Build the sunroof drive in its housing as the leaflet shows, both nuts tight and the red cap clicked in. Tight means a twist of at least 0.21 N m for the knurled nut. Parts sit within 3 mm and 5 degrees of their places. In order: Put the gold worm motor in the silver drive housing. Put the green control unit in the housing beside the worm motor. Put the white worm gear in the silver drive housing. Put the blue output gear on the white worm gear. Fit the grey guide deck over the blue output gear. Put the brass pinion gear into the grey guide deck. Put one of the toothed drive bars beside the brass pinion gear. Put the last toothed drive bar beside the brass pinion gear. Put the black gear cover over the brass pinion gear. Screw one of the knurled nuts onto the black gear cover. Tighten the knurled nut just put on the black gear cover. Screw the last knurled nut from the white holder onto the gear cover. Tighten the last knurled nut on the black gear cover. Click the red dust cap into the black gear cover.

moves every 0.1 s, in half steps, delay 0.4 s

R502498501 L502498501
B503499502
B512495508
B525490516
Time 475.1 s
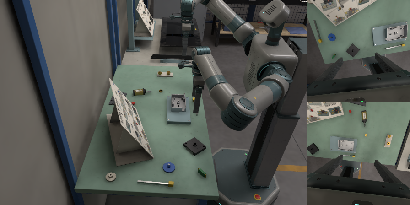C537 R549671607500600500509500600128e588608682 L554694503500600500509500600128e578644423

B537485523
B545482528
B550481531
B551481532
B549481530
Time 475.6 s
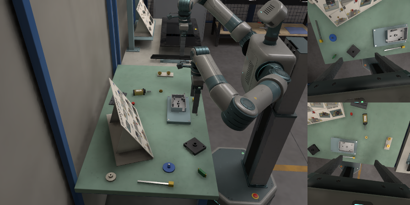C537 R542670606500600500506500600128e581608682 L550694502500600500506500600128e576644424

B542483527
B533487521
B521492514
hold
hold
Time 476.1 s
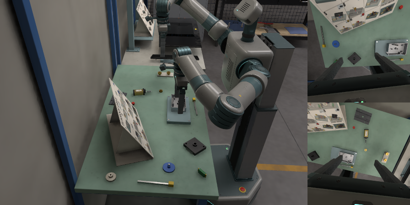C537 R512671604500600500495500600128e545608683 L532694501500600500495500600128e567644426

hold
hold
hold
hold
hold
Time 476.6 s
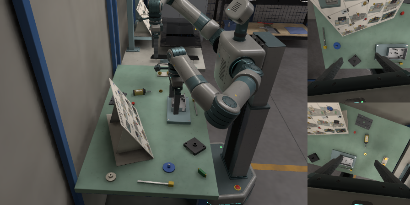C537 R505670602500600500492500600128e531608683 L528694500500600500492500600128e564644426

hold
hold
hold
hold
hold
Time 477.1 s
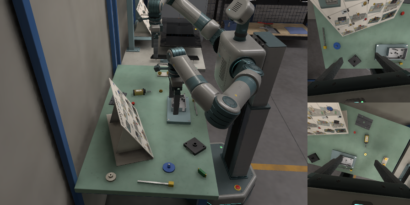C537 R504671602500600500492500600128e531608682 L527694500501600500492500600128e564644426

R495514505500500500460 L509508489500506500460
R488534510500498500460 L521520471500516500460
R475566515500498500460 L538542444500530500460
R462594521500498500468e475556513 L552560417500542500460
R451618526500498500500e471566516 L563576397500552500460
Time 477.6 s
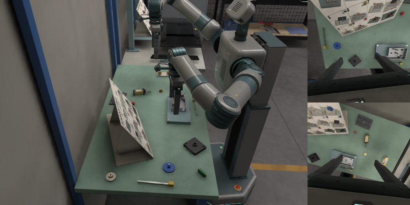C537 R504671602500600500492500600128e531608682 L527694500500600500492500600128e564644426

R444634530500496500500e469576517 L571586383500558500481
R443642533e467584515 L577590379498562501500
R441646533499496502500e468588513 L578590377498564501500
R439646536499496502500e470588510 L578590377498566501500
R439646536499496502500e473586507 L578592377498566501500
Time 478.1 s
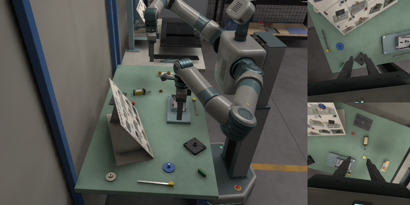C537 R498686605501600500491500600063e527615684 L535704487500600501515499599035e577651418

R441648533501496502500e474584503 L578594377498564501500
R445648532501496502500 L575600382498562501500
R453646525501496502500 L566606394498554501500
R462638521 L556610412498546501500
R477614515 L540600441498532501500
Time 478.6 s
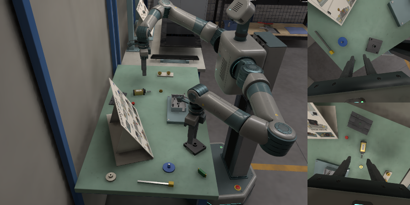C537 R486714611501600500488500599063e522631687 L549722463500600501555499584034e611661409

R488586510 L524582466
R495552505 L511552487
hold
R501508502
hold
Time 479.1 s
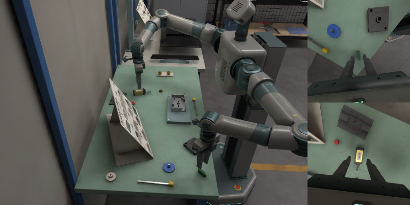C537 R478740615501600500486500599063e517647686 L560743445500600501578499562034e636662410

hold
hold
hold
hold
R503498503 L503496503
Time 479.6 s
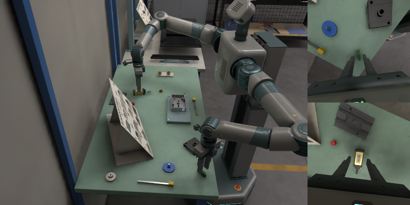C537 R477745615500600500486500599063e516651686 L561748443500600500579500561034e637662410

R503496503
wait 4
R501516502500498500500e496506495
R499534502e493516491
R501550502500496500500e490528488
R501554502e491530490 Le498506499
R501542502e493524491
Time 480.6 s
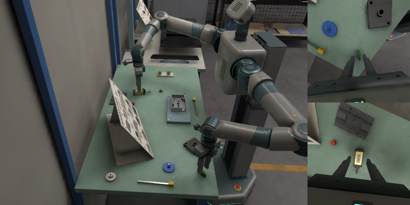C537 R477745615500600500486500599063e516651686 L561747444500600500579500561034e637662410

R502528501
hold
hold
hold
R501500502498500501460
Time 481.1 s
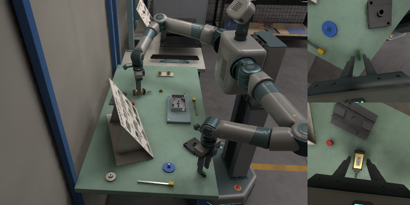C537 R477752615500600500484500599063e515655685 L561747444500600500579500561034e637662410

R501498502498500501460
R501498502500500500460
R501498504500500500490
R501498502500500500490
R501498502500500500490
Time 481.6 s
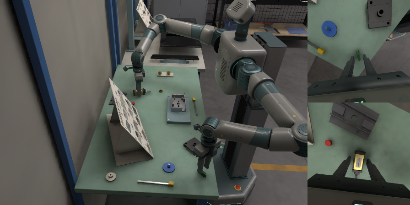C537 R477755615500600500484500599048e515656685 L561747444500600500579500561034e637663410

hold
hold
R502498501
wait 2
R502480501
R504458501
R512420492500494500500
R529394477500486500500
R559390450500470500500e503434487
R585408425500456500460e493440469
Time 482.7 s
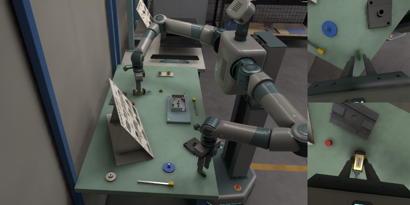C537 R477754615500600500484500599041e515656685 L561747444500600500579500561034e637663410

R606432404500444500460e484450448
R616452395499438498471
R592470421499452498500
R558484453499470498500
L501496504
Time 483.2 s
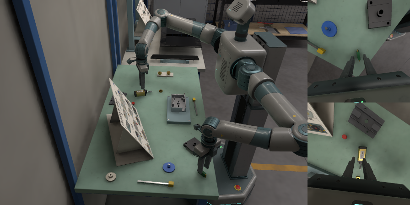C537 R484738609499600500472500596029e516646684 L561747444500600500579500561034e637663410

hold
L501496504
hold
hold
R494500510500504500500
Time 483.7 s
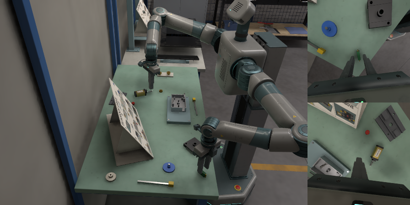C537 R499732595500600500446500584000e513641676 L561748444500600500579500561034e637663410

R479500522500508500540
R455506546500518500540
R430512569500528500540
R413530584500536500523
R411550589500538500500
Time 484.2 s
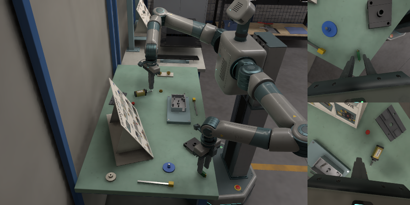C537 R499732595500600500446500584001e513641676 L561747444500600500579500561034e637663410

R427562574501530502500e507538527
R453566548501520502500
R478552525
hold
R499514504
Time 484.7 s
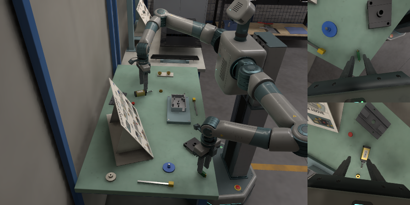C537 R485737608501600500464501593063e516645683 L561747444500600500579500561034e637663410

hold
hold
hold
R501502502
R500516500500498500500
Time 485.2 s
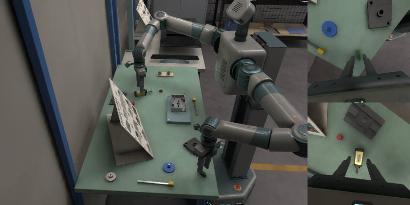C537 R480745612500600500469500595063e516651685 L561747444500600500579500561034e637663410

R498532501500496500500
R498548501
R498552501
R500542500
R502526501
hold
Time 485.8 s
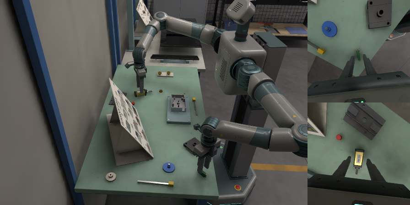C537 R480747612500600500469500595063e515652685 L561747444500600500579500561034e637663410

hold
hold
R501500502500500500460
R501500502500500500460
R501498502500500500460
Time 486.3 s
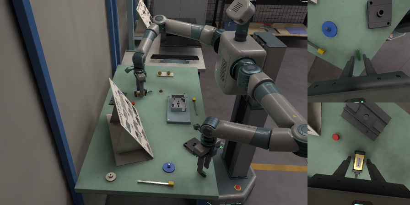C537 R480755612500600500468500595063e514656683 L561747444500600500579500561034e637663410

R502498501500500500460
hold
hold
hold
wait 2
R501478502
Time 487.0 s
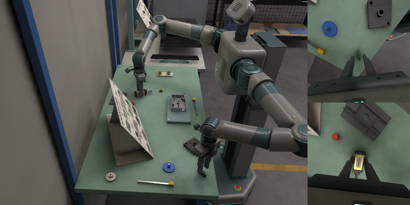C537 R480755612500600500468500595041e514657683 L561747444500600500579500561034e637663410

R504452499500498500500
R517414487498492501500e504452499
R537388469500482500500e505432495
R568388440500468500500e498432478
R596404413500454500500e488442456
R618430395500444500500e479452433
R628448386500438500500e473462418
R633460382500436500500e469468403 L501498502
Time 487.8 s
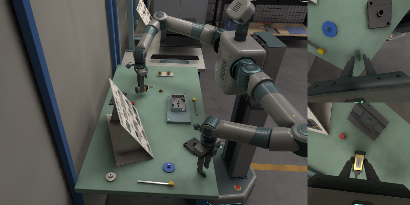C537 R482743609500600500463500593041e515651684 L561747444500600500579500561034e637663410

R635464382499436498500e469470388
R635464380499436498500e470472378
R635466380499436498500e473474366
R635466380499436498500e479474356
R635466380499436498500e486476346
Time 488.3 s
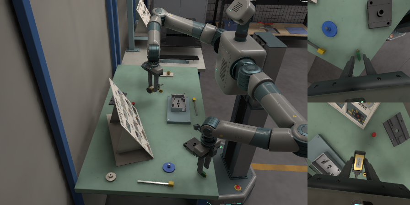C537 R502731591499600500435499576041e512641672 L561747444500600500579500561034e637663410

R637474379499434498500e494482336
R633486382498436499500e502494334
R615526400498446499500e501522348
R589564424498458501500e500548373
R556584455e496564412
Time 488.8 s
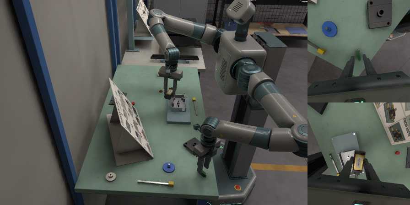C537 R530725565500600501407500538041e507635646 L561747444500600500579500561034e637663410

R528580480e494560450
R511554495499496498500e496542476
hold
hold
hold
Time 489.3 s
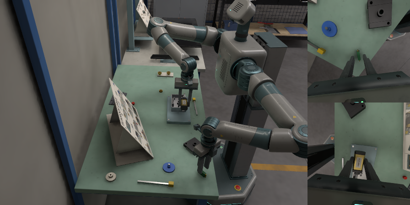C537 R548733548499600501400499508041e507639619 L561747444500600500579500561034e637663410

hold
hold
R501504502
R500512500500498500500
R500518500
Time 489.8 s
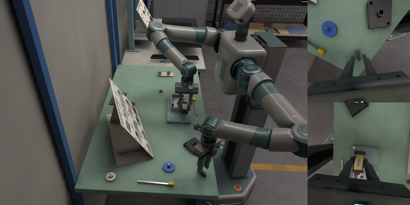C537 R549738548500600500400500507041e506644616 L561747444500600500579500561034e637663410

R501518502
R501514504
R502514506
R502520506
R501528504
R501534504
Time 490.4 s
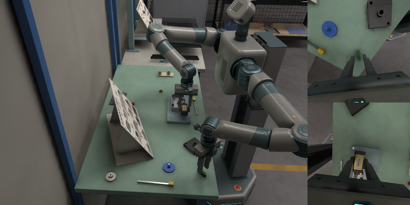C537 R548741547500600500400500506041e506646615 L561747444500600500579500561034e637663410

R502534501
R502524501
hold
hold
hold
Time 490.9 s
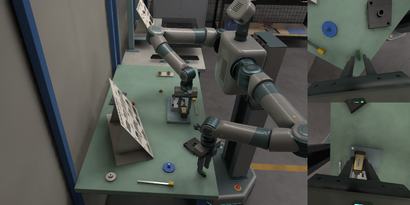C537 R548746548501600500400501506041e505650615 L561747444500600500579500561034e637663410

R503500503498500501510
R501500504498500501508
hold
R501500502
hold
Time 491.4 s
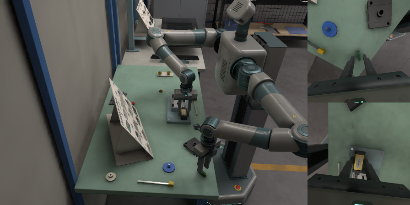C537 R548749548500600500400500506041e505652615 L561747444500600500579500561034e637663410

hold
hold
R502480501 L501510504500498500500
R502456501 L500522508500496500500
R501416502 L500532508
R495388505500506500500e510414522 L502534506
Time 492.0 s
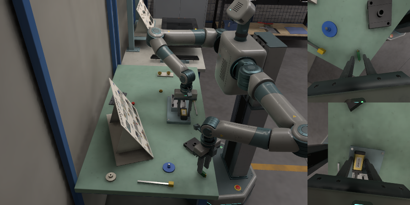C537 R548750548500600500400500506049e505652615 L561747444500600500579500561034e637663410

R466380520500532500500e510408551 L503528503500498500500
R433392537500562500521
R399428555500592500500 L501508502
R375464566500612500500 L499502502498500501466
R362492571500622500500e499494610
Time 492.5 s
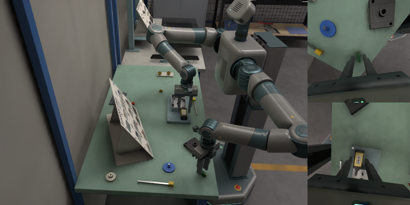C537 R548742548500600500400500506049e506646617 L560751444500600500578500562034e635663409

R359508574500626500500e502502603 L501498502
R357514575500626500500e505506592
R359516574500626500500e506510581
R357516575500626500500
R357516575501626502500
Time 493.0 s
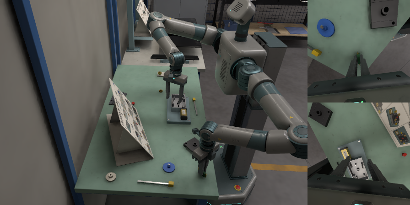C537 R530727557500600499419500559070e506635635 L560754445500600500578500563011e634664409

R357516575501628502500
R357516575501628502500e504512536
R357516575501628502500
R357518575501626502500
R357518575501626502500
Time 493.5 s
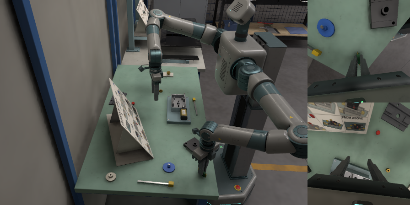C537 R502730571501600499491501600070e507637652 L560754445500600500578500563011e634664409

R357518575501626502500
R357522575501626502500
R360528572501624502500e487538475
R374548564501612502500e484550465
R395568554501594502500e485558461
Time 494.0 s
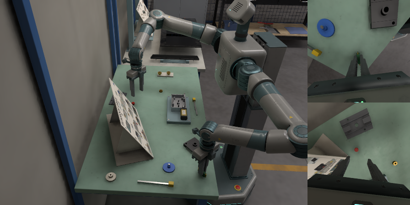C537 R474733584501600500569500572070e508640659 L560754445500600500578500563011e634663409

R430576538501562502500
R462570521501534504500
R488548508
R499526502
hold
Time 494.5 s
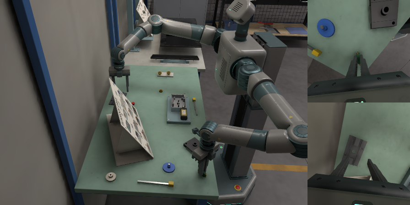C537 R448740597501600500600499501070e506648655 L560754445500600499578500563011e634663409

hold
hold
hold
L502478501
L502454506
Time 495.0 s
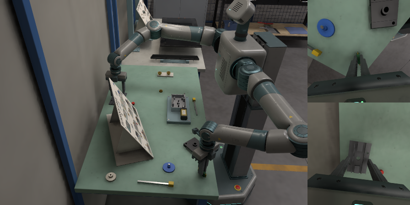C537 R443750600500600500599500486070e505654653 L560754445500600500578500563011e634663409

L494418522
R502498501 L482394548
L466396588
L451414624
L442442649
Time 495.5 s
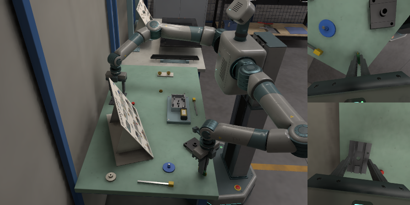C537 R443750600500600500599500486070e505655653 L561751445500600500578500563011e635663409

L437460663502500499500
L436472667e285500526
L435476671e278494547
L438476673502498499500e275490564
L442476674502496499500e280488588
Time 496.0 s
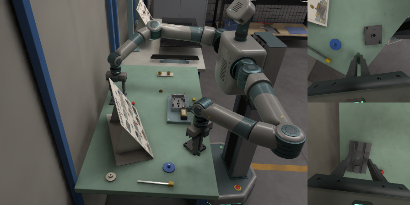C537 R443750600500600500599500486070e505655653 L552734464500600499578501563011e620663408

L451478675500490500500e288488602
Re498504492 L460478679501484502500e299486622
L475478681501476502500e310484640
L486478682502468501500e328480651
L499476683502460499500e343482660
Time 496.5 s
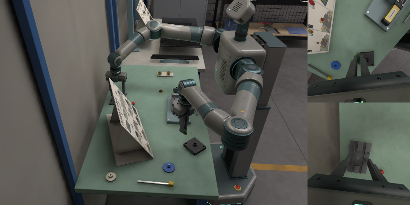C537 R443750600500600500599500486070e505654653 L540730496500600499577500564011e578662417

L511478684502452499500e358478670
L522478683502448499500e374478682
L526478684502444501500e391476690
L530478683502442501500
L531480680502440501500
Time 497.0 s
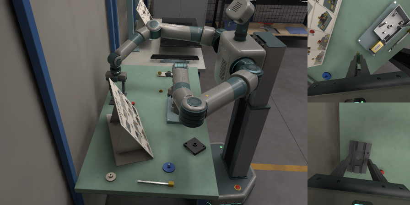C537 R443750600500600500599500487070e505654653 L535726530500600499564501577011e541658443

L531490680502440499500
L531506672502444499500
L526548640502454499500
L520586600502468501500
L511600555502480501500
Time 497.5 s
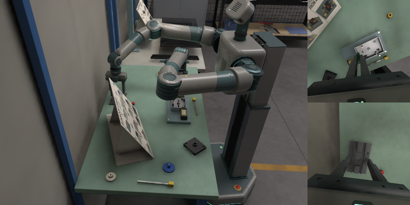C537 R443750600500600500599500486070e505654653 L539722565500600499531501595011e519653481

L504590524
L502560506
hold
hold
hold
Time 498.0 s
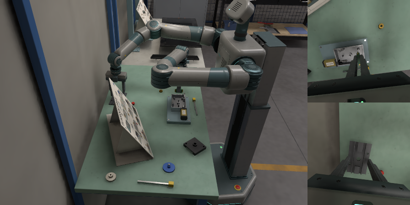C537 R443750600500600500599500486070e505654653 L543734588500600499506501600011e513658510

hold
hold
hold
hold
L503498495
hold
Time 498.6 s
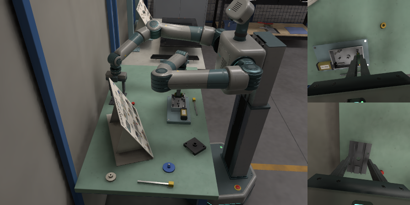C537 R443750600500600500599500486070e505654653 L543739589500600500505500600011e513664511

L503500495
hold
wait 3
L503504497
L505512496
L505516496
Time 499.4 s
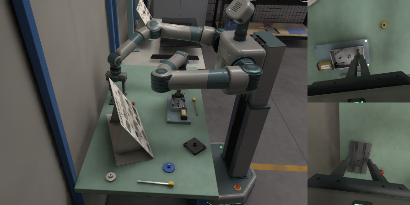C537 R443750600500600500599500486070e505654653 L543740588500600500505500600011e513664510

L503518497
L501518498
L501522498500498500500
L502524499
L503526497
L503518497
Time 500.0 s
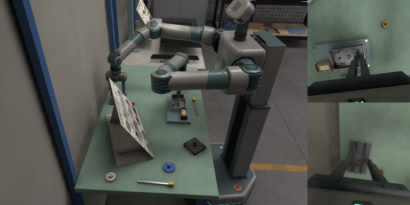C537 R443750600500600500599500486070e505654653 L543742588500600500505500600011e513666510

L503510497
hold
hold
hold
L503500497500500500510
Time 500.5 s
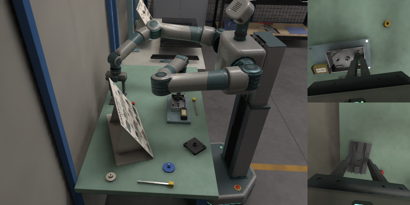C537 R443750600500600500599500486070e505654653 L543746588500600500505500600011e513669510

L503500497500500500507
hold
hold
hold
hold
L502478499
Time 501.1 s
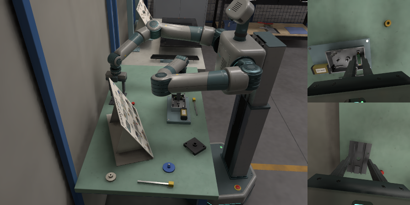C537 R443750600500600500599500487070e505654653 L543747588500600500504500600018e513669510

L501454498
L498412494
L491380484500500500523
L475366453
L455370421
L437390391
L424408369
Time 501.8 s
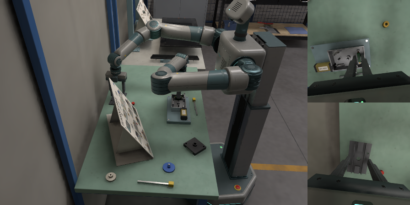C537 R443750600500600500599500486070e505654653 L543742588500600500504500600018e513666510

L417424359
L414432354
L414434354
L414436354
L414436354
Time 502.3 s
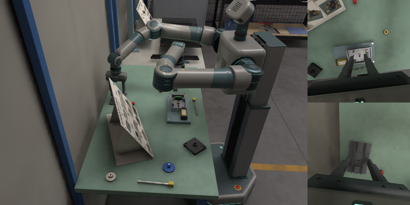C537 R443750600500600500599500486070e505654653 L534719574500600500504500600041e516650491

L414438354
L412436354e569484404
L414438354
L412436354
L412438354
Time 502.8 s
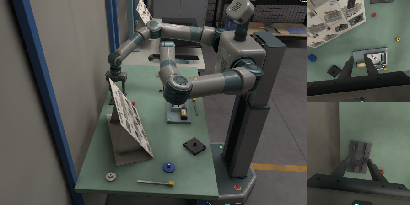C537 R443750600500600500599500486070e505654653 L517706546500600501505499600041e528646462

L412438354e548470456
L411440352e542464465
L411442352e533466476
L411448352e523466487
L409456351e514466498
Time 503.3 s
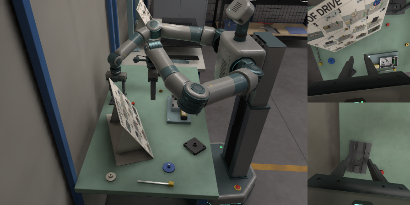C537 R443750600500600500599500486070e505654653 L500694518501600501505499600041e541644445

L408462349e500472508
L406470348e488482518
L406478348e475492528
L406490350e461496540
L409502353
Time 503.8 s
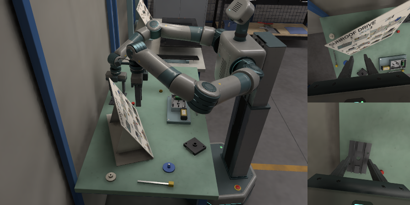C537 R443750600500600500599500486070e505654653 L483684489501600501505499600041e549638439

L415530359
L421562371
L438604397
L454638425
L473662456
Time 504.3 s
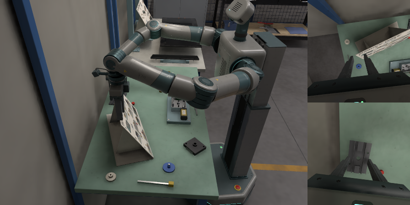C537 R443750600500600500599500486070e505654653 L464680460501600502505498600041e545635444

L487674477
L496680493
L500680500
L502676506e496590499
L503668503
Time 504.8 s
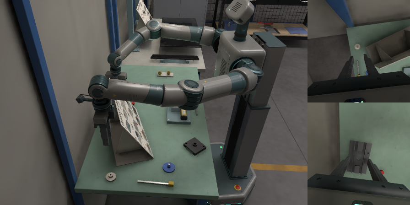C537 R443750600500600500599500487070e505654653 L453699440501600502504498600041e536645451

L503640503
L505606503
L503564503
hold
hold
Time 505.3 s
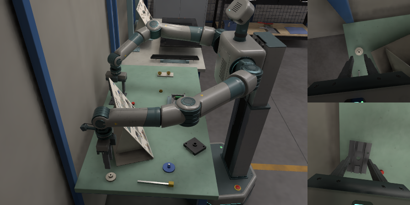C537 R443750600500600500599500486070e505654653 L451734438501600500505500600041e537663448

L503500503
hold
hold
hold
hold
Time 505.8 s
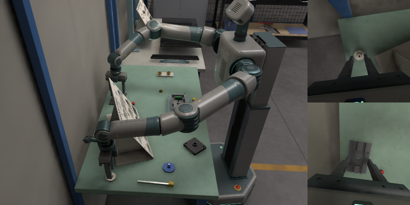C537 R443750600500600500599500487070e505654653 L452748438500600500504500600041e536670449

L504496507
L505494509
hold
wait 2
L502498501
L501508504
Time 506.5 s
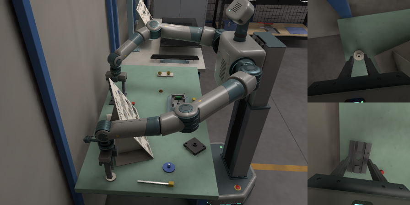C537 R443750600500600500599500486070e505654653 L452748439500600500504500600041e537670449

L500518508
L500526508
L502530508
L502524506
L503514503
hold
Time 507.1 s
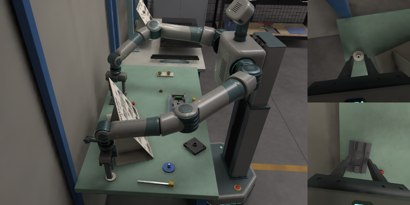C537 R443750600500600500599500486070e505654653 L451750439500600500504500600041e536671449

L504500501
hold
L504498501500500500460
hold
L503498503
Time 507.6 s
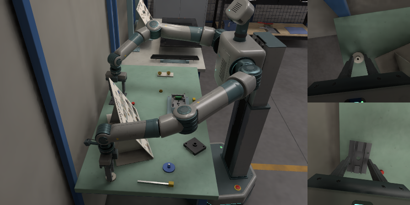C537 R443750600500600500599500487070e505654653 L451754440500600500504500600041e536673450

hold
hold
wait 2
L503478503
L503452503
L503410503
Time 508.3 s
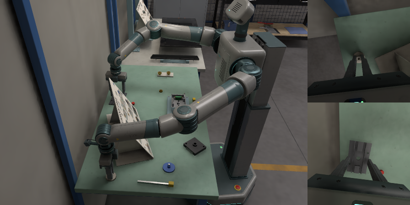C537 R443750600500600500599500486070e505654653 L451754440500600501504499600018e536674450

L505374503e499432496
L512346505e502422491
L521332507e513416486
L545332512e530420467
L569340518e552426448
L600356524e576434431
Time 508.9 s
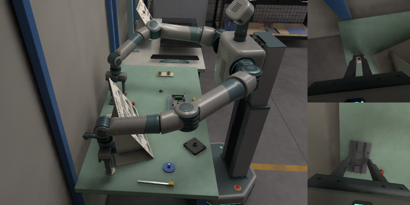C537 R443750600500600500599500487070e505654653 L451741440500600500505500600018e537669448

L623372530
L638386534
L648396538
L650402539
L651406543e589472448
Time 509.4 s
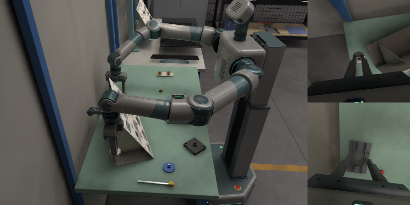C537 R443750600500600500599500486070e505654653 L461711442499600500504500600018e546653439

L650414556
L649426573
L639450596
L626472619
L607500638
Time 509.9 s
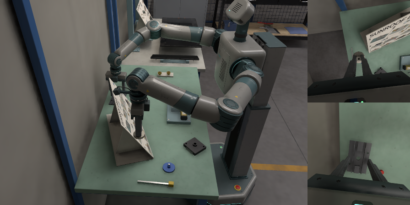C537 R443750600500600500599500486070e505654653 L489691449499600500504500600018e566646424

L588522652e477490513
L572540661e455486525
L560550664
L554556666
L553558668
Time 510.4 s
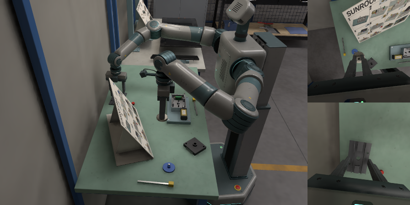C537 R443750600500600500599500486070e505654653 L513684469499600499504501600018e577643419

L551560669
L551562669502502499500e385490586
L549560669e380490598
L551562669e376490615
L551560669
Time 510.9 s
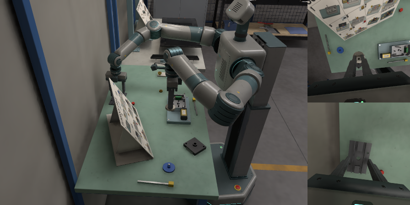C537 R443750600500600500599500486070e505654653 L523694499500600499504501600018e566641426

L551560669
L551562669503502497500
L550566665
L548574657
L543580642
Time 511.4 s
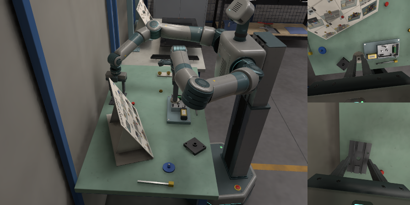C537 R443750600500600500599500486070e505654653 L532706530499600499505501600018e543638445

L534578609
L524570572
L515548539
hold
hold
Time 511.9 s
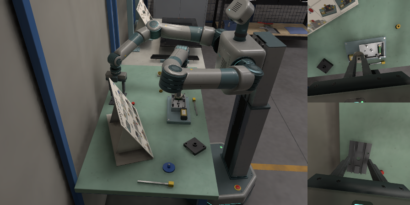C537 R443750600500600500599500486070e505654653 L540719560500600499506501600018e523641476

hold
hold
hold
hold
hold
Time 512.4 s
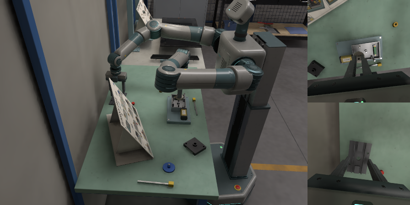C537 R443750600500600500599500487070e505654653 L542727567501600500506500600018e518647487

L501500496
hold
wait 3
L502512499
L502524499
L504542501
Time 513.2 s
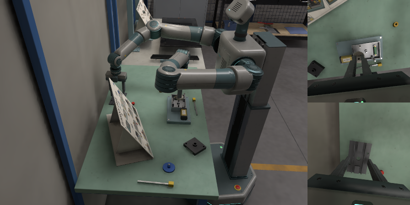C537 R443750600500600500599500486070e505654653 L542727566501600500506500600018e518648486

L502550501
L504552501
L502546499501500502500
L504534499
L502520499
L502510499
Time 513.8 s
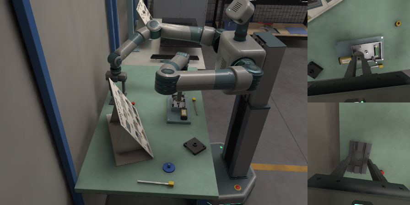C537 R443750600500600500599500486070e505654653 L542732566501600500506500600018e517652487

hold
hold
hold
hold
L502500501
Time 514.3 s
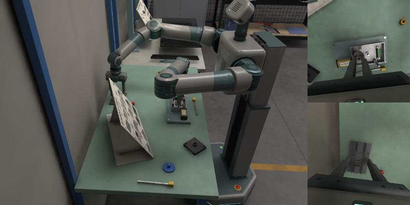C537 R443750600500600500599500486070e505654653 L542739566500600500506500600018e517657487

L503502503
L503506503
L502512501e500506500
L502518499
L502526499
L502530499
L502530499
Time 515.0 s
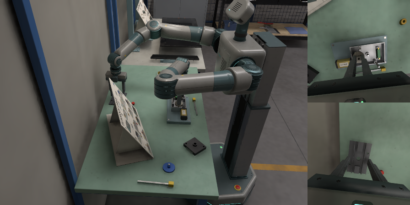C537 R443750600500600500599500486070e505654653 L542740567500600500506500600018e516658488

L502522499
hold
hold
hold
L504502499500500500510
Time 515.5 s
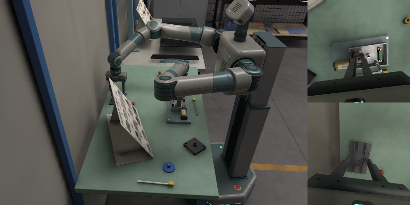C537 R443750600500600500599500486070e505654653 L542744567500600500506500600018e516661488

L504502499500500500508
hold
hold
hold
hold
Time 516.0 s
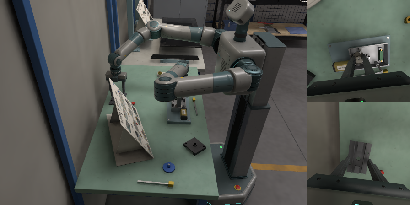C537 R443750600500600500599500486070e505654653 L542746566500600500506500600028e516662488

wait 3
L502480499
L502456499
L500418494
L499394482500500500511
L490394443
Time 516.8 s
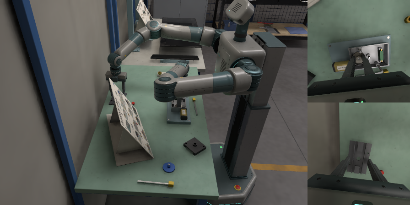C537 R443750600500600500599500486070e505654653 L542746566500600500506500600026e516662488

L483414401
L477448363
L475478341e592490321
L472498333
L474508331
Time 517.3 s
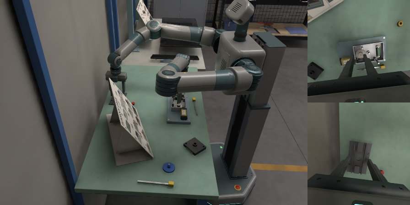C537 R443750600500600500599500486070e505654653 L541731562500600500506500600037e518652484

L474514331
L474514331
L472516331
L472514331e643526388
L472516331e643518402
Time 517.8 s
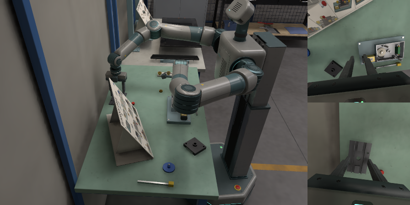C537 R443750600500600500599500486070e505654653 L536727532500600501506499600037e535649451

L472514333e637516418
L471514334
L471514334
L471518334
L471524336
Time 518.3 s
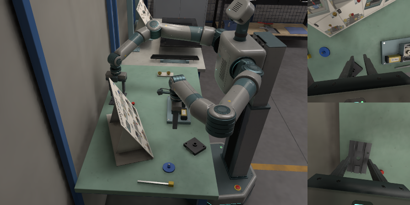C537 R443750600500600500599500486070e505654653 L530730500500600501506499600037e564654425

L475542349
L478558369
L485566409
L489562447
L497544480e492508500
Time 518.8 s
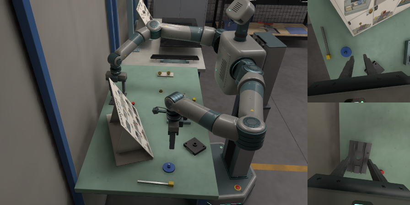C537 R443750600500600500599500486070e505654653 L524734468501600501506499600037e588659413

Le490502501
L501508502
hold
hold
hold
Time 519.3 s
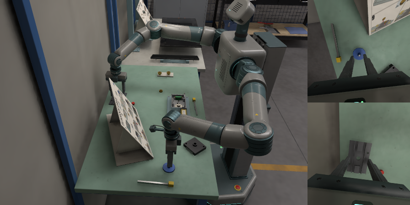C537 R443750600500600500599500486070e505654653 L522746453501600501506499600037e595663411

hold
hold
L501496504
L500496506
hold
L501496504
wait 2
L499512504
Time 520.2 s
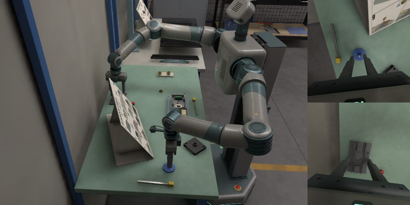C537 R443750600500600500599500486070e505654653 L521746453500600500506500600037e594662411

L498526509
L498540509
L500544506
L501534504
L501520502
L502508501
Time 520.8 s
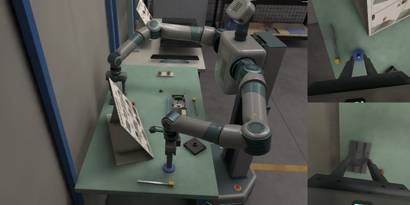C537 R443750600500600500599500486070e505654653 L521748454500600500506500600037e594663412

hold
hold
hold
L501498502500500500463
hold
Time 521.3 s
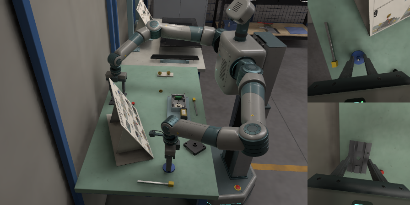C537 R443750600500600500599500486070e505654653 L521754454500600500506500600037e592665412

hold
hold
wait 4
L502478501
L504456505
L505420519
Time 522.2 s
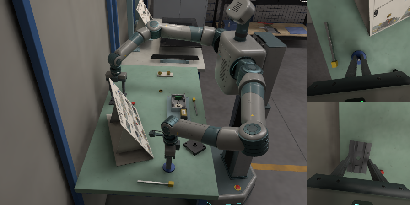C537 R443750600500600500599500486070e505654653 L521754454500600500506500600015e592665412

L510398543e491470505
L517396583e471468508
L522412618e445468517
L528436648e417472529
L530456662e399476538
L532466668e383474551
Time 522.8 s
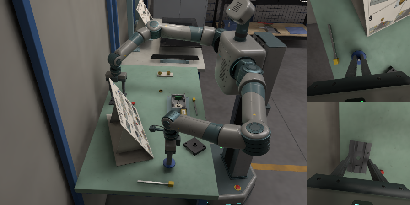C537 R443750600500600500599500486070e505654653 L521745456500600501506499600015e593662412

L533472671
L534474673
L534476673
L534476673e353470607
L534476673
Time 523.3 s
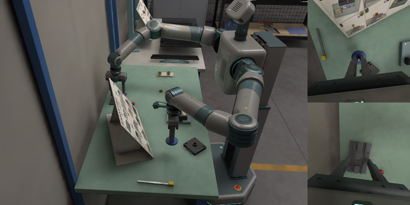C537 R443750600500600500599500486070e505654653 L525733482500600499506501600015e579657417

L534476675
L536476675
L534476675
L534476673
L534476673
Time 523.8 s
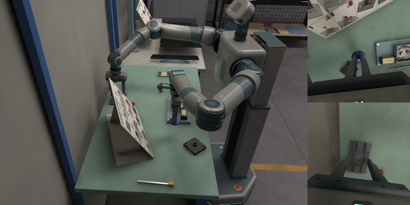C537 R443750600500600500599500486070e505654653 L531728514500600499506501600015e552651433

L533480671e415476688
L534490667e430482683
L532504653
L527522619
L518534580
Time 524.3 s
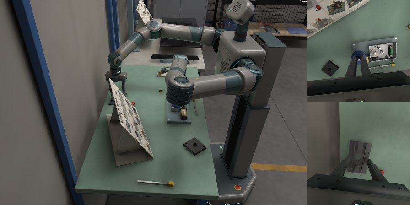C537 R443750600500600500599500486070e505654653 L537724547500600499506501600015e527645465

L511530540
hold
L503506503
hold
hold
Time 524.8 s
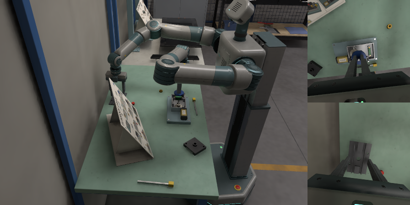C537 R443750600500600500599500486070e505654653 L542725575500600499506501600015e516644496

hold
hold
hold
L503500495
hold
hold
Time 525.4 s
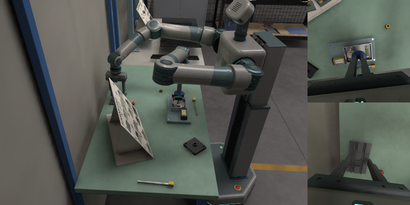C537 R443750600500600500599500486070e505654653 L542727577500600500506500600015e515646498

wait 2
L504518499
L506540498
L506558498
L504562499
L502548499
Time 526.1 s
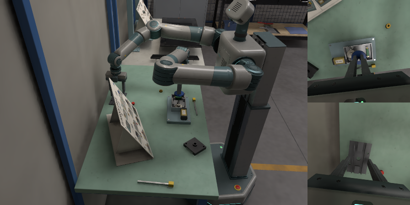C537 R443750600500600500599500486070e505654653 L542728576500600500506500600015e515646498

L502530499
L502514499
hold
hold
hold
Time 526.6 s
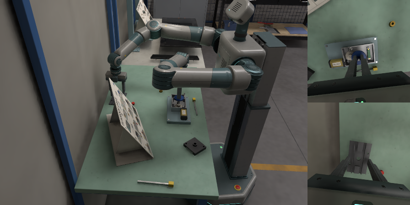C537 R443750600500600500599500486070e505654653 L543736576501600500506500600015e514653499

hold
L502500499
L502502499
L502506499
L502512499
L502520499
L502526499
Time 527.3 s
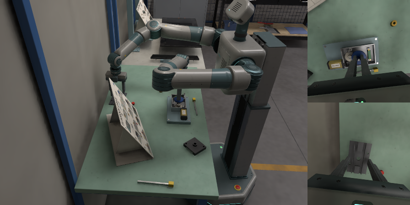C537 R443750600500600500599500486070e505654653 L543739576500600500506500600015e514655499

L502522499
hold
hold
hold
L503502497500500500510
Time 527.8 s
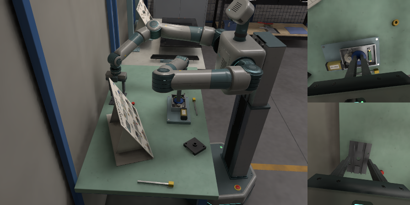C537 R443750600500600500599500486070e505654653 L543742576500600500506500600015e514657499

L503502497500500500508
hold
L502498499
hold
hold
R501506502 L502478499
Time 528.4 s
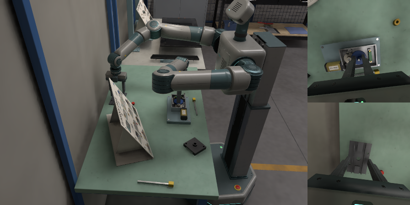C537 R443750600500600500599500486070e505654653 L543744576500600500506500600023e514659499

R501514502 L501456498
R501522502 L500418492
R501524502 L497392480500500500517
R501518502500500500500 L488392441
R502512501 L479412400
R502506499 L468442362e557462333
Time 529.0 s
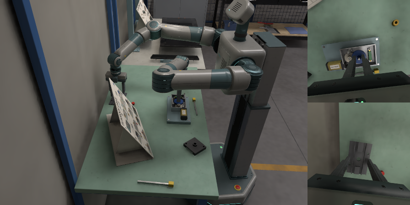C537 R443752600500600500599500486070e505655653 L542740576500600500506500600023e514657499

R503502497500500500460 L464464342
R501500498500500500460 L460478333
R502498499500500500460 L462484332
R502498501500500500490 L462486332
R502498501500500500490 L462488332
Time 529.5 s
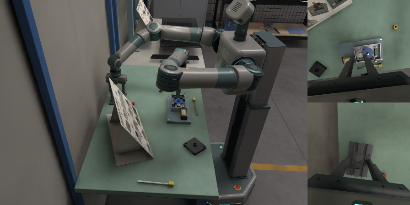C537 R443755601500600500599500486070e504657652 L538723562500600500506500600040e519645483

R502498501500500500490 L461488336
L464488346
L471490373e598510411
L478492404
L486494444
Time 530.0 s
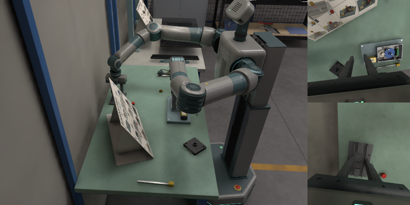C537 R443755601500600500599500486048e504657652 L530721529500600501506499600040e539645448

hold
hold
hold
L502498501
hold
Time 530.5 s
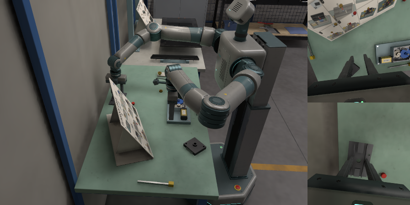C537 R443755600500600500599500486048e504658652 L525719508500600501506499600040e557648430

hold
L502498501
L503498503
hold
hold
L501498504
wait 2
R502478501
R506454500
R524416496
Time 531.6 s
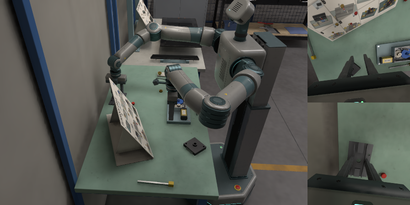C537 R443755600500600500599500486048e504658652 L525719508500600500506500600040e558648429

R549392491
R590390481500498500500
R625406474
R655432467499496498500e527420546
R668452464499496498500
R676464462
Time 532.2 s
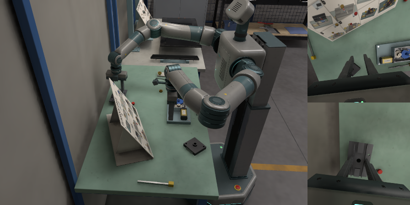C537 R445746600500600500599500486048e505651655 L525719508500600500506500600040e558648430

R680468461499496496500
R680468461e518448503
R680468461499496498500e515450494
R678470461499496498500e513448478
R680472461499496498500e509450466
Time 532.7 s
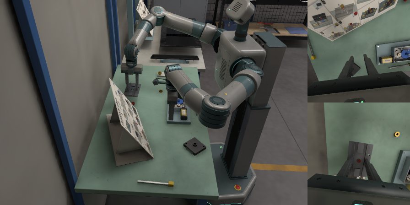C537 R472732593499600500599501489048e511635664 L525719508500600500506500600040e558648430

R680472461499496498500e508450454
R678474461e506452440
R674484462501496498500e500460425 L502498501
R663498465e495472414
R630518474501496496500e490492420
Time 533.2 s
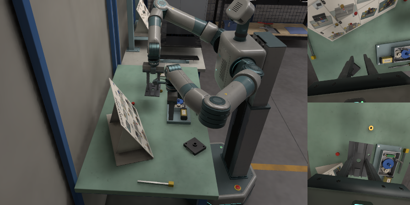C537 R505727586499600500600501491048e514624663 L525719508500600500506500600040e558648430

R590532481
R552528492
R526518497
R511506501
hold
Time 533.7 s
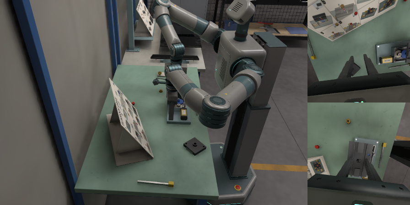C537 R537724578499600500600501493048e514616649 L525719508500600500506500600040e558648430

hold
hold
R502504499
R502508499
R504510499
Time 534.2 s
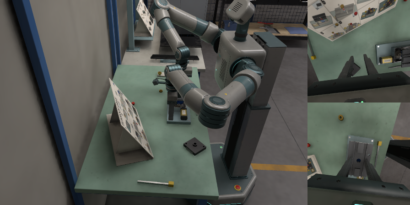C537 R543728577500600500600500494048e513618643 L525719508500600500506500600040e558648430

R502508501
R502506501
hold
hold
hold
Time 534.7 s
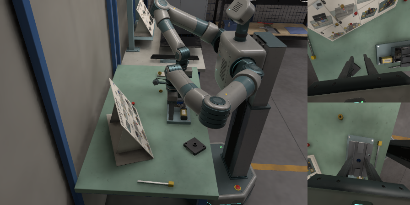C537 R543729577500600500600500494048e513619643 L525719508500600500506500600040e558648430

hold
R501500504
R501502504
R501506504
R501510504
R502510501
R502508501
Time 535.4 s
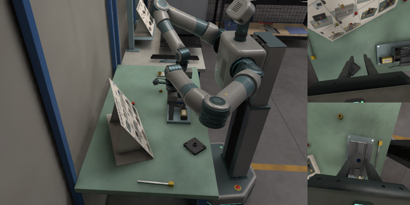C537 R543730577500600500600500494048e512619642 L525719508500600500506500600040e558648430

hold
hold
hold
R502508501
R502520501
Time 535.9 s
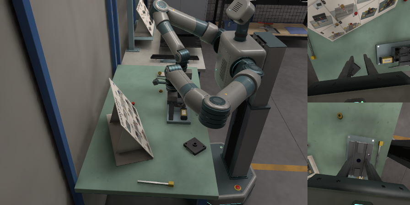C537 R543732577500600500600500494048e512621642 L525719508500600500506500600040e558648430

R502532501
R501536502
R502538501e489528489
R502534501
R502524501
hold
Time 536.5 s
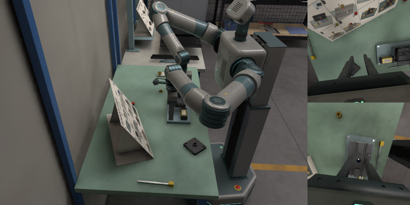C537 R543736577500600500600500494048e511623641 L525719508500600500506500600040e558648430

hold
hold
R502502501500500500510
R502502501498500501508
hold
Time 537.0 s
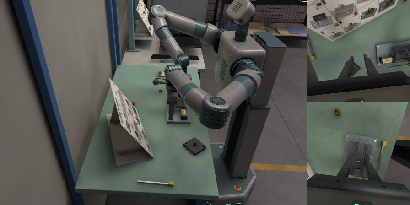C537 R543741577500600500600500494048e509627639 L525719508500600500506500600040e558648430

hold
R501500504500500500500
hold
hold
hold
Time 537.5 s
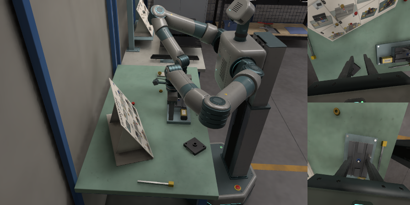C537 R543741577500600500600500494056e509628639 L525719508500600500506500600040e558648430

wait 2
R502478501
R502454501
R502414501
R502388501500500500489e537416537
R502386501e540418539
R502404501e536434532
R505438503
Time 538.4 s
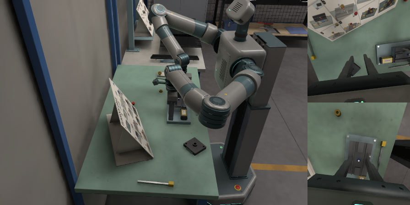C537 R543738577500600500600500494056e509626640 L525719508500600500506500600040e558648430

hold
hold
hold
hold
hold
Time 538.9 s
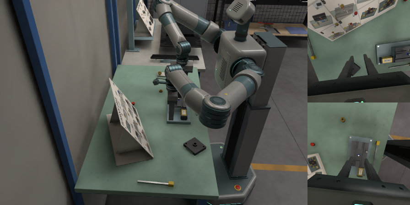C537 R543720577500600500600500494045e516612646 L525719508500600500506500600040e558648430

hold
B496501500
R501500502 B484503501
B468506501
B455508502
B448509502
B449509502
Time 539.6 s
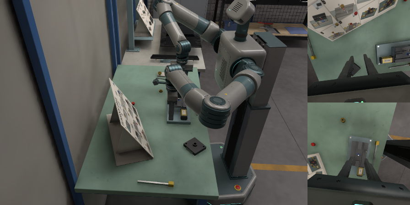C537 R543719577500600500600500494045e517611647 L525719508500600500506500600040e558648430

B458508502
B474505501
hold
hold
hold
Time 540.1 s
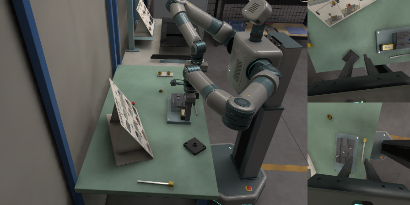C537 R566719574499600500600501495045e539611644 L549718505500600500505500600040e581648427

hold
hold
hold
hold
R499500502
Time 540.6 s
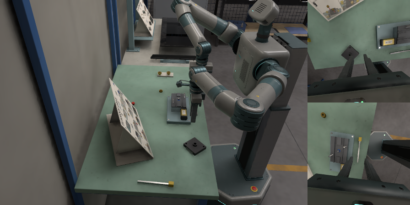C537 R570720574500600500600500495045e545612643 L553720504501600500505500600040e587648427

hold
hold
hold
R490502515
R471508529
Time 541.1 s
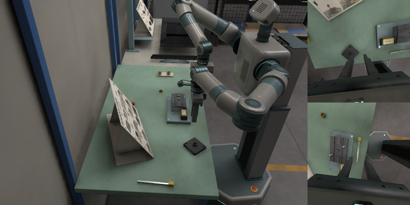C537 R572719573500600500600500495045e545611643 L555719504500600500505500600040e588648426

R441518556
R418526577
R398532597e508548625
R386536606e515552631
R382538612e523552627
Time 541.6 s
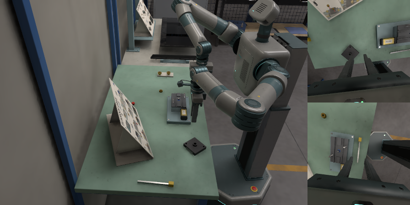C537 R570719575500600500600500495045e545612645 L555719504500600500505500600040e588648426

R378540615e527554619
R376540615e528554608
R376540615e526554594
R378544613e525552582
R381552610e518556566
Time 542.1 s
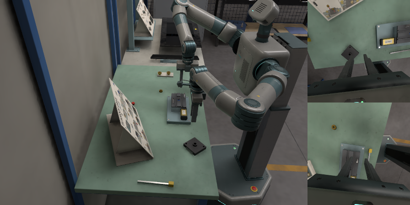C537 R551726591501600500600499495045e546621668 L554719504500600500505500600040e588648426

R394572598e509576554
R413586582e498592538
R445588555
R471576529
R488550510
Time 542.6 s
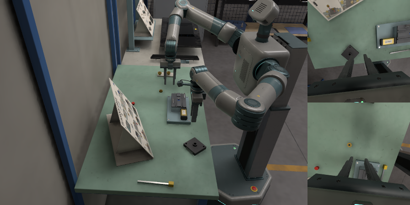C537 R527734613501600499600499495045e551631687 L554719504500600500505500600040e588648426

hold
hold
R502502499
hold
hold
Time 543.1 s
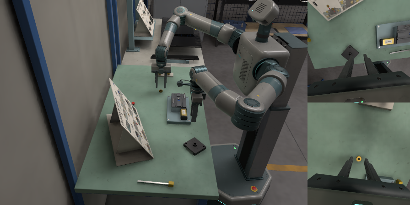C537 R516749624501600500600499495045e551645692 L554719504500600500505500600040e588648426

hold
hold
hold
R504498499
hold
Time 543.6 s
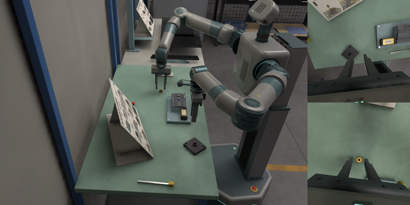C537 R515751623500600500600500495045e551646692 L554719504500600500505500600040e588648426

hold
R502498499
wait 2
R504506499
R505516496
R505524496
R506528498
R504522499
R502514501
hold
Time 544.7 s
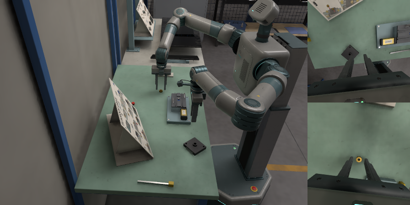C537 R516752623500600500600500495045e550646691 L554719504500600500505500600040e588648426

R502502501
hold
R502500499500500500460
R502500499500500500460
R502498499500500500470
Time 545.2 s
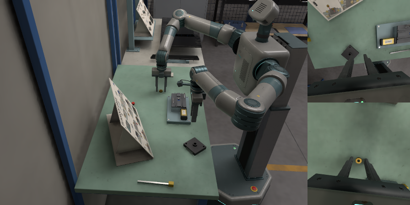C537 R516756623500600500600500495045e550649691 L554719504500600500505500600040e588648426

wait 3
R502480501
R504458499
R509424489501498502500e509458502
R517398472500494500500e509440495
R533388441500488500500e497436474
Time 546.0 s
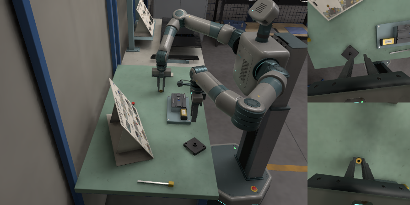C537 R516756623500600500600500495022e549649691 L554719504500600500505500600040e588648426

R551394413500480500500e486434450
R566412386500476500500e471444427
R572428372500472500500e464446408
R579440364499472498500e460454393
R580448362499470498500
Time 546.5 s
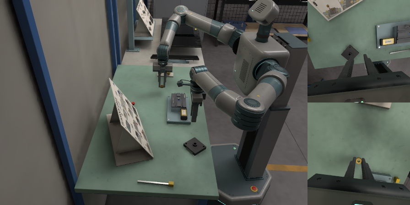C537 R518743619499600500600501497022e551641691 L554719504500600500505500600040e588648426

R579464366499470498500
R575480375500472500500
R558502403500478500500
R540520435
R521522465498492499500e485514463
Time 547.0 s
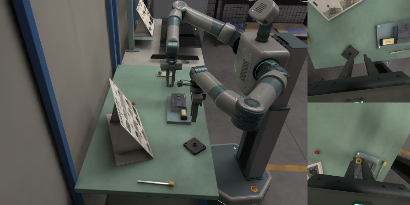C537 R531728596499600500599501515022e545630674 L554719504500600500505500600040e588648426

R511516487
hold
R504500501
hold
hold
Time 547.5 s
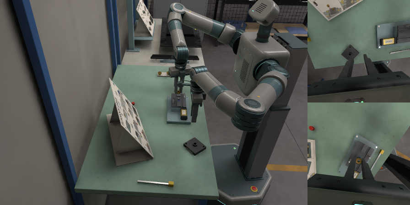C537 R541728578500600501596500528022e539629656 L554719504500600500505500600040e588648426

R504510501
R506524500
R508536500
R506538500
R504530501
R504520501
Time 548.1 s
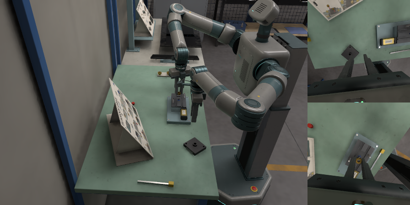C537 R542729577500600500596500529022e539629655 L554719504500600500505500600040e588648426

R502510501
hold
hold
hold
hold
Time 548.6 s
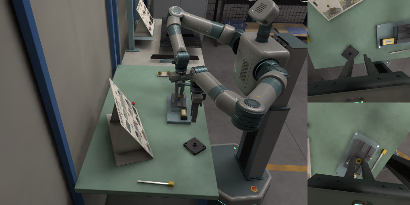C537 R543736576500600500596500529022e537633654 L554719504500600500505500600040e588648426

hold
hold
R501498504
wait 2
R503500503
R503504503
R503508503
R501510504
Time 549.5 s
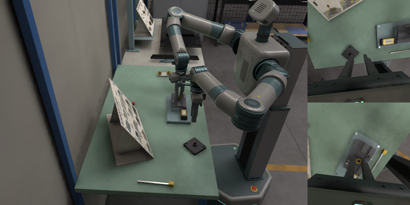C537 R543736576500600500596500529022e537634654 L554719504500600500505500600040e588648426

R501510504
R501510502501494502500
R502506501501466502500e497504497
R503506503501434502500
R503506503500406500500
R503506503500392500500e498512501
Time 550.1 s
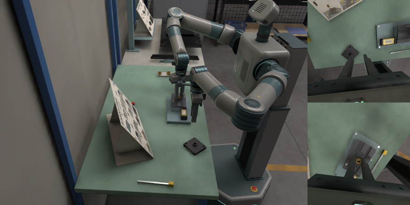C537 R543738577500600500596500529022e537635654 L554719504500600500505500600040e588648426

R503506503502388499500
R503506503502386499500
R502502501502386499500
R502498501500390500500e499508502
R502498501500420500500
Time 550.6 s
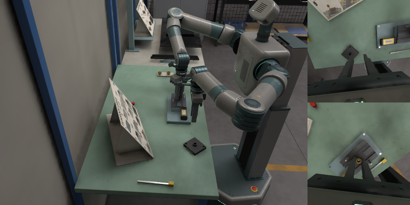C537 R543738577499600500577501564022e537636654 L554719504500600500505500600040e588648426

R501498504500452500500
hold
R501498502
hold
R502498501
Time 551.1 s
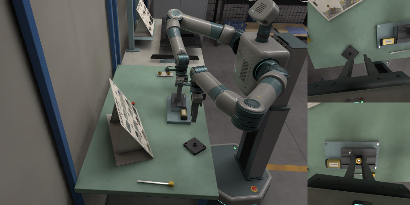C537 R543739577500600500520500598022e537637654 L554719504500600500505500600040e588648426

hold
R502504501
R503510503
hold
hold
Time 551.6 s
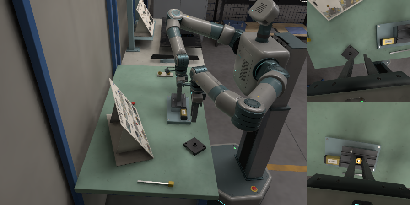C537 R543739577500600500506500600022e537637654 L554719504500600500505500600040e588648426

R501502504
hold
hold
R501502504500500500510
hold
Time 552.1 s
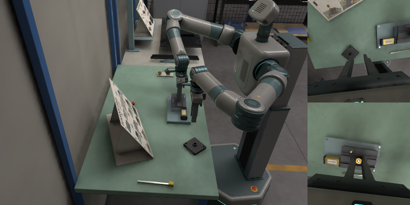C537 R543740577500600500506500600022e536638654 L554719504500600500505500600040e588648426

hold
R502498501
hold
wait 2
R502480501 L506502521500508500500
R501458504 L508506543500520500500
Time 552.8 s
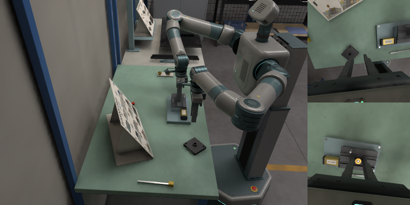C537 R543741577500600500506500600032e536639654 L554719504500600500505500600040e588648426

R500422515 L516514581500538500500
R499398534500500500518 L521520614500554500500
R496404574e542446586 L527526644500568500500
R490428615e554462620 L530528662500576500500
R487466647e563488644 L533530671500580500500
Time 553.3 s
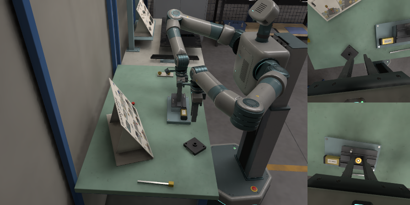C537 R543739577500600500506500600032e537637655 L555719506500600500508500600040e586648427

R485492664 L532530676500582500500
R486510668 L534532675501582502500e393516677
R487518670 L534532673502582501500e409518681
R488520667 L535532671502582499500
R488522667 L535534671502582499500
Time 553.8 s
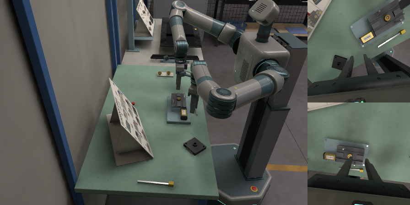C537 R541723591500600500506500600050e545628672 L559724531500600499549500587040e565649448

R486522668e605550624 L535536671502582499500
R486522668e611548615 L534542667502580501500
R484522668e614546603 L530556654502574501500
R486522666e612548591 L528572629502564501500
R486526666e609550580 L520576588502544501500
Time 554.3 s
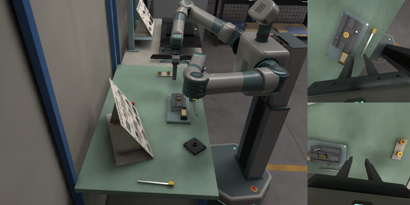C537 R538726620500600499506501600050e562636702 L564730562500600499584500553040e546652484

R487532661e602552567 L511572549
R487548647e583560552 L505550517502510501500
R490564627e565560538
R494570589 L502510499
R498566552
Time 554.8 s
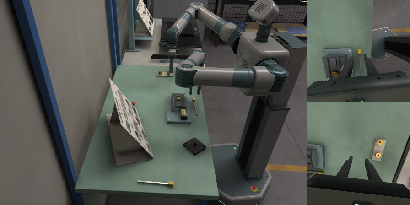C537 R534731656500600499506501600050e584645723 L570742594500600499600500503040e542661515

R498544521
L501498498
hold
hold
R504498499
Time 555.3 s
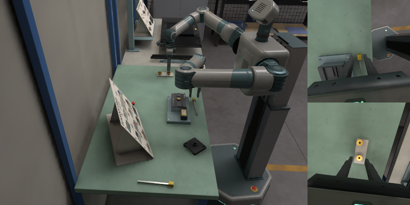C537 R532743679500600499506501600050e597655731 L571749596500600500600500499040e542665518

hold
hold
hold
R501496496 L501498496
R502496493
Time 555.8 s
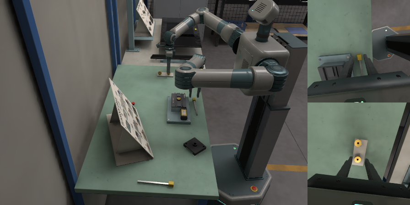C537 R532746680500600500506500600050e597656731 L571749596500600500600500499040e542665518

hold
hold
hold
hold
L507512496500500500496
L510524493
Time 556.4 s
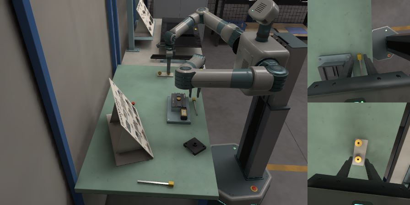C537 R532746680500600500506500600050e597656731 L570749596500600500600500499040e542665518

L510536493
L509538493
L505530496
L504518499
L502508499
R502498499
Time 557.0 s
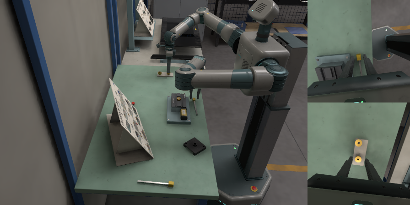C537 R532746679500600500506500600050e596656731 L571751595500600500600500499036e542667517

hold
hold
L501498498500500500464
hold
hold
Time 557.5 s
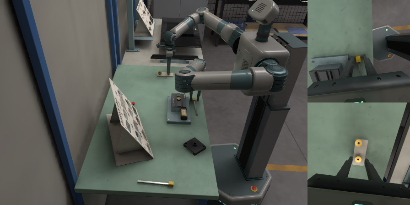C537 R532746680500600500506500600050e596656731 L572756595500600500600500499036e542670518

hold
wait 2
L504480499
L502458499
L494420500
L482388501500502500500
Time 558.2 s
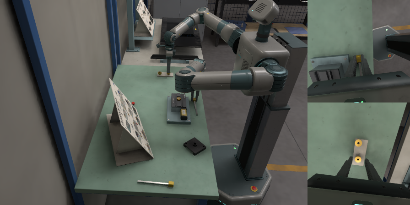C537 R532746680500600500506500600050e596656731 L571756595500600500600500499017e542670518

L453372503
L423370507500504500500
L396390508500506500500
L386414509500506500500
L405458508
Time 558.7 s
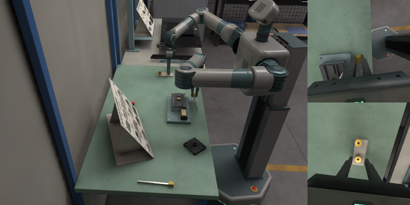C537 R532746680500600500506500600050e596656731 L570744595500600500600500499017e542664517

L433494504e501496502
L465512501499502502500
L485512500
hold
hold
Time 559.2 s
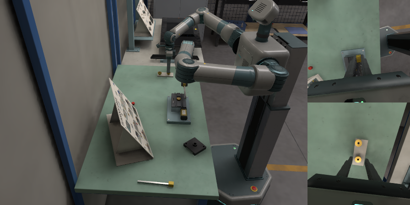C537 R532746680500600500506500600050e596656731 L553727597501600500600499496017e542653513

hold
L501510498
L502524499
L502534499
L502536499
L501530498
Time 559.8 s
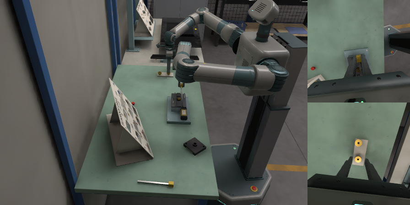C537 R532746680500600500506500600050e597656731 L548729597500600500600500495017e542653513

L501520498
hold
hold
hold
hold
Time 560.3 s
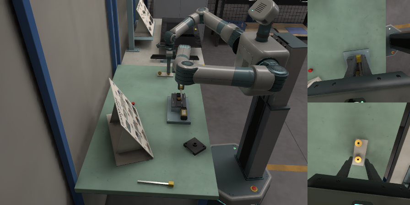C537 R532746680500600500506500600050e597656731 L548735598500600499600500495017e542657514

L506500498500502500500
L506502498
L508506498
L505510496
L503516497
L503520497
L501516498
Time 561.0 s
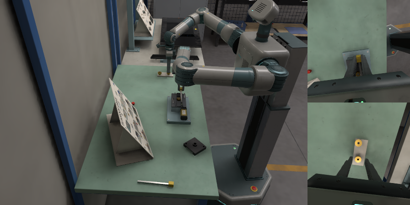C537 R532746680500600500506500600050e597656731 L548736598500600500600500494017e542658514

hold
hold
hold
hold
L504498499500500500510
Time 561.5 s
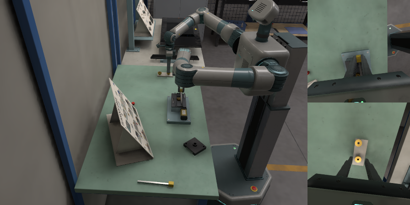C537 R532746680500600500506500600050e597656731 L548740597500600500600500494017e542660514

L504498499500500500509
hold
L501498498
hold
L501498498
hold
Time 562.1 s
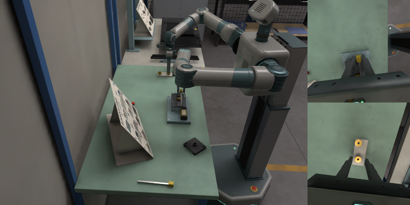C537 R532746680500600500506500600050e597656731 L548740597500600500600500494027e542660514

hold
L501478498
L502456493500498500500
L497426468500492500500
L494414433500484500514
L484426390500472500500e511450389
L481452356500464500500e519466358
L477480334500458500500e528484339
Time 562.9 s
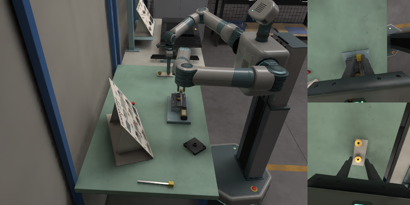C537 R532746680500600500506500600050e597656731 L548737597500600499600500495026e542659514

L476498324500456500500e538500332
L476506322500454500500e550506328
L476510322500454500500e560506336
L476512322499454498500
L475512320498454499500
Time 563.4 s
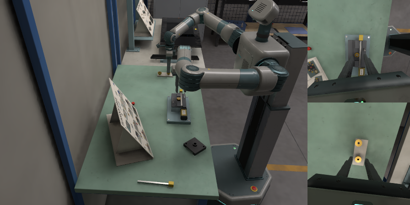C537 R532746679500600500506500600050e596656731 L545726574500600500599500514040e544651493

L475512320498454499500
L477512320498454501500
L477512320500454500500e601516370
L475512320500454500500e606512379
L475512320498454501500e604508395
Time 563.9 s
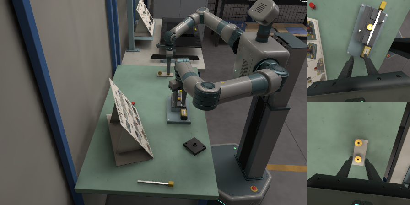C537 R532746680500600500506500600050e597656731 L540728544500600501591500541040e556652460

L475512320498454501500
L475512320498454501500
L475514320498454501500
L475514320498454501500
L475512320498454501500e581510448
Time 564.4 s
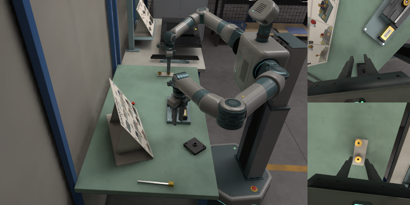C537 R532746680500600500506500600050e597656731 L534731506500600501572499569040e576655435

L475512320498456501500e573510457
L476512322498456501500e561506466
L476516322498456501500e551512473
L476522324498454501500e538510481
L477538336498458501500
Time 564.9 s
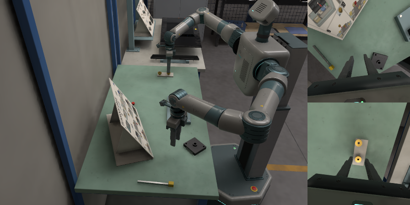C537 R532746679500600500506500600050e597656731 L529734472500600500548499588040e594658421

L478554354499462502500
L486566398499474502500
L492566440
L497548476
L500526494498498501500
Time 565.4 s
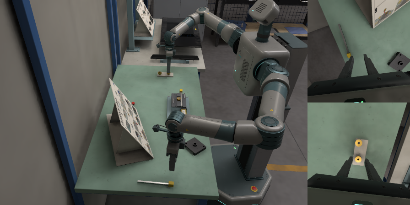C537 R532746679500600500506500600050e597656731 L524738438501600501520499598040e605660415

hold
hold
L500498500
hold
hold
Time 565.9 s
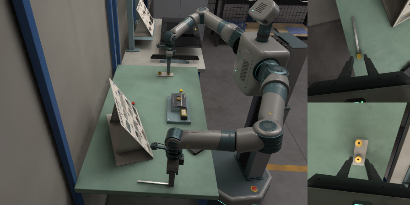C537 R532746679500600500506500600050e597656731 L522748428500600500511500599040e605664415

L502510501
L502524501500502500500
L502536501
L502538501
L502530501
L502518499
hold
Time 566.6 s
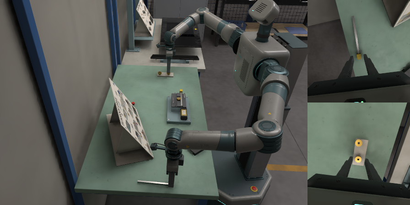C537 R532746679500600500506500600050e597656731 L522750428500600500512500599040e605665415

hold
hold
L502500501501500502460
hold
hold
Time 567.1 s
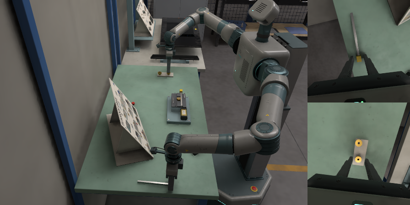C537 R532746679500600500506500600050e597656731 L522755428500600500512500599040e604667416

hold
hold
hold
L502478499
Re495498497 L503454503500500500500e500478500
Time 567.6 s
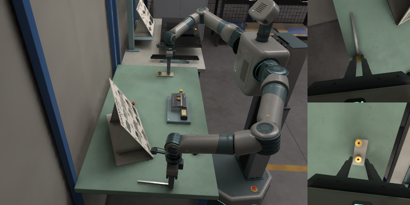C537 R532746679500600500506500600050e597656731 L522756428500600500512500599017e604667415

L510416520
L523392546
L541392586
L558412621
L570438647e508474498
L575458660
L577468665501502498500
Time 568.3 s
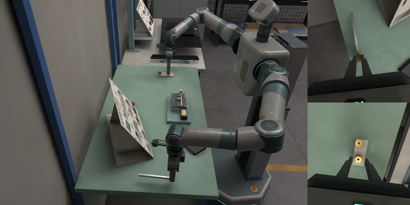C537 R532746679500600500506500600050e597656731 L523746430500600500512500599017e606663415

L576474668501504498500
L570476671502512499500
L561476674502522499500e425486537
L549476677502538499500e403480554
L536476681501552498500e382476570
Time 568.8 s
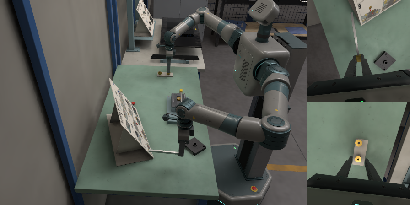C537 R532746679500600500506500600050e597656731 L536733460499600499513501599017e609658414

L517476682501570498500e367478589
L503476684501584498500e358480608
L491476683502598499500e359478622
L482476681502608499500e365482633
L475476681502614501500e373482647
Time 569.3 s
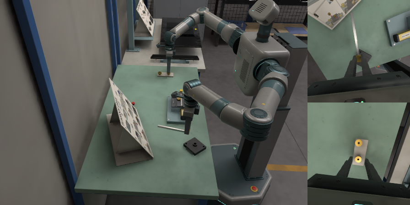C537 R532746679500600500506500600050e596656731 L546729493500600499533501595017e595655421

L472478678502616499500e384488650
L473490671502612501500e398496655
L475504658502602501500
L482522621502578501500
L489534580502554501500
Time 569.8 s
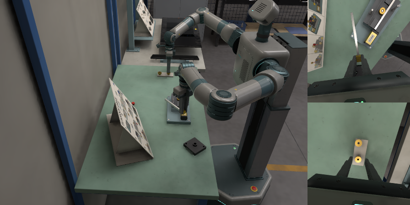C537 R532746680500600500506500600050e597656731 L543725528501600499585500553017e568651444

L495530541
hold
hold
hold
hold
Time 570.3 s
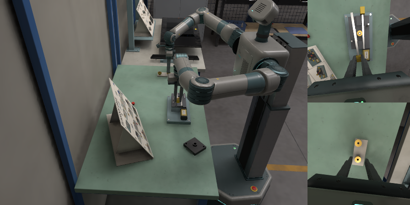C537 R532746680500600500506500600050e597656731 L539726553501600499600499501017e552652469

L499512504500502500500
L498524507500504500500
L498534507500506500500
L499536504
L501530502
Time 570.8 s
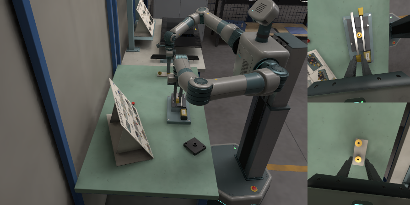C537 R532746680500600500506500600050e597656731 L538729555500600500600500496017e551654471

L502520499
L501510498
hold
hold
hold
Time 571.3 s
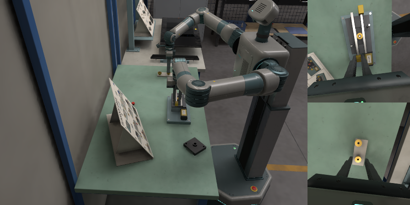C537 R532746680500600500506500600050e597656731 L537735556500600499600500493017e550658473

L503500495
L504502493502498499500
L504506493
L503510495
L501516498
L501520498
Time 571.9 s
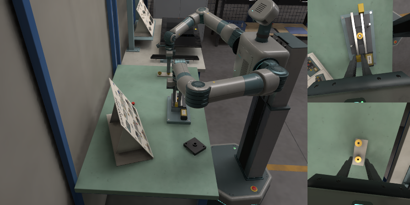C537 R532746680500600500506500600050e597656731 L537736556500600500600500493017e550659473

L502516499
L504508499501500502500
hold
hold
hold
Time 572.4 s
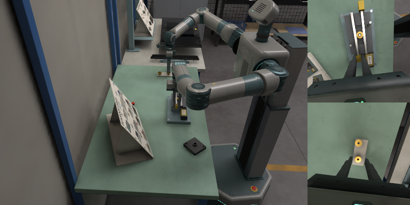C537 R532746680500600500506500600050e597656731 L537739555501600500600499494017e550661472

L501498498
L501500498500500500510
L501500498500500500509
hold
L502498499
hold
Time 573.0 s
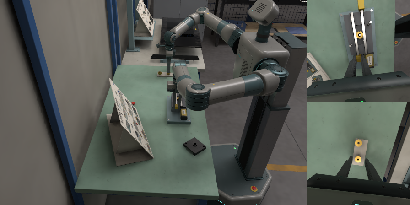C537 R532746680500600500506500600050e597656731 L538740555500600500600500494017e550661472

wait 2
L501480498
L504458493
L510432470e513456473
L521420440500500500520e530446442
L530434398e550456405
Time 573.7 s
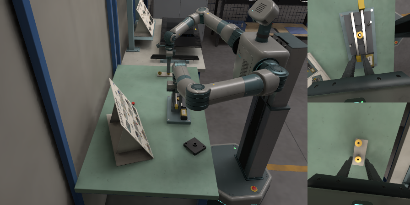C537 R532746680500600500506500600050e597656731 L538740555500600500600500494026e550662472

L542462366e570476379
L548492345
L550510337
L550520335
L552526334
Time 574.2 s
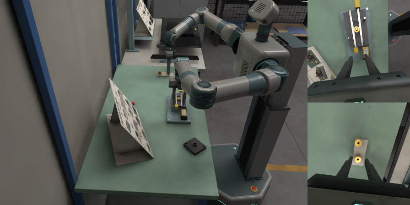C537 R532746680500600500506500600050e597656731 L540729546499600500600501494046e554654465

L552530336
L551538339e642524384
L548552352
L541568370
L529574411
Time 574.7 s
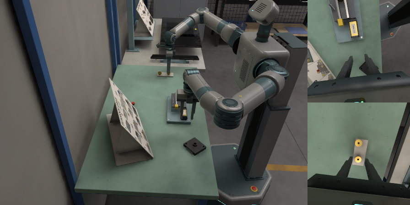C537 R532746680500600500506500600050e597656731 L548730518499600501600501494046e574656437

L519568447
L508546477
hold
hold
L502502499
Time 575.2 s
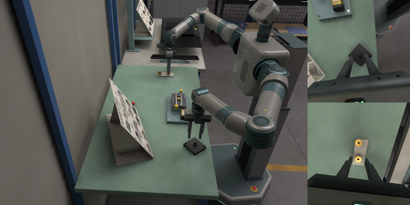C537 R532746679500600500506500600050e597656731 L557742490500600501600500494046e599662418

hold
hold
hold
hold
L501498502
hold
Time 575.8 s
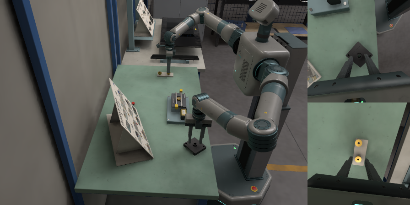C537 R532746679500600500506500600050e597656731 L557747488500600500600500494046e601665417

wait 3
L506508500
L511516501
L511526501
L509528502
L506524500
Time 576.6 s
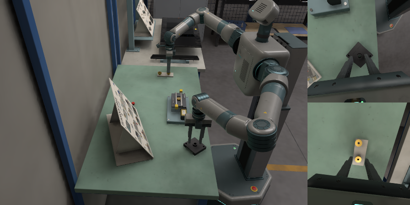C537 R532746679500600500506500600050e597656731 L557747489500600500600500494046e601665417

L504516499
hold
hold
L502500499
L502500499500500500460
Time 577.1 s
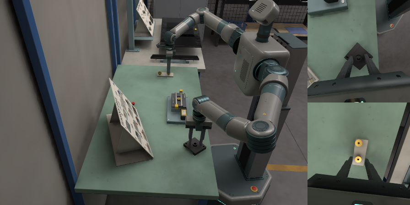C537 R532746679500600500506500600050e597656731 L558751489500600500600500494046e601667417

L502500499500500500460
L502498499500500500460
hold
hold
hold
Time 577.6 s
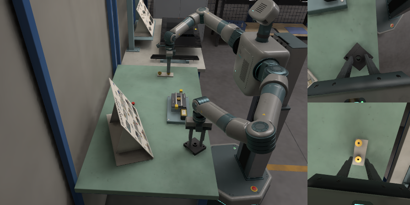C537 R532746679500600500506500600050e597656731 L558752489500600500600500494041e601668417

L502478499
L501454504
L498418521500494500500e479460508
Re495494497 L494394547500486500500e456448522
L487392589500474500500e413444553
Re498502499 L481408626499464498500e377452580
L476430654499458498500e355460605
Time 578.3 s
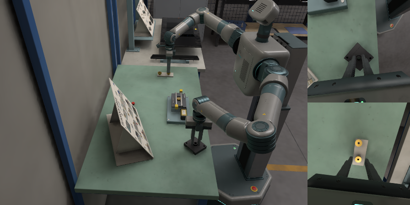C537 R532746679500600500506500600050e597656731 L558751489500600500600500494023e601667417

L474448667500454500500e350466625
L473458673500452500500e355468638
L476462675501450502500e366468651
L476466677502450501500e380468658
L474466675502448501500
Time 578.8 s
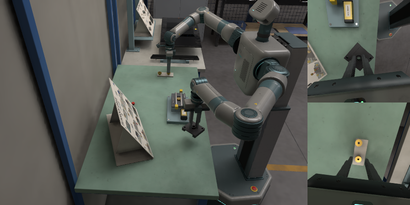C537 R532746679500600500506500600050e596656731 L555732505500600500599500511023e585657427

L474466675502448501500
L474468675502450499500
L475478671502452501500
L478492660502454501500
L482514623502464501500
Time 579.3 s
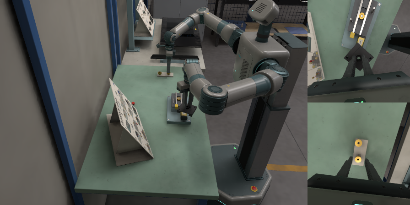C537 R532746680500600500506500600050e597656731 L550725539500600499591500542023e559651456

L489528582502476501500
L495528541502486501500e488516547
L498518515
hold
L502500501500500500500
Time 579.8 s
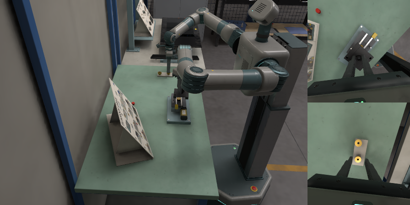C537 R532746680500600500506500600050e597656731 L544722571501600499573500568023e546648487

hold
hold
L498504499
L496508499
L496510499
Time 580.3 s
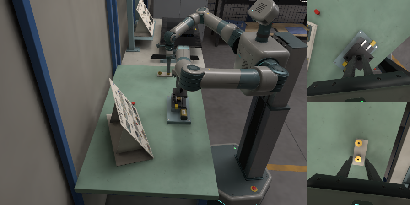C537 R532746679500600500506500600050e597656731 L543726577500600500569500573023e545650492

L498508499
hold
L501502498
hold
hold
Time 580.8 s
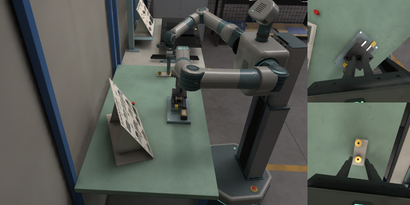C537 R532746680500600500506500600050e597656731 L543727577500600500569500573023e544651493

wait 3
L503498497
hold
hold
L503500495
L503502495
L503506495
L503510497
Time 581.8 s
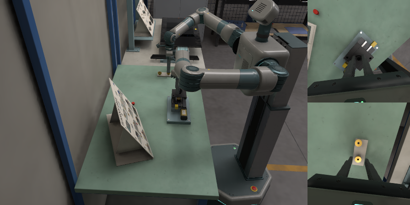C537 R532746680500600500506500600050e597656731 L543728577500600500569500573023e544651493

L503510497
L503508497
hold
hold
hold
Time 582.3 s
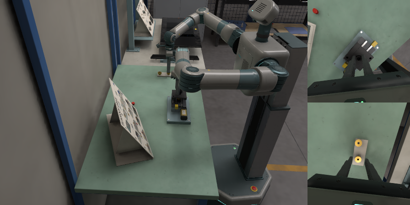C537 R532746680500600500506500600050e597656731 L543729576500600500569500573023e544652492

L501512498
L501526498
L501540498
L501542498
L503530497
hold
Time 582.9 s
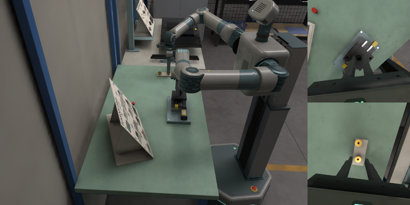C537 R532746680500600500506500600050e597656731 L543730576500600500569500573023e544653492

hold
L503504497
hold
hold
L503504497500498500510
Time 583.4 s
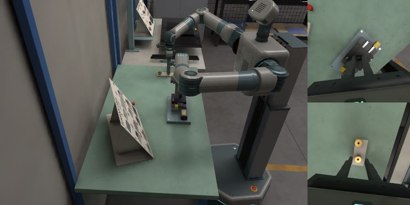C537 R532746680500600500506500600050e597656731 L543737577500600500569500573023e544657492

L503504497500498500509
hold
hold
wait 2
R503508495 L501482498
R503518495 L504458491
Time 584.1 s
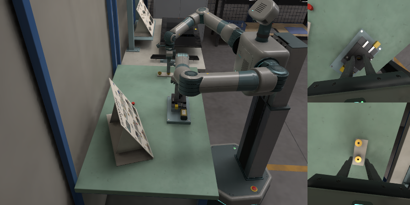C537 R532746680500600500506500600050e597656731 L543737576500600500568500573032e544657492

R505528495 L510428462
R503528495 L519410426e524436429
R503522495 L528418384
R503512497 L536438351
R503506497 L540460329
R502502499500500500460 L542474322
R502500499500500500460 L540482323
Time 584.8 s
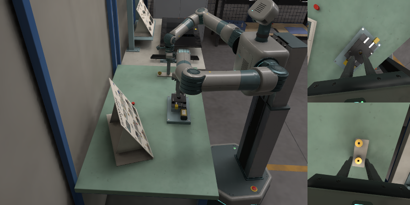C537 R532750679500600500506500600050e596657730 L544727570500600500568500573032e545652488

R502498499500500500460 L539488334
R502498499501500502490 L534490360e592502377
R502498499501500502490 L528494393
R502498499500500500490 L519496433
R502498499500500500500
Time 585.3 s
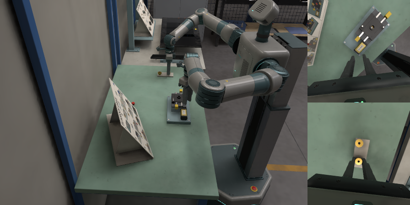C537 R532752679500600500506500600027e595658730 L550720542500600501568500573032e559647457

hold
hold
hold
hold
hold
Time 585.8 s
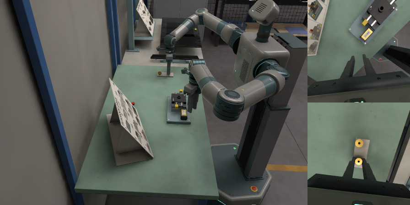C537 R532752679500600500506500600027e595658730 L555719522500600500568500573032e573647439

R502478499
R503456497
R506418484500494500500
R511392464500484500500e494466493
R518390424500464500500
R526404385502446499500
R532432354502432499500
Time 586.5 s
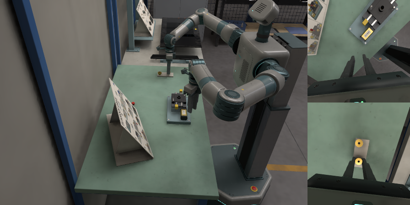C537 R532751679500600500506500600027e596658731 L555719522500600500568500573032e573647439

R536452338502426499500e397448437
R538466332499422498500e388448425
R540472329499420498500e379448409
R541476327498418499500e378450397
R541476327498418499500e378452382
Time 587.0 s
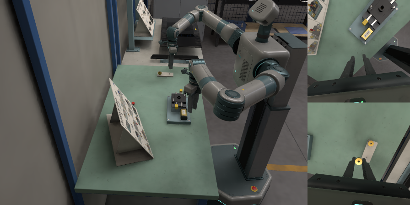C537 R535732665499600500482499598027e591650728 L555719522500600500568500573032e573648439

R541476327498418499500e381454369
R539476327498420499500e385458355
R539476325498420499500
R539480327498420501500
R539492334498422501500e409486336
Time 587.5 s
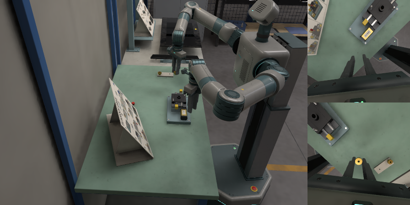C537 R542726632499600501435499576027e569640710 L555719522500600500568500573032e573647439

R536506347498428501500e423496341
R528522382498444499500
R519534420498462499500
R511530458
hold
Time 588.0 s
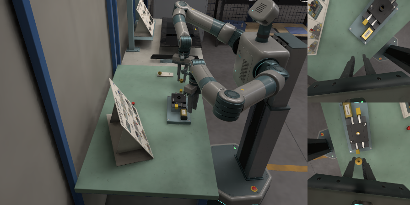C537 R549722600499600501405499532027e548633681 L555719521500600500568500573032e573647439

hold
hold
hold
hold
hold
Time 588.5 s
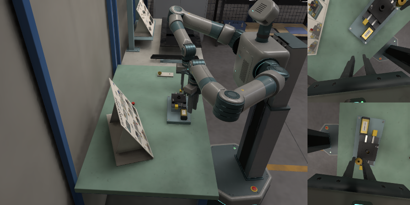C537 R552727583500600500400500506027e540635664 L555719521500600500568500573032e573647439

R501498504
hold
R501500504
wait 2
R502498501
hold
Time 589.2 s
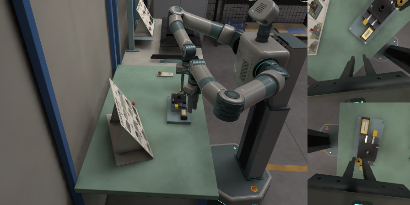C537 R552727583500600500400500506027e540636664 L555719521500600500568500573032e573647439

hold
R502502499
R501508496
R501510496
R501510498
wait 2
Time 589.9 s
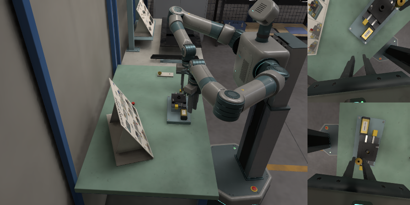C537 R552728584500600500400500506027e540636664 L555719521500600500568500573032e573647439

hold
hold
R501500502500514500500
R501504502500526500500
R501508502500526500500
R501512502
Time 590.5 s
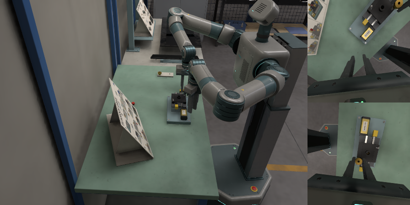C537 R552729583500600500400500506027e539637663 L555719521500600500568500573032e573647439

R502518501
R502522501e496510493
Re496510495
R502510501
hold
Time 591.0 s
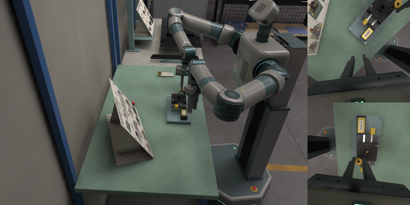C537 R552731583500600500402500518027e539638663 L555719521500600500568500573032e573647439

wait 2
R501502502500548500500
R501502502500596500500e500500500
R501502502500636500500
R501502502500652500500e501494496
R501502502500658500500
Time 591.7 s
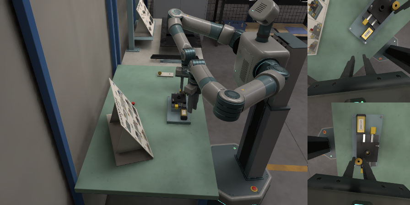C537 R552733583500600500402500519027e538639662 L555719521500600500568500573032e573647439

R501502502500662500500
R501502502500662500500e501494496
R501502502500662500500
R501502502500662500500
R502502501500662500500e500496500
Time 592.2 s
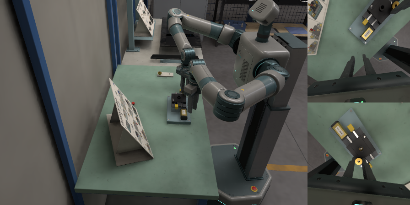C537 R552733583500600500443500582027e538638662 L555719521500600500568500573032e573647439

R502502501500662500500
R502502501500662500500e501492496
R502502501500662500500
R502502501500662500500
R502502501500662500500e501496496
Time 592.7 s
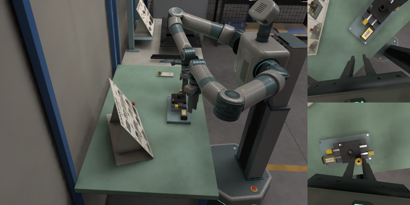C537 R552733584500600500545500589027e539637662 L555719521500600500568500573032e573647439

R502502499500662500500
R502502499500662500500e500492494
R502502499500662500500
R502502499498662501500
R502502499498662501500e501494496
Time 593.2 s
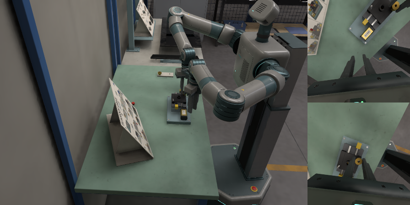C537 R552733584500600500600500504027e539636662 L555719521500600500568500573032e573647439

R500502500498662501500
R500502500500662500500
R500502500500662500500e500492494
R500502500500662500500
R500502500500660500500
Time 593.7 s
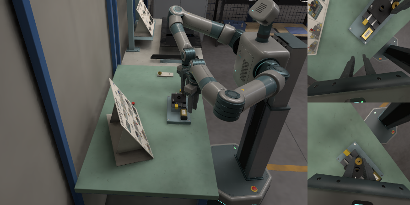C537 R552733584500600500552500414027e539634661 L555719521500600500568500573032e573647439

R500502500500624500500
R500502500500574500510
R501500502500498500509e501498496
R501500502500430500500e500502500
R502496501501378502500
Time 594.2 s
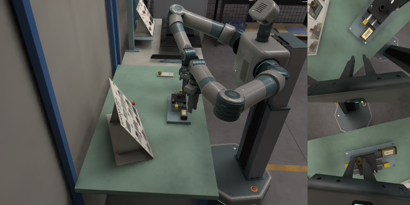C537 R552734583500600500459500409027e539632660 L555719521500600500568500573032e573647439

R502496501500354500500
R502498501500344500500e498512507
R501498502500342500500
R501498502500340500500e499508502
R501498502500340500500
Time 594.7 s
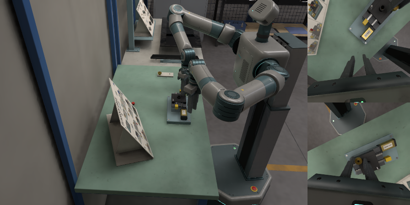C537 R552734583500600500449500414036e539632660 L555719521500600500568500573032e573647439

R502498501500340500500e497510505
R502500501500340500500
R502500501500340500500e499508502
R502500501500338500500
R501498502500338500500
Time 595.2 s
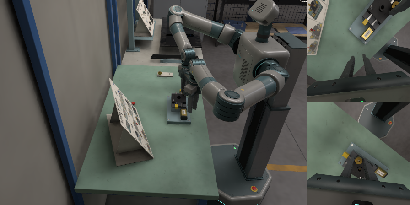C537 R552734583500600500539500408036e539634660 L555719521500600500568500573032e573647439

R502498501500340500500e499510504
R502498501500340500500
R502498499500340500500e499508502
R502498499500340500500
R502498499500340500500e499508502
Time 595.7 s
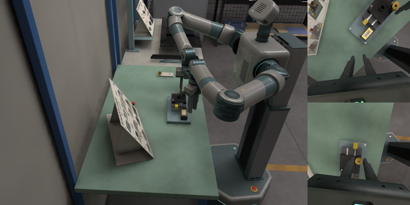C537 R552734583500600500600500501036e539636661 L555719521500600500568500573032e573647439

R502500501500340500500
R502500501500340500500e499508502
R502500501500340500500
R501498502500340500500e499506498
R501498502501340502500
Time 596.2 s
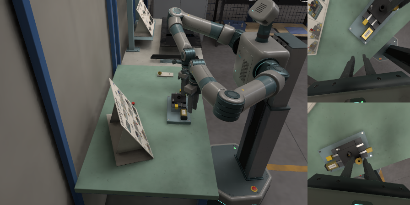C537 R552734583500600500547500588036e539637662 L555719521500600500568500573032e573647439

R501498502501372502500
R502498501501420502500
R502498501500462500500
hold
hold
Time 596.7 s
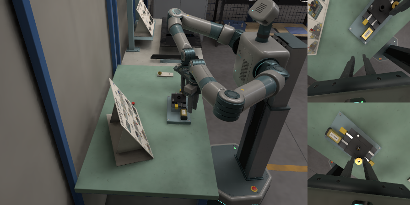C537 R552734583500600500446500584036e538639663 L555719521500600500568500573032e573647439

hold
hold
R502500501500548500464e501494496
R502500501500596500500
R502500499500636500500
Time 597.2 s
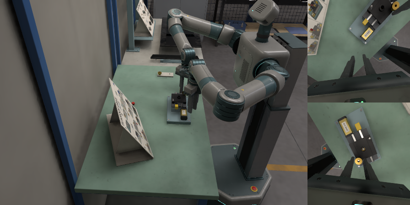C537 R552734583500600500420500560036e538639663 L555719521500600500568500573032e573647439

R502500501500652500500e500496494
R502500501500658500500
R502500499500660500500
R502500499500660500500e499498496
R502500499500660500500
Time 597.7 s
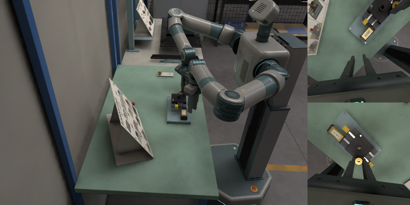C537 R552734583500600500456500590027e538639663 L555719521500600500568500573032e573647439

R502500499500660500500e500490494
R502500499500660500500
R502500499500660500500
R502500499500662500500e500494500
R502500499498662501500
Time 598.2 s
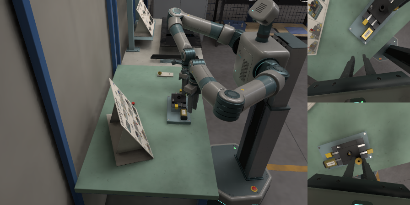C537 R552734583500600500556500583027e538638662 L555719521500600500568500573032e573647439

R502500499498662501500e501492498
R502500499498660501500
R500500500498660501500e502492499
R500500500498660501500
R500500500500660500500
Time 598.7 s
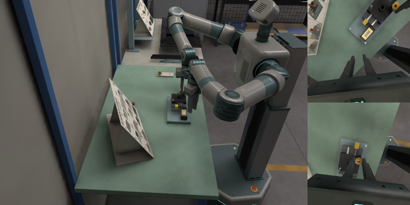C537 R552734583500600500599500490027e539636661 L555719521500600500568500573032e573647439

R500500500500660500500e501494498
R500500500500660500500
R500500500500660500500
R500500500501662502500e501490496
R500500500501656502500
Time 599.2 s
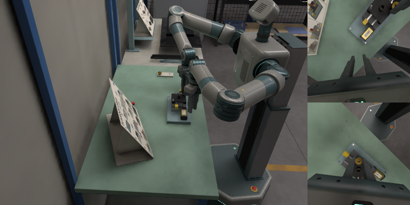C537 R552734583500600500539500408027e539634661 L555719521500600500568500573032e573647439

R500500500501618502500
R500500500501566502510
R500500500500490500509e499500502
R501500502500422500500e499504502
R502498501500374500500
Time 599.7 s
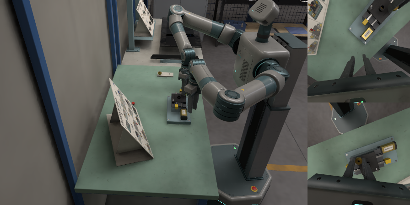C537 R552734583500600500448500415027e539633660 L555719521500600500568500573032e573647439

R503498503500350500500e498510507
R502498501500342500500
R502498501500340500500e498510507
R502498501500340500500
R502498501500340500500e499510502
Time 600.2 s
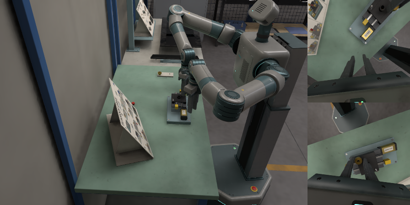C537 R552734583500600500459500409036e539632660 L555719521500600500568500573032e573647439

R502498501500340500500
R502498501500340500500e499508502
R502500501500340500500
R502500501500340500500e499506502
R502500499500340500500
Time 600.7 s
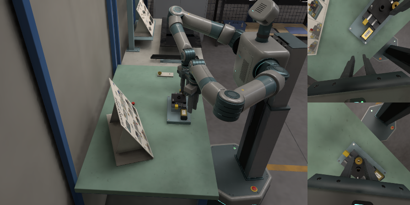C537 R552734583500600500560500420036e539634660 L555719521500600500568500573032e573647439

R502498499500340500500
R502498499500340500500e499508502
R502498501500340500500
R502498501500340500500
R502498501500340500500e499510504
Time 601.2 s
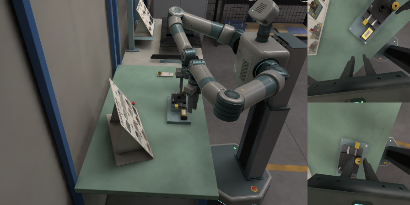C537 R552734583500600500600500503036e539636661 L555719521500600500568500573032e573647439

R502498501500340500500
R501498502500340500500e500506500
R502500501502340499500
R501500502502340499500
R502500501500342500500e499510502
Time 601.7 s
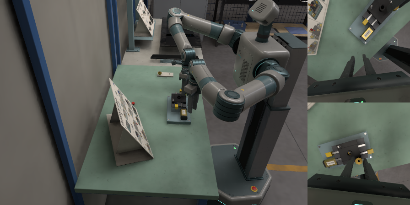C537 R552734583500600500536500593036e538638662 L555719521500600500568500573032e573647439

R502498501500378500500
R502498501500424500500
hold
hold
hold
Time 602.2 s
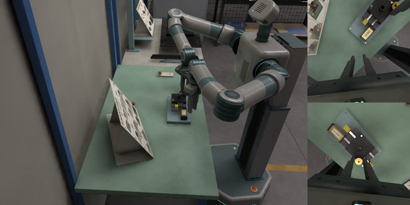C537 R552734583500600500436500577036e538639662 L555719521500600500568500573032e573647439

hold
R502498501501546502464
R502498501499594502500e501498502
R502498501499636502500
R502498501498652501500e502494499
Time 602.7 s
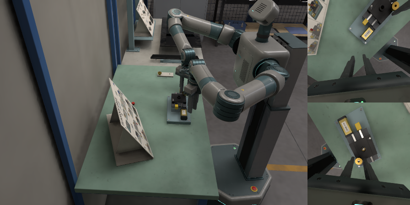C537 R552734583500600500420500560036e538639662 L555719521500600500568500573032e573647439

R502498501500658500500
R502498501500660500500e501490496
R502498499500660500500
R502498499498660501500
R502498499498660501500e501496502
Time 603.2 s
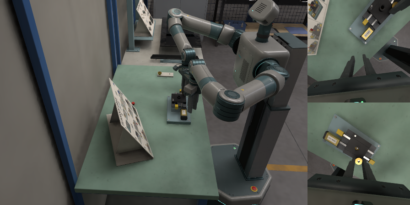C537 R552734583499600500465500594026e538639662 L555719521500600500568500573032e573647439

R502498499498662501500
R502498499498662501500e502492499
R502498499498660501500
R502498499498660501500e502492499
R502498499498660501500
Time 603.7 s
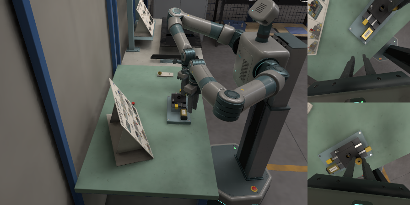C537 R552734583500600501573500569026e538637661 L555719521500600500568500573032e573647439

R502498499499660502500
R500498500499660502500e501494498
R500498500499660502500
R500498500499662502500e503490495
R500498500501662502500
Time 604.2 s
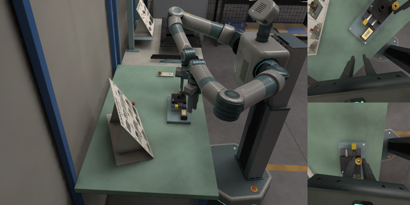C537 R552734583500600500595500469026e539636661 L555719521500600500568500573032e573647439

R500498500500662500500e501492498
R500498500500660500500
R500498500500660500500e501488498
R500498500500654500500
R500498500500618500500
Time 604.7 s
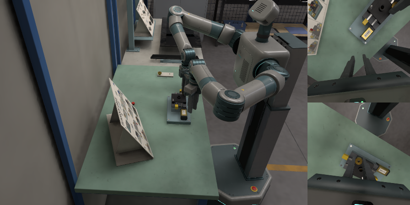C537 R552734583500600500519500402026e539634661 L555719521500600500568500573032e573647439

R500498500500566500510
R501498502500490500500
R502498501500422500500e499504498
R502500501501374502500
R502498501501350502500
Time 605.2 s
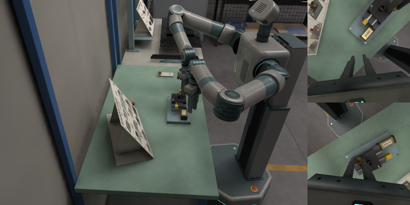C537 R552734583500600500430500429026e539633660 L555719521500600500568500573032e573647439

R502498501500342500500e499510502
R502498501500340500500
R502500501500340500500
R502500501500340500500e498510507
R502500501500340500500
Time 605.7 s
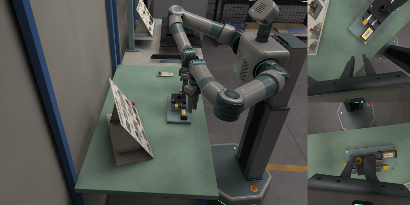C537 R552734583499600500479500402036e539633660 L555719521500600500568500573032e573647439

R502498501500340500500e499506502
R502498501500340500500
R501498502500340500500e499508502
R502498501500340500500
R502498501500340500500e499508502
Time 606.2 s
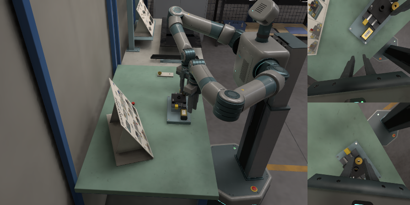C537 R552734583500600500576500435036e539635661 L555719521500600500568500573032e573647439

R502498501500340500500
R502500501500340500500e499508504
R502500501500340500500
R502500499500340500500e498508501
R502498499500340500500
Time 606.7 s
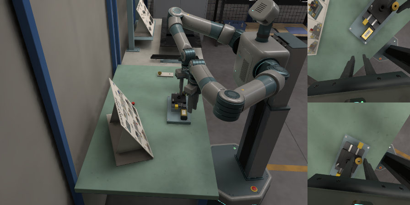C537 R552734583500600500594500534036e538637661 L555719521500600500568500573032e573647439

R502498499501340502500e498506501
R502498501501340502500
R502498501501338502500e499506498
R502498501502342499500
R501498502502378499500
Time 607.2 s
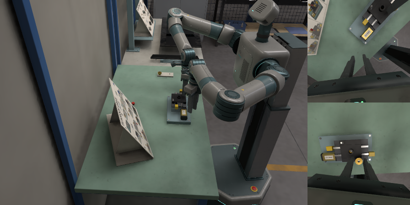C537 R552734583500600500515500599036e538638662 L555719521500600500568500573032e573647439

R502498501500424500500
hold
R502500501
hold
hold
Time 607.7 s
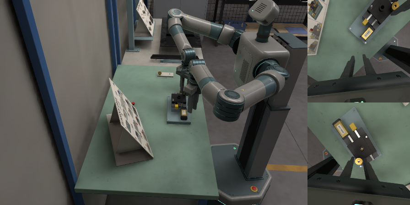C537 R552734583500600500426500567036e538639662 L555719521500600500568500573032e573647439

R501498502500546500464e501496496
R501498502500594500500
R502498501500634500500e501492496
R502498501500650500500
R502498501500654500500e501492496
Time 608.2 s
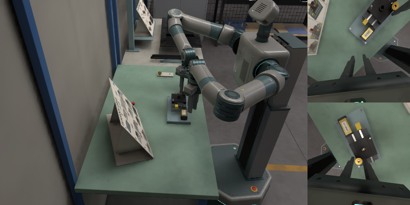C537 R552734583500600500420500560035e538640663 L555719521500600500568500573032e573647439

R502498501500656500500
R502498499500656500500
R502498499500656500500e499496498
R502498499500656500500
R502498499498656501500e501492498
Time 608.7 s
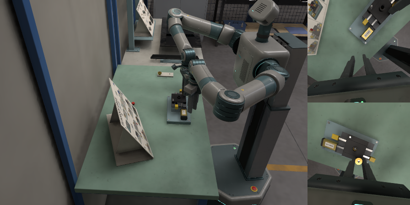C537 R552734583500600500494500600027e538638662 L555719521500600500568500573032e573647439

R502498499498656501500
R502498499498656501500e502492499
R502498499498656501500
R502498499498656501500
R502498499498656501500e502494499
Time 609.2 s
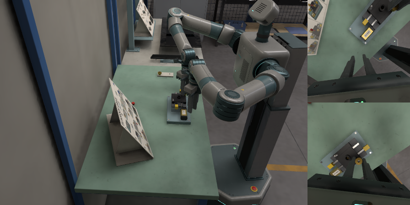C537 R552734583500600500583500556027e538637661 L555719521500600500568500573032e573647439

R500498500500656500500
R500498500500658500500
R500498500500658500500e501492498
R500498500501658502500
R500498500501656502500
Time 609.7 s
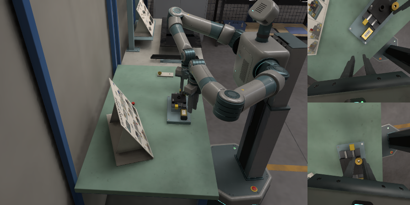C537 R552734583500600500590500457027e539636661 L555719521500600500568500573032e573647439

R500498500501656502500e501492496
R500498500500656500500
R502498499498652501500e502492499
R502498499500616500500
R502498499500572500500
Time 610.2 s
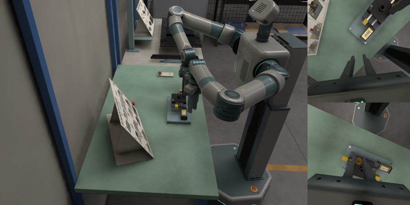C537 R552734583500600500508500400027e539635660 L555719521500600500568500573032e573647439

R502498499500534500500
hold
hold
hold
R502498499500516500500
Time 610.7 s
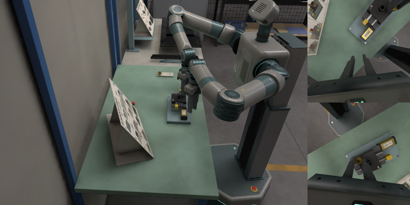C537 R552734583500600500435500424027e539633660 L555719521500600500568500573032e573647439

R502498499500528500500
R502498499500528500500
hold
hold
hold
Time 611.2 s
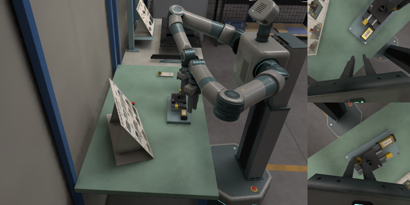C537 R552734583500600500430500428027e539633660 L555719521500600500568500573032e573647439

hold
hold
R500498500499500502510
hold
hold
R502498501500500500500
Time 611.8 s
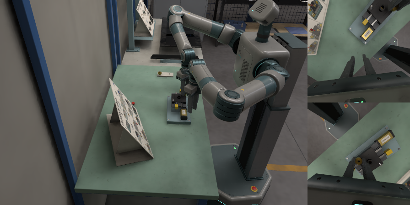C537 R552734583500600500423500436026e539633660 L555719521500600500568500573032e573647439

hold
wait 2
R503478503
R500458508500496500500
R489434536500474500500e528462550
R476428569500446500514e542474590
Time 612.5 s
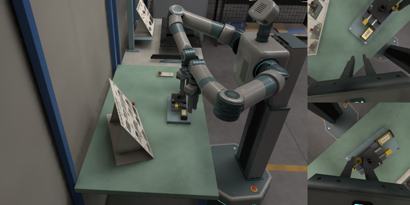C537 R552734583500600500423500436036e539633660 L555719521500600500568500573032e573647439

R462444604500420500500e548520634
R454470627500404500500
R451496638500396500500
R448510641502392499500
R448516641502390501500
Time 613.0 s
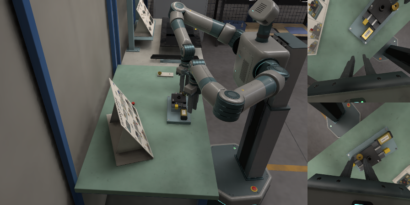C537 R550727587500600500430500428042e542628666 L555719521500600500568500573032e573647439

R449518639502388501500e575544614
R449520639501388502500e578542603
R449520639501390502500e580536594
R449520639501392502500
R451518636502392501500 L502498499
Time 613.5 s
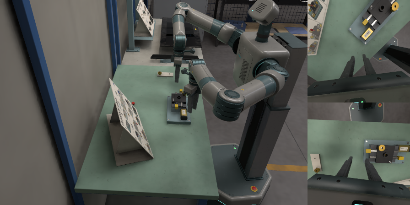C537 R540724612500600499490499400050e554638694 L555719522500600500568500573032e573647439

R450518634502392501500
R450518634502392501500
R450522634502392501500e556526545
R449524637502392501500
R450534634502394501500
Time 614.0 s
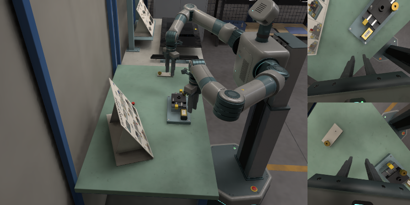C537 R530728639500600499559499419050e570646713 L555719522500600500568500573032e573647439

R452550627501398502500
R461566606501414502500
R474572571502442501500
R488562539502468501500
hold
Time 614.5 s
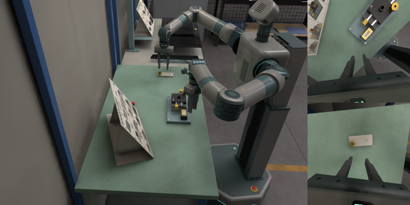C537 R520733665500600500597500478050e581651722 L555719522500600500568500573032e573647439

R501518502
hold
hold
hold
hold
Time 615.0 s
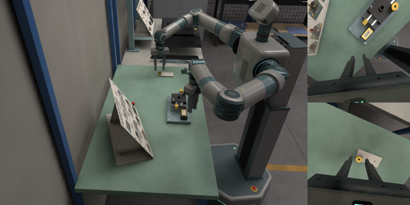C537 R515745679500600500599500517050e584657725 L555719522500600500568500573032e573647439

hold
hold
R503496495
hold
hold
R501496498
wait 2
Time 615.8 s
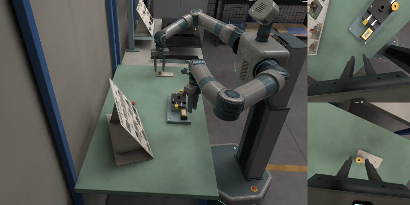C537 R515746679500600500599500517050e584657725 L555719522500600500568500573032e573647439

R505506496
R507518496
R507528496e493502496
R505530496
R503522497
R501514498
hold
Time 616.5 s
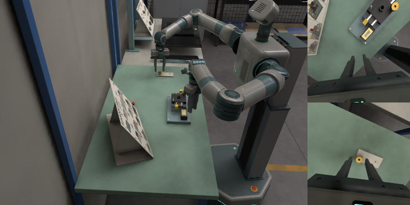C537 R515747678500600500599500517050e584658724 L555719522500600500568500573032e573647439

hold
hold
R502498499500500500460
R502498499500500500460
R502498499500500500465
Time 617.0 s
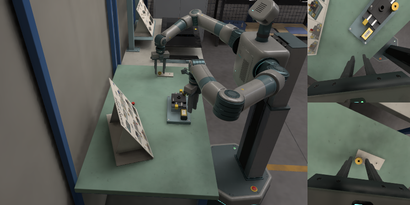C537 R515751678500600500599500517050e583658724 L555719522500600500568500573032e573647439

hold
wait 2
R504478499
R503454497500498500500
R504416484500490500500
R509390464500478500500
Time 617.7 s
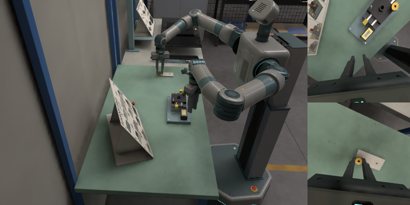C537 R515752678500600500599500517026e583658724 L555719522500600500568500573032e573647439

R514390423500450500500
R520406384502424499500e453454465
R526434354502400499500
R529456336502388499500
R532470331499384498500
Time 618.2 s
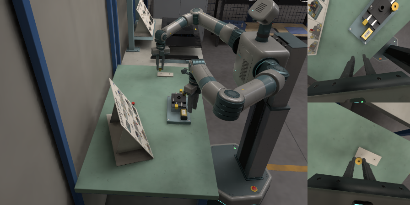C537 R516740676499600500597501523026e584656725 L555719522500600500568500573032e573647439

R533474327499382498500e407470418
R533476327499382498500e403470406
R533478327500380500500e403472396
R533478327500380500500e404474385
R532478325500380500500e405480375
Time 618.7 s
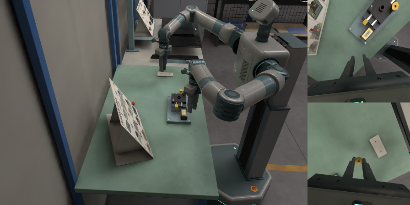C537 R520729647499600501562500579026e573648716 L555719522500600500568500573032e573647439

R531478327499382498500e409484365
R531478327499382498500e415486359
R531480327498382499500e424488353
R531482327498382501500e433490346
R531494336498386501500
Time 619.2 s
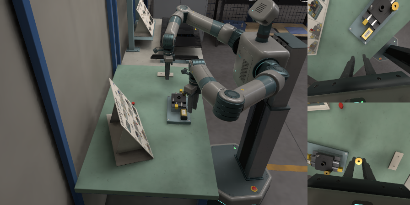C537 R526725614499600501487499599026e554643696 L555719521500600500568500573032e573647439

R529506351498396501500
R523524388498422501500
R515534427498448501500
R509530464
R505518486
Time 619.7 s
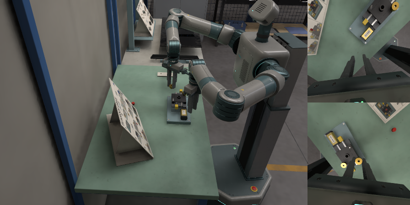C537 R531722582500600501421499561026e540640667 L555719521500600500568500573032e573647439

hold
hold
hold
hold
hold
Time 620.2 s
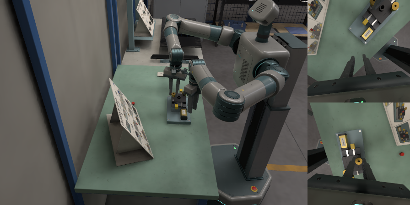C537 R533727569500600500406500535026e535644653 L555719521500600500568500573032e573647439

R501500504
R502500506
hold
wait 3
R502502501
R502506501
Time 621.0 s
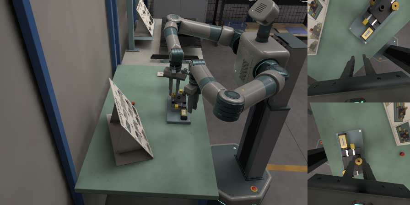C537 R533727569500600500406500535026e535645653 L555719521500600500568500573032e573647439

R502510501
R502510501
hold
hold
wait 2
R501500502
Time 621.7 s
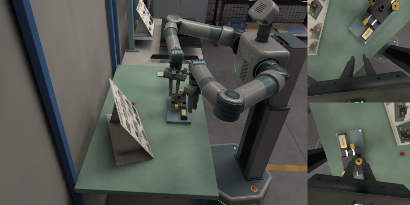C537 R533729570500600500406500535026e535646653 L555719521500600500568500573032e573647439

R501502502500502500500
R501506502
R501510502
R502518501
R502522501
R502518501
hold
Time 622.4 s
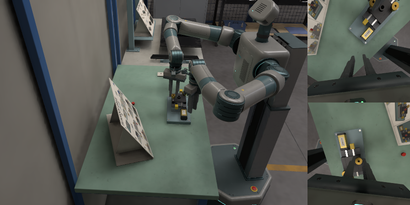C537 R533730570500600500407500535026e534646653 L555719521500600500568500573032e573647439

hold
hold
R503502503500546500500e500496500
R502502501500594500500
R501502502500636500500
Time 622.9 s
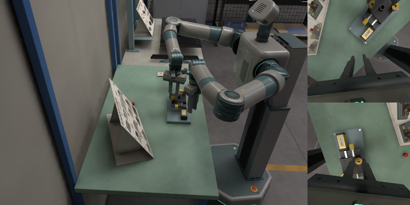C537 R533733569500600500407500536026e534649653 L555719521500600500568500573032e573647439

R501502502500654500500e501490496
R501502502500660500500
R502502501500662500500
R502502501500662500500
R502502501500662500500e501490496
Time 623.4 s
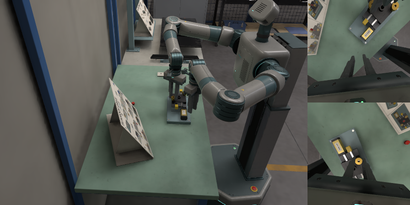C537 R533733569500600500425500566026e534648652 L555719521500600500568500573032e573647439

R502502501500662500500
R502502501500662500500
R502502501500662500500e501488496
R502502501500662500500
R502502501500662500500
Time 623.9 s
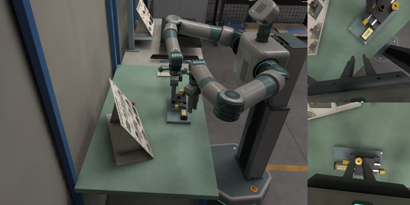C537 R533733570500600500521500598026e534646652 L555719521500600500568500573032e573647439

R502502501500662500500
R502502501500662500500e502486493
R502502501500662500500
R502502501500662500500
R501502502500662500500
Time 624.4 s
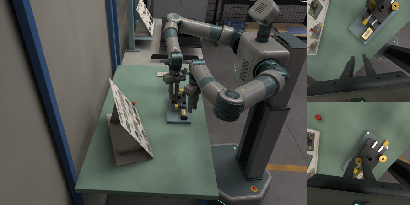C537 R533733570500600500596500528026e535643651 L555719521500600500568500573032e573647439

R501502502500662500500e502482493
R501502502500662500500
R501502502500662500500
R501502502500662500500
R501502502500662500500e503480489
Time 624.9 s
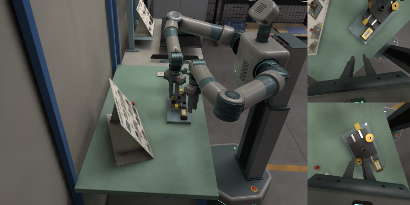C537 R533733570500600500571500430026e535640651 L555719521500600500568500573032e573647439

R501502502500662500500
R501502502500660500500
R501502502500624500500
R501502502500574500510
R501500504500498500500
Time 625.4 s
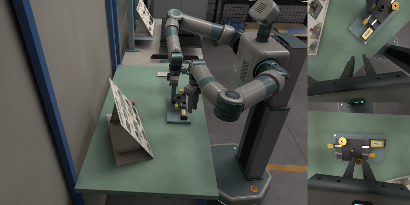C537 R533734569500600500473500404026e536636649 L555719521500600500568500573032e573647439

R501500504500428500500
R502496501500378500500e497516503
R504496501500352500500
R502496501501344502500
R502498501500342500500
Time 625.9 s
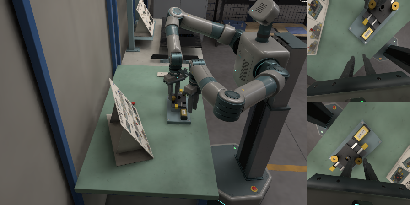C537 R533734570500600500416500446036e536633648 L555719521500600500568500573032e573647439

R502498501500340500500e495522505
R502500501500340500500
R501498502500340500500
R501498502500340500500
R502498501500340500500e496524507
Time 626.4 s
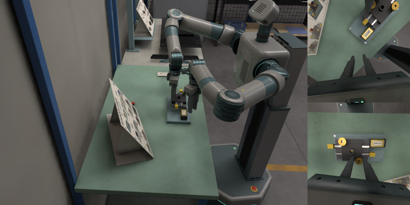C537 R533733570500600500491500400036e536636649 L555719521500600500568500573032e573647439

R502500501500340500500
R502498501500340500500e497516505
R502498501500340500500
R502498501500340500500
R502500501500338500500e497518505
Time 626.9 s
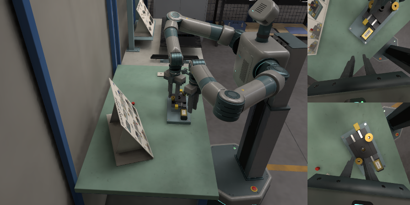C537 R533734570500600500583500444036e535641651 L555719521500600500568500573032e573647439

R502500501500338500500
R501498502500340500500
R502498501500340500500e498514501
R502498501500340500500
R502500501500340500500
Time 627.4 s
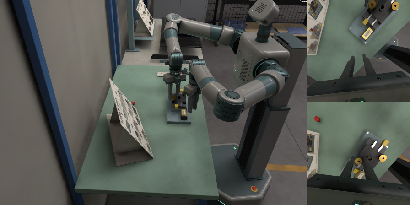C537 R533734570500600500589500546036e535644652 L555719521500600500568500573032e573647439

R502500501500340500500e498514501
R501498502500342500500
R501498502501374502500
R501498502501420502500
hold
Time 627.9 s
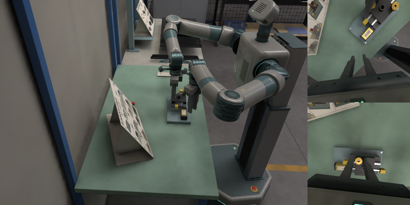C537 R533734570500600500503500600036e534646652 L555719521500600500568500573032e573647439

R502498501500486500500
hold
hold
hold
R502498501500548500464
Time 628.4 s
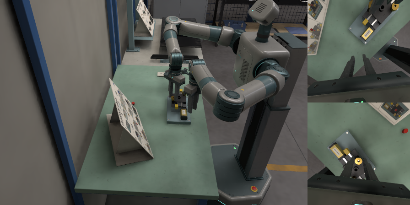C537 R533734570499600500433500574036e534648653 L555719521500600500568500573032e573647439

R502500501500596500500e500492494
R501500502500636500500
R501500502500652500500
R501500502500658500500
R501500502500660500500e501488496
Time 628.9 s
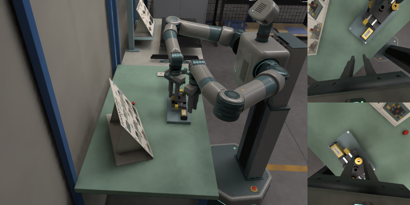C537 R533734570500600500434500575027e534648653 L555719521500600500568500573032e573647439

R501500502500660500500
R501500502500660500500
R501500502500660500500
R501500502500660500500e501488498
R501500502500660500500
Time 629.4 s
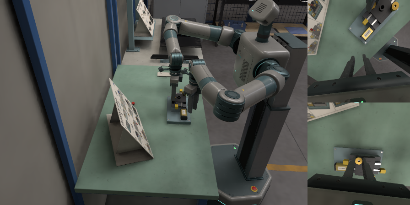C537 R533734569500600500524500597027e534646652 L555719521500600500568500573032e573647439

R501500502500660500500
R502500501500662500500e502484493
R502500501500662500500
R502500501500662500500
R502500501500660500500
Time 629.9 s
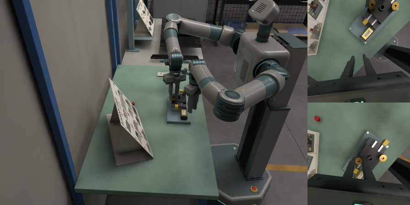C537 R533734569500600500597500526027e535643651 L555719521500600500568500573032e573647439

R502500501500660500500e502482493
R502500501500660500500
R502500501500660500500
R502500501500660500500
R502500501500660500500e504480491
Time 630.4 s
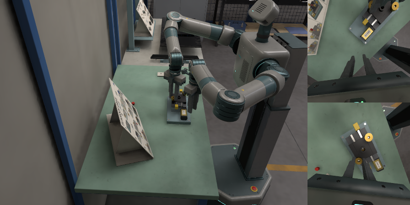C537 R533734569500600500576500435027e535640650 L555719521500600500568500573032e573647439

R502500501500660500500
R502500501500656500500
R502500501500618500500
R502500501500566500510
R502500501500488500500
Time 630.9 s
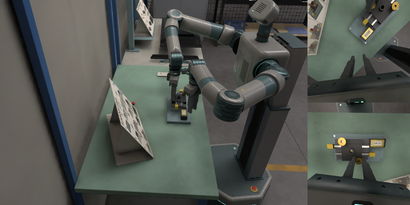C537 R533734570500600500470500405027e536636649 L555719521500600500568500573032e573647439

R502498501500422500500e497512503
R501498502500374500500
R501498502500352500500
R501498502500344500500
R502498501500340500500e496522507
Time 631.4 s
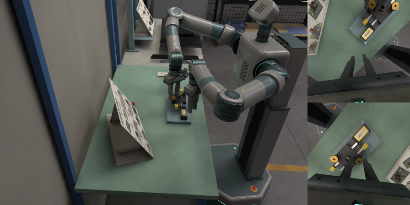C537 R533734570500600500417500445037e536633648 L555719521500600500568500573032e573647439

R502498501500340500500
R502498501500340500500
R502498501500340500500e496520507
R502498501500340500500
R502500501500340500500
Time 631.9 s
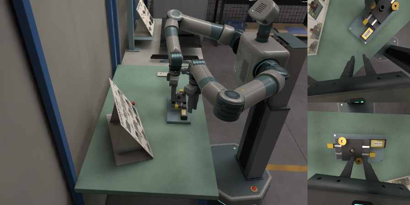C537 R533734570500600500493500400037e536637649 L555719521500600500568500573032e573647439

R502500501500340500500e497518505
R501498502500340500500
R501498502500340500500
R501498502500340500500
R502498501500340500500e497518505
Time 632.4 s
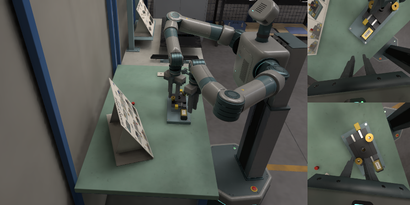C537 R533734570500600501584500446037e535641650 L555719521500600500568500573032e573647439

R502498501500338500500
R502498501500338500500
R502500501500340500500e498514501
R502500501500340500500
R502498501500340500500
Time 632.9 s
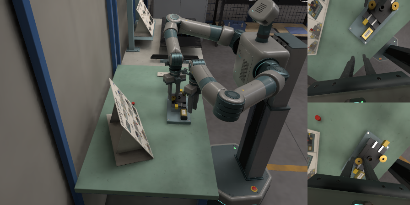C537 R533734570500600500593500538037e535644651 L555719521500600500568500573032e573647439

R502498501500340500500
R501498502500342500500e499512502
R501498502500378500500
R501498502500424500500
hold
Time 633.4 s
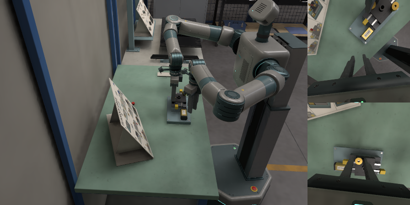C537 R533734570500600500501500600037e534646652 L555719521500600500568500573032e573647439

hold
hold
hold
R502498501501548502463
R502500501501596502500
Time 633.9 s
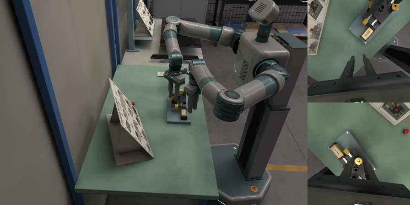C537 R533734570500600500433500574037e534648653 L555719521500600500568500573032e573647439

R502498501500636500500e500492494
R502498501500652500500
R502500501500658500500
R502500501500660500500e501488496
R502500501500660500500
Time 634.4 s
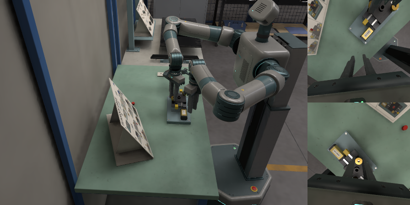C537 R533734569500600500446500584027e534648653 L555719521500600500568500573032e573647439

R502500501500660500500
R502500501500660500500e501490496
R502500501500660500500
R502500501500660500500
R502500501500660500500e501486498
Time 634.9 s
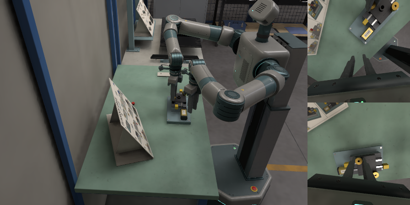C537 R533734570500600500544500590027e534645652 L555719521500600500568500573032e573647439

R502500501500660500500
R502500501500662500500
R502500501500662500500e502484493
R502500501500662500500
R502500501500660500500
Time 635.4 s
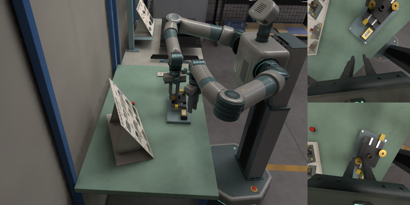C537 R533734570500600500599500515027e535643651 L555719521500600500568500573032e573647439

R502500501500660500500
R502500501500660500500e502484493
R502500501500660500500
R502500501501660502500
R502500501501660502500
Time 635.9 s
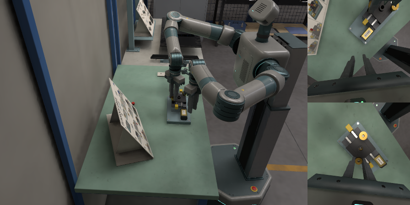C537 R533734570500600500552500415027e535639650 L555719521500600500568500573032e573647439

R501500502501656502500e504478491
R502498501500618500500
R502498501500566500510
R502498501500488500509
R501498502500422500500
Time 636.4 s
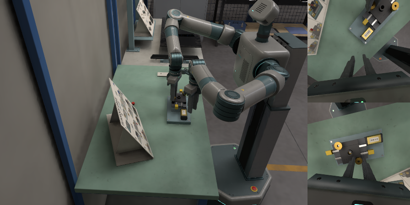C537 R533734569500600500460500408027e536636649 L555719521500600500568500573032e573647439

R501498502500374500500
R501498502500352500500e496520507
R502498501500344500500
R502498501500340500500
R502500501500340500500
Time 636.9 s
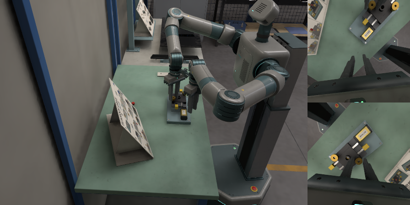C537 R533734569500600500424500436036e536634648 L555719521500600500568500573032e573647439

R501500502500340500500e496522507
R501498502498340501500
R502498501500340500500
R502498501500340500500e497518505
R502498501500340500500
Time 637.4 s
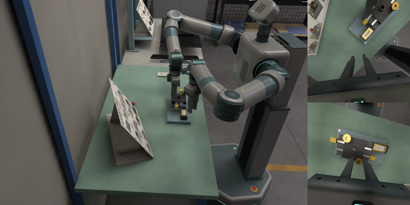C537 R533734569500600501514501401036e535638649 L555719521500600500568500573032e573647439

R501498502500340500500
R502500501500340500500e497518505
R502500501500340500500
R502498501500338500500
R502498501500338500500e498514501
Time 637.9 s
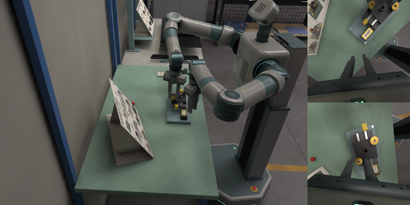C537 R533734570500600500589500455036e535641651 L555719521500600500568500573032e573647439

R502498501500340500500
R502498501500340500500
R502498501500340500500
R502498501500340500500e498514501
R501500502500340500500
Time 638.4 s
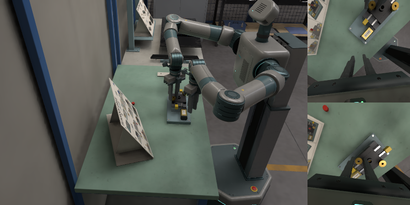C537 R533734570500600500576500565036e534645652 L555719521500600500568500573032e573647439

R501498502501342502500
R501498502501378502500
R502498501501424502500
hold
hold
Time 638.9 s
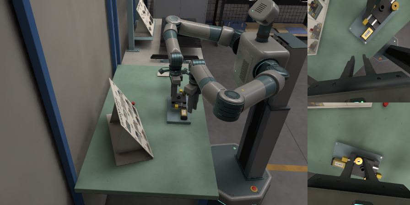C537 R533734570500600500480500598036e534647652 L555719521500600500568500573032e573647439

hold
hold
R502498501500546500464e500494494
R502498501500592500500
R501498502500632500500
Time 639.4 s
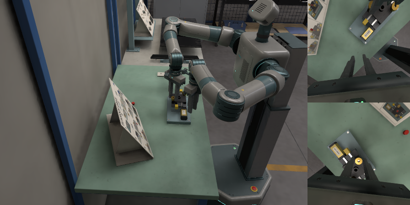C537 R533734570499600500432500573036e534648653 L555719521500600500568500573032e573647439

R501498502500648500500e500490494
R501498502500654500500
R501498502500656500500
R501498502500658500500e501488496
R501498502498658501500
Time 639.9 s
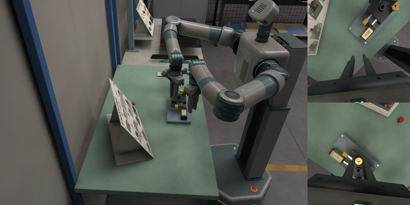C537 R533734570499600500461500592027e534647652 L555719521500600500568500573032e573647439

R501498502498656501500
R501498502498656501500
R501498502498656501500e502488499
R502498501500656500500
R502498501500656500500
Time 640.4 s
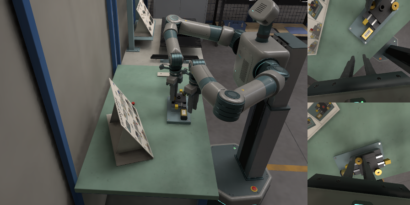C537 R533734569500600500551500586027e534645651 L555719521500600500568500573032e573647439

R502498501500656500500
R502498501500658500500e502484493
R503498503500658500500
R503498503500656500500
R503498503500656500500
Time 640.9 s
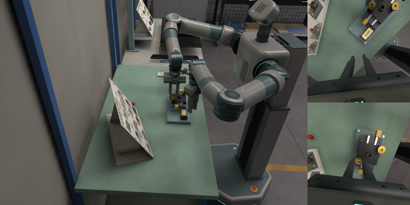C537 R533734569500600500599500490027e535643651 L555719521500600500568500573032e573647439

R502498501500656500500e502482493
R502498501500656500500
R502498501500656500500
R502498501500658500500
R502498501500652500500e504480491
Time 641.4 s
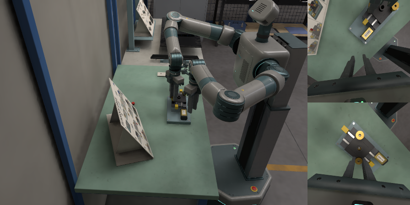C537 R533734569500600500541500409027e535640650 L555719521500600500568500573032e573647439

R502498501500616500500
R502498501500570500500
hold
R501498504500514500500
hold
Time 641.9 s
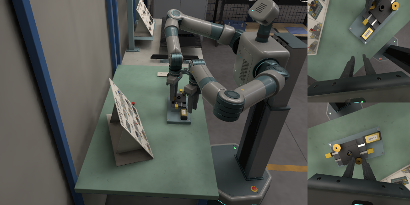C537 R533734569500600500443500418027e536636649 L555719521500600500568500573032e573647439

hold
R501498504500518500500
R501498504500530500500
R501498502500530500500
R502498501
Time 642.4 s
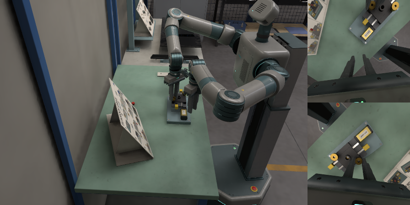C537 R533734569500600500421500438027e536634648 L555719521500600500568500573032e573647439

hold
hold
hold
hold
hold
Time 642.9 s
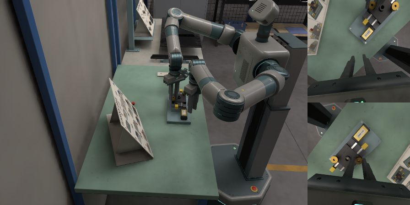C537 R533734570500600500414500449027e536634648 L555719521500600500568500573032e573647439

hold
hold
R504498501500502500500
hold
hold
hold
R504498501500502500510
R504498501500500500509
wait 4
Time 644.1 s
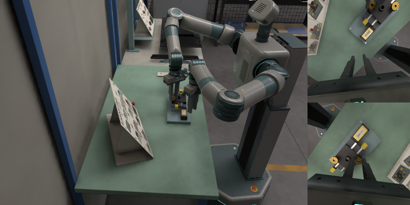C537 R533734570500600500413500450027e536634648 L555719521500600500568500573032e573647439

hold
R501480502
R497462503
R469440509
R436436516500502500508
R397454524
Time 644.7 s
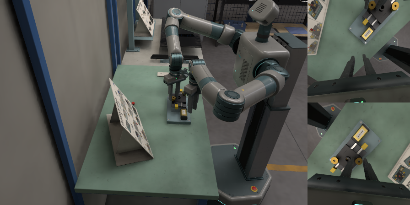C537 R533734569500600500413500450036e536634648 L555719521500600500568500573032e573647439

R368482532
R351512537500500500500
R345528539
R343538539e483556482
R343540539
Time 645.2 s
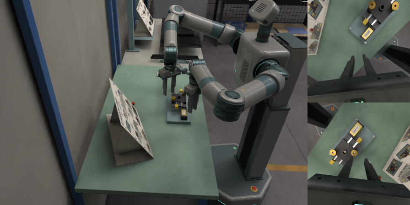C537 R523725572500600500413500451044e538630651 L555719521500600500568500573032e573647439

R345546539
R349554538
R364570534
R385582528
R424582519
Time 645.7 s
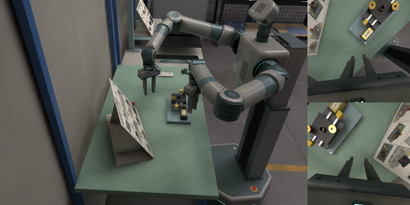C537 R496730578501600500413501451044e535640650 L555719521500600500568500573032e573647439

R458572512
R483548507
hold
hold
hold
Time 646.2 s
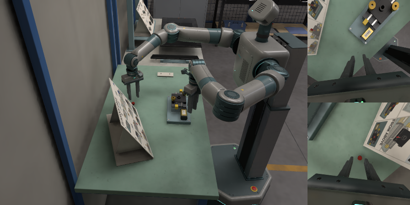C537 R470744584502600500413501451044e532655640 L555719521500600500568500573032e573647439

hold
hold
R506508498
R510516497
R510526497
R508528498
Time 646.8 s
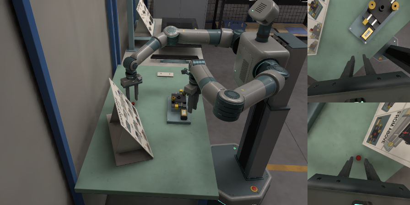C537 R468749584500600500413500451044e531659638 L555719521500600500568500573032e573647439

R504522499
R504514501
R502506501
hold
hold
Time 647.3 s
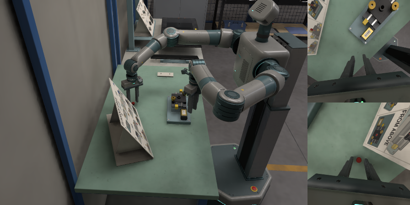C537 R469753584500600500413500451044e531661638 L555719521500600500568500573032e573647439

R502498501500500500460
R502498501500500500460
R502498501500500500474
hold
hold
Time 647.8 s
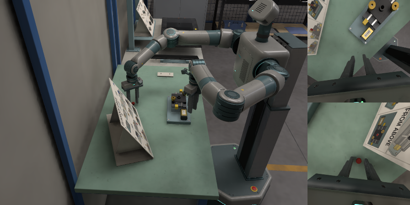C537 R469754584500600500413500451041e531662638 L555719521500600500568500573032e573647439

hold
R502478501
R507454502
R523416500500496500500
R547390497500490500500
R587388492500482500500
R624402491500476500500
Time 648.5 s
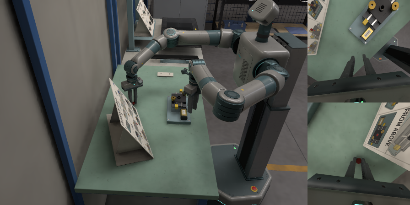C537 R469754583500600500413500451020e531662638 L555719521500600500568500573032e573647439

R654424486499470498500e523420568
R670440486499466498500
R679452486499464496500
R681458485501464496500
R683460485501464496500
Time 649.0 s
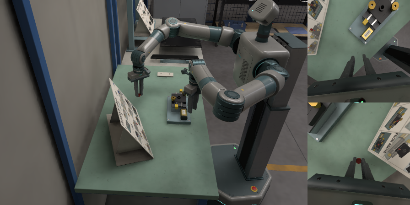C537 R482735582499600500418499443020e533648646 L555719521500600500568500573032e573647439

R681462485501464498500
R677474486499464498500e514460505
R667488487499466498500
R632510490499474498500
R593526493501482496500
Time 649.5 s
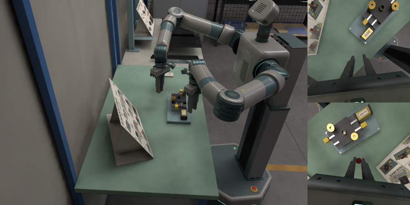C537 R515726579499600500433499425020e538635657 L555719521500600500568500573032e573647439

R551526496
hold
R510508499
R506502500
hold
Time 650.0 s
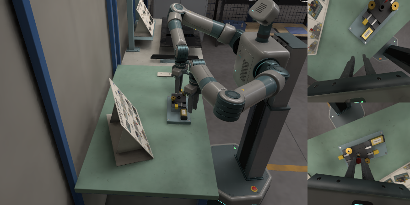C537 R542726577499600500448500414020e539630657 L555719521500600500568500573032e573647439

hold
R502508501
R502516499
R502518499
R502514499
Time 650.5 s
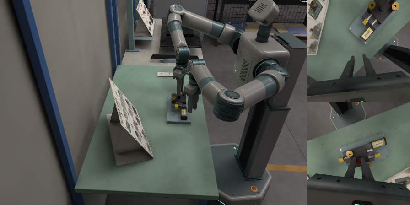C537 R543728576500600500449501414020e539631656 L555719521500600500568500573032e573647439

hold
hold
hold
hold
R501502502
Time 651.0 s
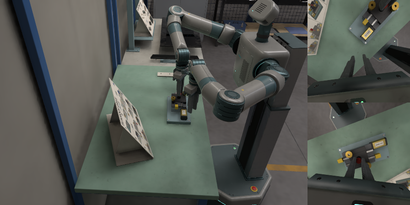C537 R543730576500600500449501414020e538633655 L555719521500600500568500573032e573647439

R499504502
R499508502
R501510502
R501514502
R502516501
R502516501
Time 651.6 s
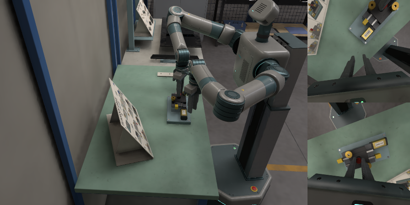C537 R543731576500600500449501414020e538633655 L555719521500600500568500573032e573647439

R501516502
hold
hold
hold
hold
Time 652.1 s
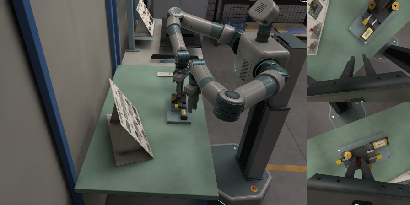C537 R543734576500600500449500414020e537635655 L555719521500600500568500573032e573647439

R501506504
R501502504
R501498504
R501494504
hold
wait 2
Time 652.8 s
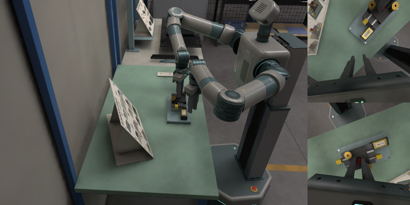C537 R543734576500600500449500414020e537635655 L555719521500600500568500573032e573647439

R501492502501500502510
hold
hold
hold
hold
hold
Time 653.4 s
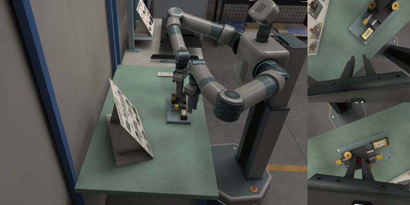C537 R543734576500600500449500414020e537635655 L555719521500600500568500573032e573647439

R502500501
hold
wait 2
R502482501
R503462503500500500530
R501432510
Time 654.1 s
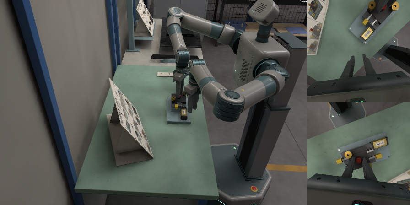C537 R543733576500600500449500414030e537635655 L555719521500600500568500573032e573647439

R500412521e526448532
R494400537e533444551
R492404554e538448564
R491420558
R492440554
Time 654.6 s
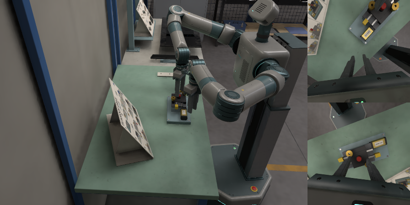C537 R543727577500600500449500414060e538632656 L555719521500600500568500573032e573647439

R496464537
hold
hold
hold
hold
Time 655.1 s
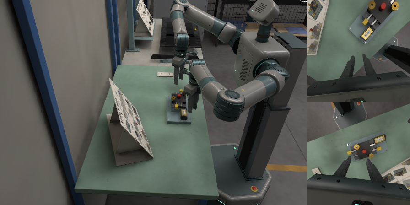C537 R541711586500600500449500414060e545623667 L555719521500600500568500573032e573647439

hold
hold
hold
hold
hold
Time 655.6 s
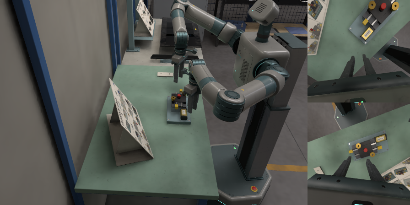C537 R541710587500600500449500414060e546622669 L555719521500600500568500573032e573647439

hold
hold
hold
hold
hold
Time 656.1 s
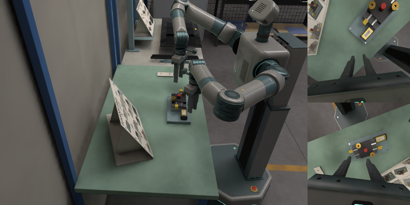C537 R541710587500600501449500414060e546622669 L555719521500600500568500573032e573647439

done
